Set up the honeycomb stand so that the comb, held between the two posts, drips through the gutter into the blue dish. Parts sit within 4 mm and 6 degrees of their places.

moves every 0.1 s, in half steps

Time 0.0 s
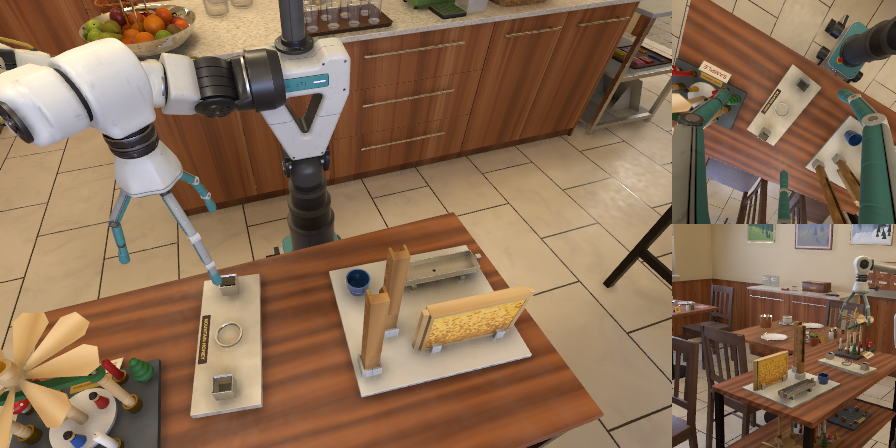C546 R431624353500600500597500526175t500404700i583548700m417548700e356567398

R501498504
R501492504e497514495
R501476504e495522487
R501456504498500500500e496522480
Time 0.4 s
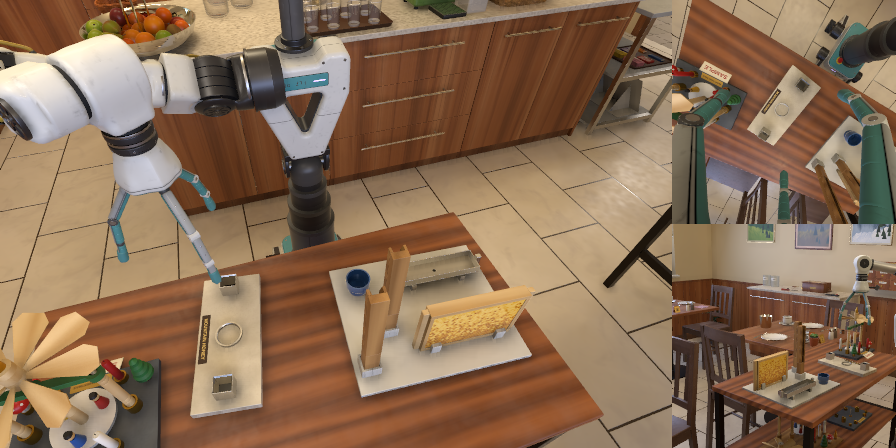C546 R431622353500600500597500526175t500404700i583548700m417548700e356568397

R501438504e499516478
R501436506e501504479
R503436503e504494483
R502442502e505488487
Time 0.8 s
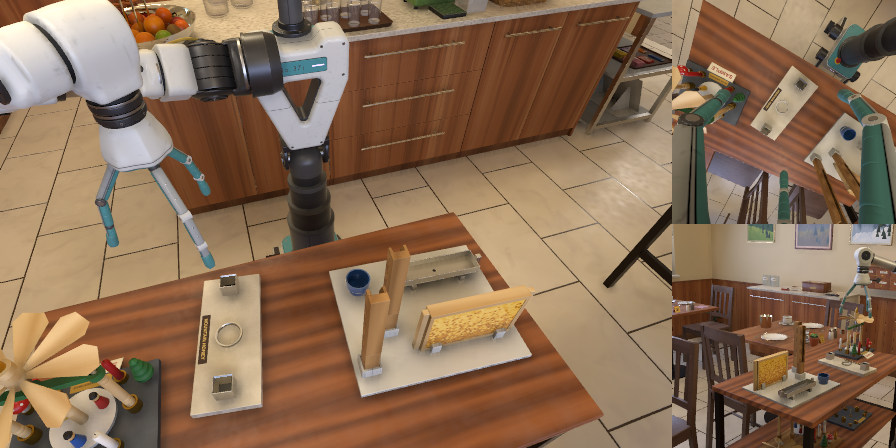C546 R430612354500600499597500526175t500404700i583548700m417548700e356569393

R502448502e504488489
R502450502e504490489
R502456502e505494487
R502470502e505508487
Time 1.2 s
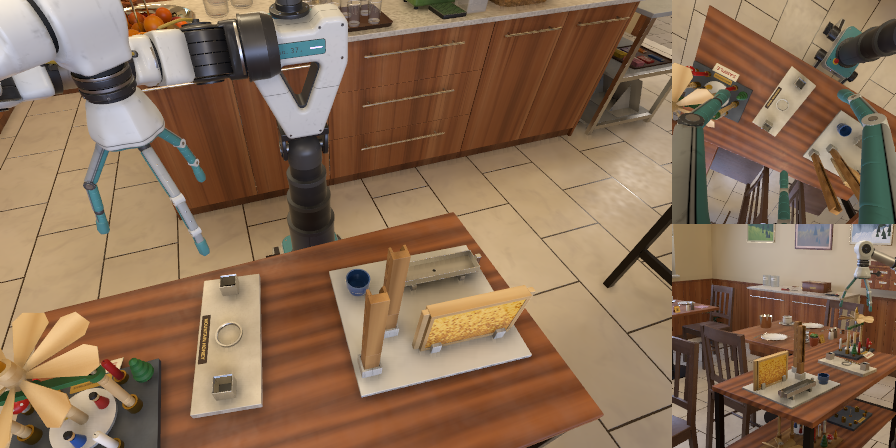C546 R431605353500600499597500526175t500404700i583548700m417548700e358566391

R502486502502500500500e506514488
R502496502
hold
hold
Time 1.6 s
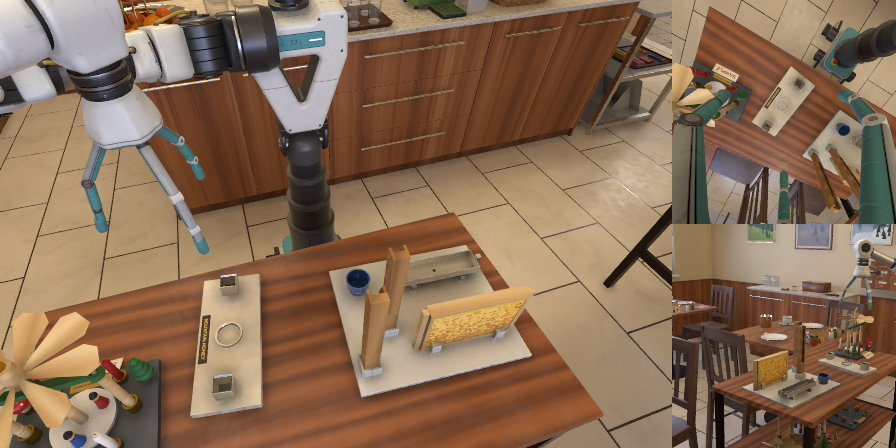C546 R431604353500600500597500526175t500404700i583548700m417548700e359568389

hold
hold
R508496500498490500500t500504500i497498500m503498500e500494502
R516496498498478500500t500509500i492495500m508495500e504482501
R531496493498454500500t500512500i490494500m510494500e511474495
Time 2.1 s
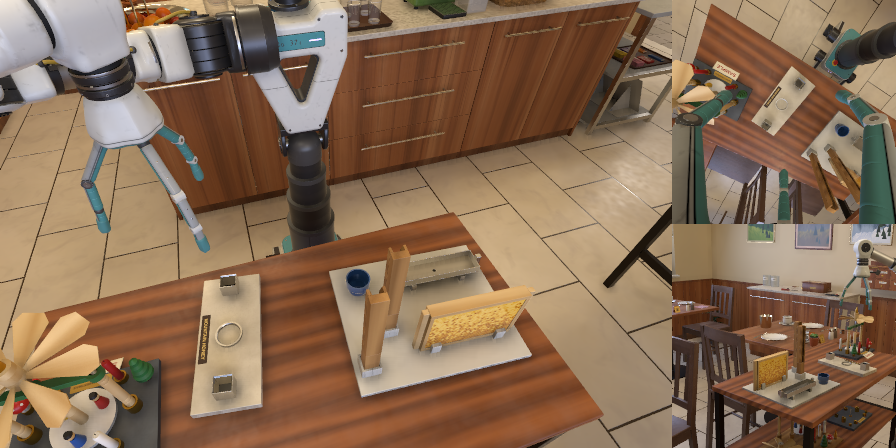C546 R431604353500600500595500530169t500409700i579545700m421545700e359567389

R546496487500430500500t500511500i490495500m510495500e524466486
R560498482500406500500t500511500i490495500m510495500e532462480
R569498478500388500500t500511500i491495500m509495500e541468472
R575498477498378498500t500511500i491494500m509494500
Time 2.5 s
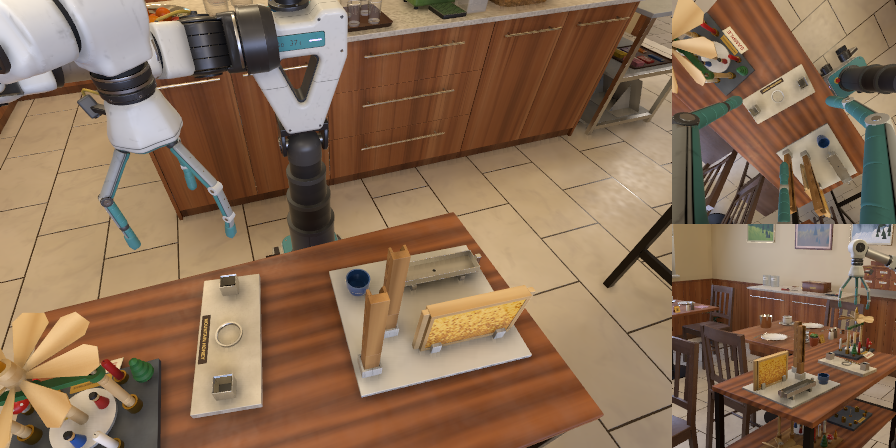C546 R439604350500600500573500568138t500425700i565538700m435538700e364561386

R579498476498374498500t500511500i491494500m509494500
R579498476498374498500t500511500i490494500m510494500e557486462
R579498476500372500500t500511500i490495500m510495500e556480467
R579498476500372500500t500511500i490495500m510495500
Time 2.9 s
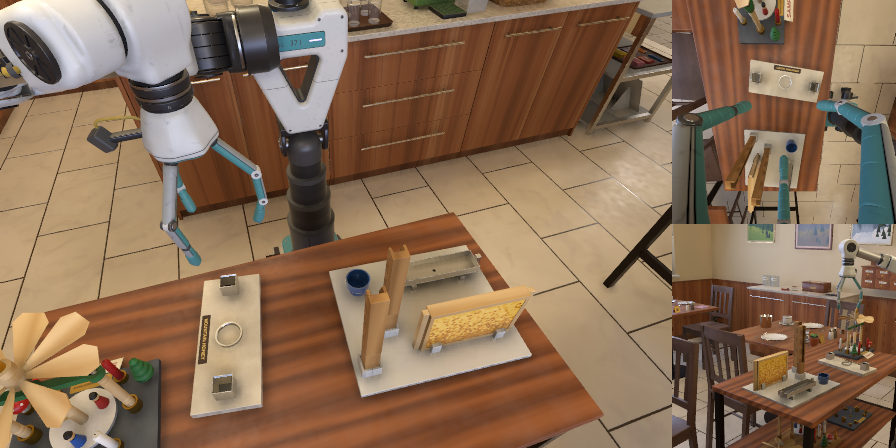C546 R451604346500600500513500599109t500440700i553530700m447531700e374558379

R579498476498372498500t500511500i490494500m510494500
R579498476498372498500t500511500i490494500m510494500
R579498476498372498500t500512500i490494500m510494500
R579498476498372498500t500512500i490494500m510494500e567500468
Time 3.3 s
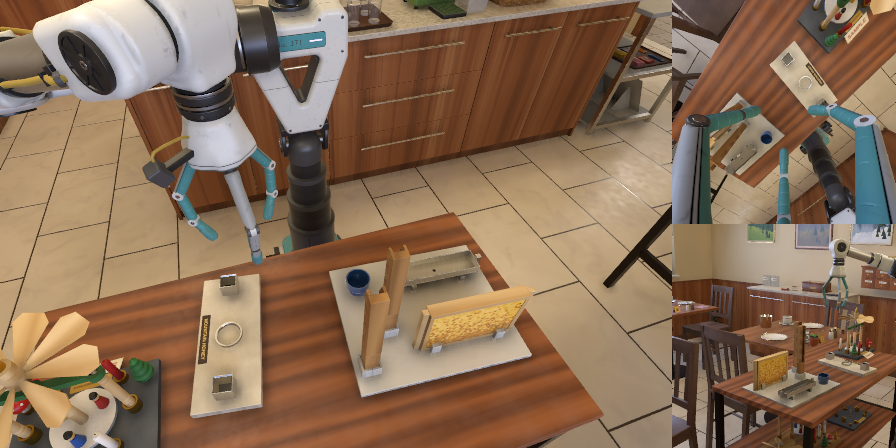C546 R464604341501600500446500584080t500455700i540523700m460523700e385557373

R579500476500372500500t500511500i490494500m510494500e566482477
R579500476500374500500t500511498i486492497m514492497e569482478
R579500476500374498500t500502500i499499500m501499500e569490478
R579500476498372498500t500505499i494497499m505497499e570504476
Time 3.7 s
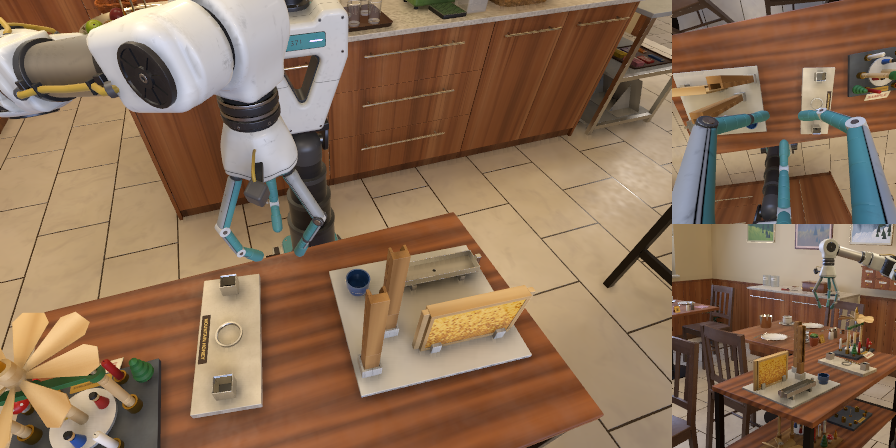C546 R474604338500600501408500538050t500468699i527516698m473516698e397554369

R578502474498372498500t500498501i503502501m497502501e571508478
R579502476498372498500e577508478
R579504476498372500500e578506482
R579504476500372500500
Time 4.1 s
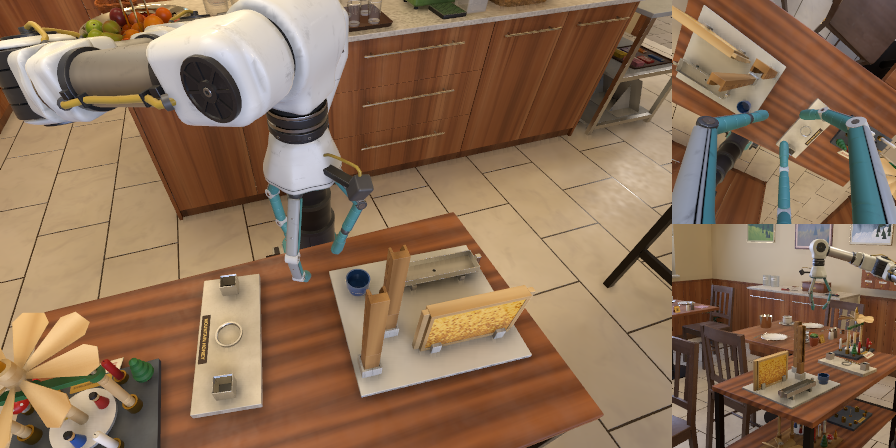C546 R488605333500600501408500462056t500466700i530517699m470517699e409555366

R579506476500372500500
R577508476500372498500
R577510476500374498500
R573514477500378498500
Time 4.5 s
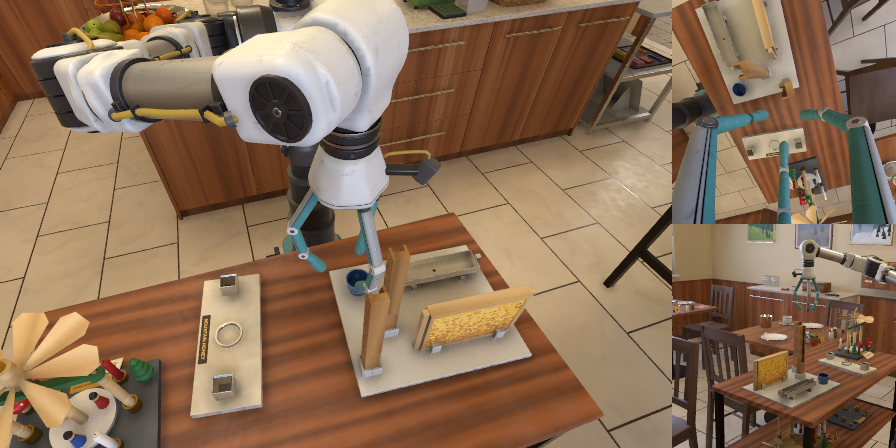C546 R499606329500600501446501416056t500466700i530517699m470517699e422557364

R567518481498384498500
R554522486498402498500
R539524491498422498500
R521522495498450500500
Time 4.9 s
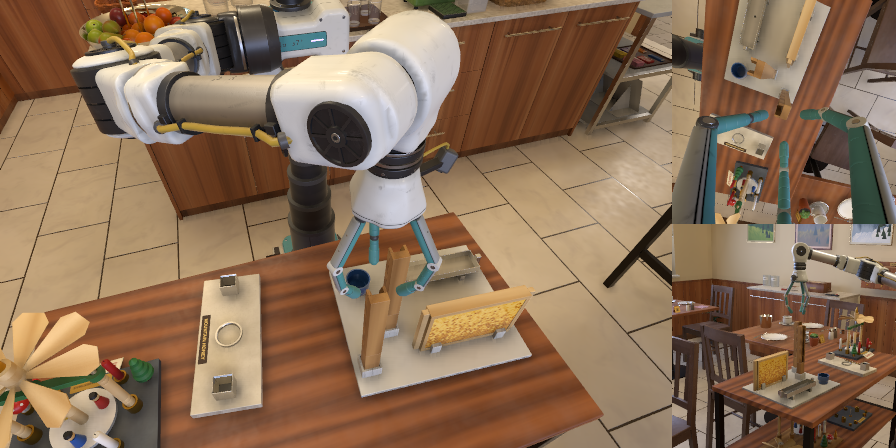C546 R510610325500600501509501400056t500466700i530517699m470517699e432559363

R512518497498470500500
hold
R503504503
hold
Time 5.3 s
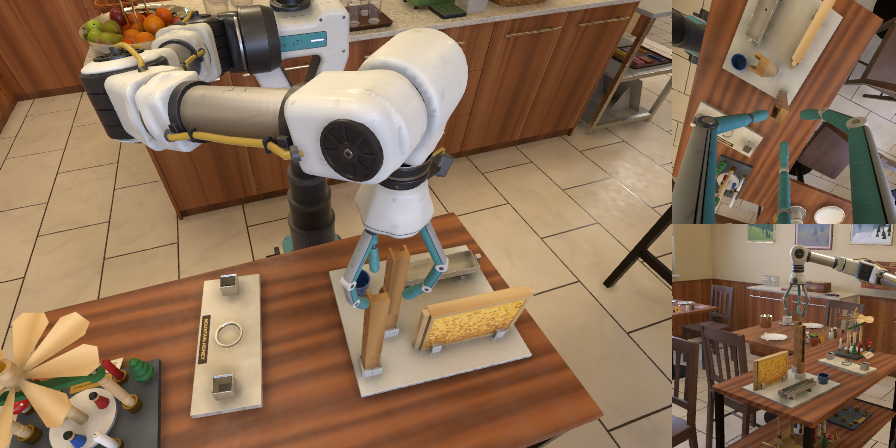C546 R511613324500600500522500402056t500466700i530517699m470517699e433560363

hold
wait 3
R501496504
R503494505
hold
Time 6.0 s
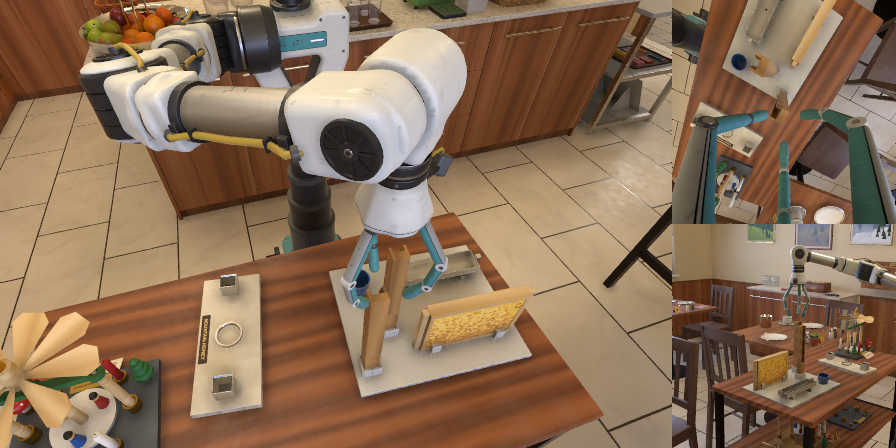C546 R511613325500600500522500402056t500466700i530517699m470517699e433560363

hold
hold
R501498504
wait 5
R500512502
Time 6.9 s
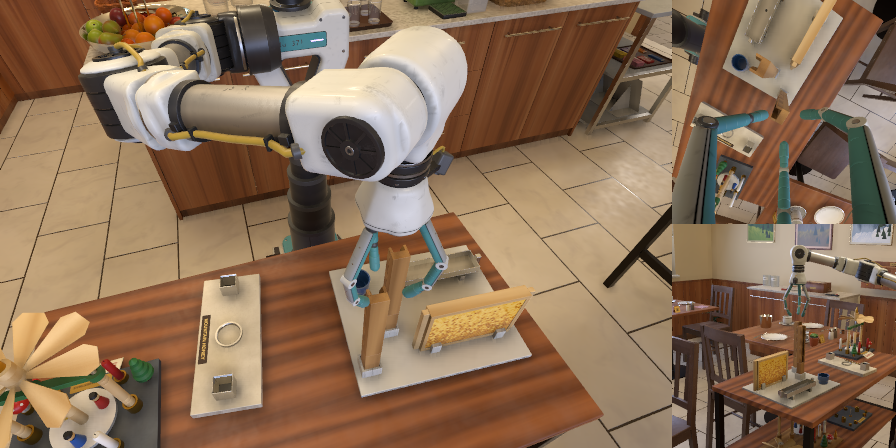C546 R511612325500600500522500402056t500466700i530517699m470517699e433560363

R500528500500498500500
R498548500
R498562500
R500570502
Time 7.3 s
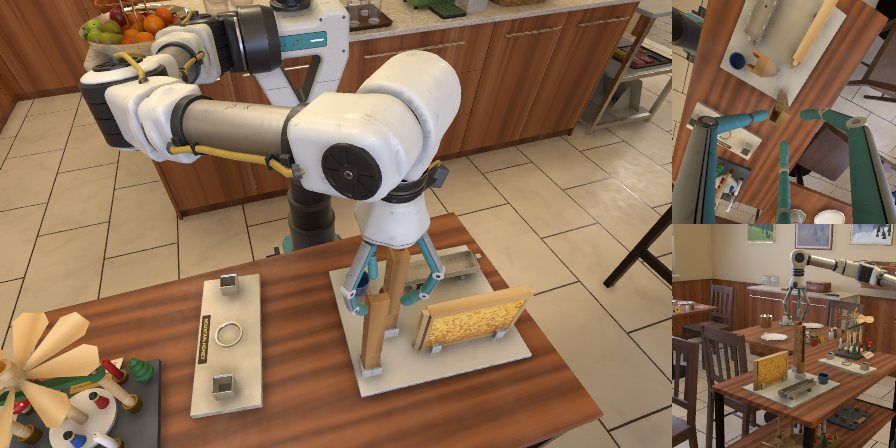C546 R511619325500600500523500403056t500466700i530517699m470517699e432563362

R501570504
R503558503
R501542504
R501524504
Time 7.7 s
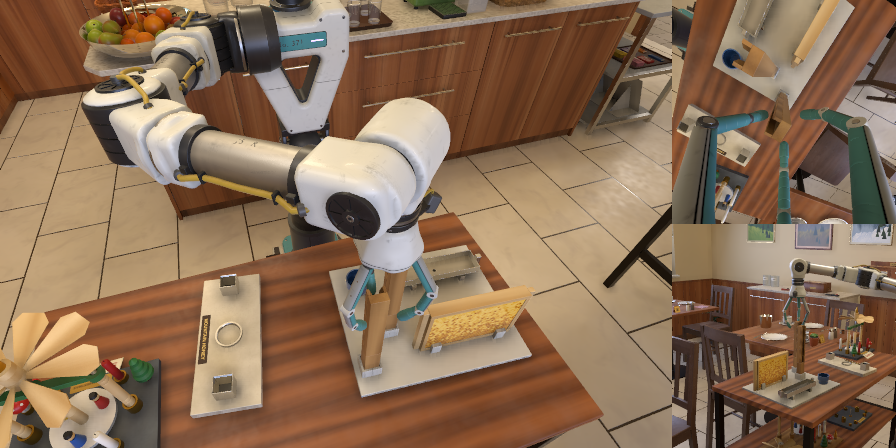C546 R511628325500600500523500403056t500466700i530517699m470517699e431568361

hold
hold
hold
hold
Rt500506500i496497500m504497500
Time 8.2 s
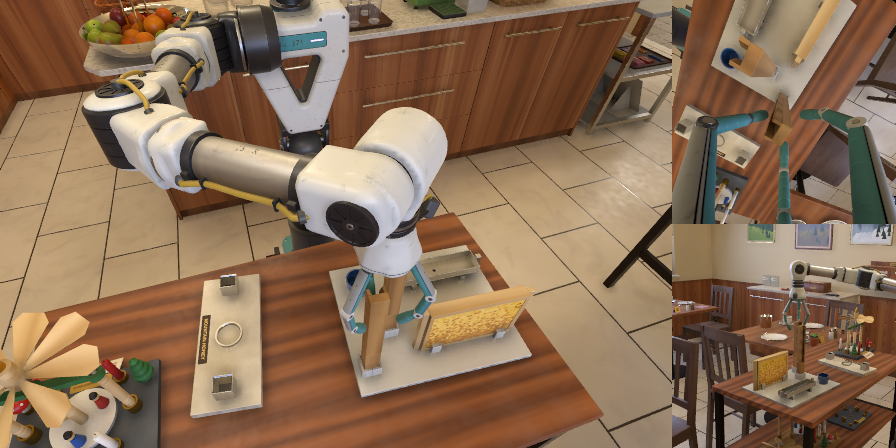C546 R511630325500600500523500403056t500466700i530517699m470517699e430569361

Rt500512500i491495500m509495500
Rt500512500i490494500m510494500
Rt500513500i490494500m510494500
Rt500511500i490494500m510494500
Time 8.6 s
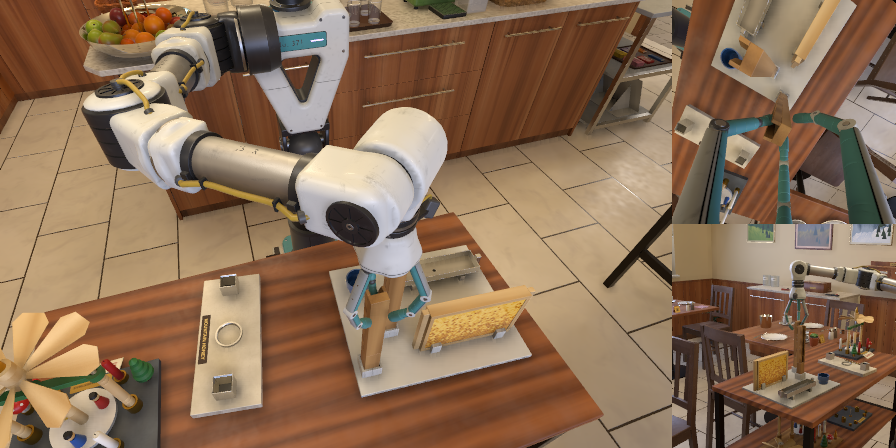C546 R511630325500600500523500403026t500483700i518510699m482510699e430569361

Rt500506500i491495500m509495500
Rt500502499i499500500m501500500
Rt500513495i490493495m513492494
Rt500525490i478485489m525483488
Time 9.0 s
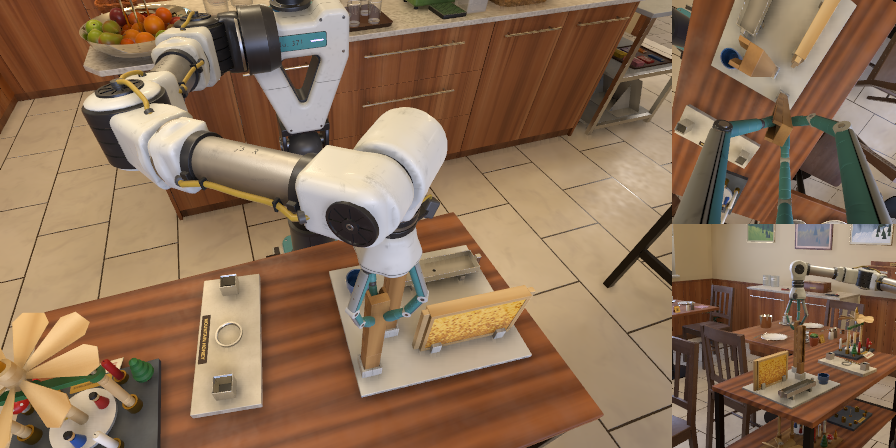C546 R511631325500600500523500403015t500486699i510509698m490509698e430569361

Rt500532486i468479482m533477481
R502488502t500529487i480481488m518480489
R502470502t500523491i490484494m507483495
R502444502t500521492i491483494m506482495
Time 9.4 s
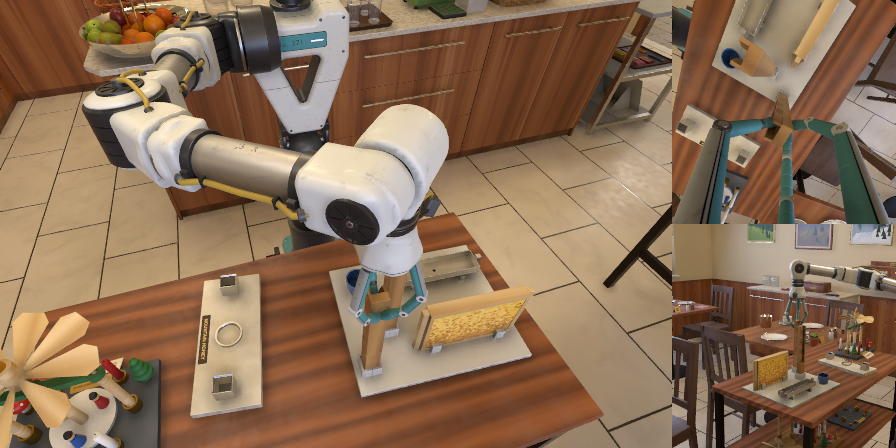C546 R511630324500600500523501403009t500486699i505508696m496508696e431569361

R501416504t500522492i492482494m506482495
R501408504t500525490m506481494
R501416504t500529488i489480492m509480492
R501440504t500531486i486478490m512478490
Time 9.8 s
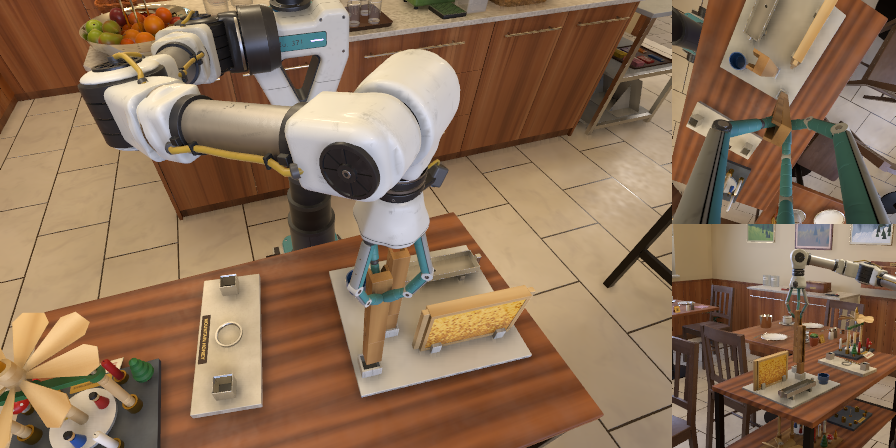C546 R511616324500600500523500403009t500485699i505507696m496507696e432562362

Ri484476488m515475488
Rm514475489
Ri485476489m513475490
R503496503t500532486i486476489m512476490
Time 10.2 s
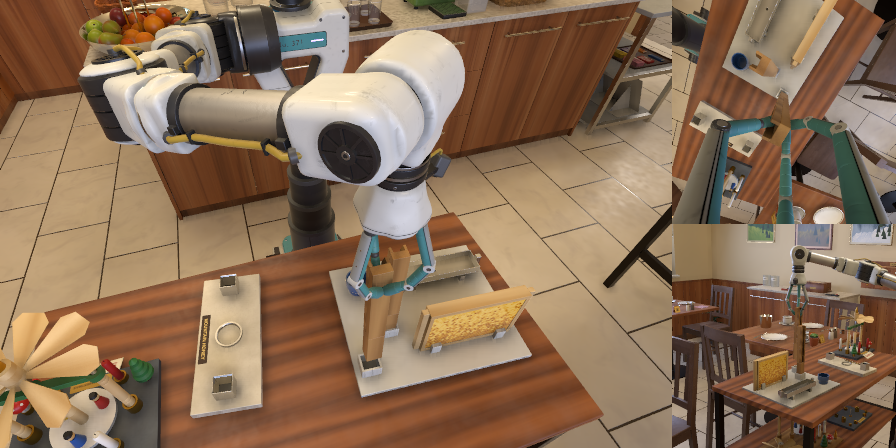C546 R511613324500600500523500403008t500484699i505506696m496506696e433560363

hold
Rt500533486i487476490m510475490
hold
R497496503i489476490m509475491
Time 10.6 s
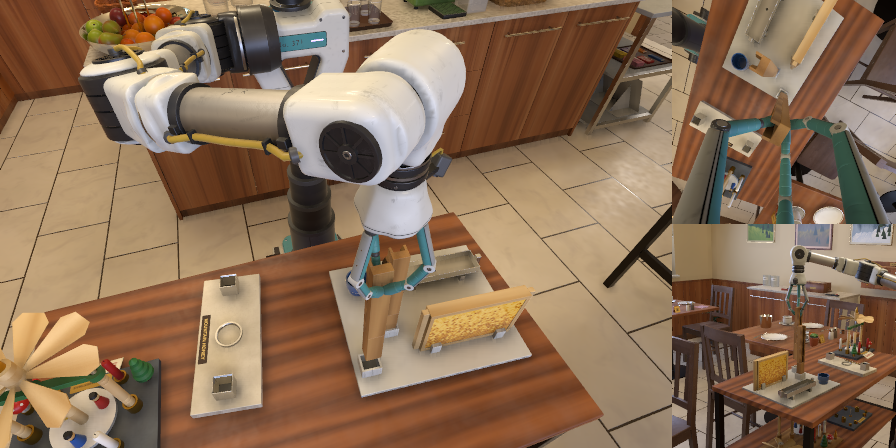C546 R511613324500600500523500403008t500484699i505505696m496506696e433560363

R486498501
R465498498i490476490m507475491
R439498493500502500500i491475491
R411496489500504500500
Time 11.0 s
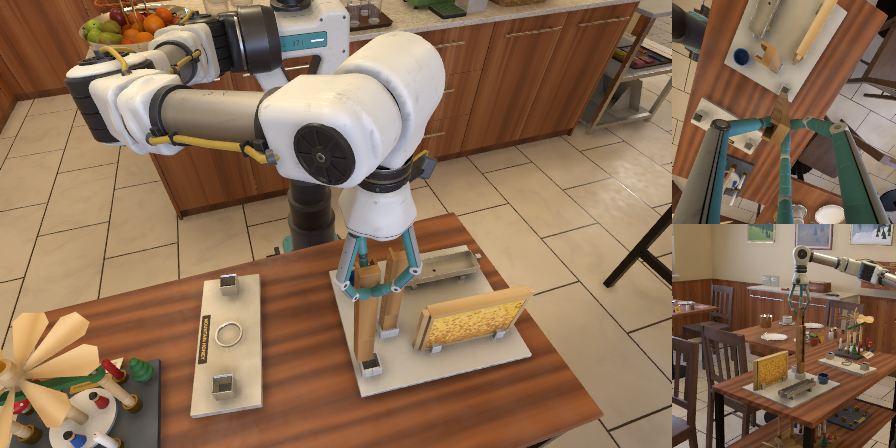C546 R505613324500600500522500403008t500484699i505505696m495505696e429561363

R386496485500506500500e398500505
R371494482500506500500e387504509
R365492482500506500500e386506514
R363490482502506500500e389506519
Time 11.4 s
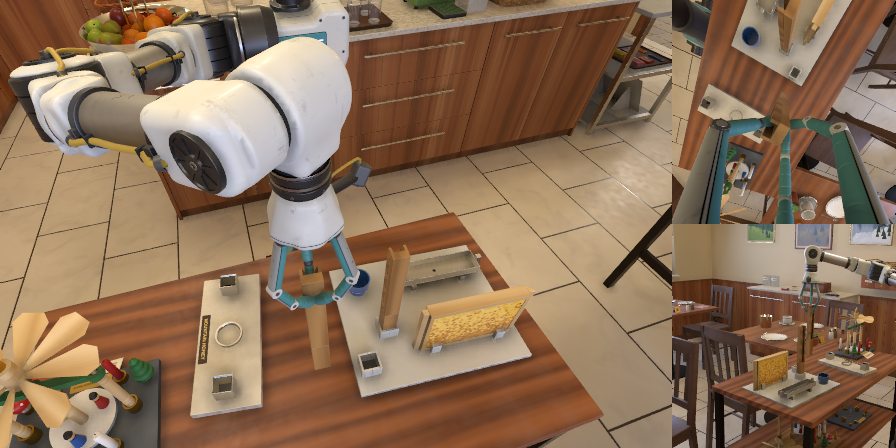C546 R487613321500600500520500402008t500483699i505505696m495505696e412561364

R363490482502506500500e396508522
R363490482500508500500
R363488482
R365488484500506502500t500535485m506476492
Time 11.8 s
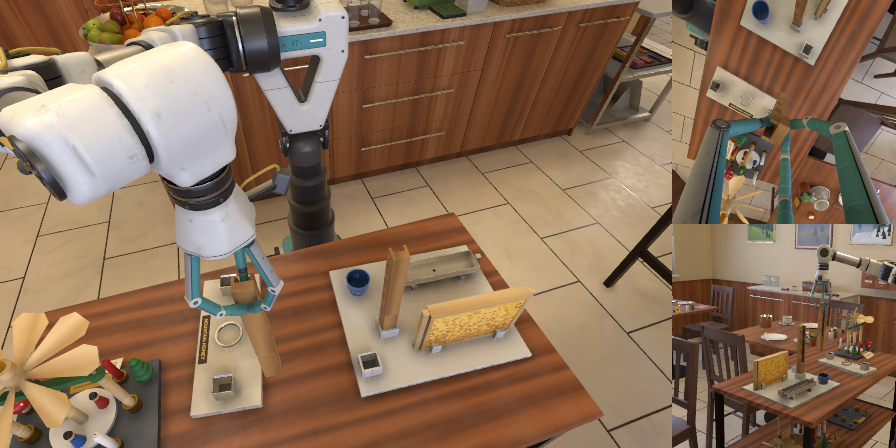C546 R462611317501600500516500401008t500483699i505505696m495505696e395562368

R371490484500506502500
R388496486500506502500
R411504489
R437510494500504500500
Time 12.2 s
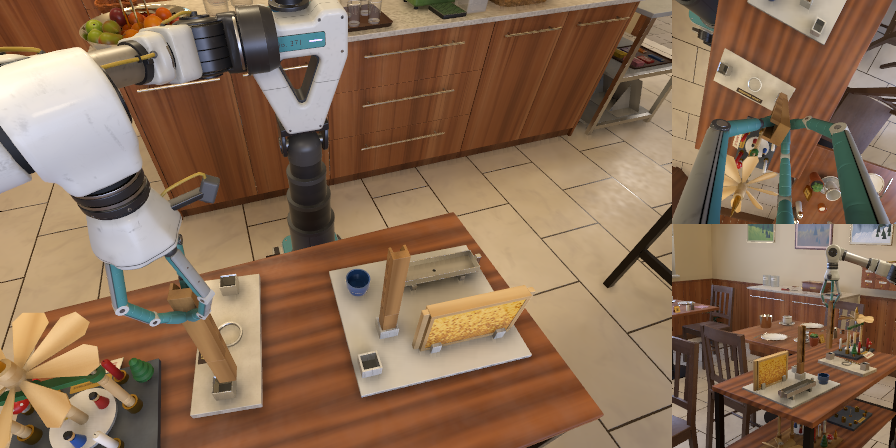C546 R446611314501600500513500401008t500484699i505505696m495505696e383563372

R465514498
R484516500
R496516501
R500512502
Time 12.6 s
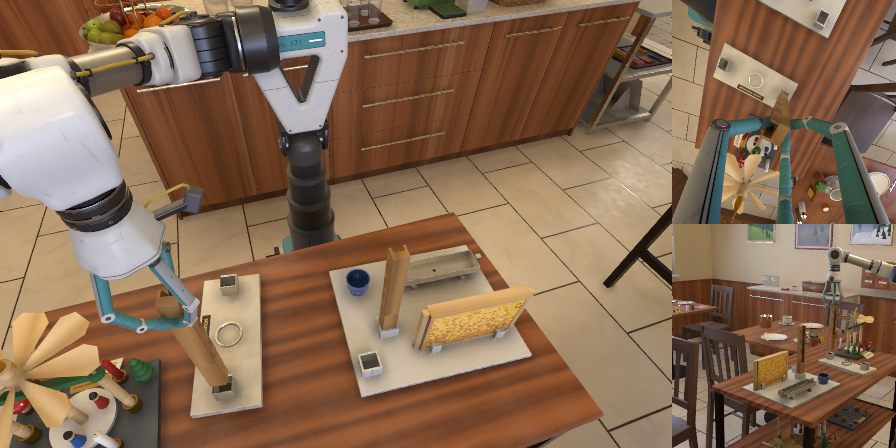C546 R441614313501600500512500401008t500484699i505505696m495505696e380565374

hold
hold
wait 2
R503502503
R503510503
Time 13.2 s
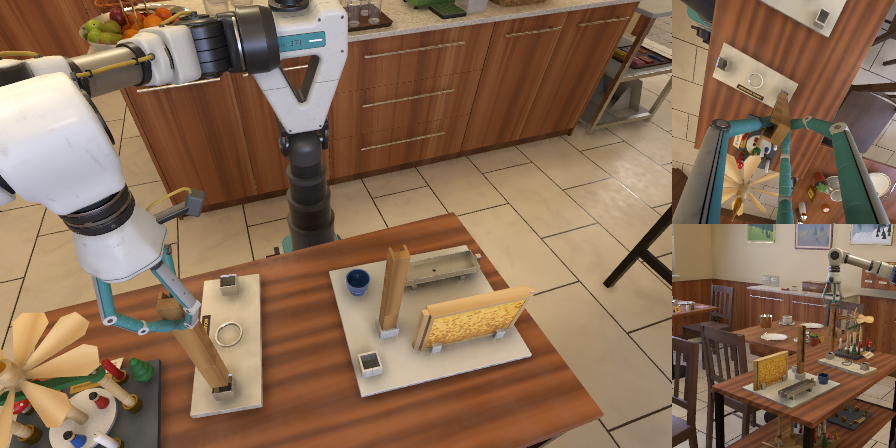C546 R441615313501600500512500401008t500484699i505505696m495505696e379566374

R503516503
R501518504
R501518504
R501518504t500536484i492475491
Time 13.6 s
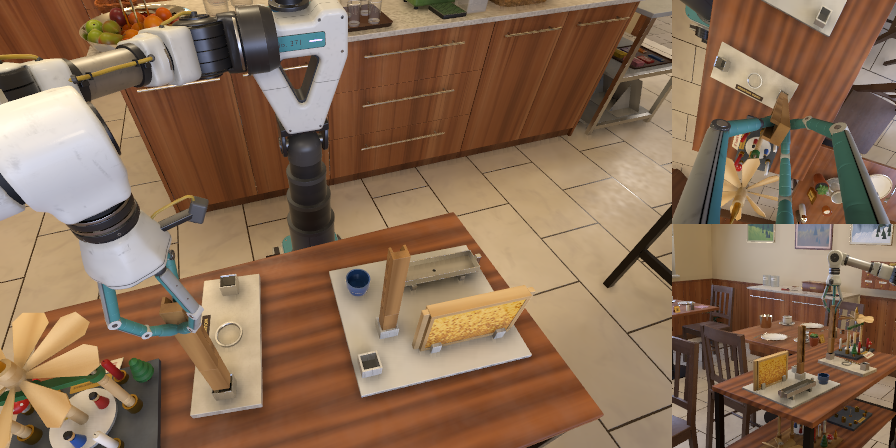C546 R441618313501600500512500401008t500484699i505505696m495505696e379567374

R502522502
R504528501500498502500
R504536499
R504538499
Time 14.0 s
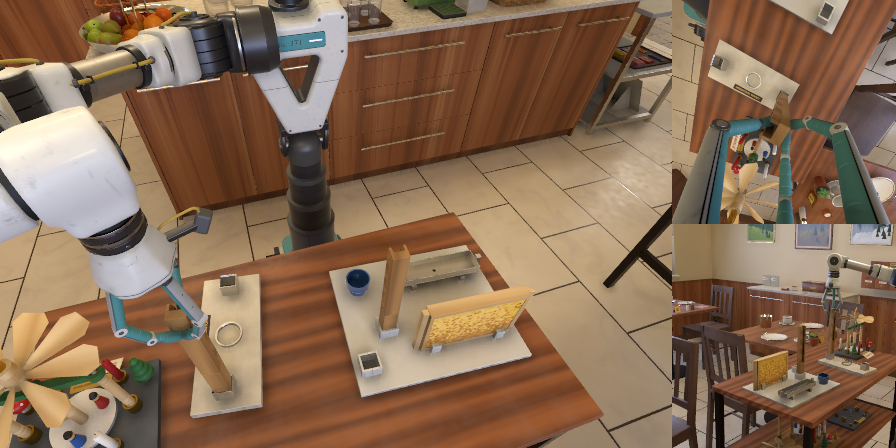C546 R441623313500600500512500401008t500484699i505505696m495505696e379569374

R502536502
R502526502
R503514503
Rm505476493
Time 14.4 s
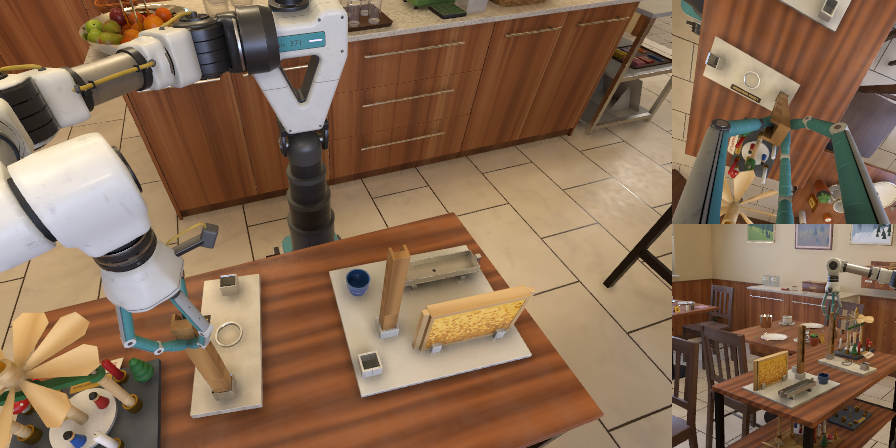C546 R442628313500600501513501401008t500484699i505505696m495505696e378571373

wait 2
Rt500528488i490488494m508488495
R500500502t500510497i498494499m501494499
Rt500499500i501500500m499500500
Rt500497501
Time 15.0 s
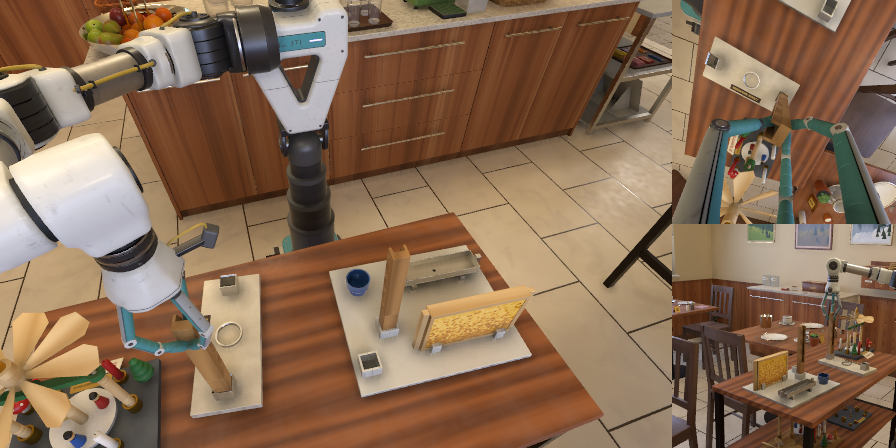C546 R442628313500600500513500401010t500483699i506507697m495507696e379571373

Rt500498500i502500500m498500500
Rt500498500i502500500m498500500
Rt500497500i504501500m496501500
Rt500497500
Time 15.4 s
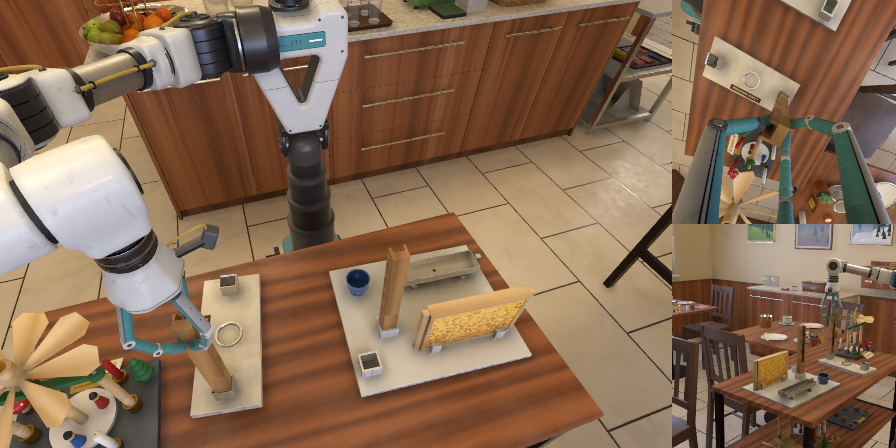C546 R442629313500600501513501401016t500479699i508507697m492507696e378571373

hold
R501490504t500496500i507504501m493503501
R501482504t500490500i514507502m486507502
R503464503t500487500i517508502m483508502
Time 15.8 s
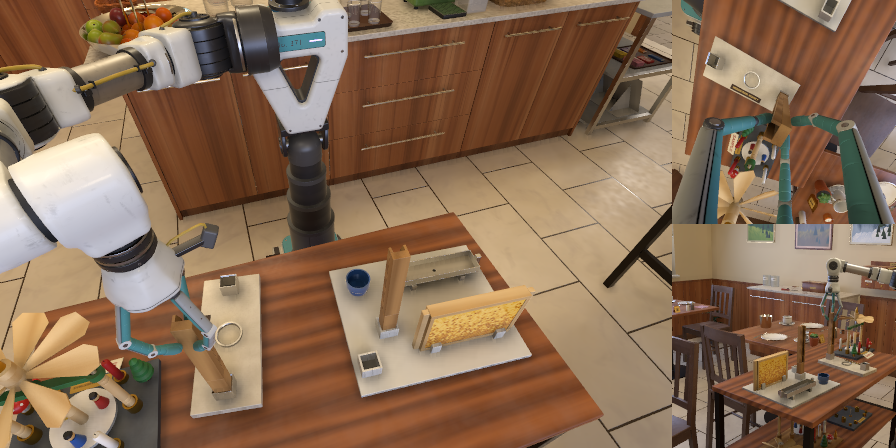C546 R441628313500600501513501401032t500473699i517511698m484511697e378571373

R503446503t500492501m487506502e508472500
R512430508t500498500i506503501
R523420513t500501500i503501501
R547424524m499500500
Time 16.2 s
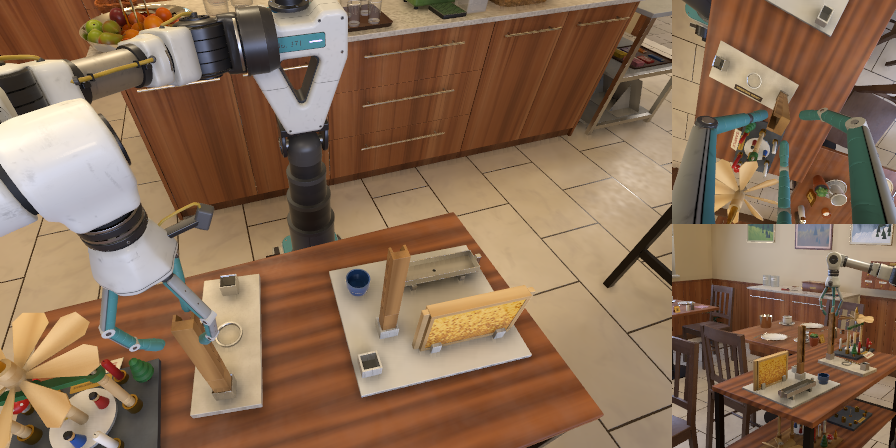C546 R443619313500600501513501401055t500466699i529517699m471517699e380566373

R572434537500498500500m499500500
R597450548500496500500
R617462555500494500500
R628472559500494500500e567470479
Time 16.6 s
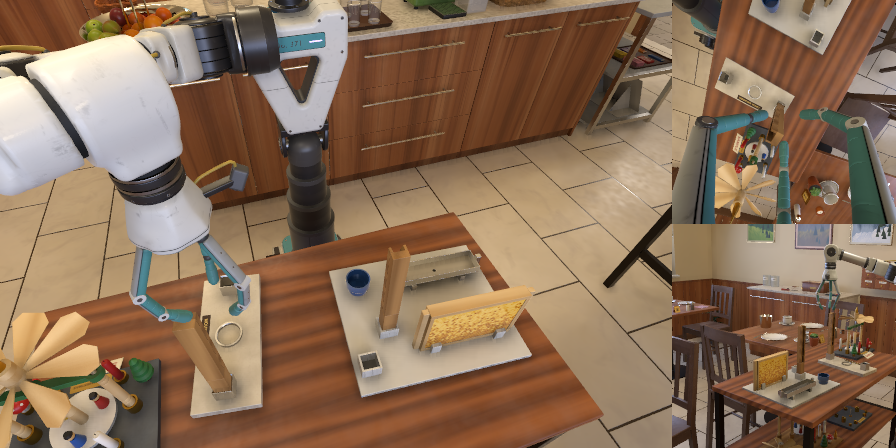C546 R456610319500600500514500401056t500466699i530517700m471517699e387562371

R634480558500494500500e574462481
R636484557
R636488557500494500500
R638492557500494500500
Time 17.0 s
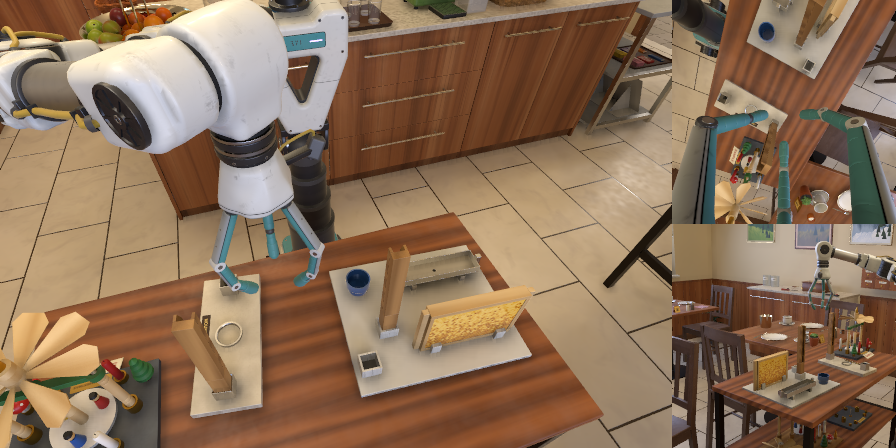C546 R477607328500600500517500401056t500466699i530517700m471517699e400556367

R638496555500494500500
R638498555498494498500
R638500555498494498500
R635504551498494498500
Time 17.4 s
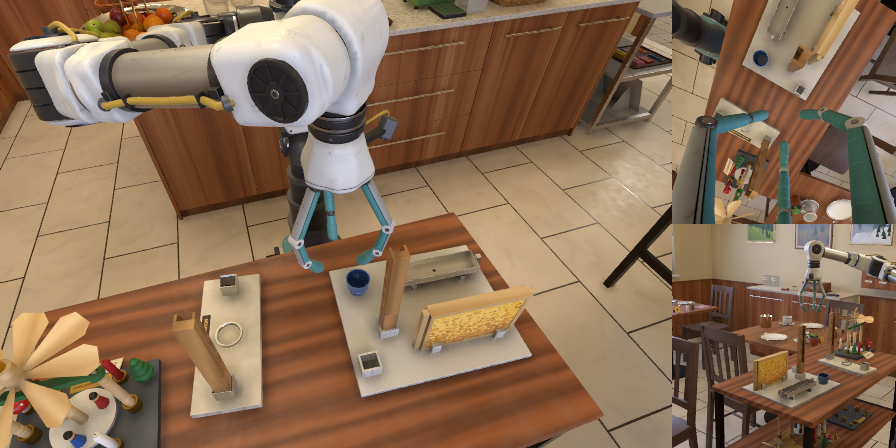C546 R498607336499600500521500402056t500466699i530517700m471517699e417555365

R628510549e600498498
R610518543500496500500e588502500
R586522534500496500500e566506501
R559522524e546506502
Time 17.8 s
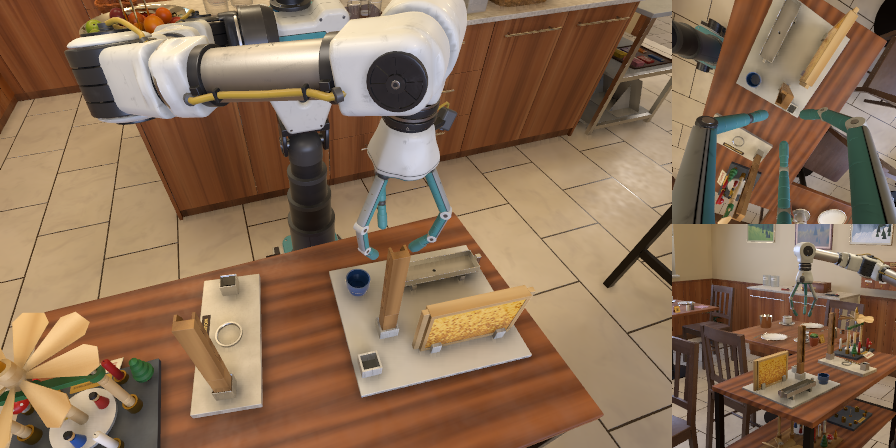C546 R517610343499600500523500403056t500466699i530517700m471517699e433554364

R534520513500498498500e522510499
R516514507
hold
R501502504
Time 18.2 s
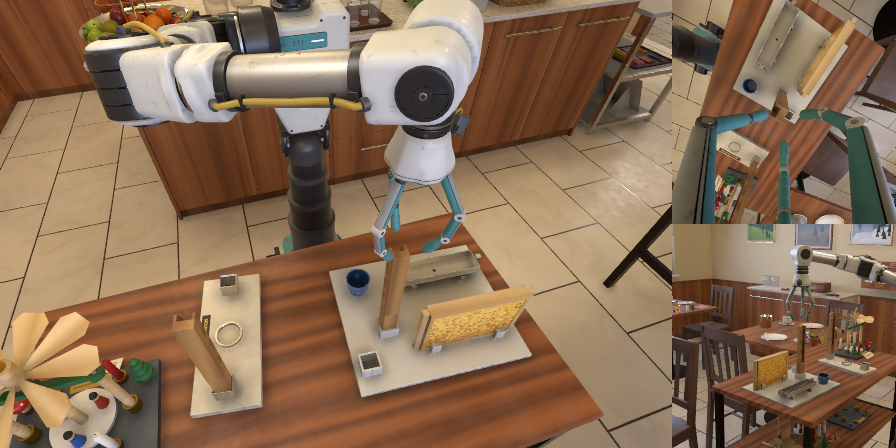C546 R521613344500600500524500403056t500466699i530517700m471517699e436555364

hold
hold
hold
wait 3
R503512503500502500500
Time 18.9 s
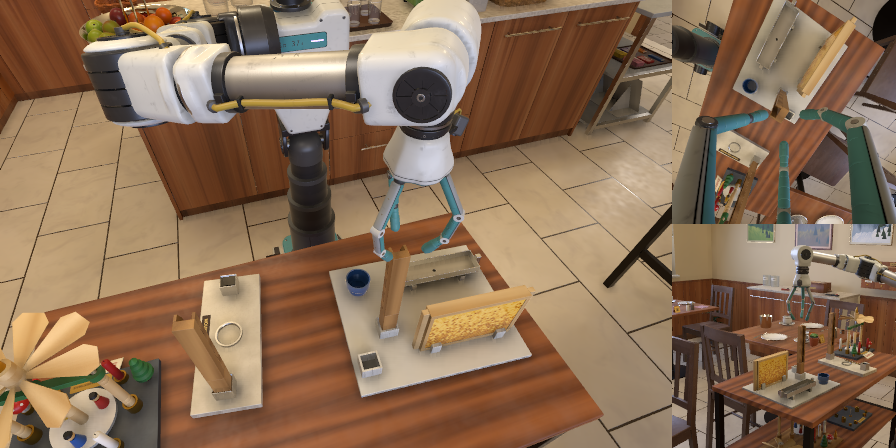C546 R521613344500600500524500403056t500466699i530517700m471517699e435555364

R503528503500504500500
R503548503
R501562504500504500500
R501570504
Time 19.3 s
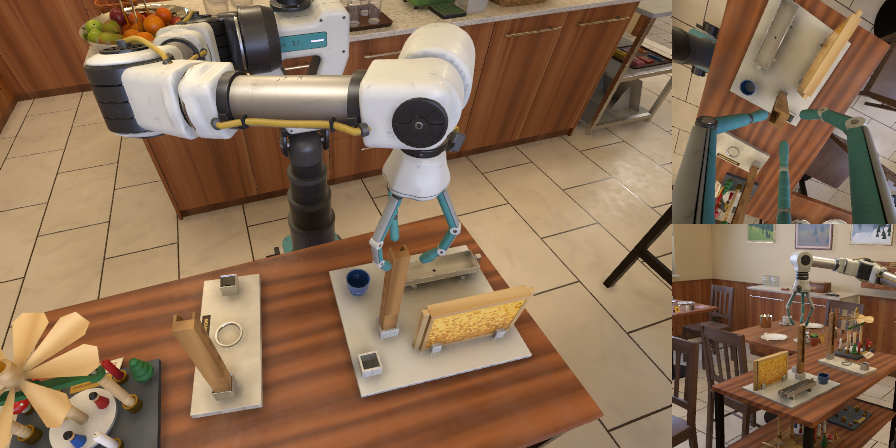C546 R521619344500600500522500402056t500466699i530517700m471517699e435559363

R501570504
R503558503
R503542503
R503524503
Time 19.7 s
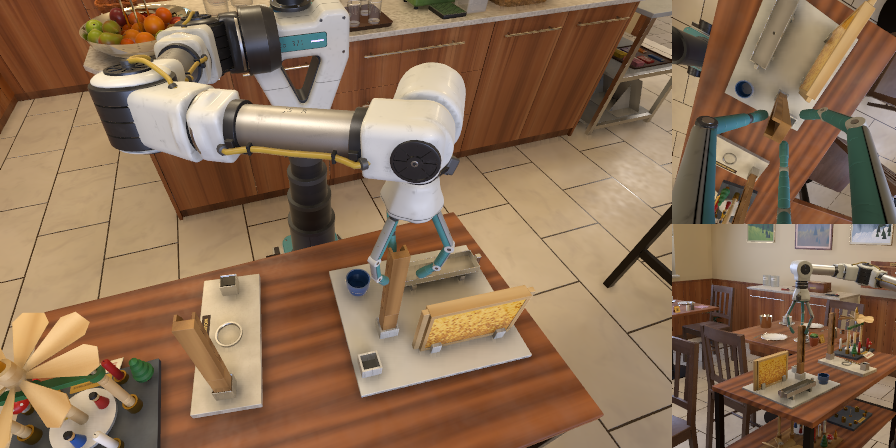C546 R521630345500600500521500402056t500466699i530517700m471517699e434564362

hold
hold
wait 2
Rt500505500i495497500m505497500
Rt500511500i490494500m510495500
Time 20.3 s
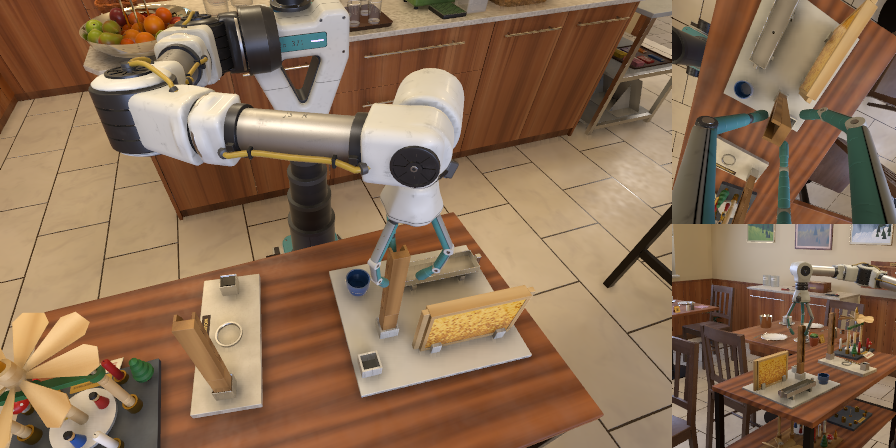C546 R521631345500600500521500402053t500467699i529516700m471516699e434564362

Rt500512500i489494500m510494500
Rt500512500i489494500m510494500
Rt500512500i490494500m510494500
Rt500504499i494497498m505497499
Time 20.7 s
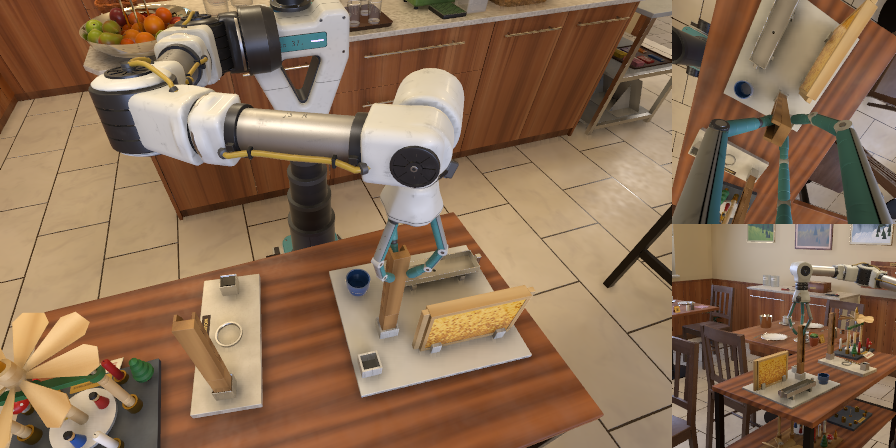C546 R521631345500600500521500402022t500483700i515508700m485509700e434564362

Rt500512495i484490493m516490493
Rt500523490i473483486m528482486
Rt500530487i470480484m530480484
Rt500530487i479480487m521481488
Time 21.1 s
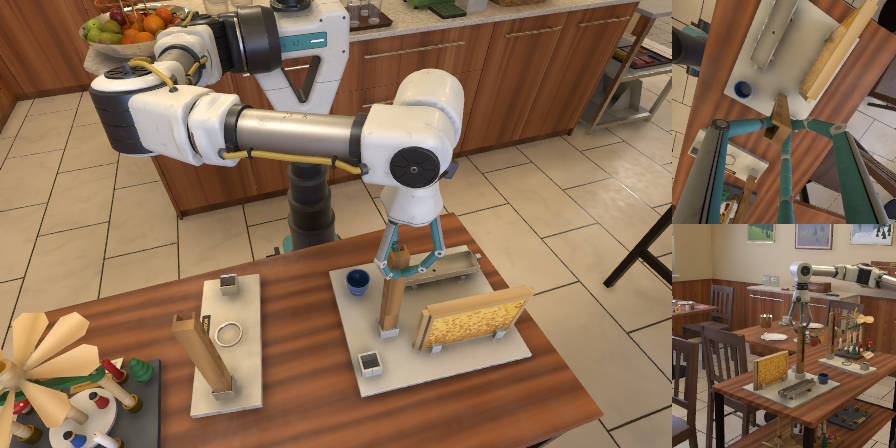C546 R521631345500600500521500402008t500484698i504507696m495507696e434565362

R501486504t500531487i479478487m521479488
R501470504t500529489i479477487m520478488
R500444502i480477487m519477488
R500418502
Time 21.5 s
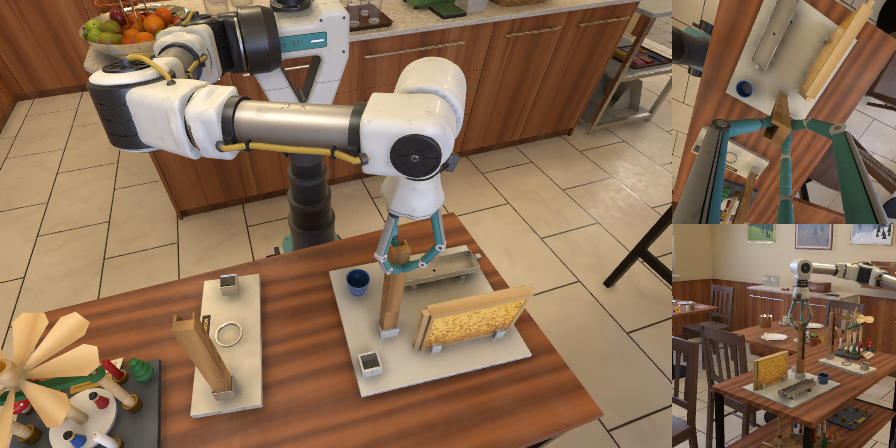C546 R521626345500600500521500402008t500484698i504506696m496506696e434563362

R503408503t500530488i481476487m518477488
R503416503
R503440503500500502500i482476487m517477488
hold
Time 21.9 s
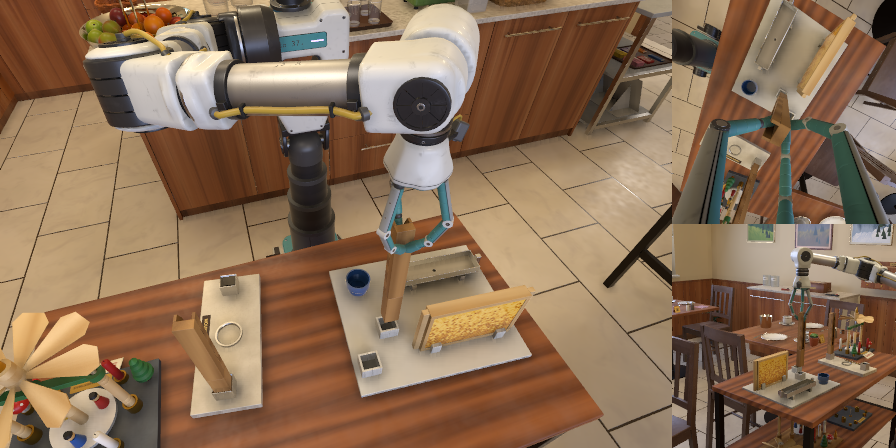C546 R521614345500600500521500402007t500484698i504506696m496506696e435557364

R501484504t500531487i484476488m516477489
hold
Ri485475489m515476489
hold
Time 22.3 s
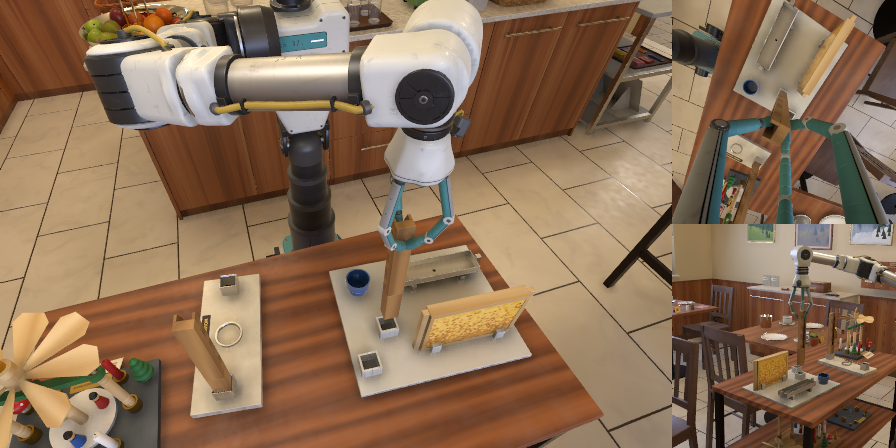C546 R521613345500600500521500402007t500483698i504505696m496505696e436556364

R501498504500502500500i486475489m513476490
R493496506500510500500
R482496510500522500500
R459494518500544500500t500533486i488475489m512476490
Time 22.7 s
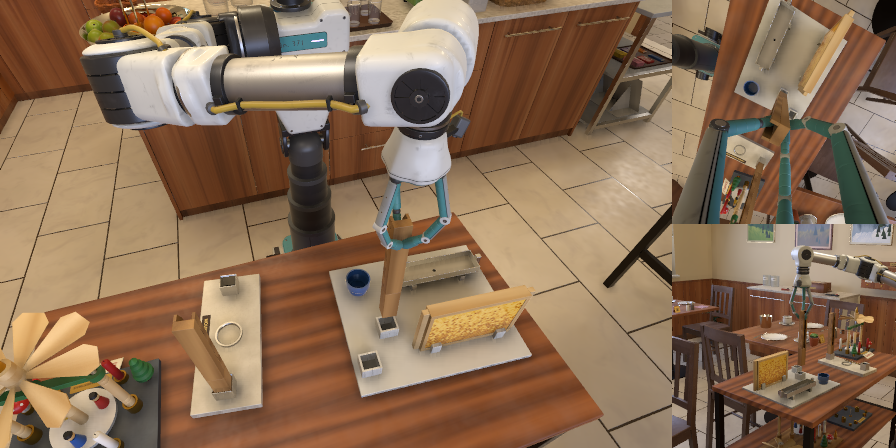C546 R519613345500600500515500401007t500483699i504505696m496505696e435556364

R436492525500566500500
R413492532500590500500i489474490m510476491e404486503
R398490538500608500500
R388490542500618500500
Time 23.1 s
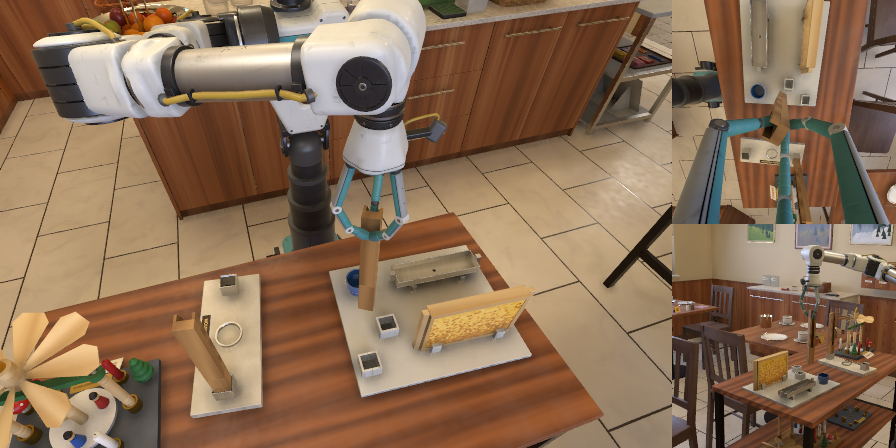C546 R506612350500600500467500405007t500483699i504504697m495504696e421554364

R385490543500622502500
R385490543500624502500
R385490543500624502500
R385492545500624502500e381492537
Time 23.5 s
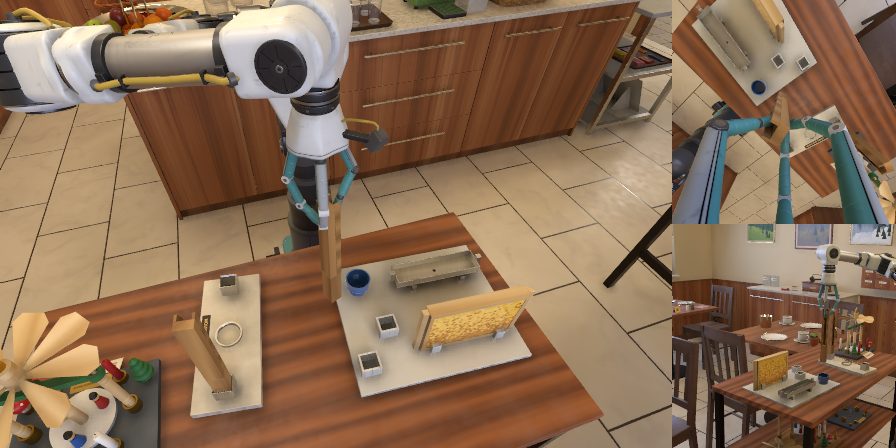C546 R487611356500600499416499447007t500482699i504504697m495504696e403552368

R385490545500624500500e383490545
R385492545500624500500e381494552
R385492543500624500500i490475490m509476491e386498557
R385494543502624502500e387506561
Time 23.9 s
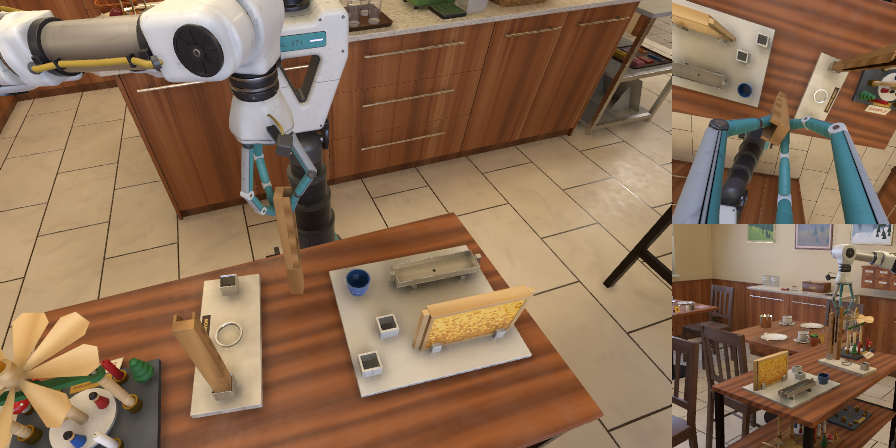C546 R468610362500600499401500511007t500482699i504504697m495504696e384551376

R385494543502624502500e390510566
R387494544502624502500e389514572
R387496544500624502500
R389498544500620502500
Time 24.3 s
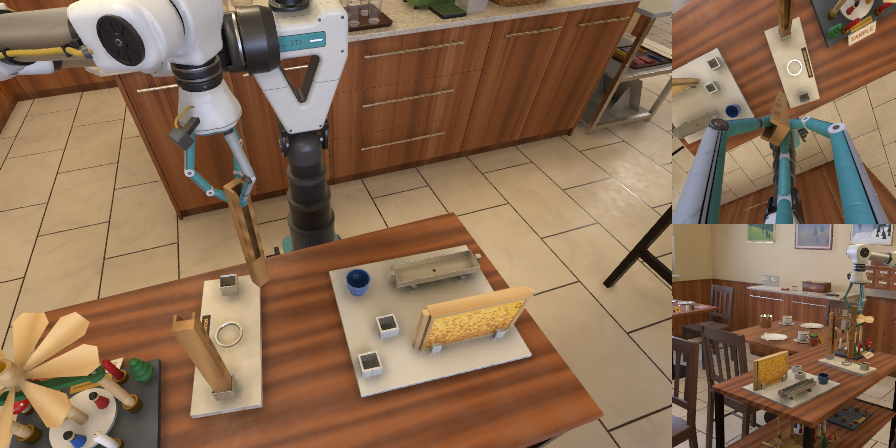C546 R452610368500600500424500565007t500482699i504504697m495504696e367552386

R394502540500614502500
R409508533500600502500
R430512526500582500500
R455518518500556502500t500534485
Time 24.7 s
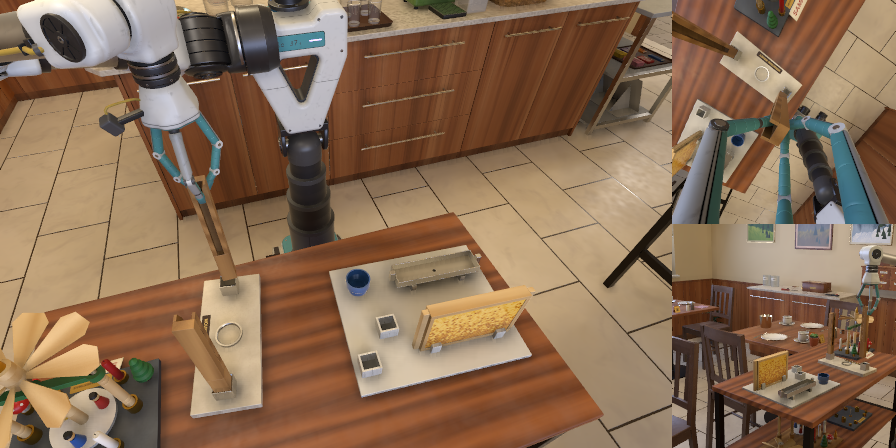C546 R435611374500600500476500597007t500482699i504504697m495504696e354558397

R476520514500534502500
R492518508
R499514504
R501508504500502500500
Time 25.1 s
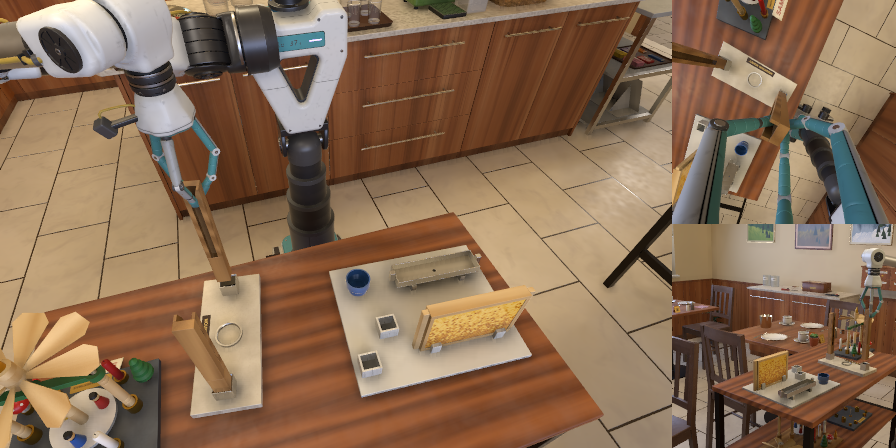C546 R433615375499600500486499599007t500482698i504504697m495504696e351560400

hold
hold
hold
R505502505
R510508506
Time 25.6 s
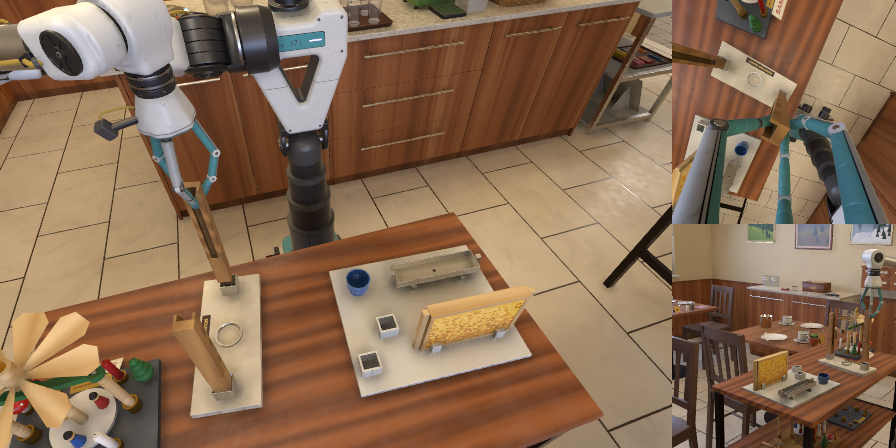C546 R433615375500600501487499599007t500482698i504504697m495504696e351561400

R510512508
R508514506
R505514505
R503514503t500535485i490476491e490504510
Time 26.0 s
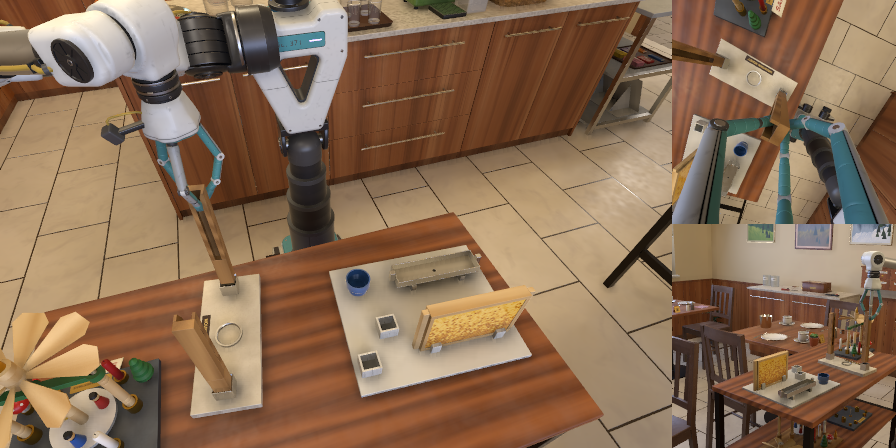C546 R434617375500600501487499599007t500482698i504504697m495504696e351561399

R503514503
R501516504
R501520504
R498530502500500498500
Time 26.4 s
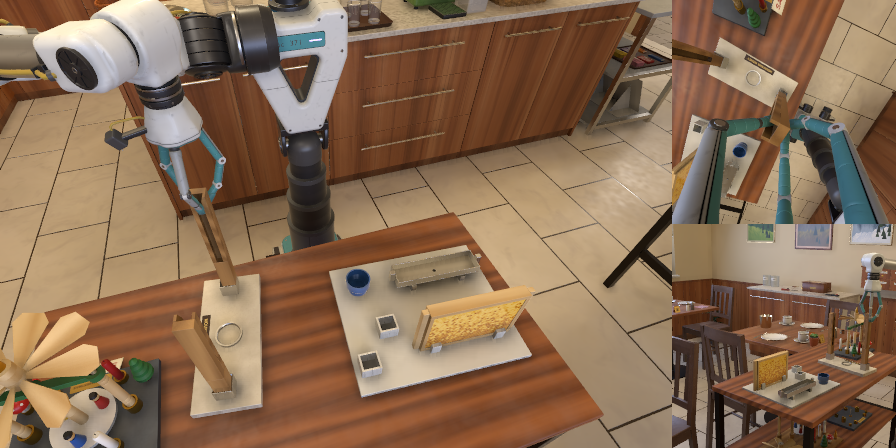C546 R434620375500600500487500599007t500482698i504504697m495504696e351561400

R498542502
R496552501
R497548503
R498542502t500535485m508476492
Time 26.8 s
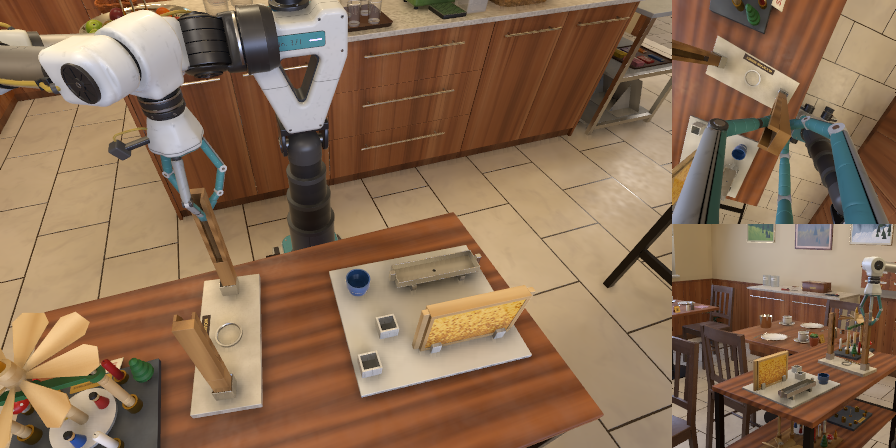C546 R434625375501600500487500599007t500483698i504504697m495504696e349564401

R501532504
hold
hold
Rt500531489i473483484m527483485
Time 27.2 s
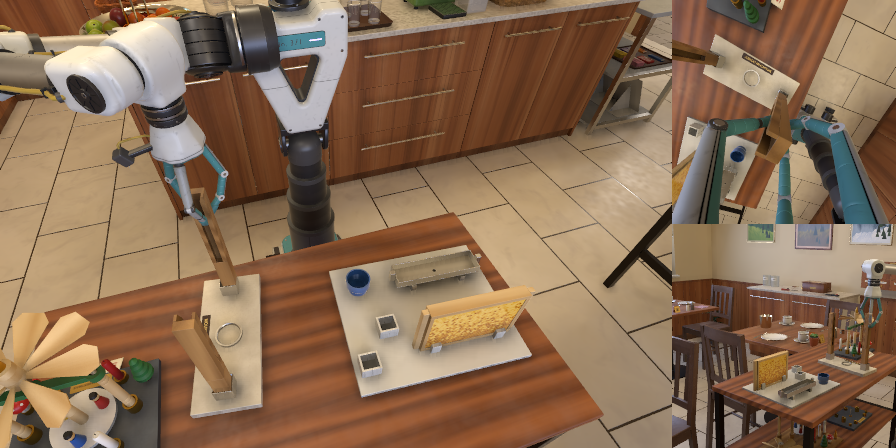C546 R434627375501600500487500599007t500483698i504504697m495504696e349565401

R500512502
hold
R500508502
R500504502
R501498504
R501488504
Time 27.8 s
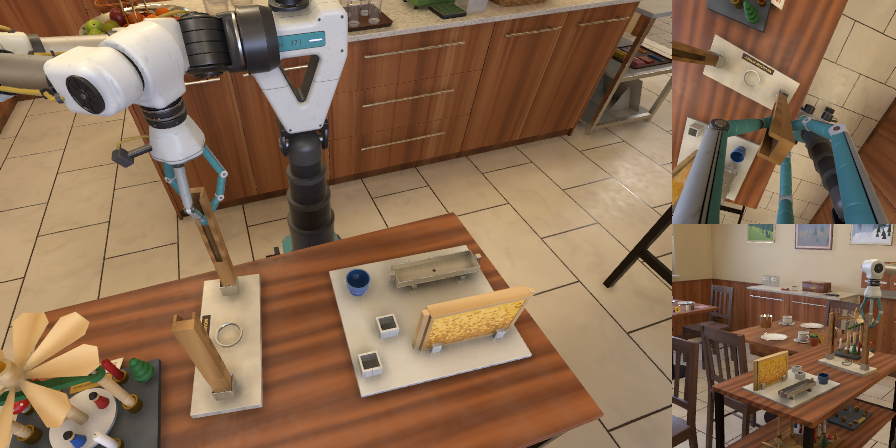C546 R434627375501600500487500599007t500485697i503506697m496506696e349565401

R501480504
R503474503m526481484
R503474503
hold
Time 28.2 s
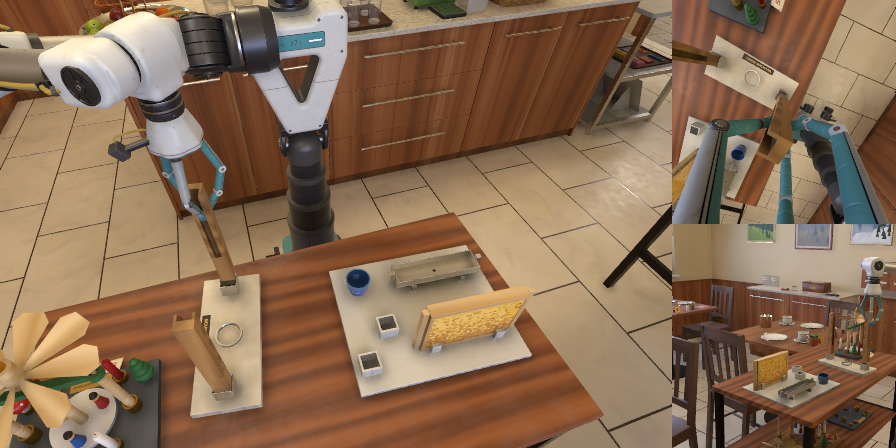C546 R434624375501600500487500599007t500485698i503507697m496506697e350564401

hold
hold
hold
R499498496500498500500
R498500492500496500500
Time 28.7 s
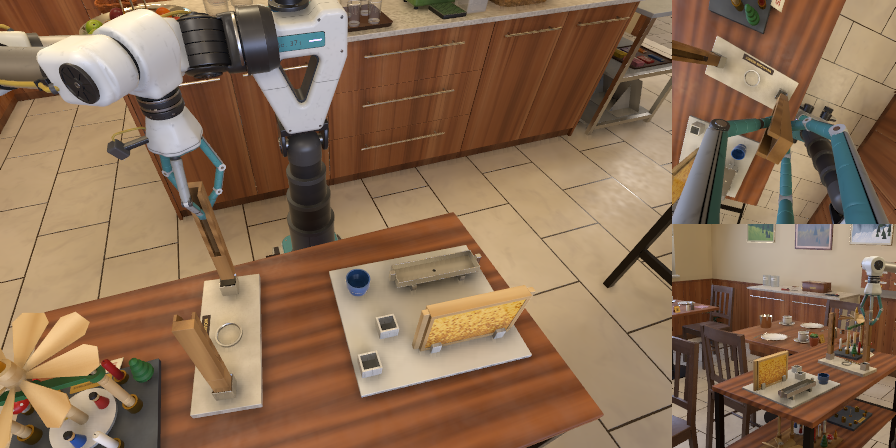C546 R433624375501600500486500599007t500485698i503507697m496506697e350564401

R496506491
R499510494500496500500
R500512500
R502514502
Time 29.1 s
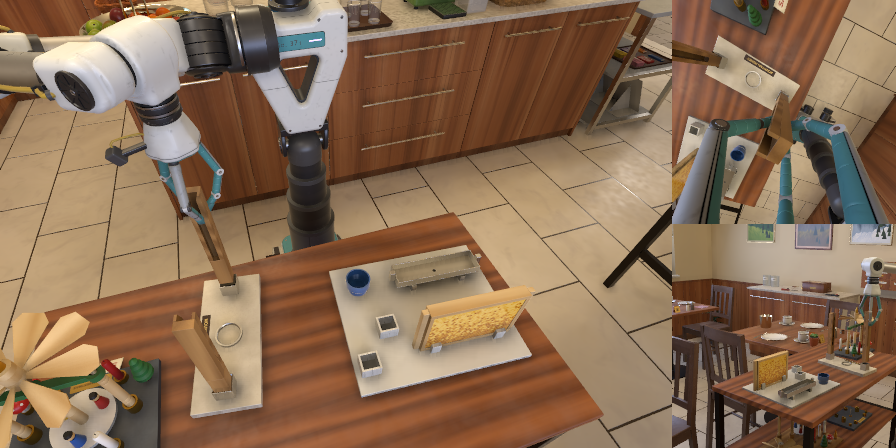C546 R433625374501600501484499599007t500485698i503507697m496506697e349565401

R503514503
R503516503498500500500
R501520504
R501528506
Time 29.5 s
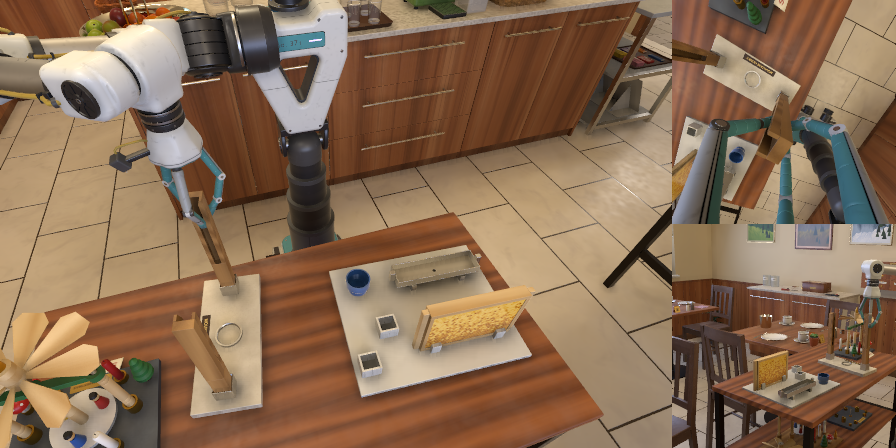C546 R433628374501600500484500599008t500485698i503507697m496506697e349566401

R502534508498500500500
R502538508
R503534505
R503526503
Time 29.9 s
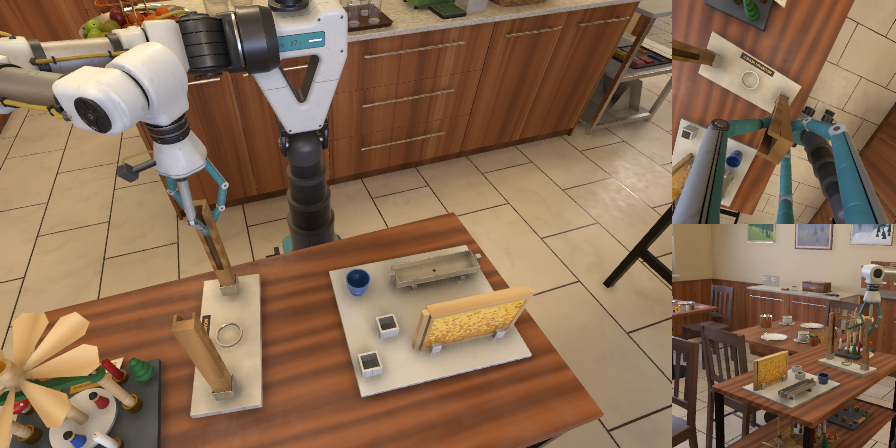C546 R433633374501600500484500599007t500485698i503507697m496506697e349568401

R503516503e494504508
hold
hold
hold
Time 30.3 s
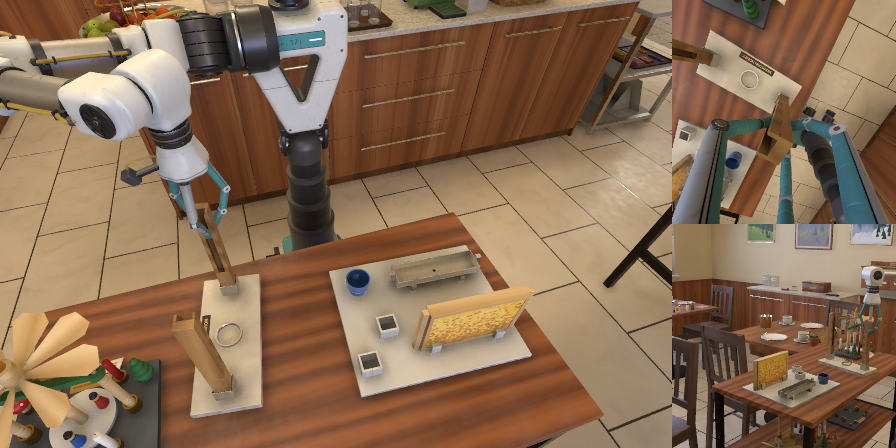C546 R433636375501600499484501599008t500485698i503507696m496507697e349567401

R500502502
hold
Rt500515495i486490493m514490493
R500500502t500499500i500500501m500500501
Ri501500500m499500500
Rt500498500i501500500m499500500
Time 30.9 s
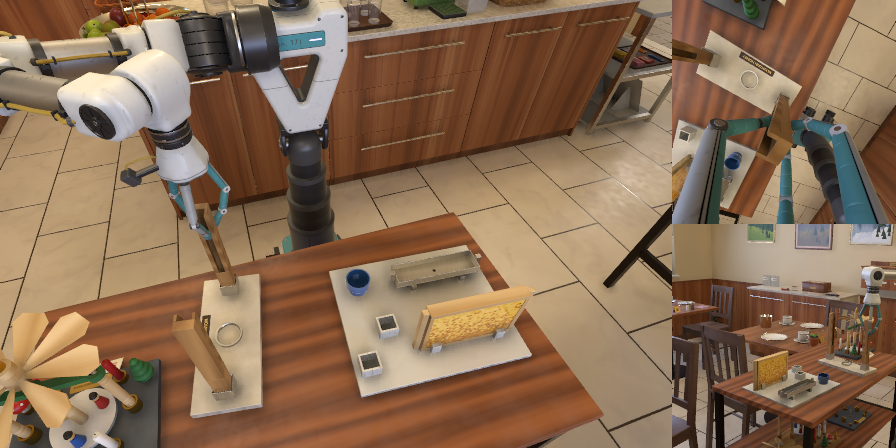C546 R433636374501600499484501599012t500483698i505508697m494508697e348568401

Rt500499500i501500499m499500499
Rt500498500i502501500m498501500
Rt500497500i503501500m497501500
Rm498501500
R503496503i507502501m494502501
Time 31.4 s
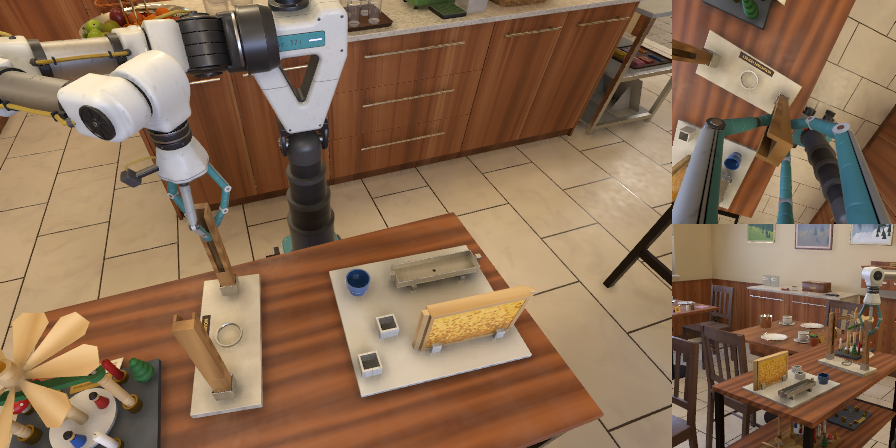C546 R433636374501600500484501599018t500479698i508509697m491509697e348568401

R503486503t500492501i514505502m487505502
R503474503t500486501i518507502m483507502
R502452502t500482501i519508501m481508501
R502432502t500482500i517508500m483508500
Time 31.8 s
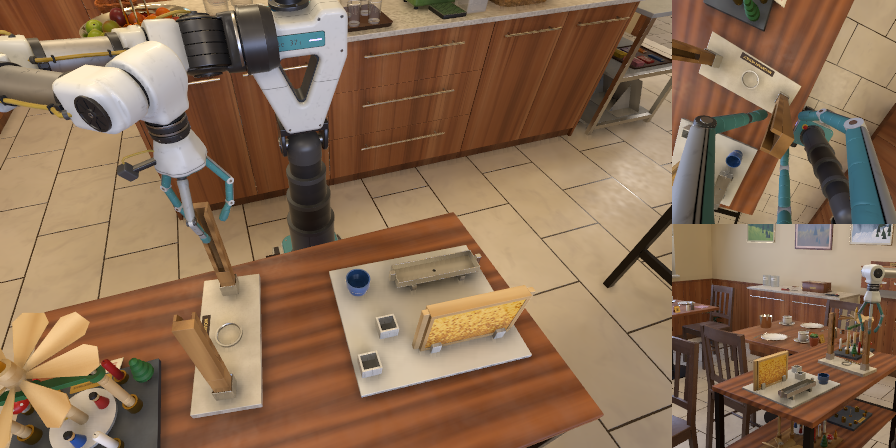C546 R433633374501600500484501599053t500465699i527516699m473516699e349567401

R503412503t500490500i512506500
R505402505t500497500m494503500
R516402509e513464495
R529412512500502500500e518458490
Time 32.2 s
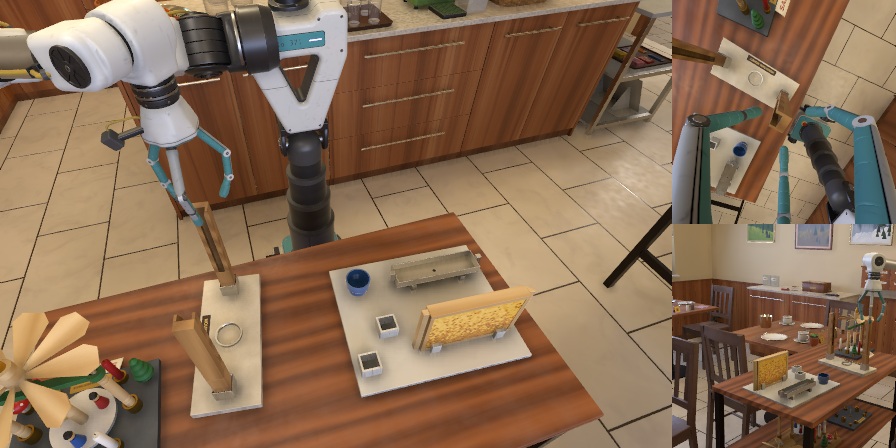C546 R434617375501600499484501599076t500455699i538522699m462522699e350562400

R555440518
R581472523500504500500
R604512526500504500500
R619542526500506500500
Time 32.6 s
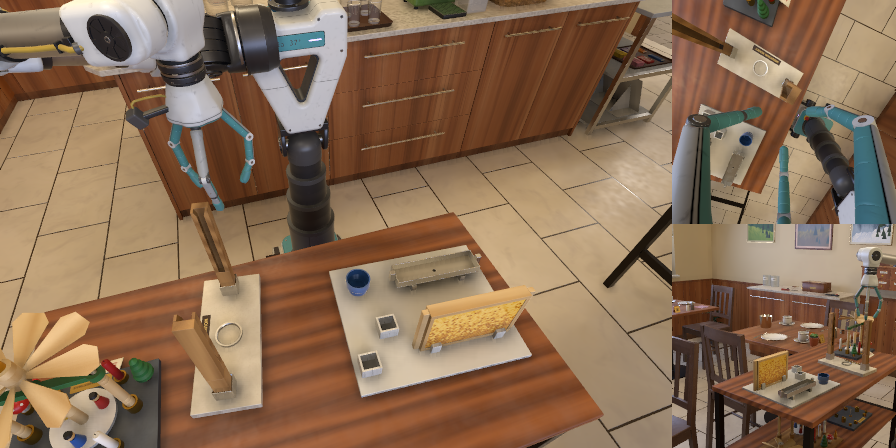C546 R446614378501600499486501599076t500455699i538522699m462522699e358554394

R624566523500506500500e592472428
R625580519500508500500
R622590513
R619594508500508498500
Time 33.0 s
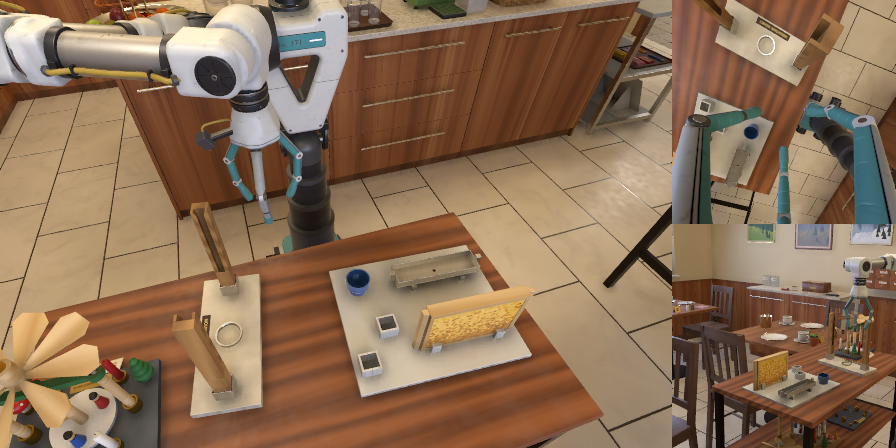C546 R466626380500600499490501599076t500455699i538522699m462522699e376550381

R615598502500506498500
R614598497500508498500
R611600493500506498500e617530445
R610602489500508498500
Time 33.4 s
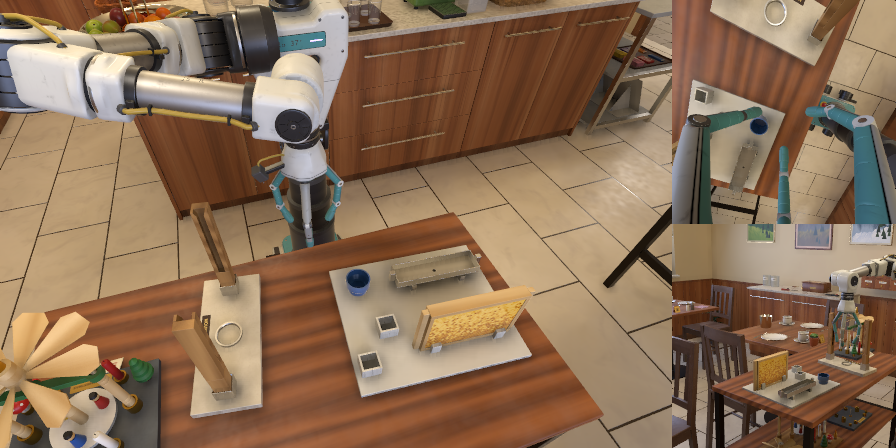C546 R481640379500600500493500600076t500455699i538522699m462522699e395553370

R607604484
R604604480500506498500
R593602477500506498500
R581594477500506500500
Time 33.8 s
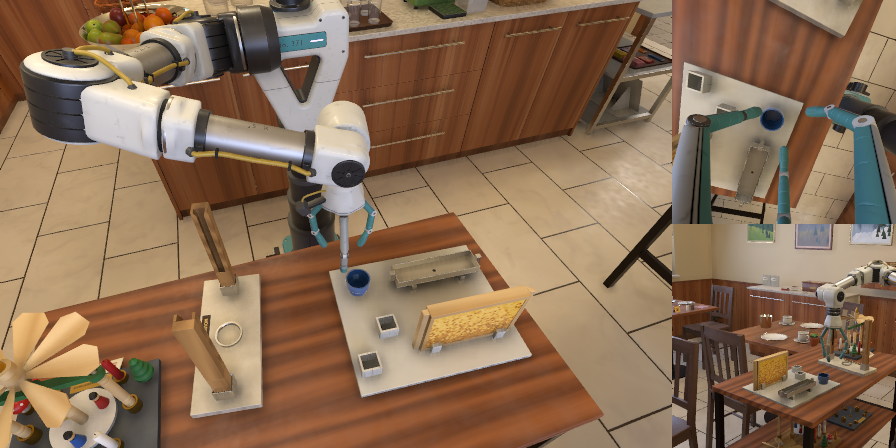C546 R500659376500600500497500600076t500455699i538522699m462522699e414560363

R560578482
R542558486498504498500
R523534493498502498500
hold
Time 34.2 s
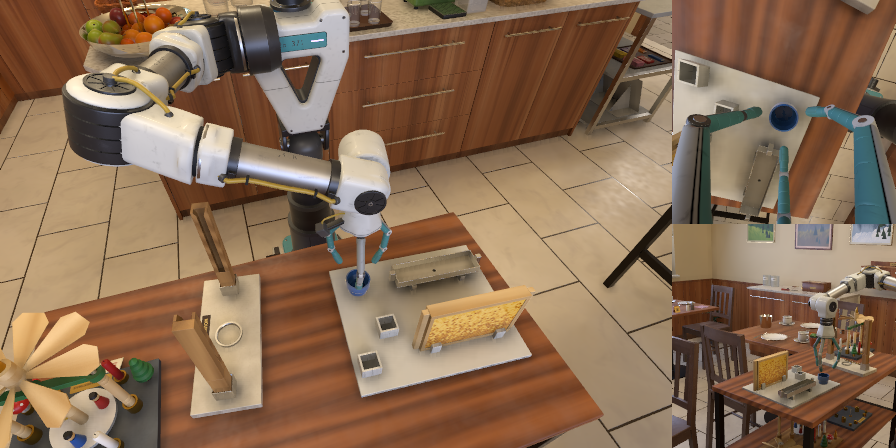C546 R506668373500600500499500600076t500455699i538522699m462522699e423567361

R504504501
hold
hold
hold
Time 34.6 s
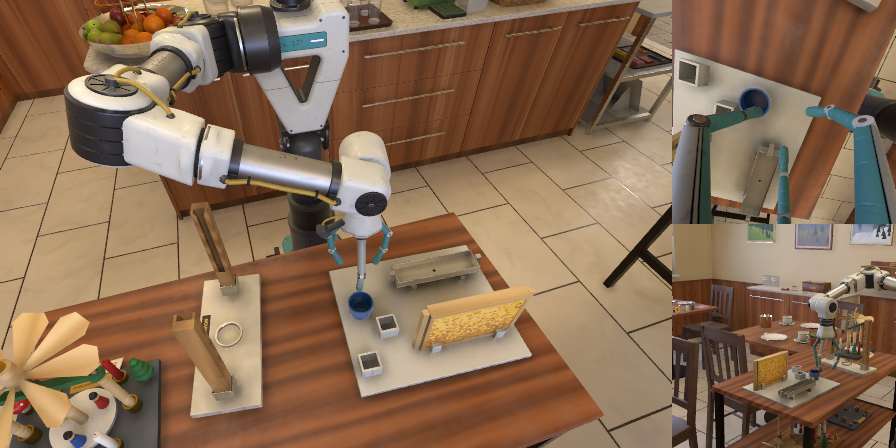C546 R506669373500600500499500600076t500455699i538522699m462522699e423568361

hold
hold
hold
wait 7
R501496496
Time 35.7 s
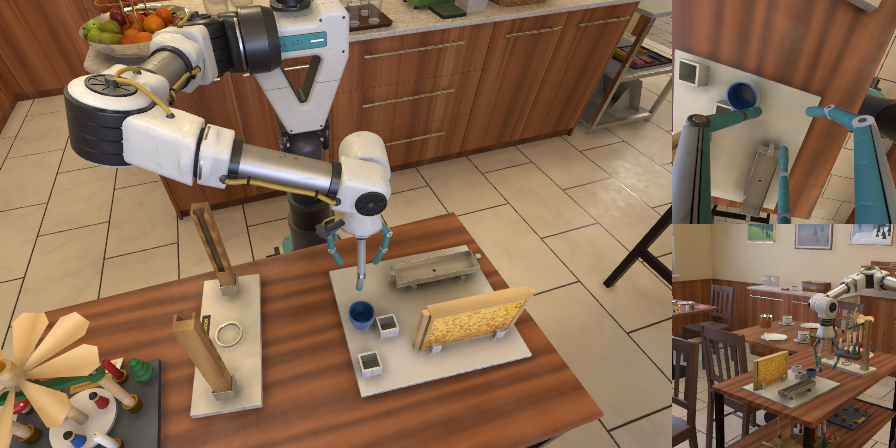C546 R506669373500600500499500600076t500455699i538522699m462522699e423568361

R503496485
R504494462
R505494439e490500500
R507500421
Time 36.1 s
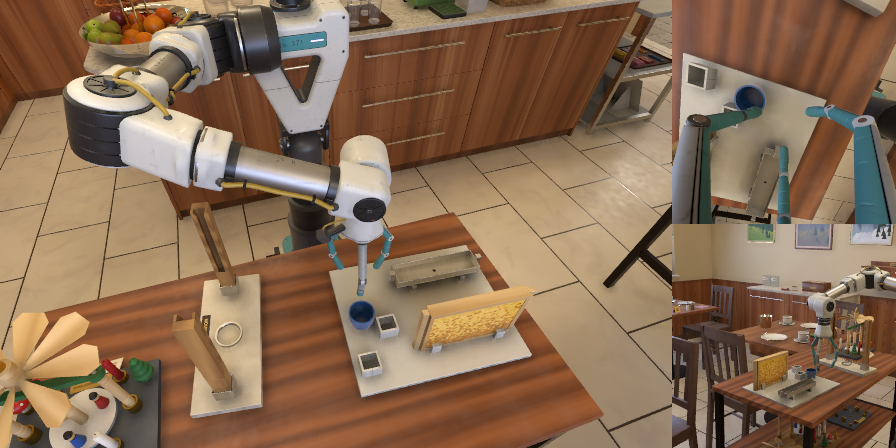C546 R507668370500600500499500600076t500455699i538522699m462522699e423568361

R507508412
R505520421
R504532438500502500500
R502542463
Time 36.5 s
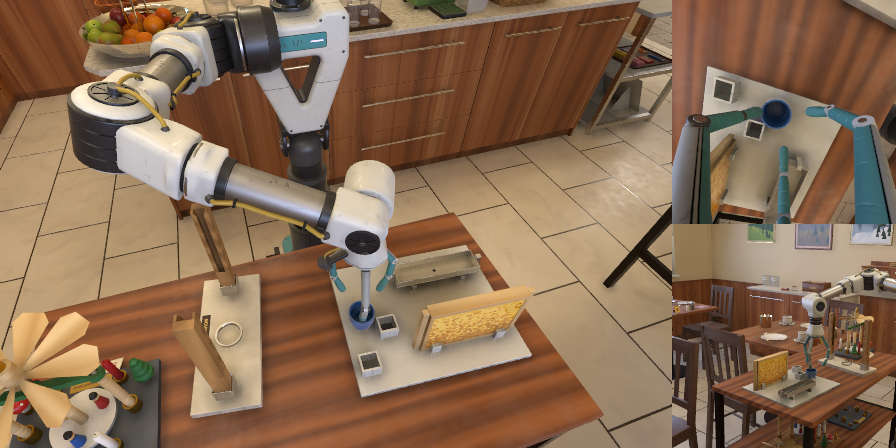C546 R507671355500600500500500600076t500455699i538522699m462522699e423571361

R502548481
R503546495
R502538500
R502524502
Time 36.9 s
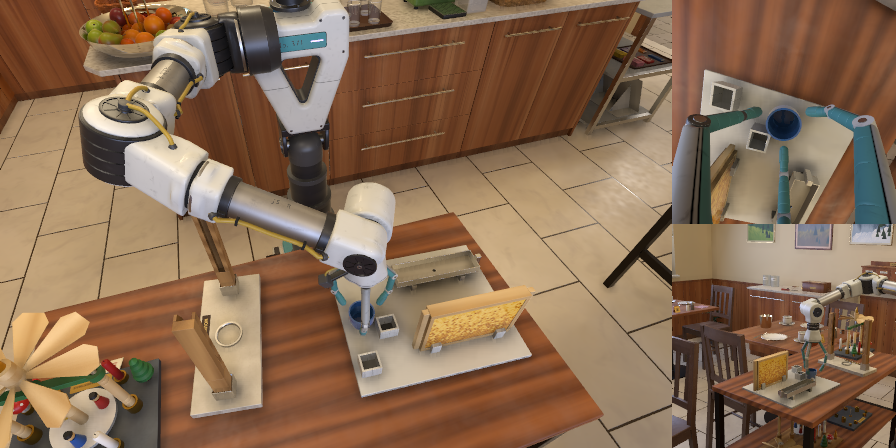C546 R508678353500600500500500600076t500455699i538522699m462522699e424575360

hold
hold
hold
hold
Rt500505500i495497500m505497500
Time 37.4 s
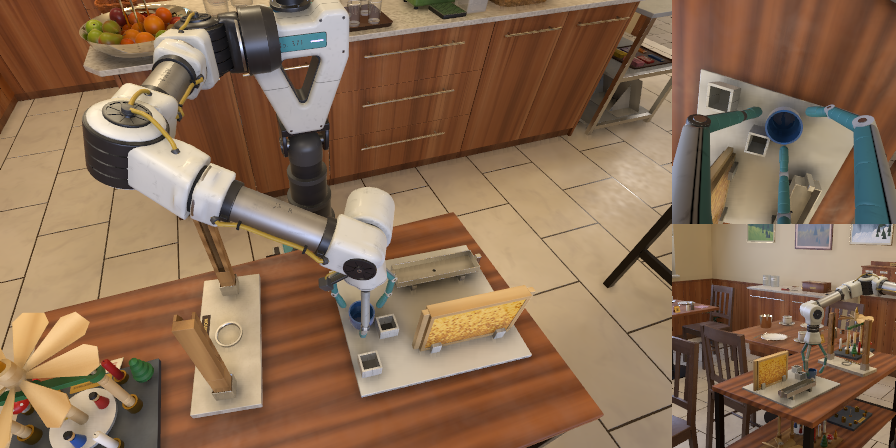C546 R508680353500600500500500600076t500455699i538522699m462522699e425576360

Rt500511500i491494500m510495500
Rt500512500i490494500m510494500
Rt500511500i490494500m510494500
Rt500511500i490494500m509495500
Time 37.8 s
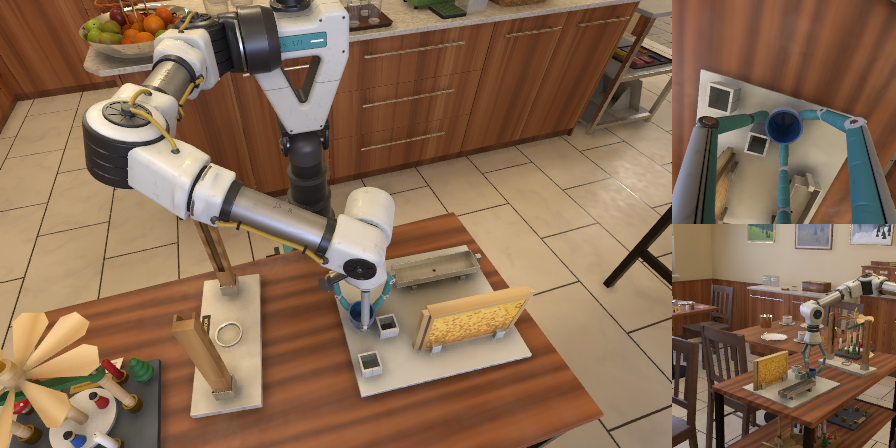C546 R508680353500600500500500600051t500468700i528516700m473516700e425576360

Rt500503499i495497499m504498499
Rt500507497i489493496m511494496
Rt500512496i483490494m517490494
R500492502
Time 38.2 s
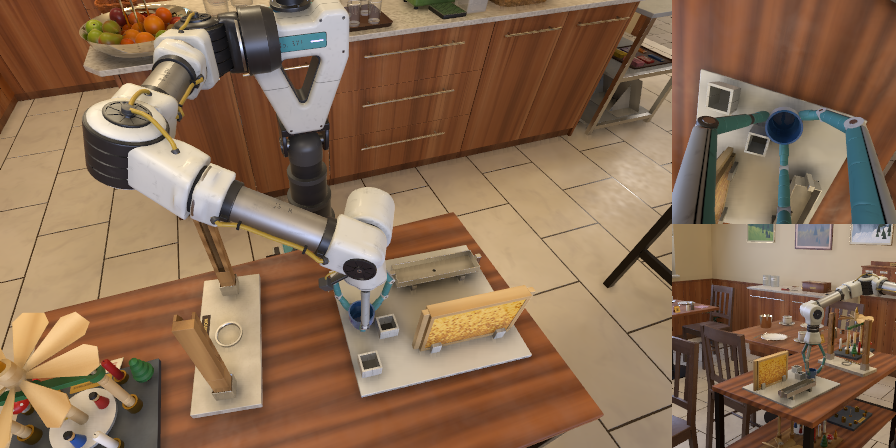C546 R508680353500600500500500600049t500469698i527515699m474515699e425576360

R500482502m515491496
R500464502
R500446502
R500440502
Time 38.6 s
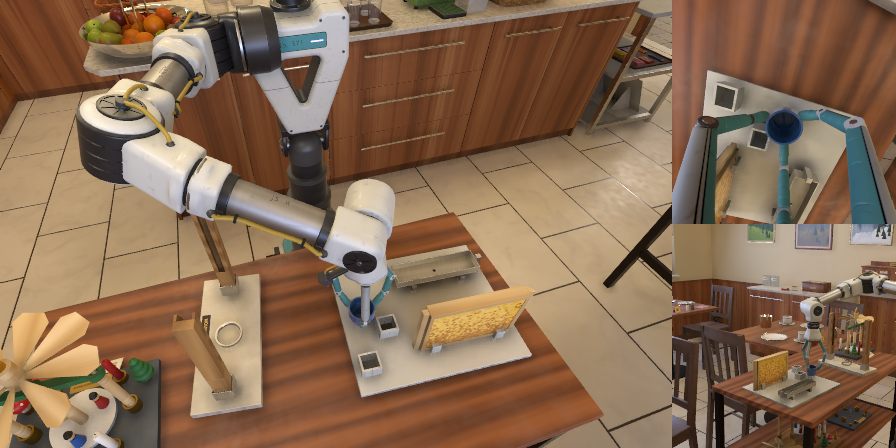C546 R508676352500600500500500600049t500469698i527515699m474515699e424574360

R501448504
R503464503
R501480504
hold
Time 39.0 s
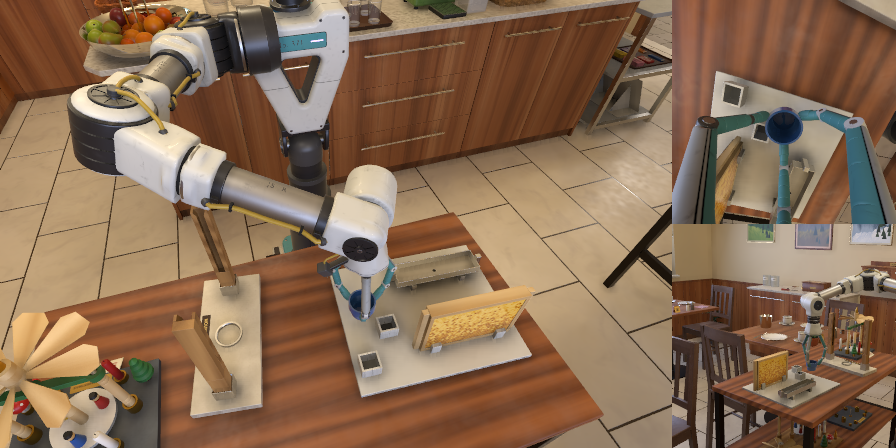C546 R508669353500600500500500600049t500469698i527515699m474515699e423571361

hold
R502496502
hold
R500496502
R494494501
R482488500500504500500
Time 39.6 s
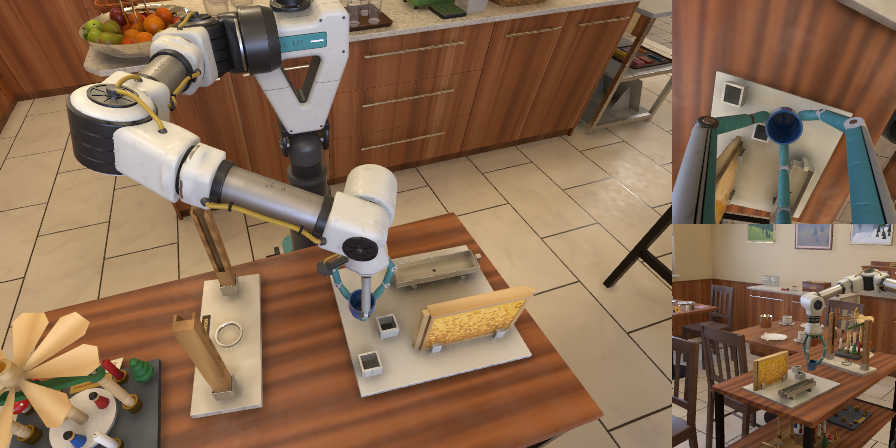C546 R507669353500600500500500600049t500469698i527515699m474515699e423571361

R460480497500508500500
R435474494500514500500
R408470492498520500500
R389472490500524500500
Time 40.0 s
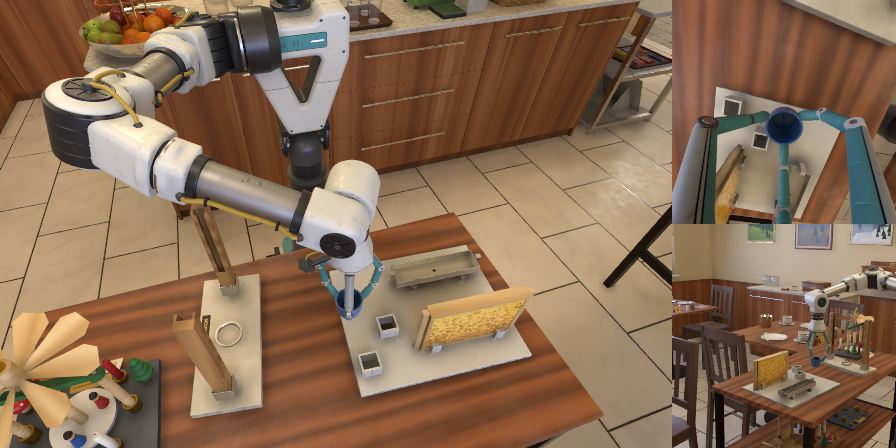C546 R499666351500600500506500600049t500469698i527515699m474515699e414568362

R377480489500526500500e383480529
R372488488500526502500
R370500488500526502500
R375510490500526502500
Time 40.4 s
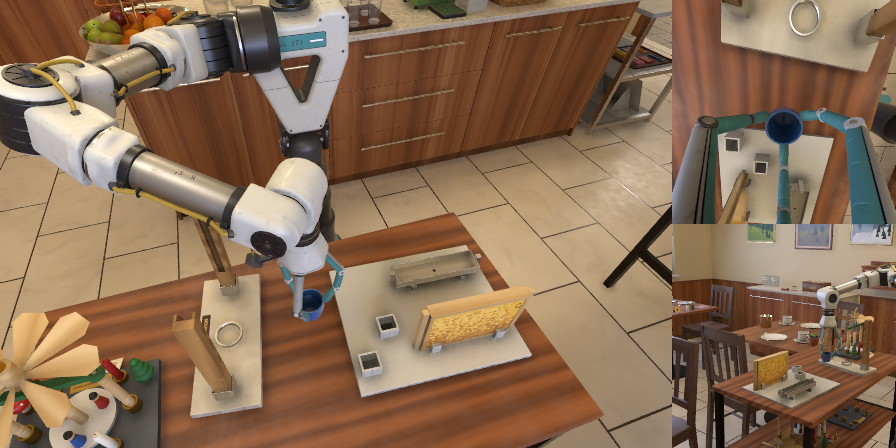C546 R479664349500600500521500598049t500469698i527515699m474515699e395566367

R383522490500526502500
R397528491500524500500
R423528493500518500500
R446524496500512502500
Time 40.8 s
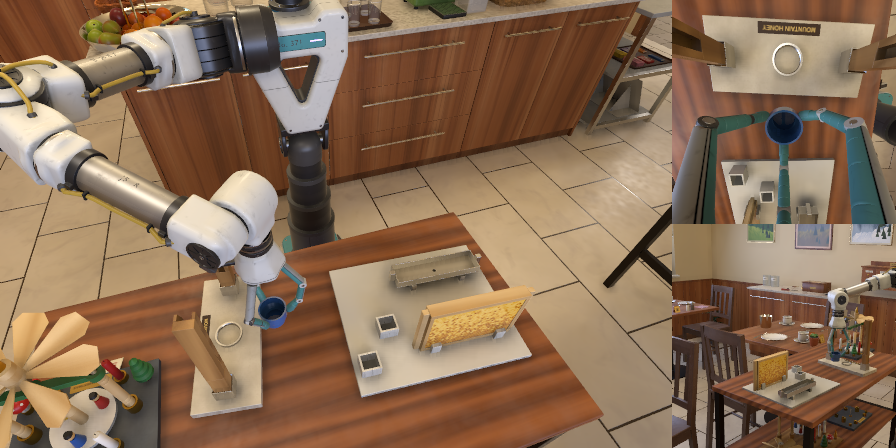C546 R461668347500600500533500594049t500469698i527515699m474515699e380569373

R471516500
R488508501498504502500
hold
hold
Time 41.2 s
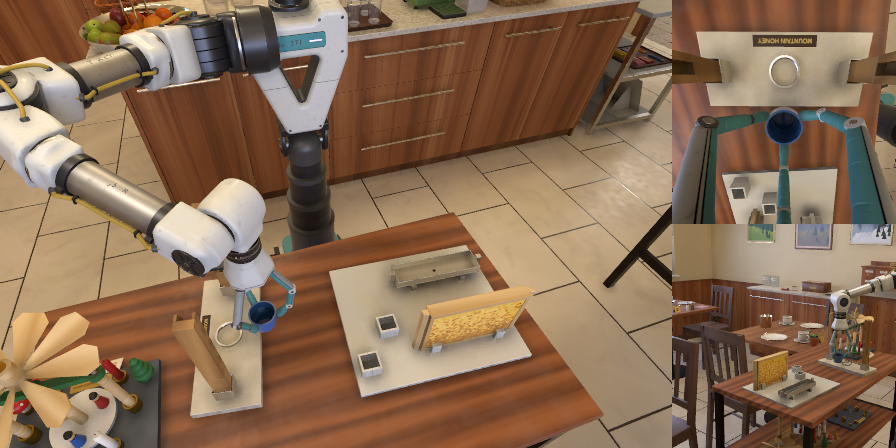C546 R457670347500600500536500593049t500469698i527515699m474515699e378570374

R502496502500500500500
hold
hold
hold
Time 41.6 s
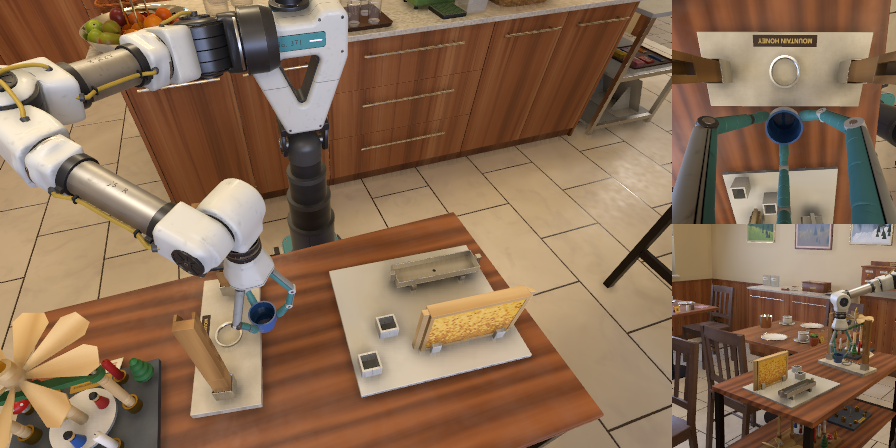C546 R458670347500600500536500593049t500469698i527515699m474515699e378570374

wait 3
R492498502
R480498501
R456500498
R435502494e446504535
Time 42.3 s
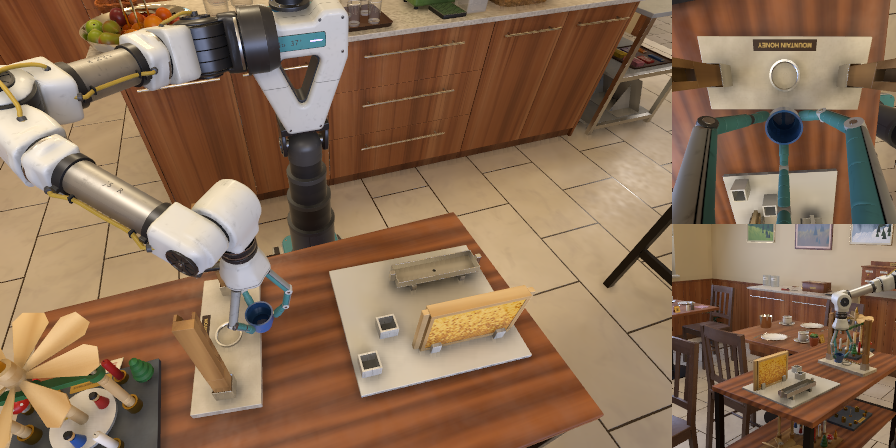C546 R455670346500600500536500593049t500469698i527515699m474515699e376570375

R418504492e434508544
R414508491e435510548
R426516492e445514539
R445522494
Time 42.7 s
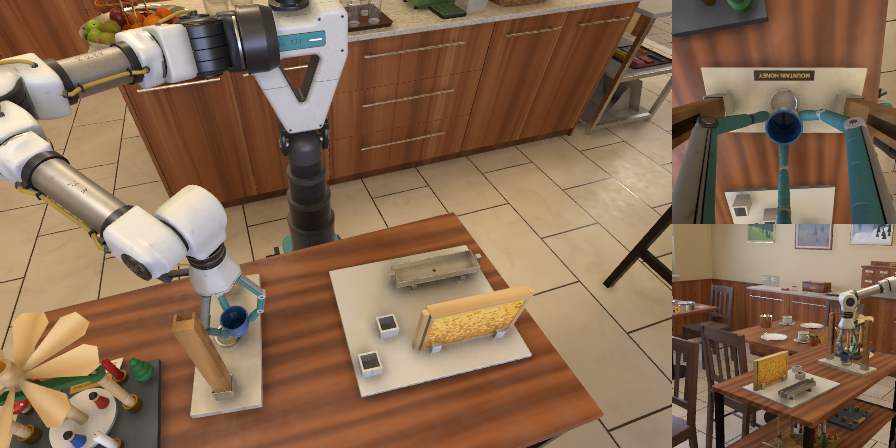C546 R443671345500600500536500593049t500469698i527515699m474515699e366571382

R469526497
R486526501
R495524503
R500518502
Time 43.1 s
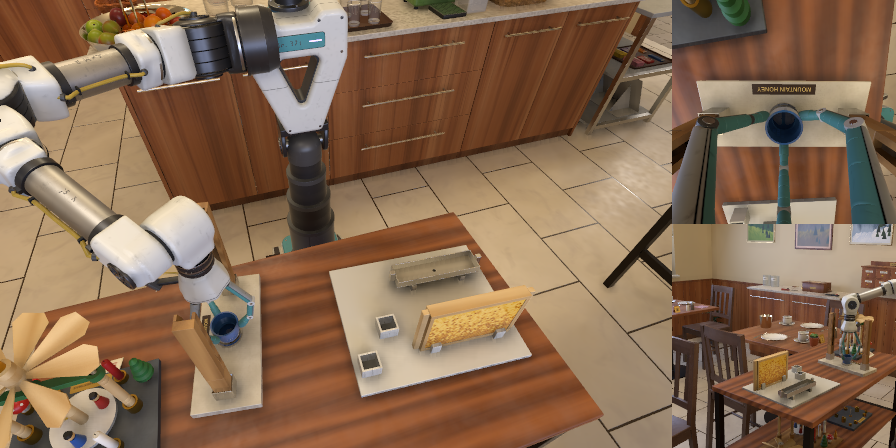C546 R438676344500600500536500593049t500469698i527515699m474515699e364573383

R500510502
hold
hold
Rt500509499i488493497m511492497
Rt500503499i496498499m504498499
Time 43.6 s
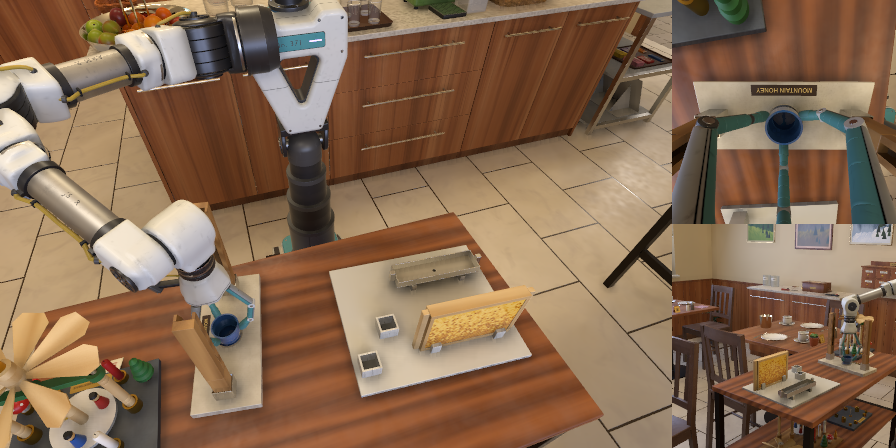C546 R438678344500600500536500593051t500468699i528516699m473515699e364574383

R503498503t500499500i501500500m500501500
Rt500499500i501501500m499501500
Rt500498500i501501500m499501500
Rt500498500i502501500m498501500
Rt500496500i503502500m497502500
R500496502t500497500i504502500m496502500
Rm497502500
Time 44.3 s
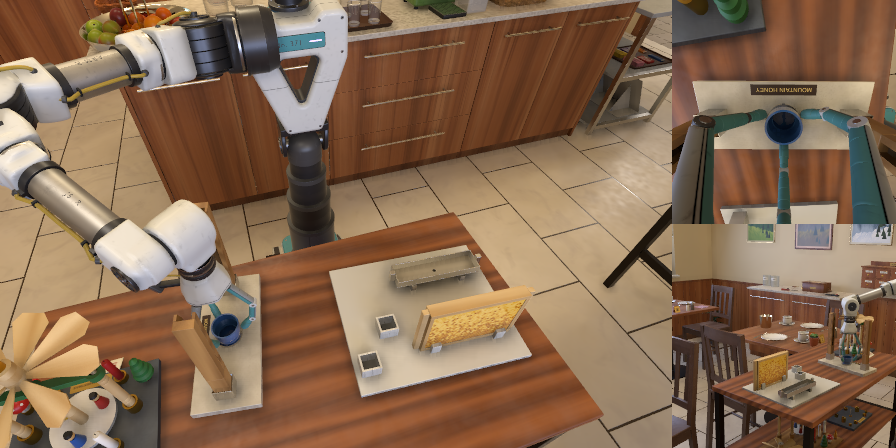C546 R438678344500600500536500593059t500464699i531518699m470517699e364574383

hold
R500496500t500499501m499501501
hold
hold
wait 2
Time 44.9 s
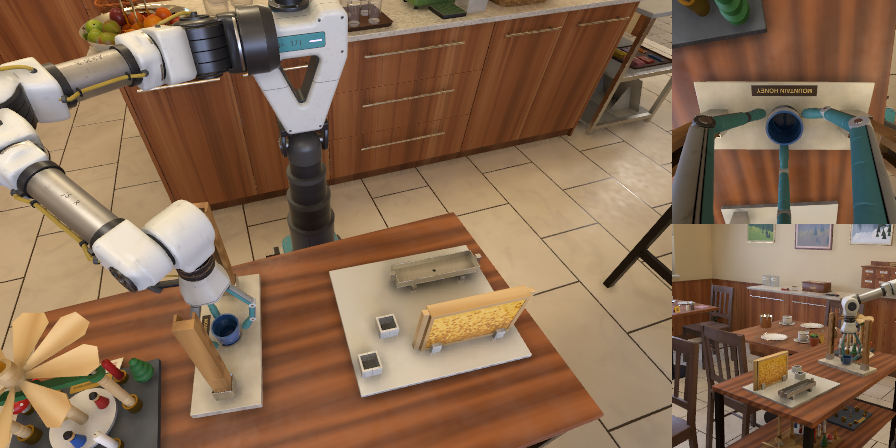C546 R437678344500600500536500593064t500462700i533519699m467519700e364574383

R502486502t500495500i505503501m495503500
R502474502t500489500i510506501m490505500
R503446503t500485500i513508500m486508500
R505422505500498500500t500489500
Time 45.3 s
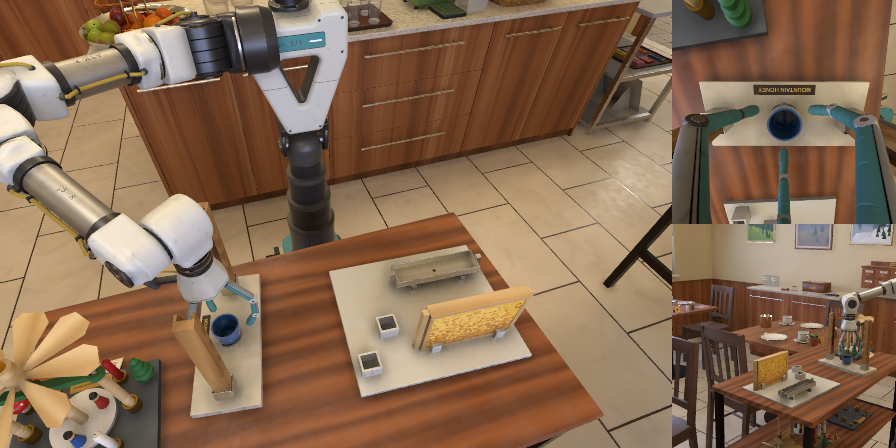C546 R438673344500600500536500593091t500448700i544525700m455526700e364573384

R510394506500496500500e491464514
R516376509500494500500i502501500e493456514
R530364514500490500500
R545362518500488500500
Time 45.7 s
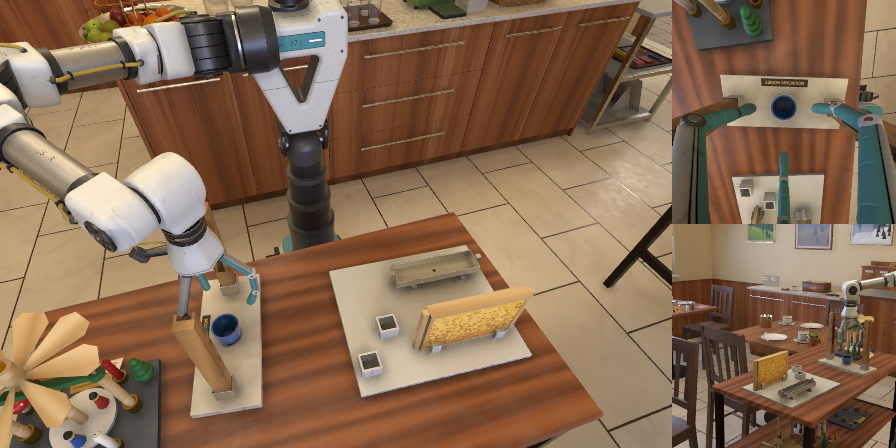C546 R440654345500600499533501594097t500445700i547527700m452527700e363567386

R563370525498486500500
R578382529498484500500
R597400538500484500500e555450471
R611416545500482498500e570450466
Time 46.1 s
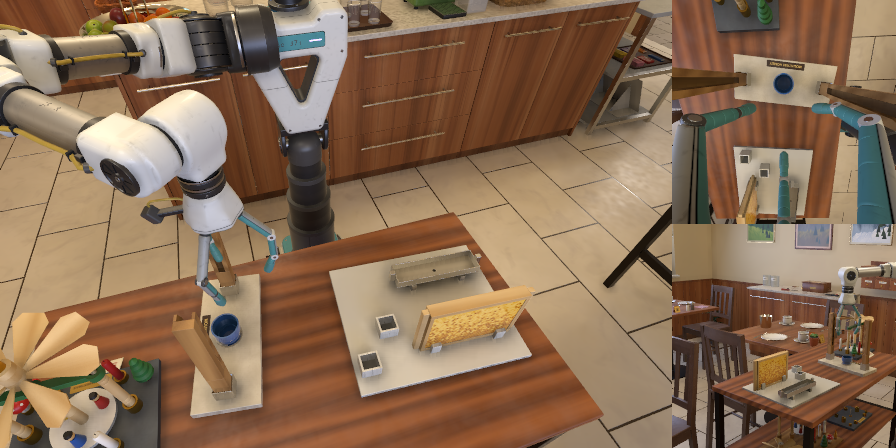C546 R452636349500600499525501597097t500445700i547527700m452527700e369559383

R624438548500484498500e583452461
R632458550500484498500e593456458
R637478553500484498500e603466456
R640494554500484500500
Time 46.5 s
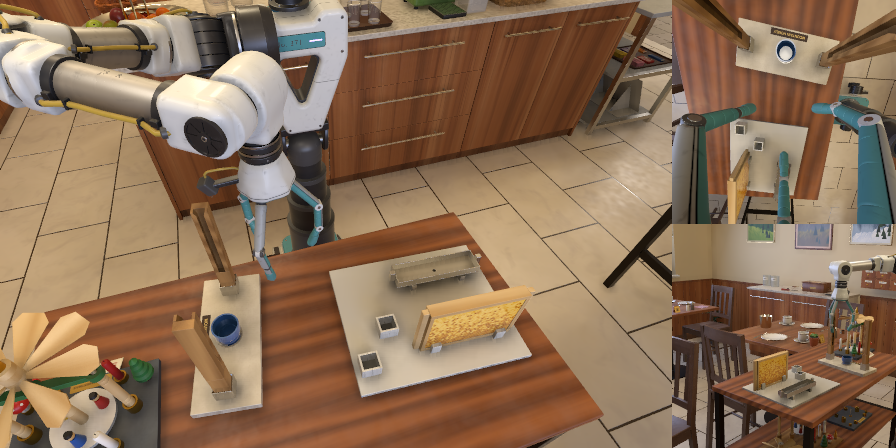C546 R473630357501600498516502599097t500445700i547527700m452527700e384550376

R640508554498484498500
R637518553498484498500
R637528553498482498500
R635536551500482498500
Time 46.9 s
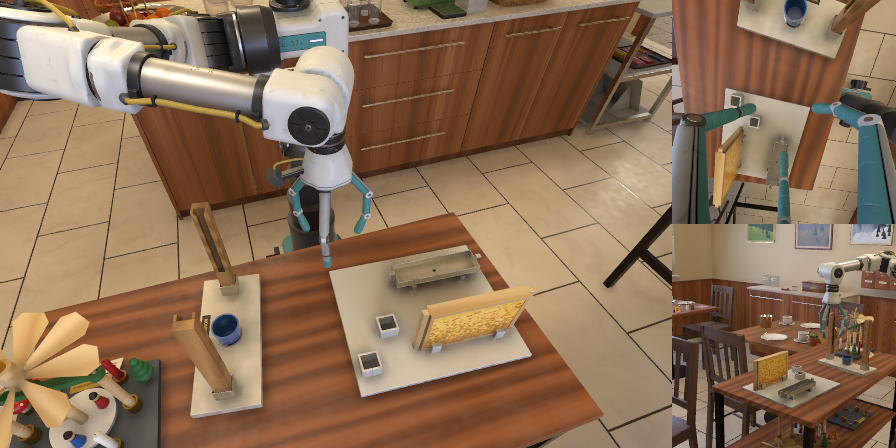C546 R495633365501600497507503600097t500445700i547527700m452527700e404548369

R633544552500484498500
R630550550500484498500e627516481
R628556551498484498500
R627562551498484498500
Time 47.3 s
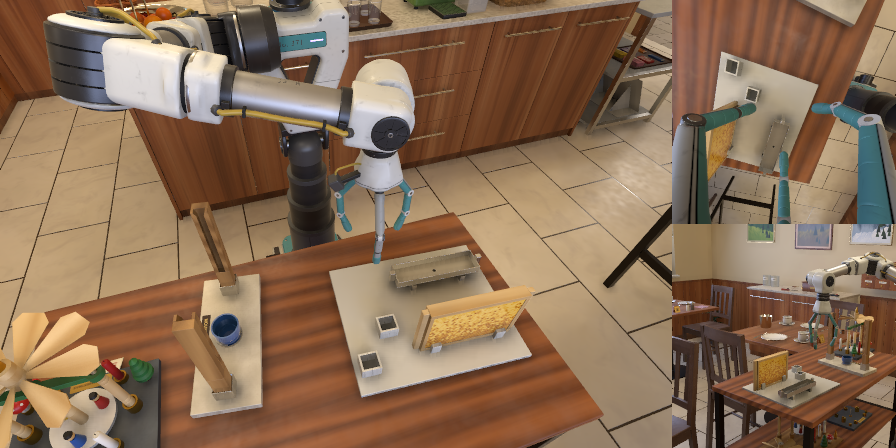C546 R516641372501600497498503600097t500445700i547527700m452527700e425550366

R624566550498484498500
R624572548498484498500
R619576547498482498500
R615580546498482498500
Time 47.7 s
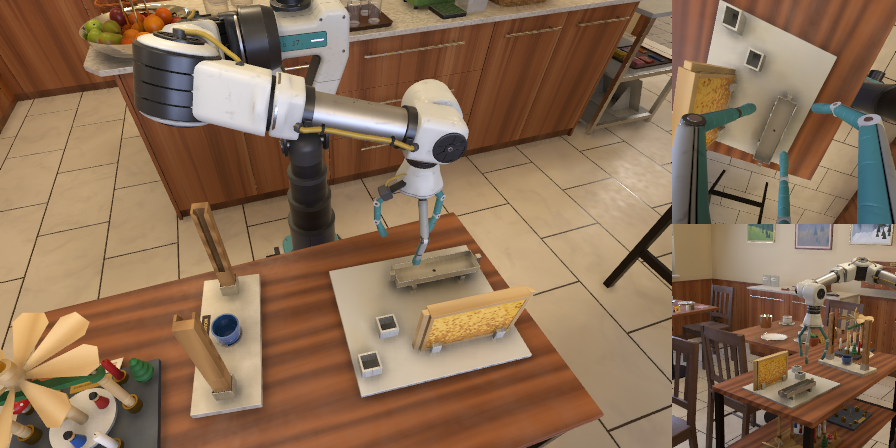C546 R535653379502600497489503599097t500445700i547527700m452527700e447557366

R604580542497484497500
R590576537497486497500
R570564527498490498500
R548550520500492498500
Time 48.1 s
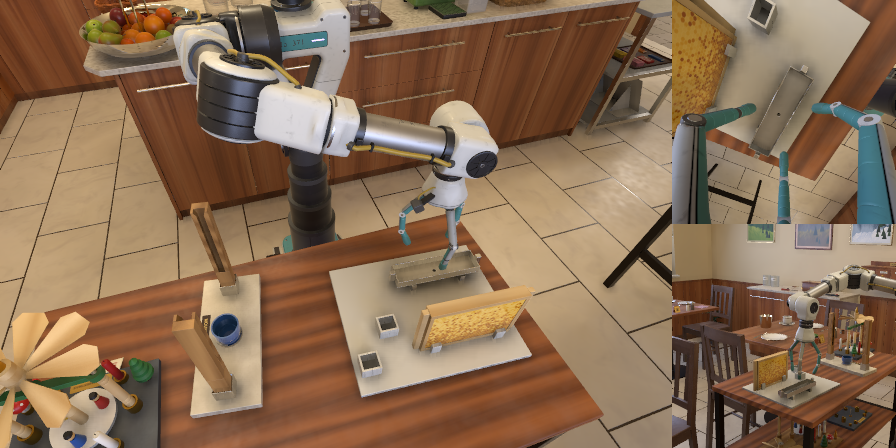C546 R549665385502600496481504598097t500445700i547527700m452527700e463565369

R527530510
R512514506
hold
hold
hold
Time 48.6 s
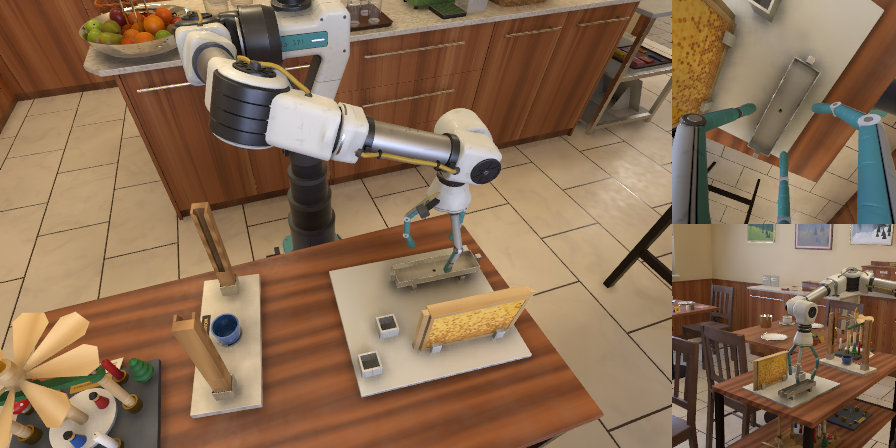C546 R551668385503600496480504598097t500445700i547527700m452527700e466568370

hold
hold
R500500502
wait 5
R503510503503500503500
R503524503505498505500
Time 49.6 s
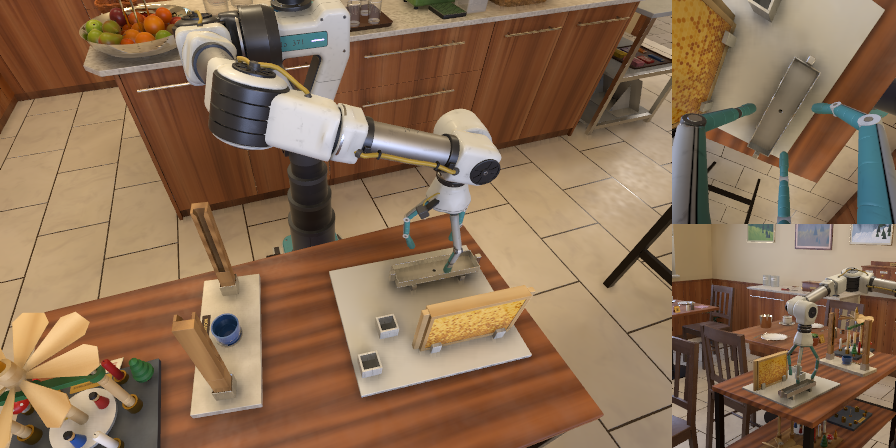C546 R551668385503600497480504598097t500445700i547527700m452527700e466569370

R505546503506498507500
R505560503
R503560503
R501548504
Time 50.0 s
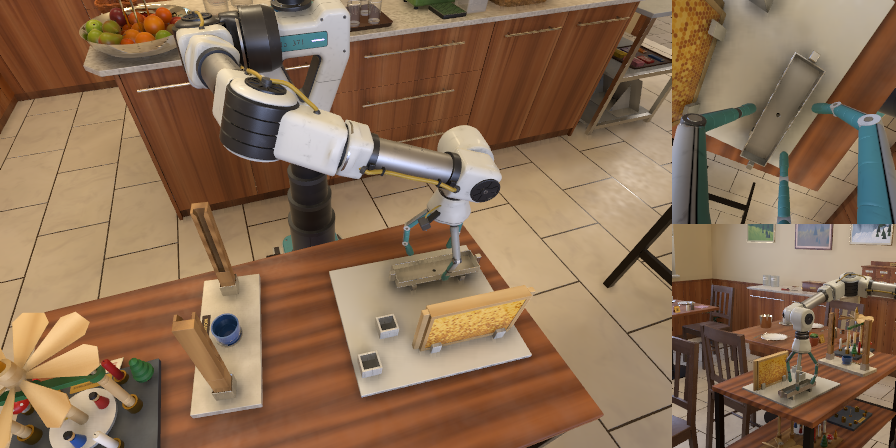C546 R551675386500600499479501598097t500445700i547527700m452527700e469575370

R500528502500500500500
hold
hold
hold
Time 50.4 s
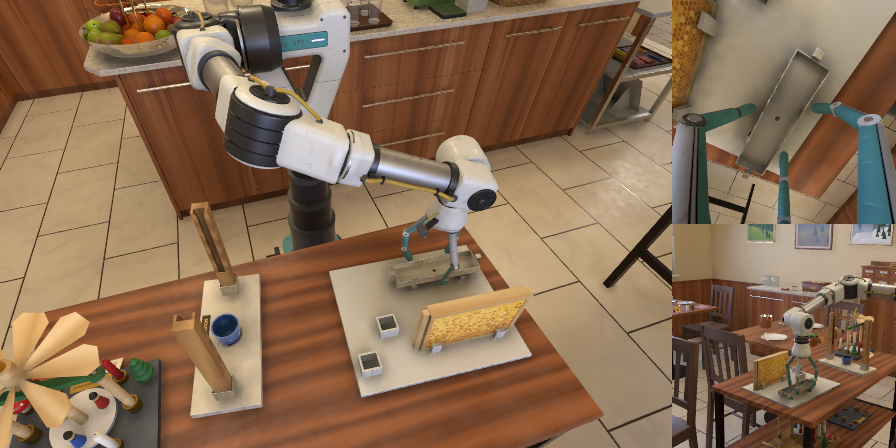C546 R551680386500600499479501598097t500445700i547527700m452527700e469577370

hold
Rt500502500i498499500m502499500
Rt500508500i493496500m507496500
Rt500512500i490494500m510494500
Rt500512500i490494500m510494500
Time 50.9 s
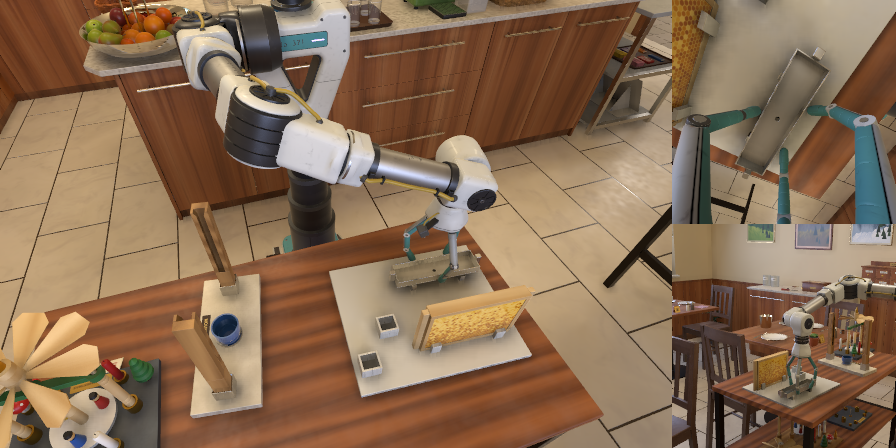C546 R551680386500600499479501598078t500455700i539523700m460523700e469577370

Rt500512500i490494500m510494500
Rt500501500i496498500m505497500
R501498504t500504499i495497499m505497499
Rt500511497i489492497m511492497
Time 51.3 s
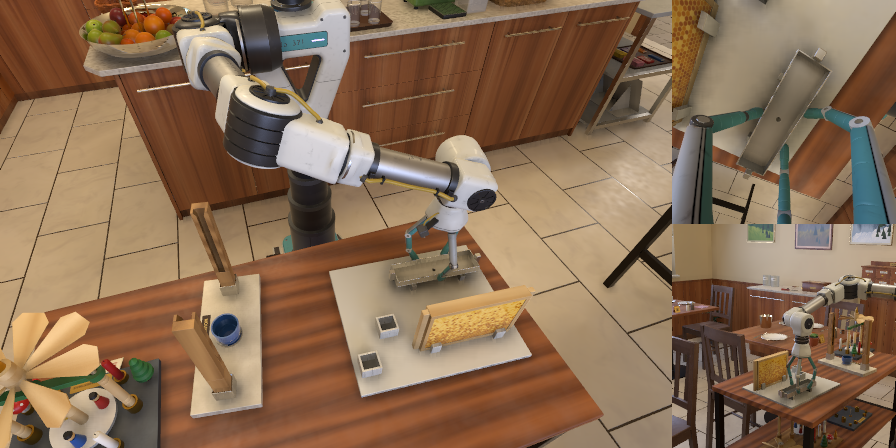C546 R551680386500600499479501598068t500458700i534520699m466520700e469577370

Rt500518496i482488495m518488495
Rt500518496i486488496m514488496
R500496502t500522496i488486497m512486497
R500486502t500520497i492485498m508485498
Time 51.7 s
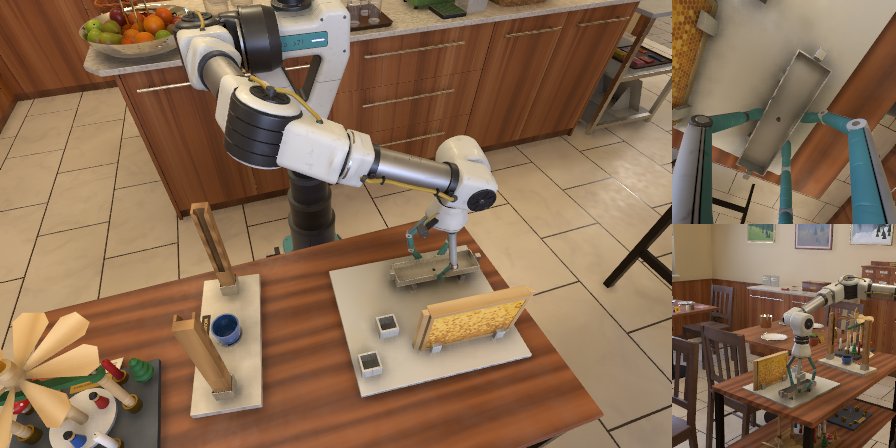C546 R551680386500600499479501598056t500460699i525519698m475519698e469577370

R500470502i493484498m507484498
R502448502
R500432502i494484497m506484497
R500432502
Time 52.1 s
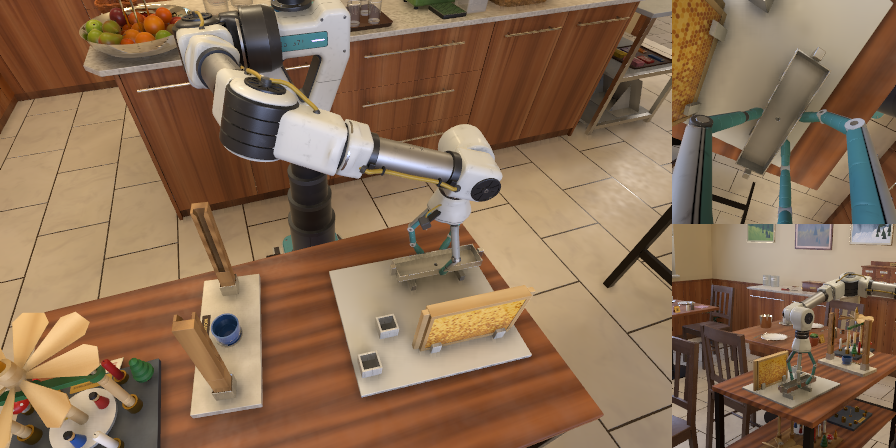C546 R551673386500600499479501598056t500458699i525517698m475517699e468574370

R501444504i495484497m505484497
R500464502
Rt500522496i496484497m504484497
hold
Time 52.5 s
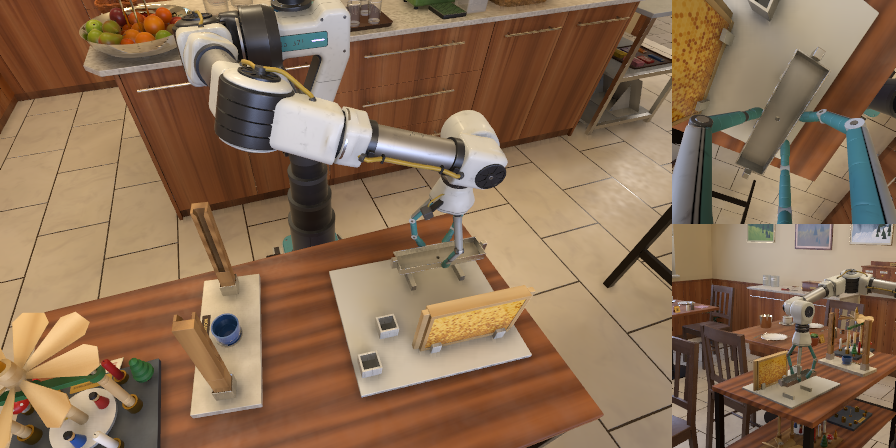C546 R551667386500600499479501598056t500458699i526517698m474517699e467570370

Ri497484497m502484497
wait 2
R492490500500504500500
R480482494500512500500e482484494
R457464483500524500500e456468485
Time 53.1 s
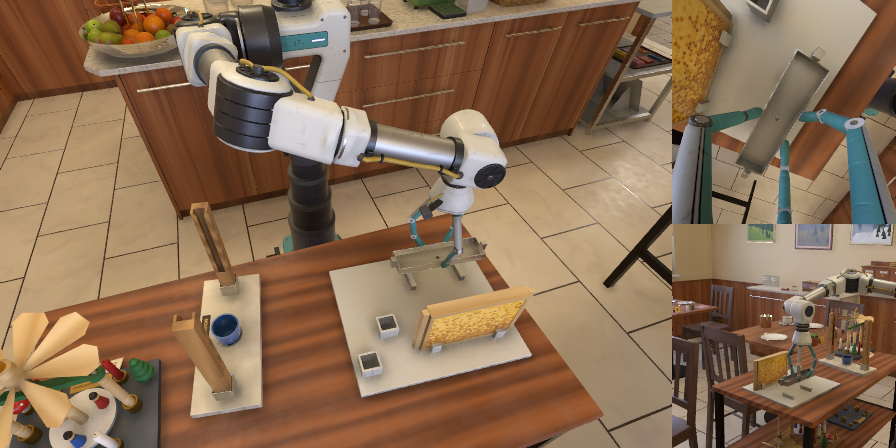C546 R550667385500600500481500598057t500457699i525517698m474516699e466569370

R435448474500536500500
R412432463500548500500
R396420458500556500500
R389412453500562500500
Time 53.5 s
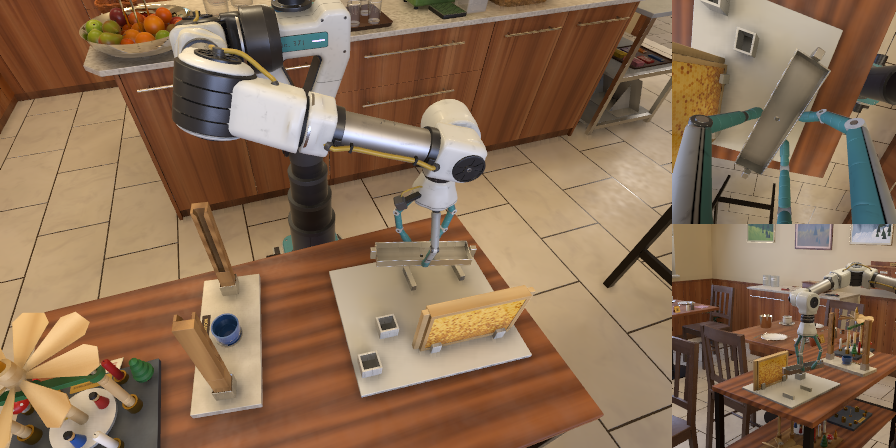C546 R541660381500600500499500600057t500457699i525517698m474516699e453561366

R385410452500564500500
R385410452500566502500
R385410452500566502500
R387410452500564502500
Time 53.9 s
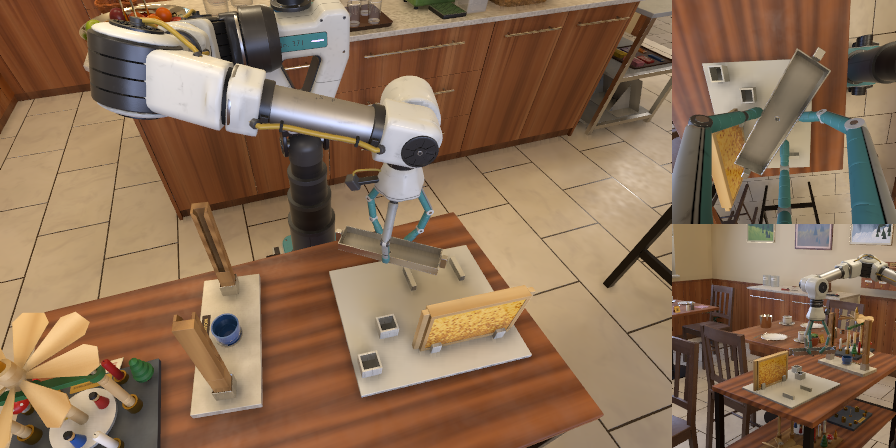C546 R520644372501600500538500592057t500457699i525517698m474516699e433552365

R385410452500564502500e379450519
R387410452500564502500e381454525
R385410452500564502500e382458531
R387412454500564502500e385462536
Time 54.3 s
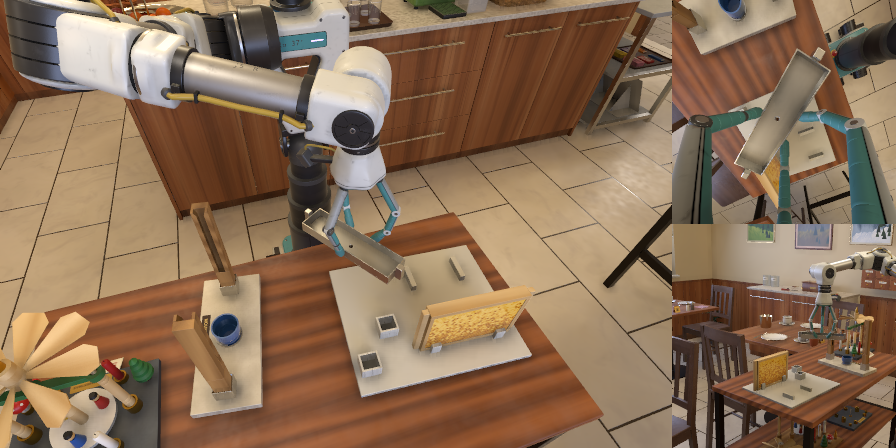C546 R502631364500600500568500573057t500457699i525517698m474516698e414544369

R385412452500564502500
R387410452500566500500
R387410452500564500500
R394416456500560502500
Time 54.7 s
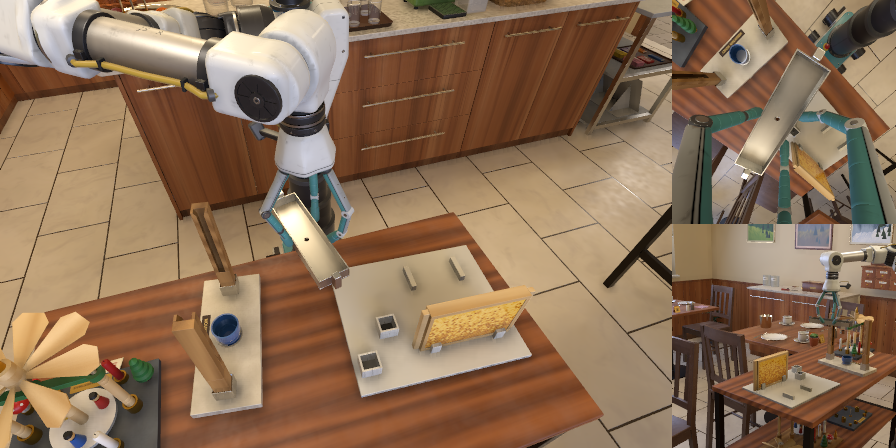C546 R485619356501600500587499549057t500457699i525517698m474516698e396539375

R403424461500554502500
R425438468500544502500
R446452477500534502500
R469470489
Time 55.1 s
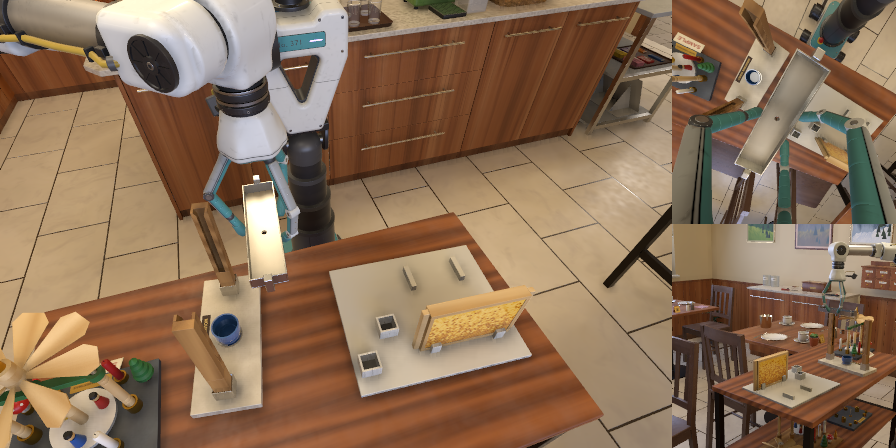C546 R469607349501600501598499519057t500457699i525516698m474516698e386538381

hold
hold
hold
hold
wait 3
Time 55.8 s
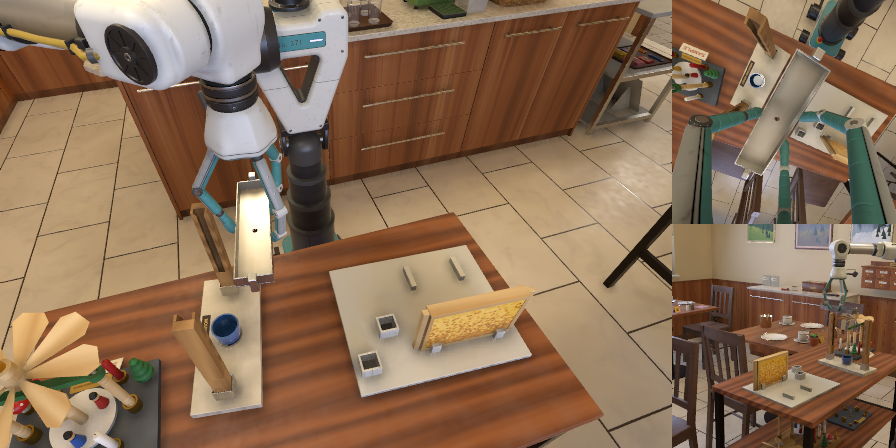C546 R467605349500600501599500516057t500457699i525516698m474516698e385537382

R503494503
hold
hold
R503496503
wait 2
R490498502
R473500500
R446506496502500502500
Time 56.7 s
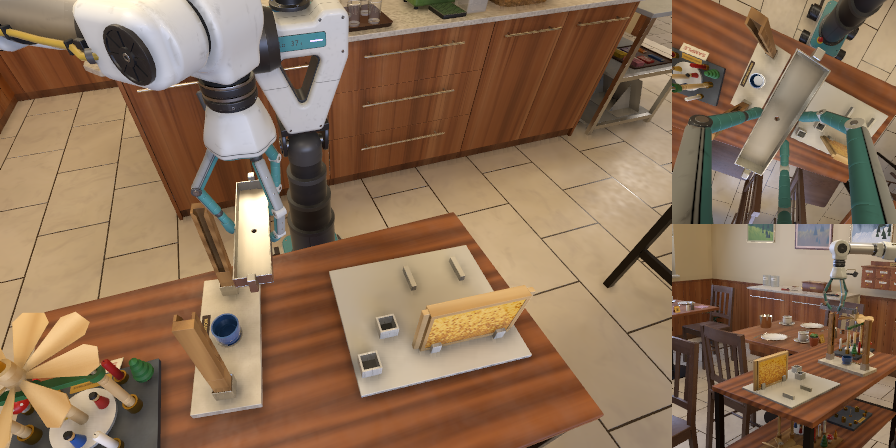C546 R466606348500600501599500516057t500457699i525517698m474516698e384538382

R422510491505502503500e443524521
R405512489507502503500e436526527
R401514488507500503500
R405518489507500503500
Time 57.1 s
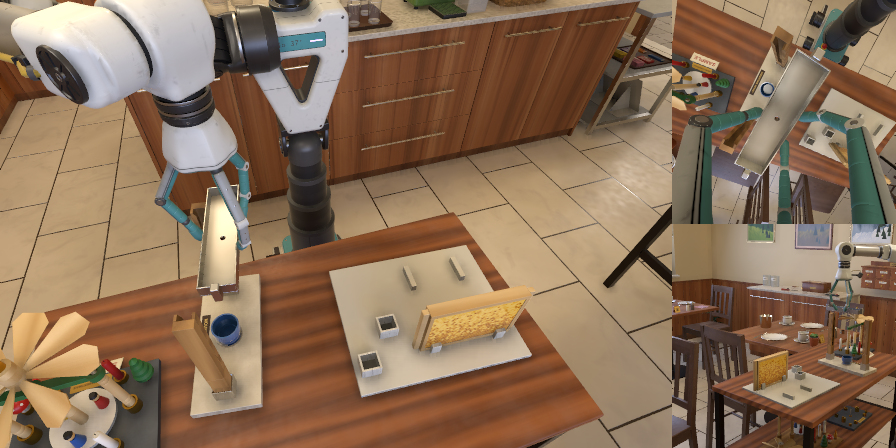C546 R452608346499600504599500515057t500457699i525516698m474516698e375541386

R416524490505500503500
R443532492
R469536497503500503500
R490530494
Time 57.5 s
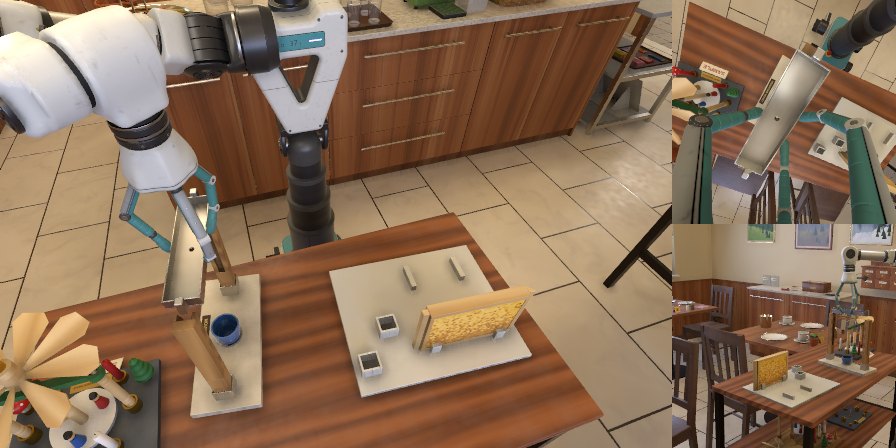C546 R441613345498600506599501515057t500457699i525516698m474516698e368547388

R502520491
R504518491
R503522497498500500500
R503528503
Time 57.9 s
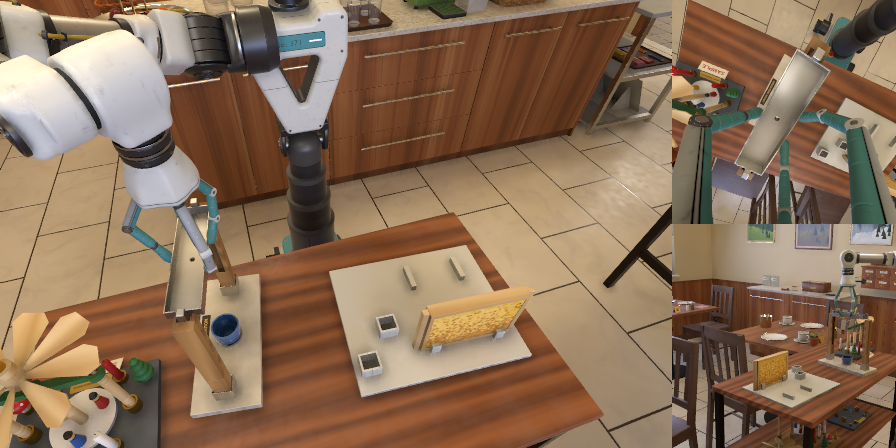C546 R441617343498600507599501515057t500457699i525516698m474516698e368548387

R502530510496500499500
R502520510
R502510508
hold
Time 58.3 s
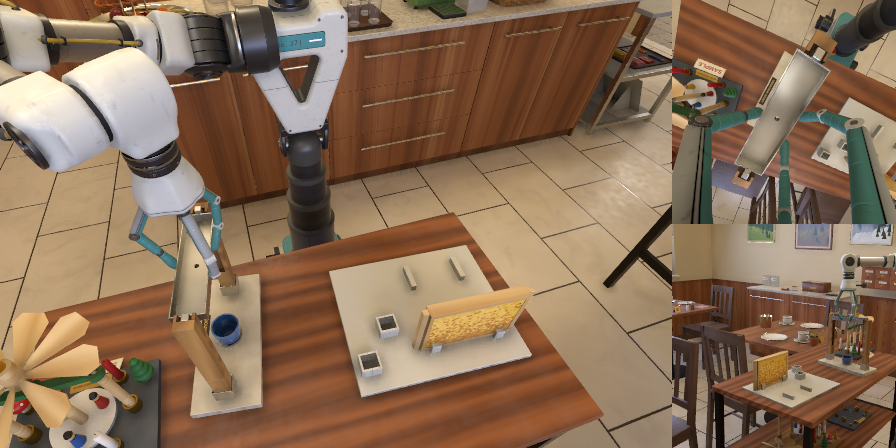C546 R441622344498600505599501515057t500457699i525516698m474516698e367550387

Ri498485498m503485498
hold
hold
R501508504496500501500
R501524506494500499500
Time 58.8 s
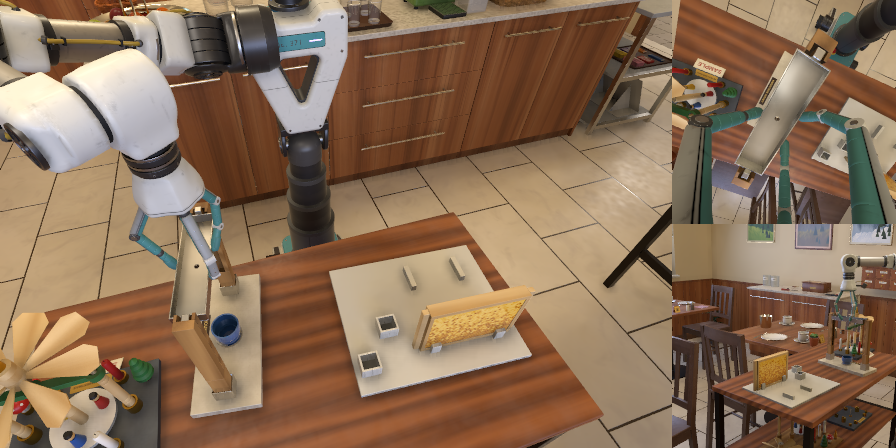C546 R441622344498600505599501515057t500457699i526517698m474516699e367550388

R500554508492500500500e483520506
R500580508491500498500e482528504
R500604508e489536496
R501616506496500499500e490542492
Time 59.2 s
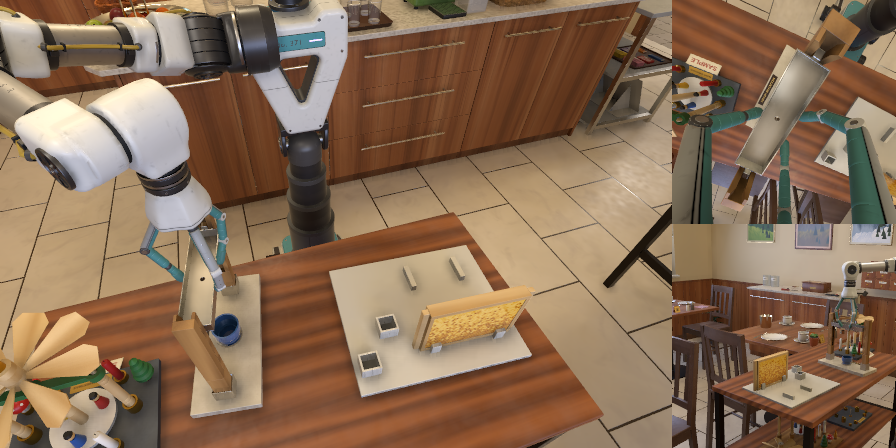C546 R441631344499600501599501515057t500457699i526517699m474516699e365553388

R501620504e497544486
R502616502e502544483
R501600504e505538485
R503580503e505532487
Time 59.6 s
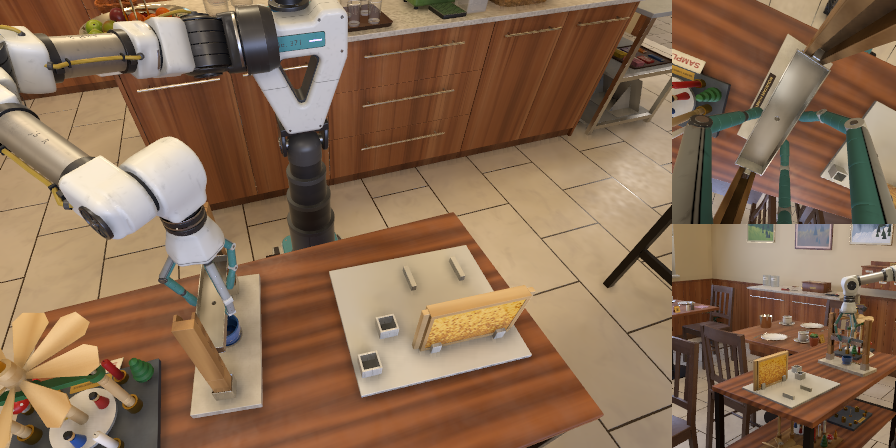C546 R441651344499600500599501515057t500457699i526517699m474517699e365560385

R501554504e504524491
R501536504e499516496
hold
hold
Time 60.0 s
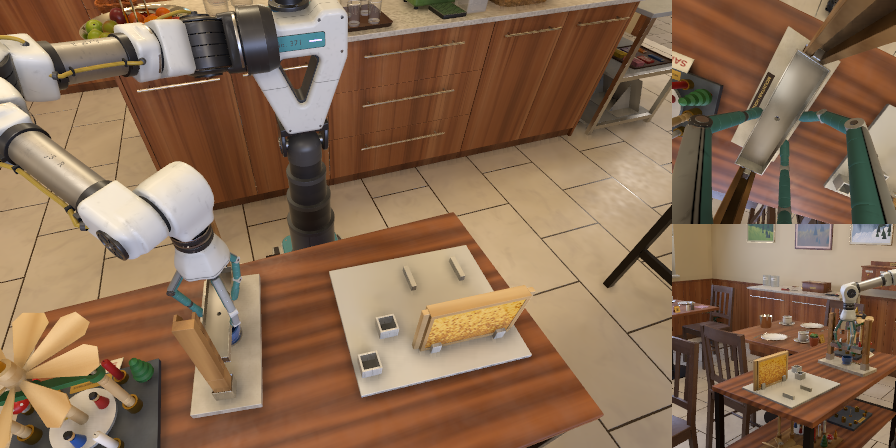C546 R441661344499600500599501515057t500457699i526516698m474516699e366562384

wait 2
Rt500512498i499493499m502493499
Rt500501500i500500501m500500501
Rt500499500i501500500m499500500
Rt500499500i502500500m498500500
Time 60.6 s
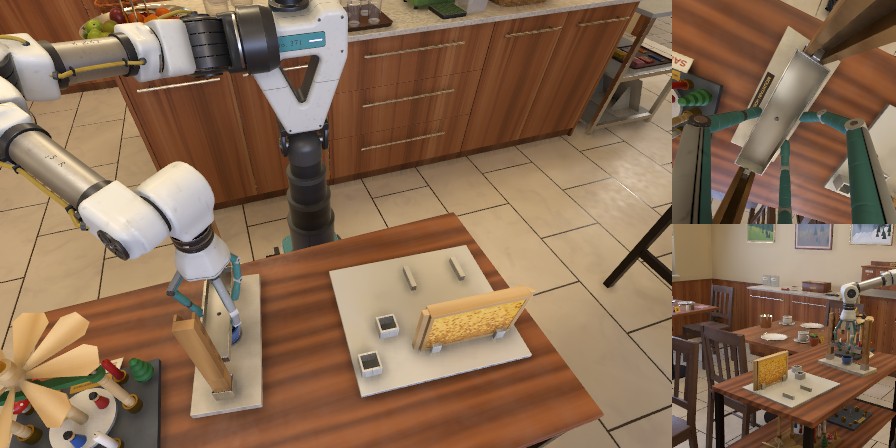C546 R441661344499600500599501515060t500455699i526518699m473518699e366562384

Rt500499500i503500500m497500500
Rt500498500i503501500m497501500
Rt500496500i505502500m496502500
Rt500497500
Rt500499500i505502500m495502500
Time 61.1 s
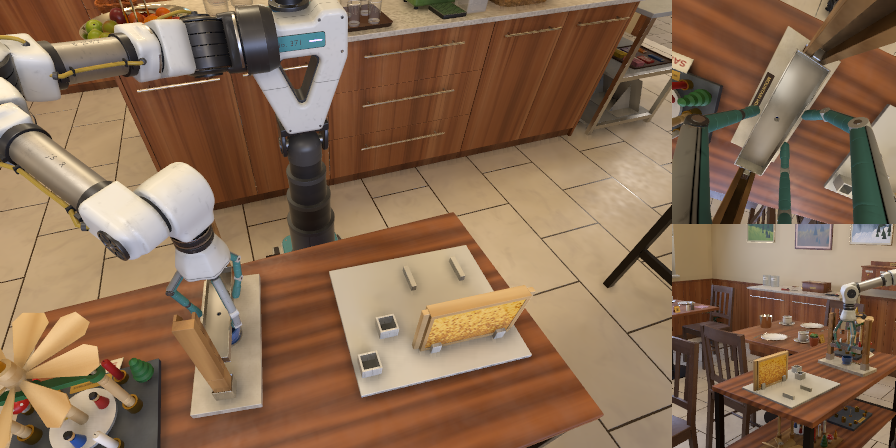C546 R441661344499600500599501515069t500451699i531520699m469520699e366562384

R502492502t500503500i506502500m494502500
R502482502t500504500
R507466503t500504500i503501501
R515448503500498500500
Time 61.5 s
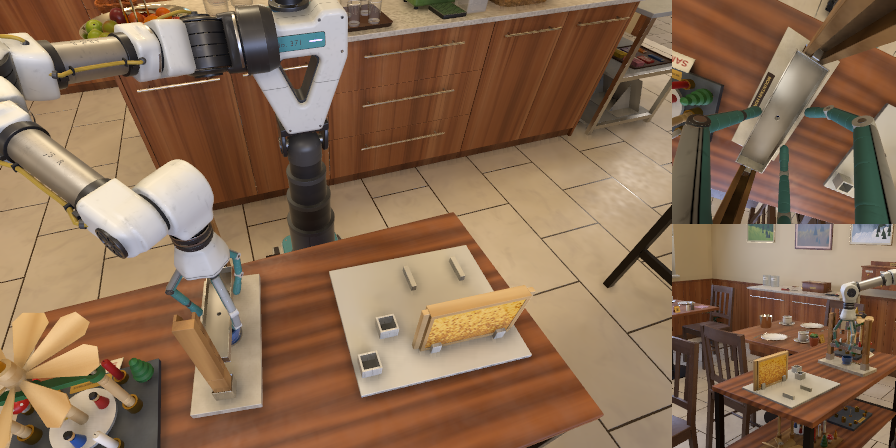C546 R441659344499600500599501515074t500455699i537522699m463521699e366562384

R535438500500492500500t500502500
R561436498500484500500
R591442496500472500500
R618452496500460500500e591470449
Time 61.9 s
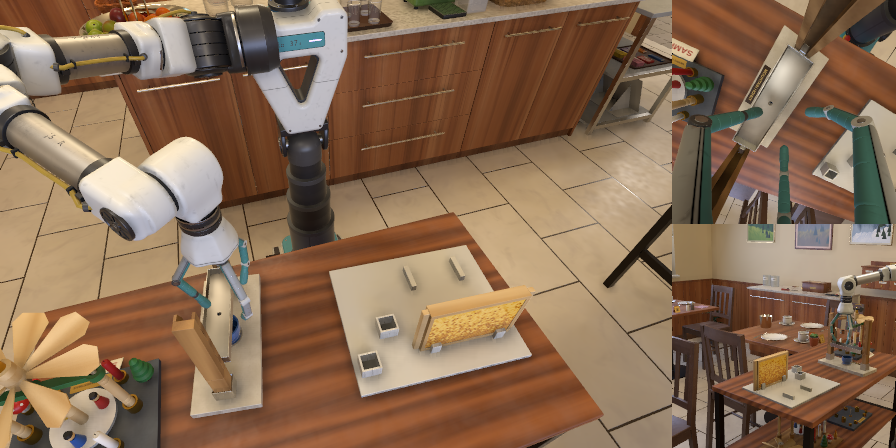C546 R448650344499600500598501522074t500456700i537522700m463521699e371558381

R636462496500450500500e606468445
R645472498500442500500
R649476499500440500500
R650480501500438500500
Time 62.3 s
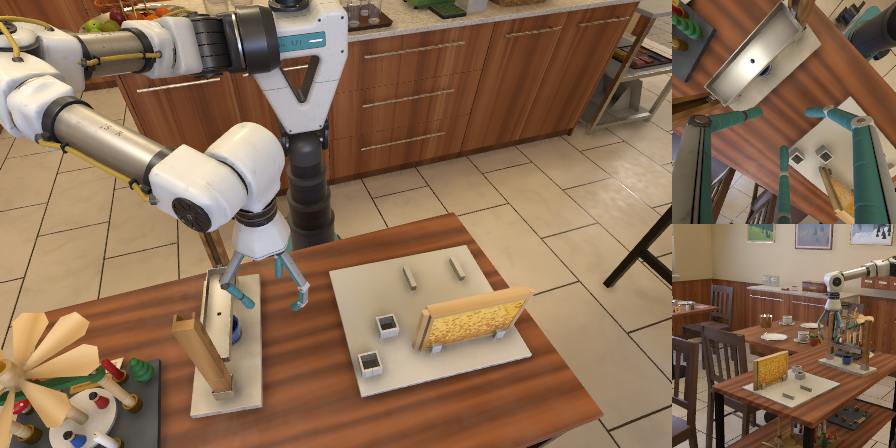C546 R470645343499600500587501549074t500456700i537522700m463521699e389553372

R650484501500438498500
R650486503500438498500
R651486505500440498500
R651486505500440498500
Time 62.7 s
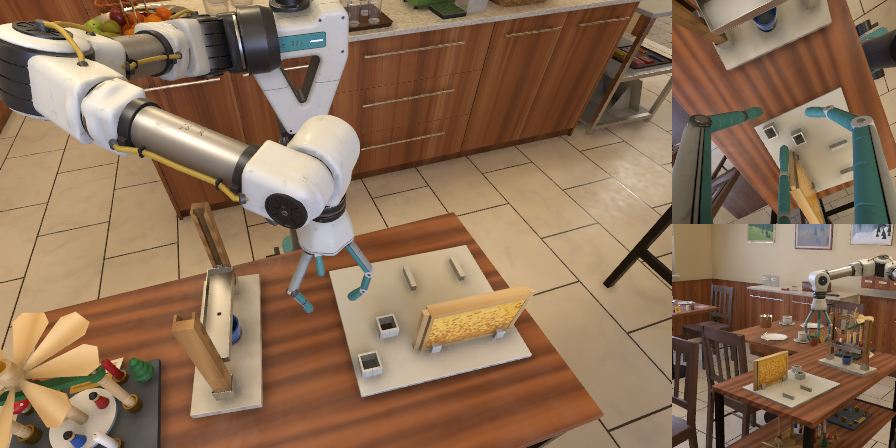C546 R494643343499600500566501575074t500456700i537522700m463521699e410553366

R651488505500440498500
R651490505500438498500e632516493
R651492507500438498500e637520500
R651492507500438498500e640518509
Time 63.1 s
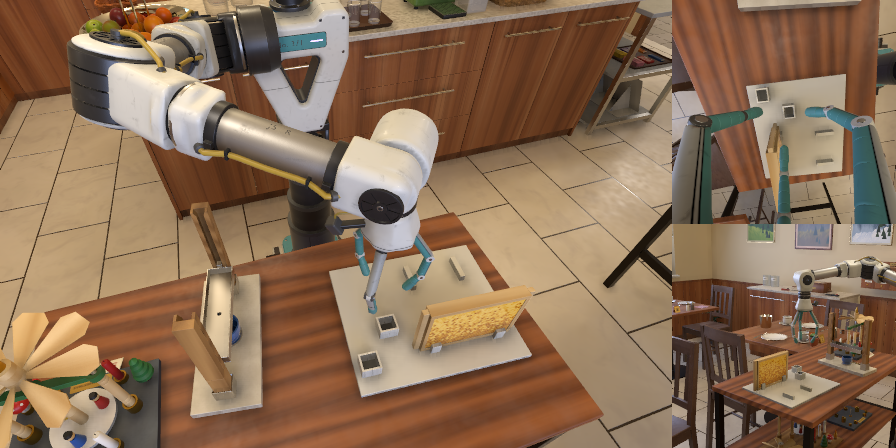C546 R515641343499600500541500591074t500456700i537522700m463521699e432556364

R650494509498438498500e643524517
R650496509498440498500
R644498510498442498500
R634504511500444498500
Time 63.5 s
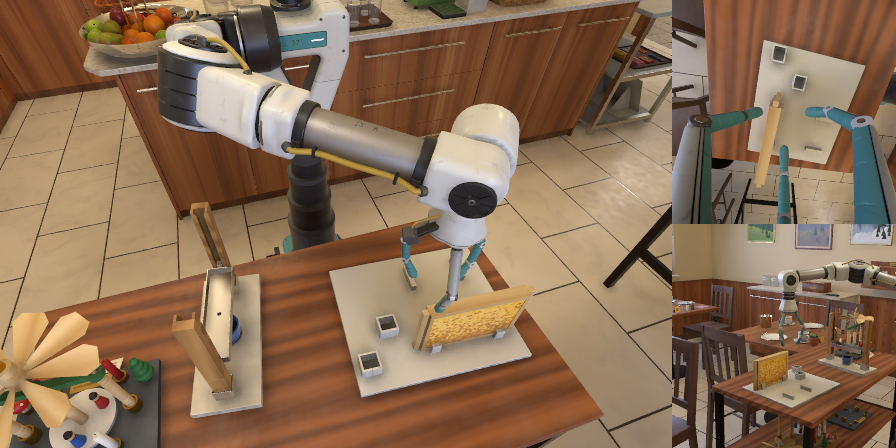C546 R538641344500600500509500600074t500456700i537522700m463521699e456560368

R613508509500452498500
R586512509500464498500
R555510506498476498500
R528506504
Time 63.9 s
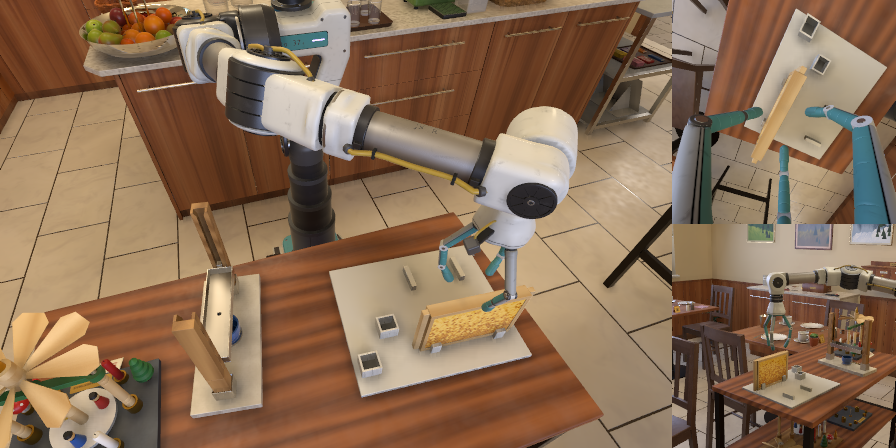C546 R557643345500600501482499598074t500456700i537522700m463521699e472565373

R511502502
hold
hold
hold
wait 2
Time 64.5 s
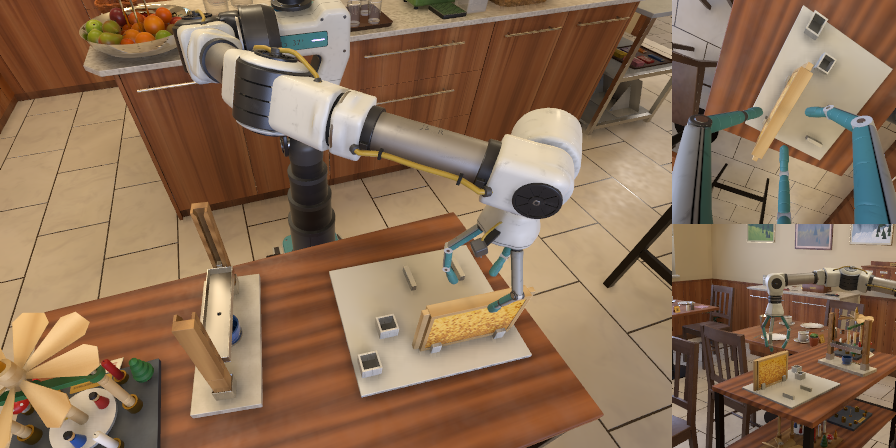C546 R558643345500600500479500598074t500456700i537522700m463521699e473566374

hold
hold
R498498502
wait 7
R503510505t500505500i496497500m504497501
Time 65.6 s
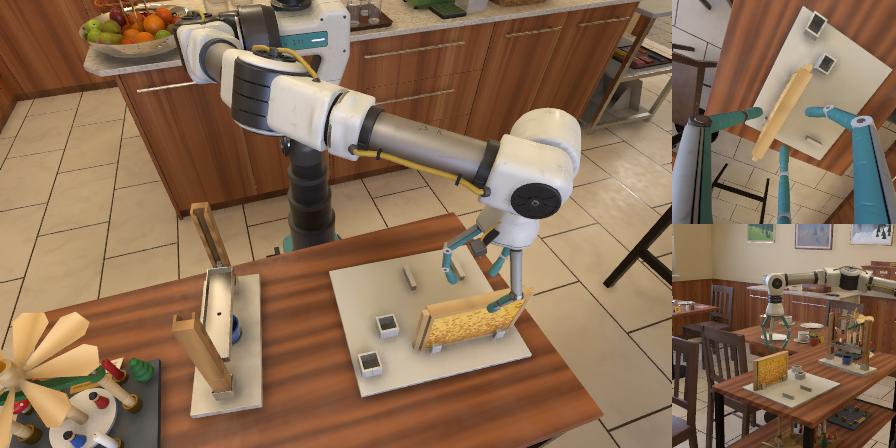C546 R558643345500600500480500598074t500456700i537522700m463521699e473566374

R506526507500498500500
R506546509t500505500i496497500m504498500
R504558507t500505499i493496499m506497499
R501554506t500501500i499500500m501500500
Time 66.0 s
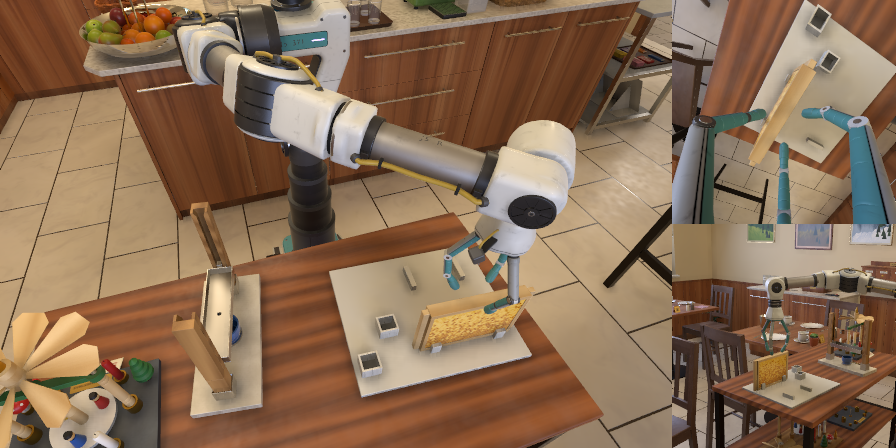C546 R559649345500600500479500598060t500463699i532518700m469518699e474569374

R501540504
R501522504
R501510504
Rm499500500
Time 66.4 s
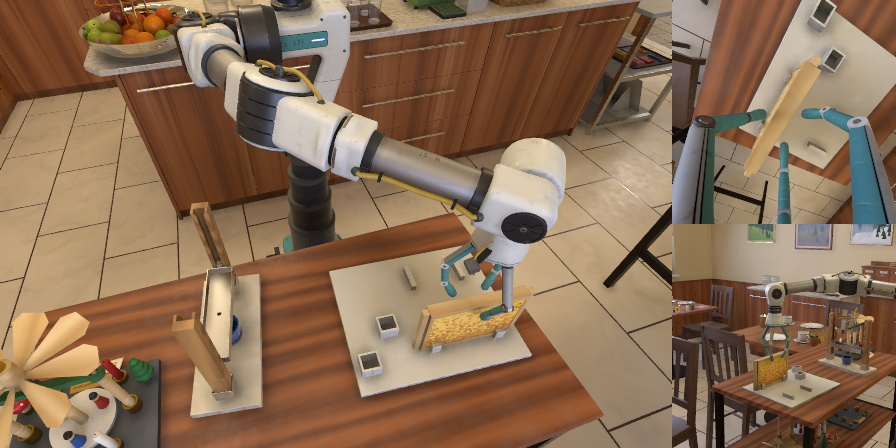C546 R559654345500600500479500598062t500463700i532519700m468519700e474572373

hold
hold
Rt500503500i497498500m503498500
Rt500508500i493495500m508496500
R500498502t500512500i489494500m511494500
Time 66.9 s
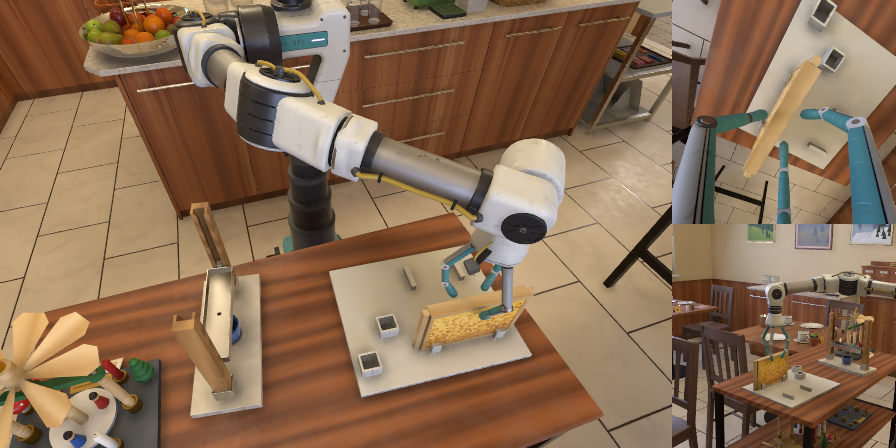C546 R559654345500600500479500598055t500466700i529517700m471517700e474572373

Rt500512500i489494500m511494500
Rt500512500i489494500m511494500
Rt500503499i497498499m504498499
Rt500513495i484490493m516489493
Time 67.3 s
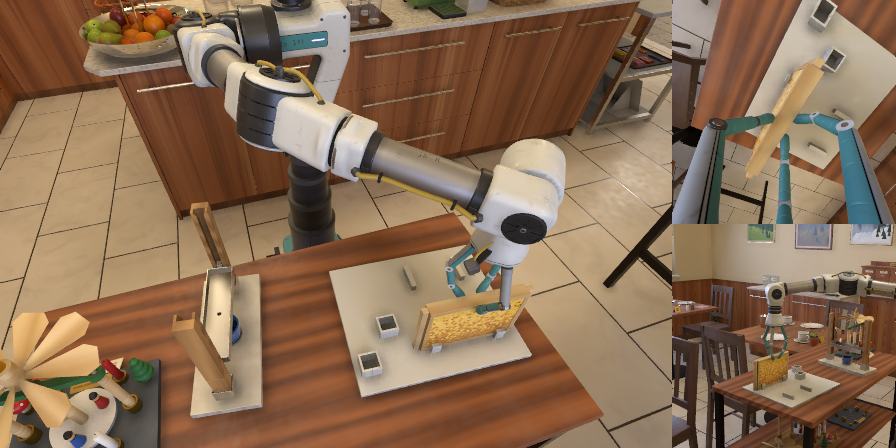C546 R559654345500600500479500598031t500477700i518512700m483512700e474572373

Rt500526489i470481484m529480484
R501496504t500533486i467478482m533478482
R501482504t500534485i481479488m520479487
R501462504t500538485i482476489m520476488
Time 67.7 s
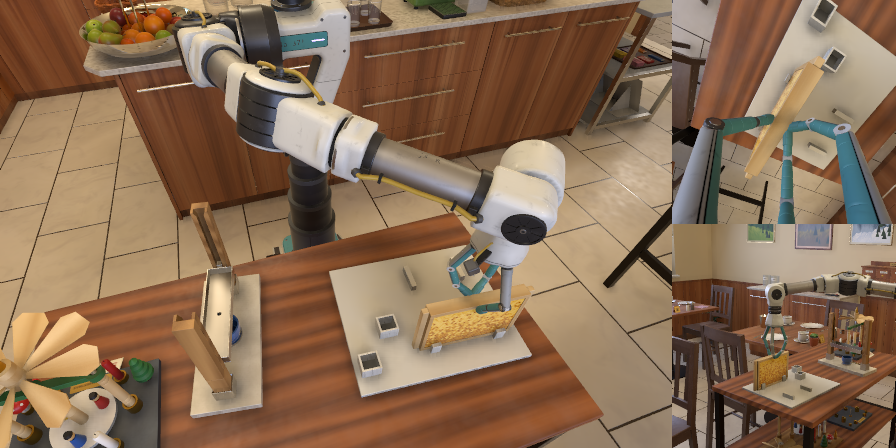C546 R559655345500600500479500598016t500478698i504510694m495510695e474572373

R501436504t500535487i482474489m519474488
R501416504i483473489m518473488
R499416504
R500428502i485474488m517473487
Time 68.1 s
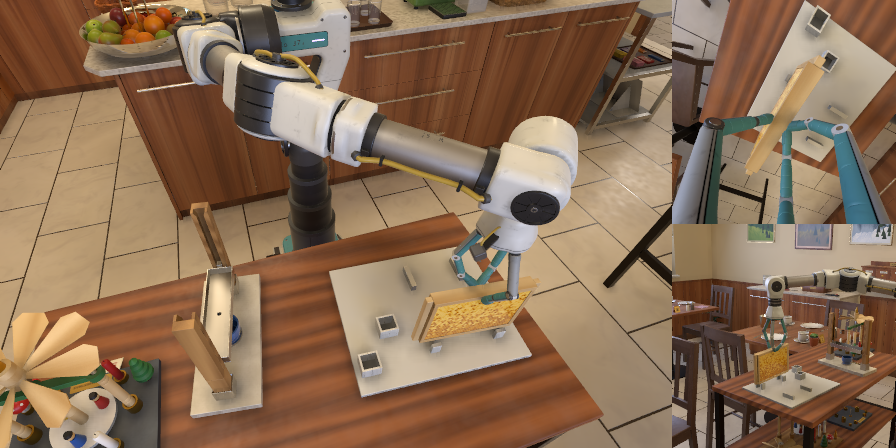C546 R559644345500600500479500598015t500477698i504508695m495508696e473567374

R499454504t500537486i486474489
Ri487473489m516473488
Rt500538485i488473489m515473488
Ri489473489m514473488
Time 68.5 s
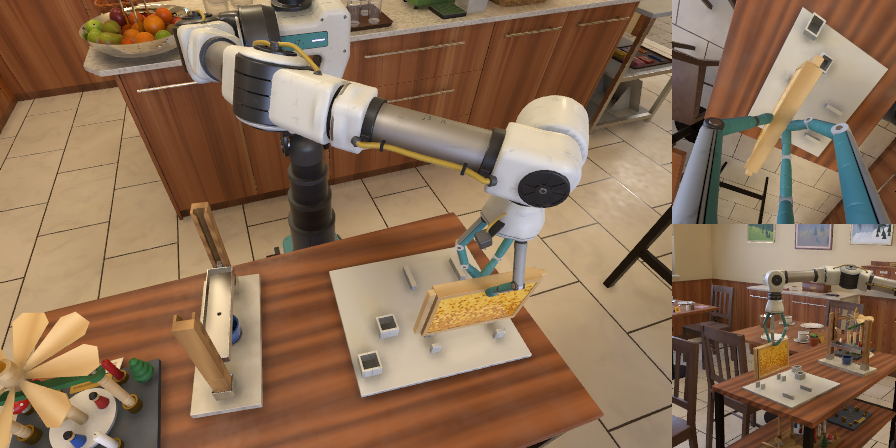C546 R559639345500600500479500598015t500476699i504507695m495507696e473564374

R500494502i489473490m512473489
hold
Ri491473490m511472489
R499494504i492472490m510472489
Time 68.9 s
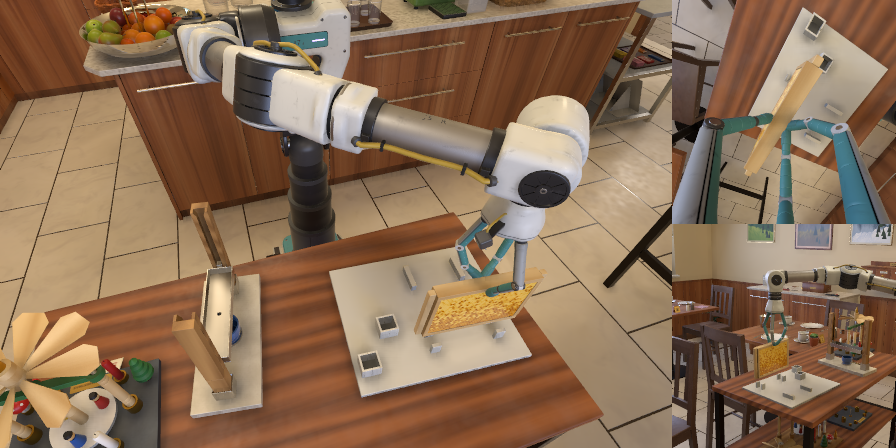C546 R559639345500600500479500598015t500476699i505507695m495507696e474564375

R495492503500502500500
R487486505500506500500t500539484i494472491m508472490
R474478504500512500500
R458468505500518500500
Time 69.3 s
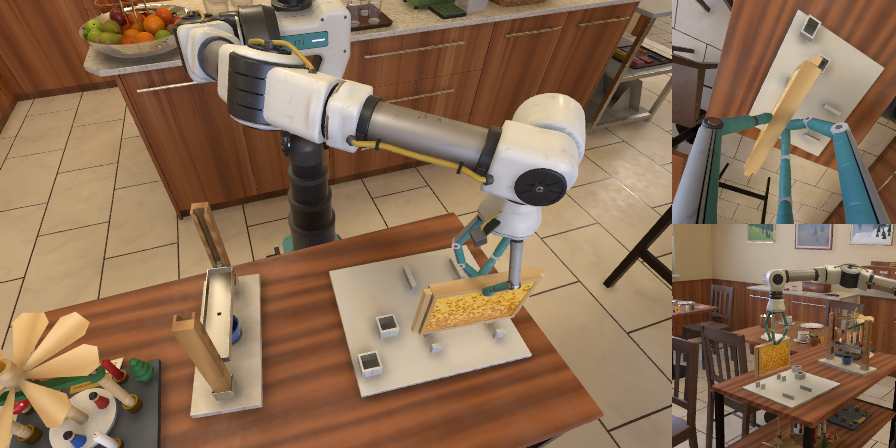C546 R557639345500600500481500598015t500475699i505506695m495506696e472563374

R440458506500526500500
R419446506500536500500
R401436508500544500500
R387426509502550502500
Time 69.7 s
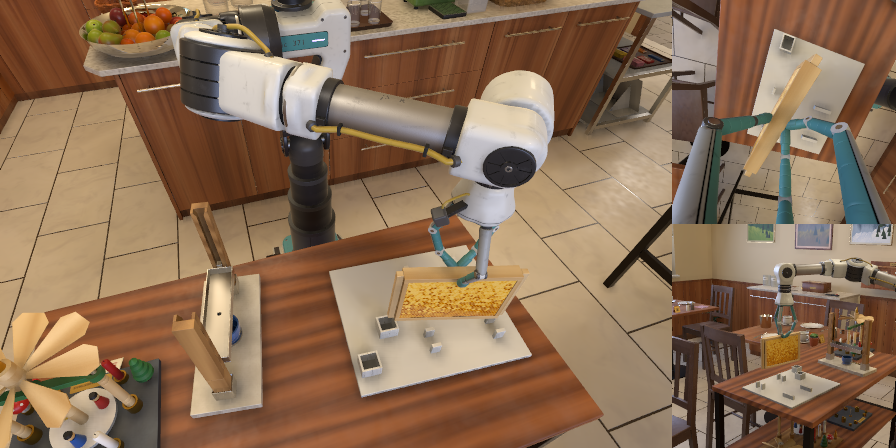C546 R544631346501600500502500600015t500475699i505506695m495506696e459557370

R377420510502554502500
R373418510502558502500e377440493
R371418509502558502500e379440501
R371418511503558503500
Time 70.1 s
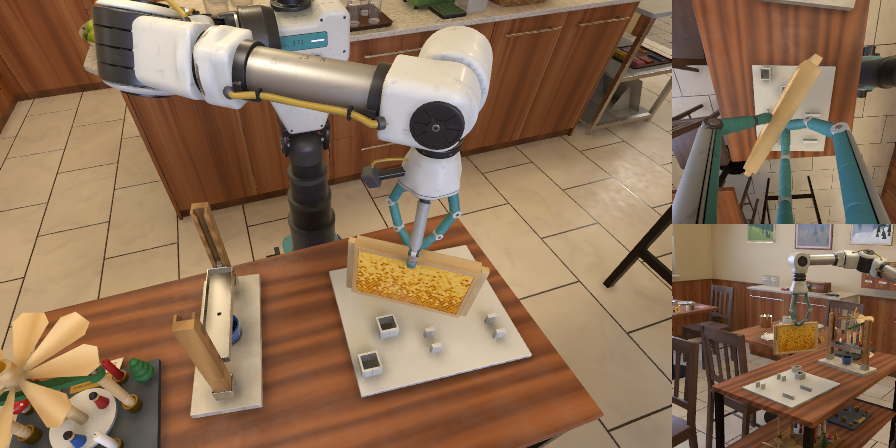C546 R524619347500600501532499595015t500474699i505506695m495506696e439547368

R371416511503558503500
R371416511503558503500t500541483i494474492m508473491
R371416511503558503500
R371418511503558503500
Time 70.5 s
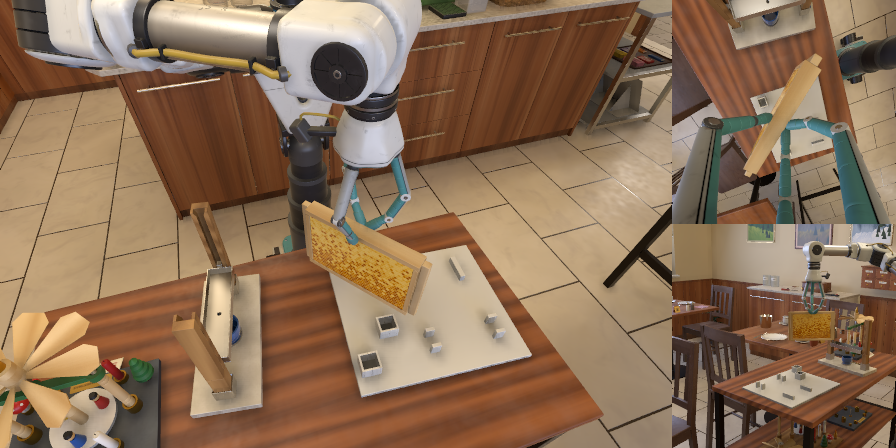C546 R503606348500600503561498580015t500475699i505506696m495506696e419539370

R373418510503558503500
R373418510503558503500
R373416510501558504500
R375416510501558504500
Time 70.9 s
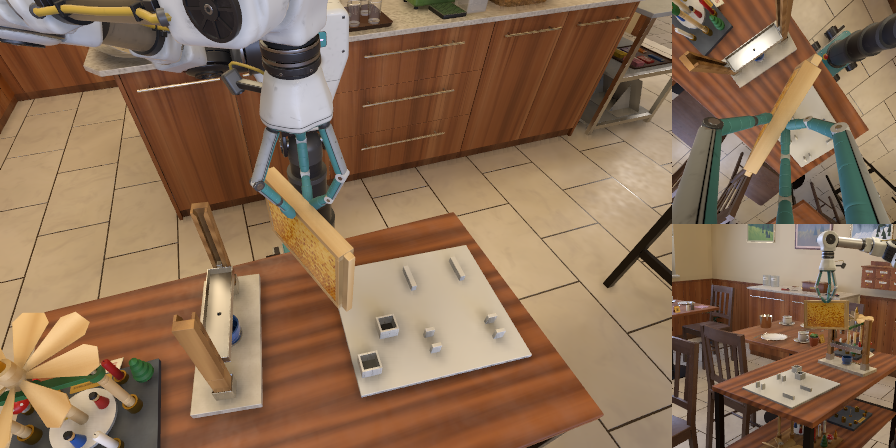C546 R482594349500600504583498556015t500475699i505506696m495506696e402535376

R377418509501558504500e407478550
R385424510501554504500e417482550
R394430510501548504500e426486545
R412440510501540504500e441492538
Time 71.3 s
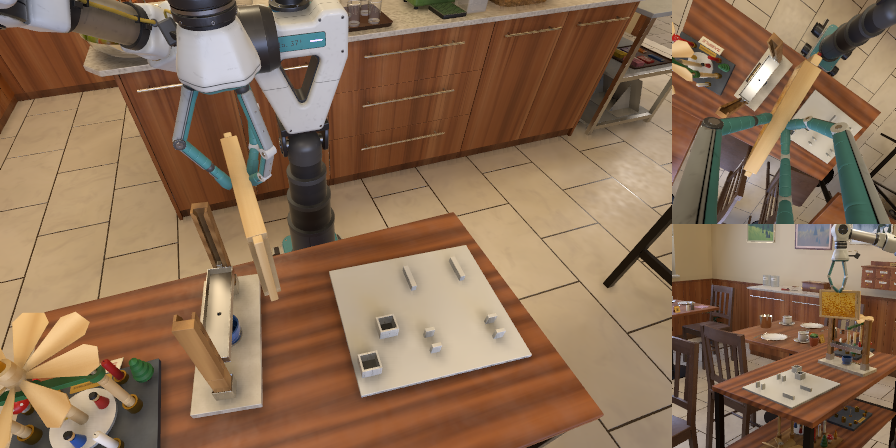C546 R464583350500600504595499530015t500475699i505506696m495506696e387532384

R428450508501534504500e454496531
R448462506501526504500e468498522
R466472504e479500515
R482480504500510502500e488500509
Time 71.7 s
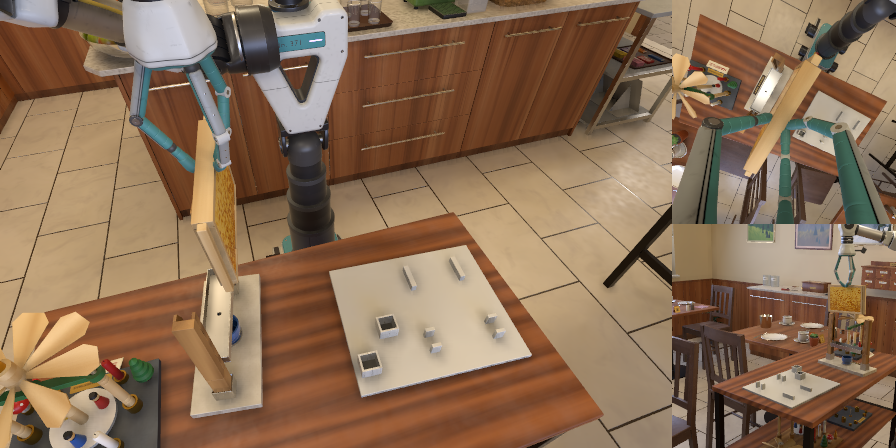C546 R455578350499600505599500517015t500475699i505506696m495506696e381531388

Re493500504
Rt500542482m507473491
hold
hold
hold
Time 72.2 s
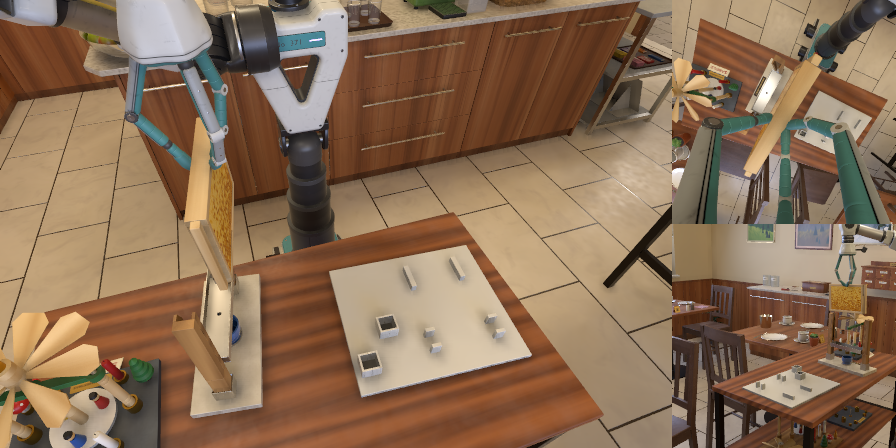C546 R454577351499600505599500515015t500475699i505506696m495506696e381530389

hold
hold
hold
R503494505
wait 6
R489494498
R476498493
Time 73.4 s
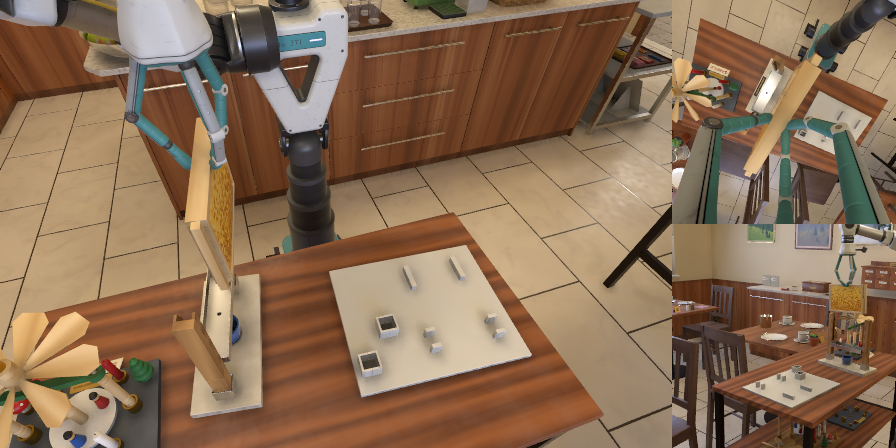C546 R454577351499600505599500515015t500475699i505506696m495506696e381530389

R453502482
R435508476
R432514472
R439520477500502502500
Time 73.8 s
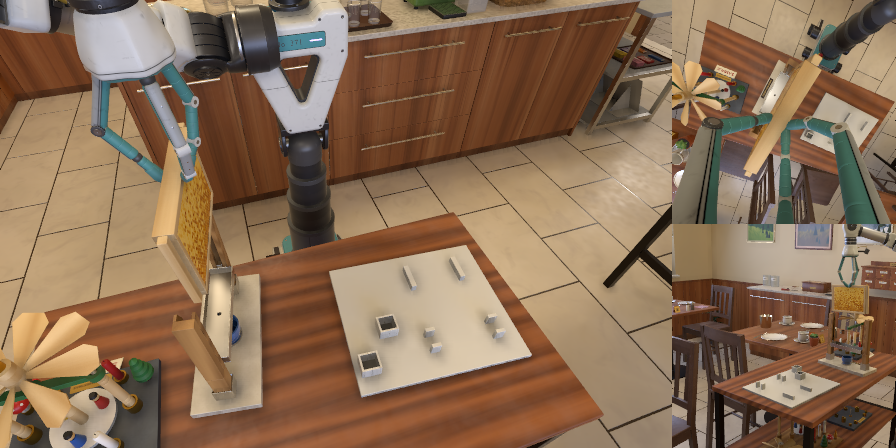C546 R444580346499600505599500515015t500475699i505506696m495506696e375534390

R460526485
R482528492
R496522493
R504512489
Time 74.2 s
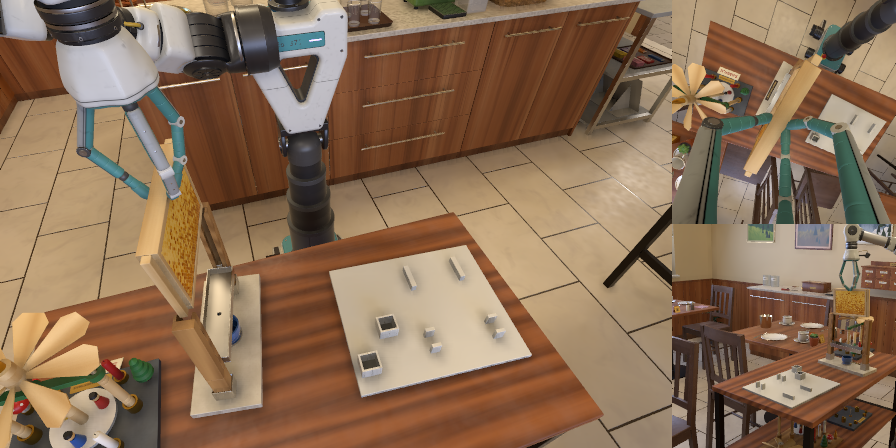C546 R440585344499600506599500514015t500475699i505506696m495506696e372537390

R507504486
R507502484498500500500
R505504487
R504510491e498506498
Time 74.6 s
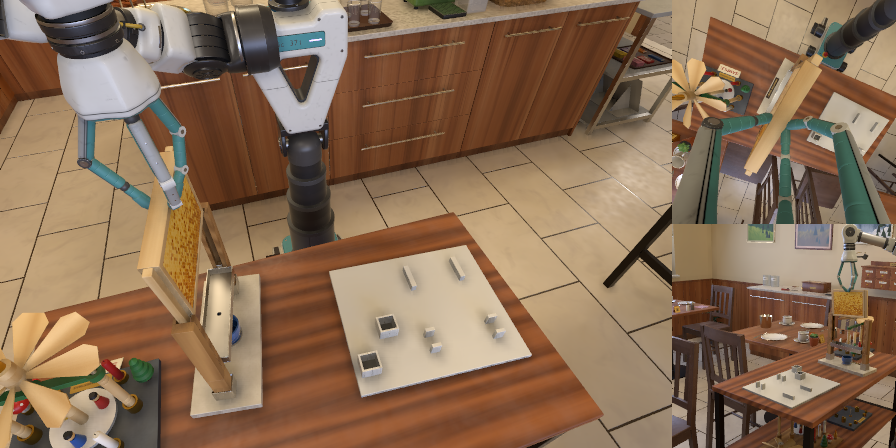C546 R440586341499600506599501514015t500475699i505506696m495506696e373538389

R502518498e492508502
R501524506e488512503
R501526514e482516504
R501524520e481516506
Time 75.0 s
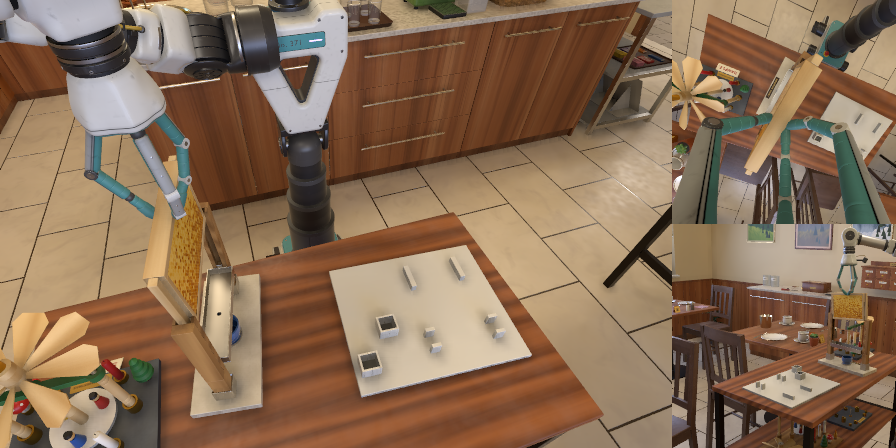C546 R440590341499600505599501514015t500475699i505506696m495506696e372539389

R500514518e483512506
Re489508505
R502496508
hold
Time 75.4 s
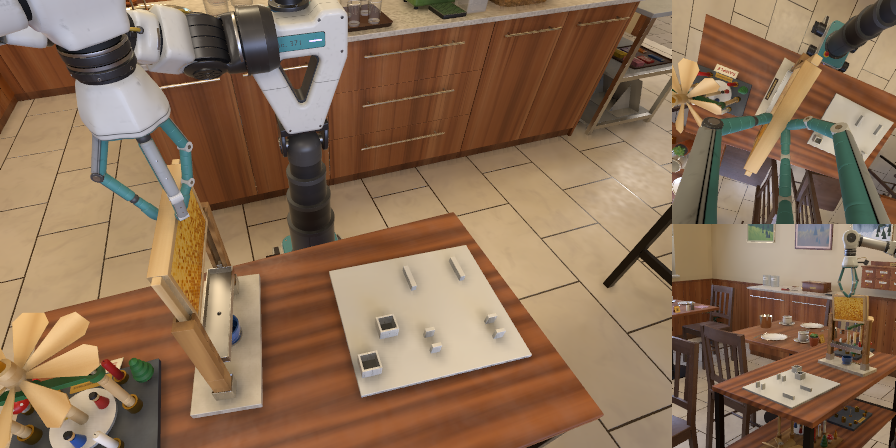C546 R440593343499600505599500514015t500475699i505506696m495506696e371540390

hold
R502504508
R500516510496500499500
R500538516494500499500
R499556521491500498500
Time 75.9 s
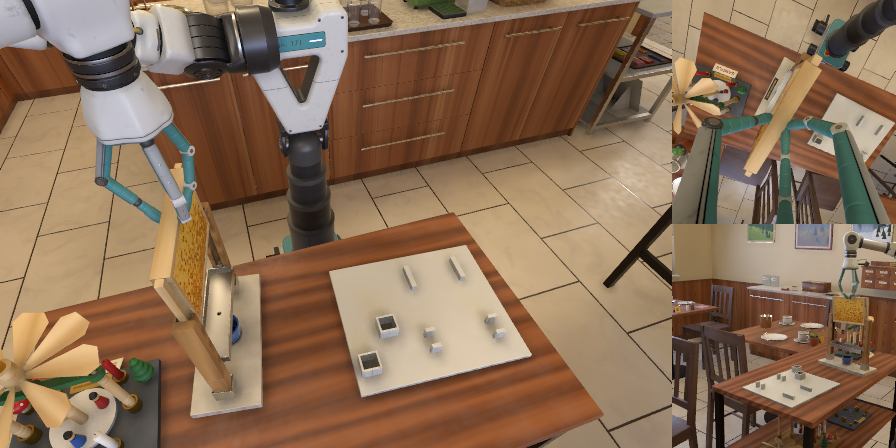C546 R440596343499600504599500514015t500475699i505506696m495506696e369541390

R499574521492500500500
R500586516e469538507
R500592510e478536501
R501590506e483534498
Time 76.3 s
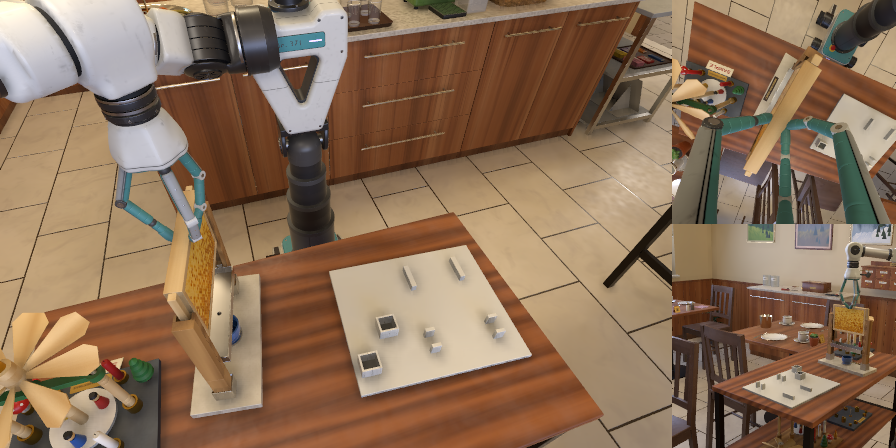C546 R440609345500600500599500514015t500475699i505506696m495506696e365547391

R501578504e485532497
R501560504e485526499
R503542505e489522498
R503526505e492514500
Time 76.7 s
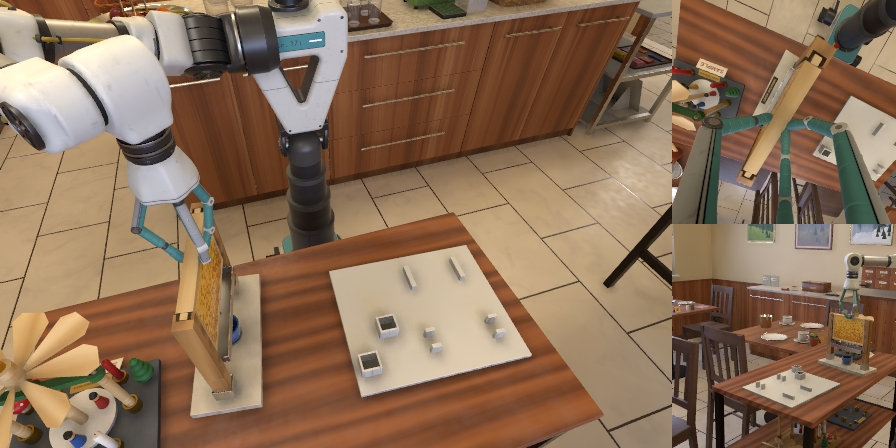C546 R439621346500600500599500514015t500475699i505506696m495506696e363551390

R503512503e492510502
Re495502503
hold
hold
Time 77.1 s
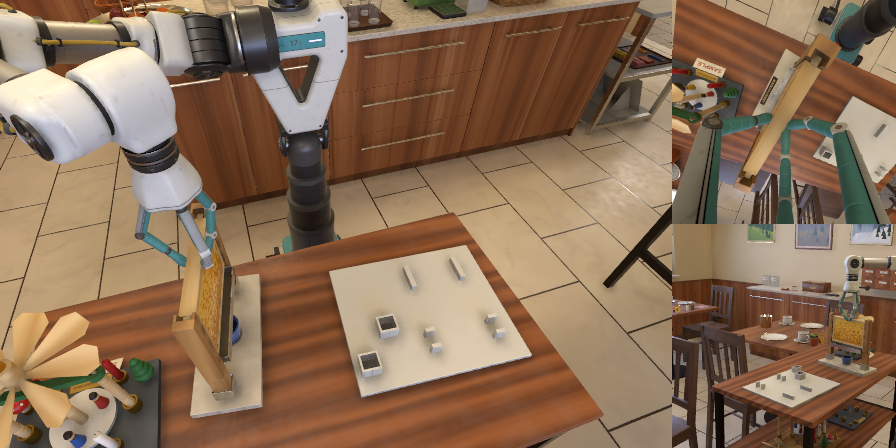C546 R439624346500600500599500514015t500475699i505506696m495506696e363551390

R503494503
hold
R503496503t500522493i495491497m506491496
Rt500501500i500500501m500500501
R501494504t500499500i501500500m499500500
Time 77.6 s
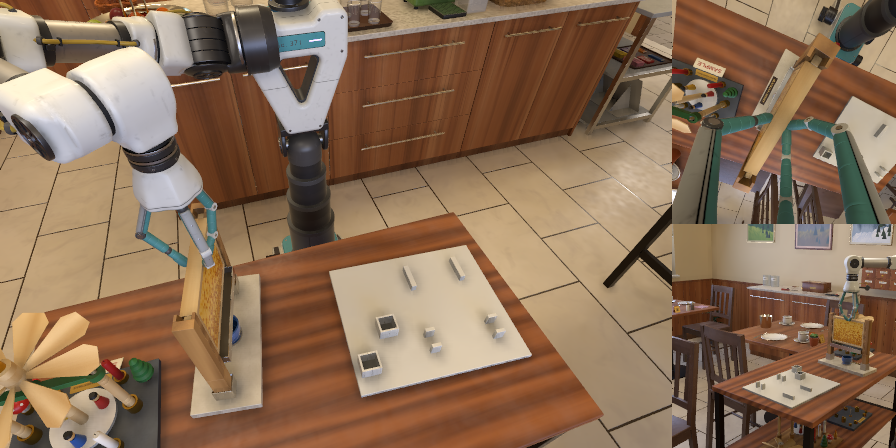C546 R440623346500600500599500514018t500474699i505508697m494508697e363551390

Rt500498500i502499500m498499500
R500490502t500499499i502500499m498500499
R500484502t500498500i503500500m497500500
R503468503t500491500i516507501m485506501
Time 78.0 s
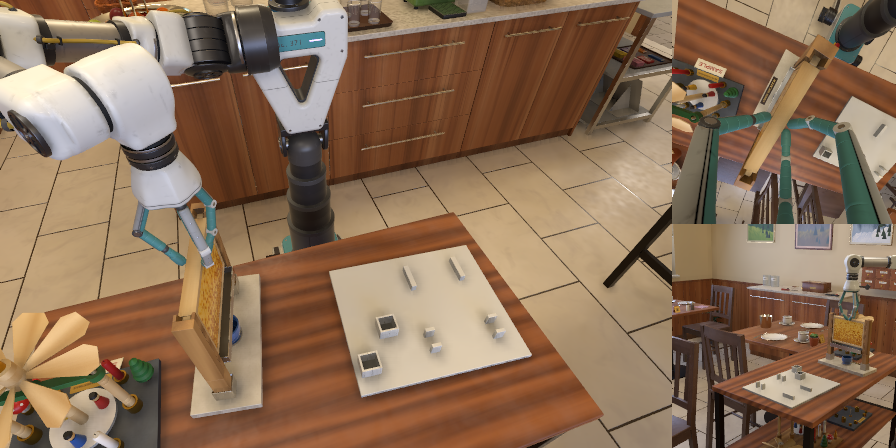C546 R440623346499600500599500514022t500471699i508508696m492508696e363551390

R507450505t500486500i524511502m476511502
R515432505t500483500i524512502m476512502
R530420505t500489501i516508502m483508502
R543418509t500496501m492504501
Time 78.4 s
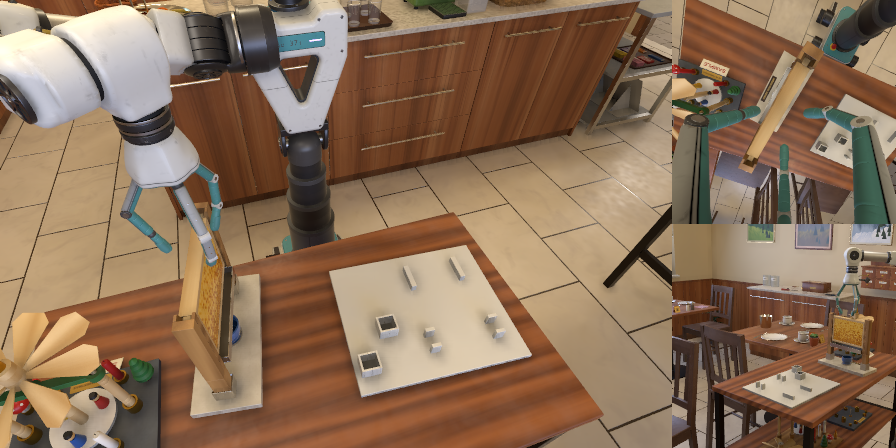C546 R442612346499600500599500514075t500452699i536521699m464521699e365548390

R556422510t500501500
R558434511t500503500
R549448509t500504500i501500500
R535464509e520478498
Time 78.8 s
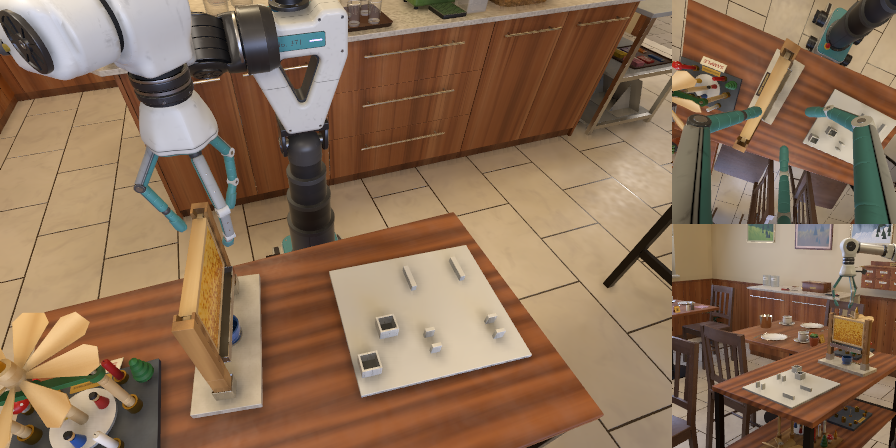C546 R450602347499600500599501514075t500456700i537522700m463522700e372542388

R520480506t500501500
R509490504500500498500m499500500
hold
hold
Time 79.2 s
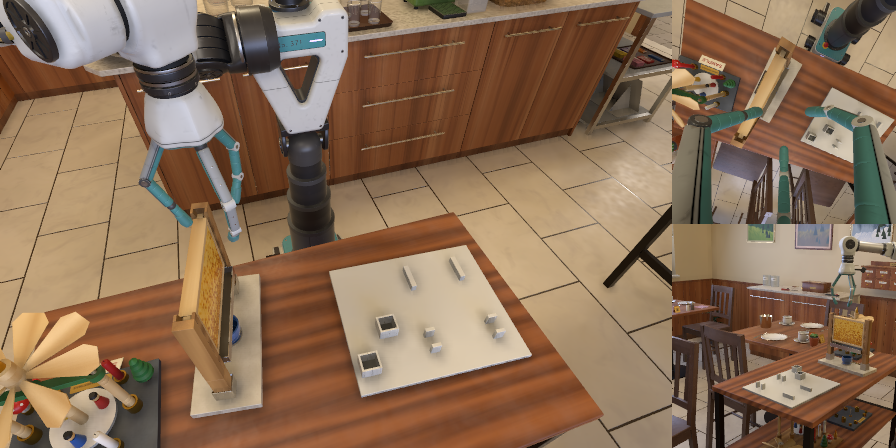C546 R452601347500600500599500514075t500456700i538522699m462522699e374540388

hold
hold
hold
hold
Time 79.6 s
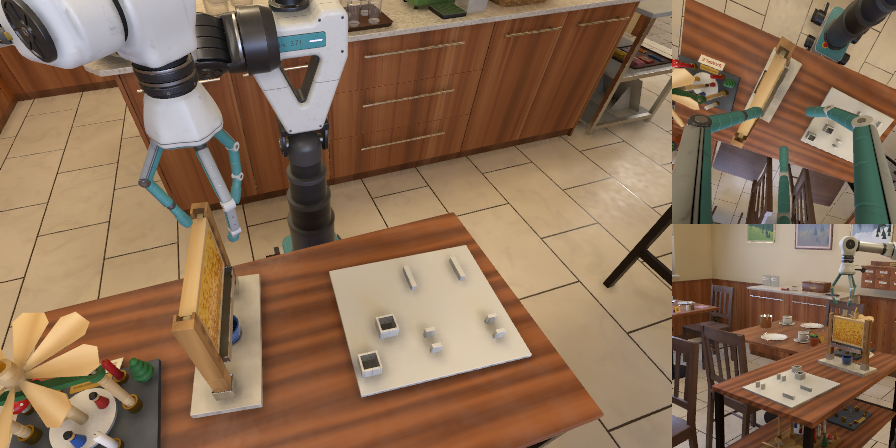C546 R452601347500600500599500514075t500456700i538522699m462522699e374540388

hold
hold
hold
hold
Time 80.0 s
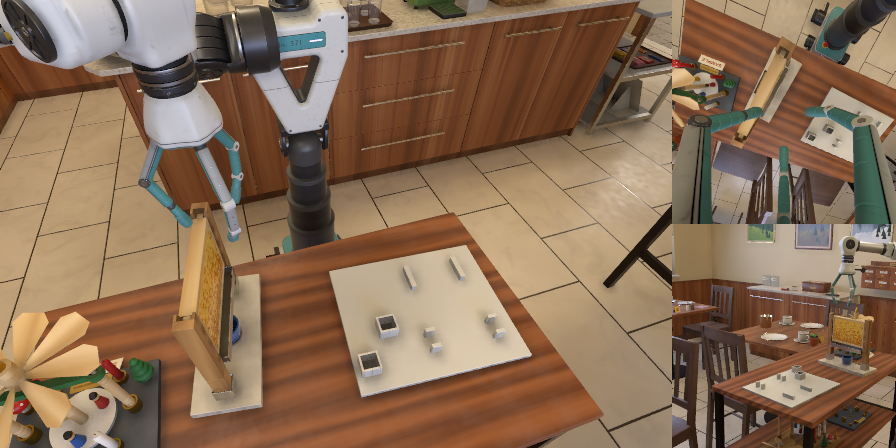C546 R452601347500600500599500514075t500456700i538522699m462522699e374540388

done
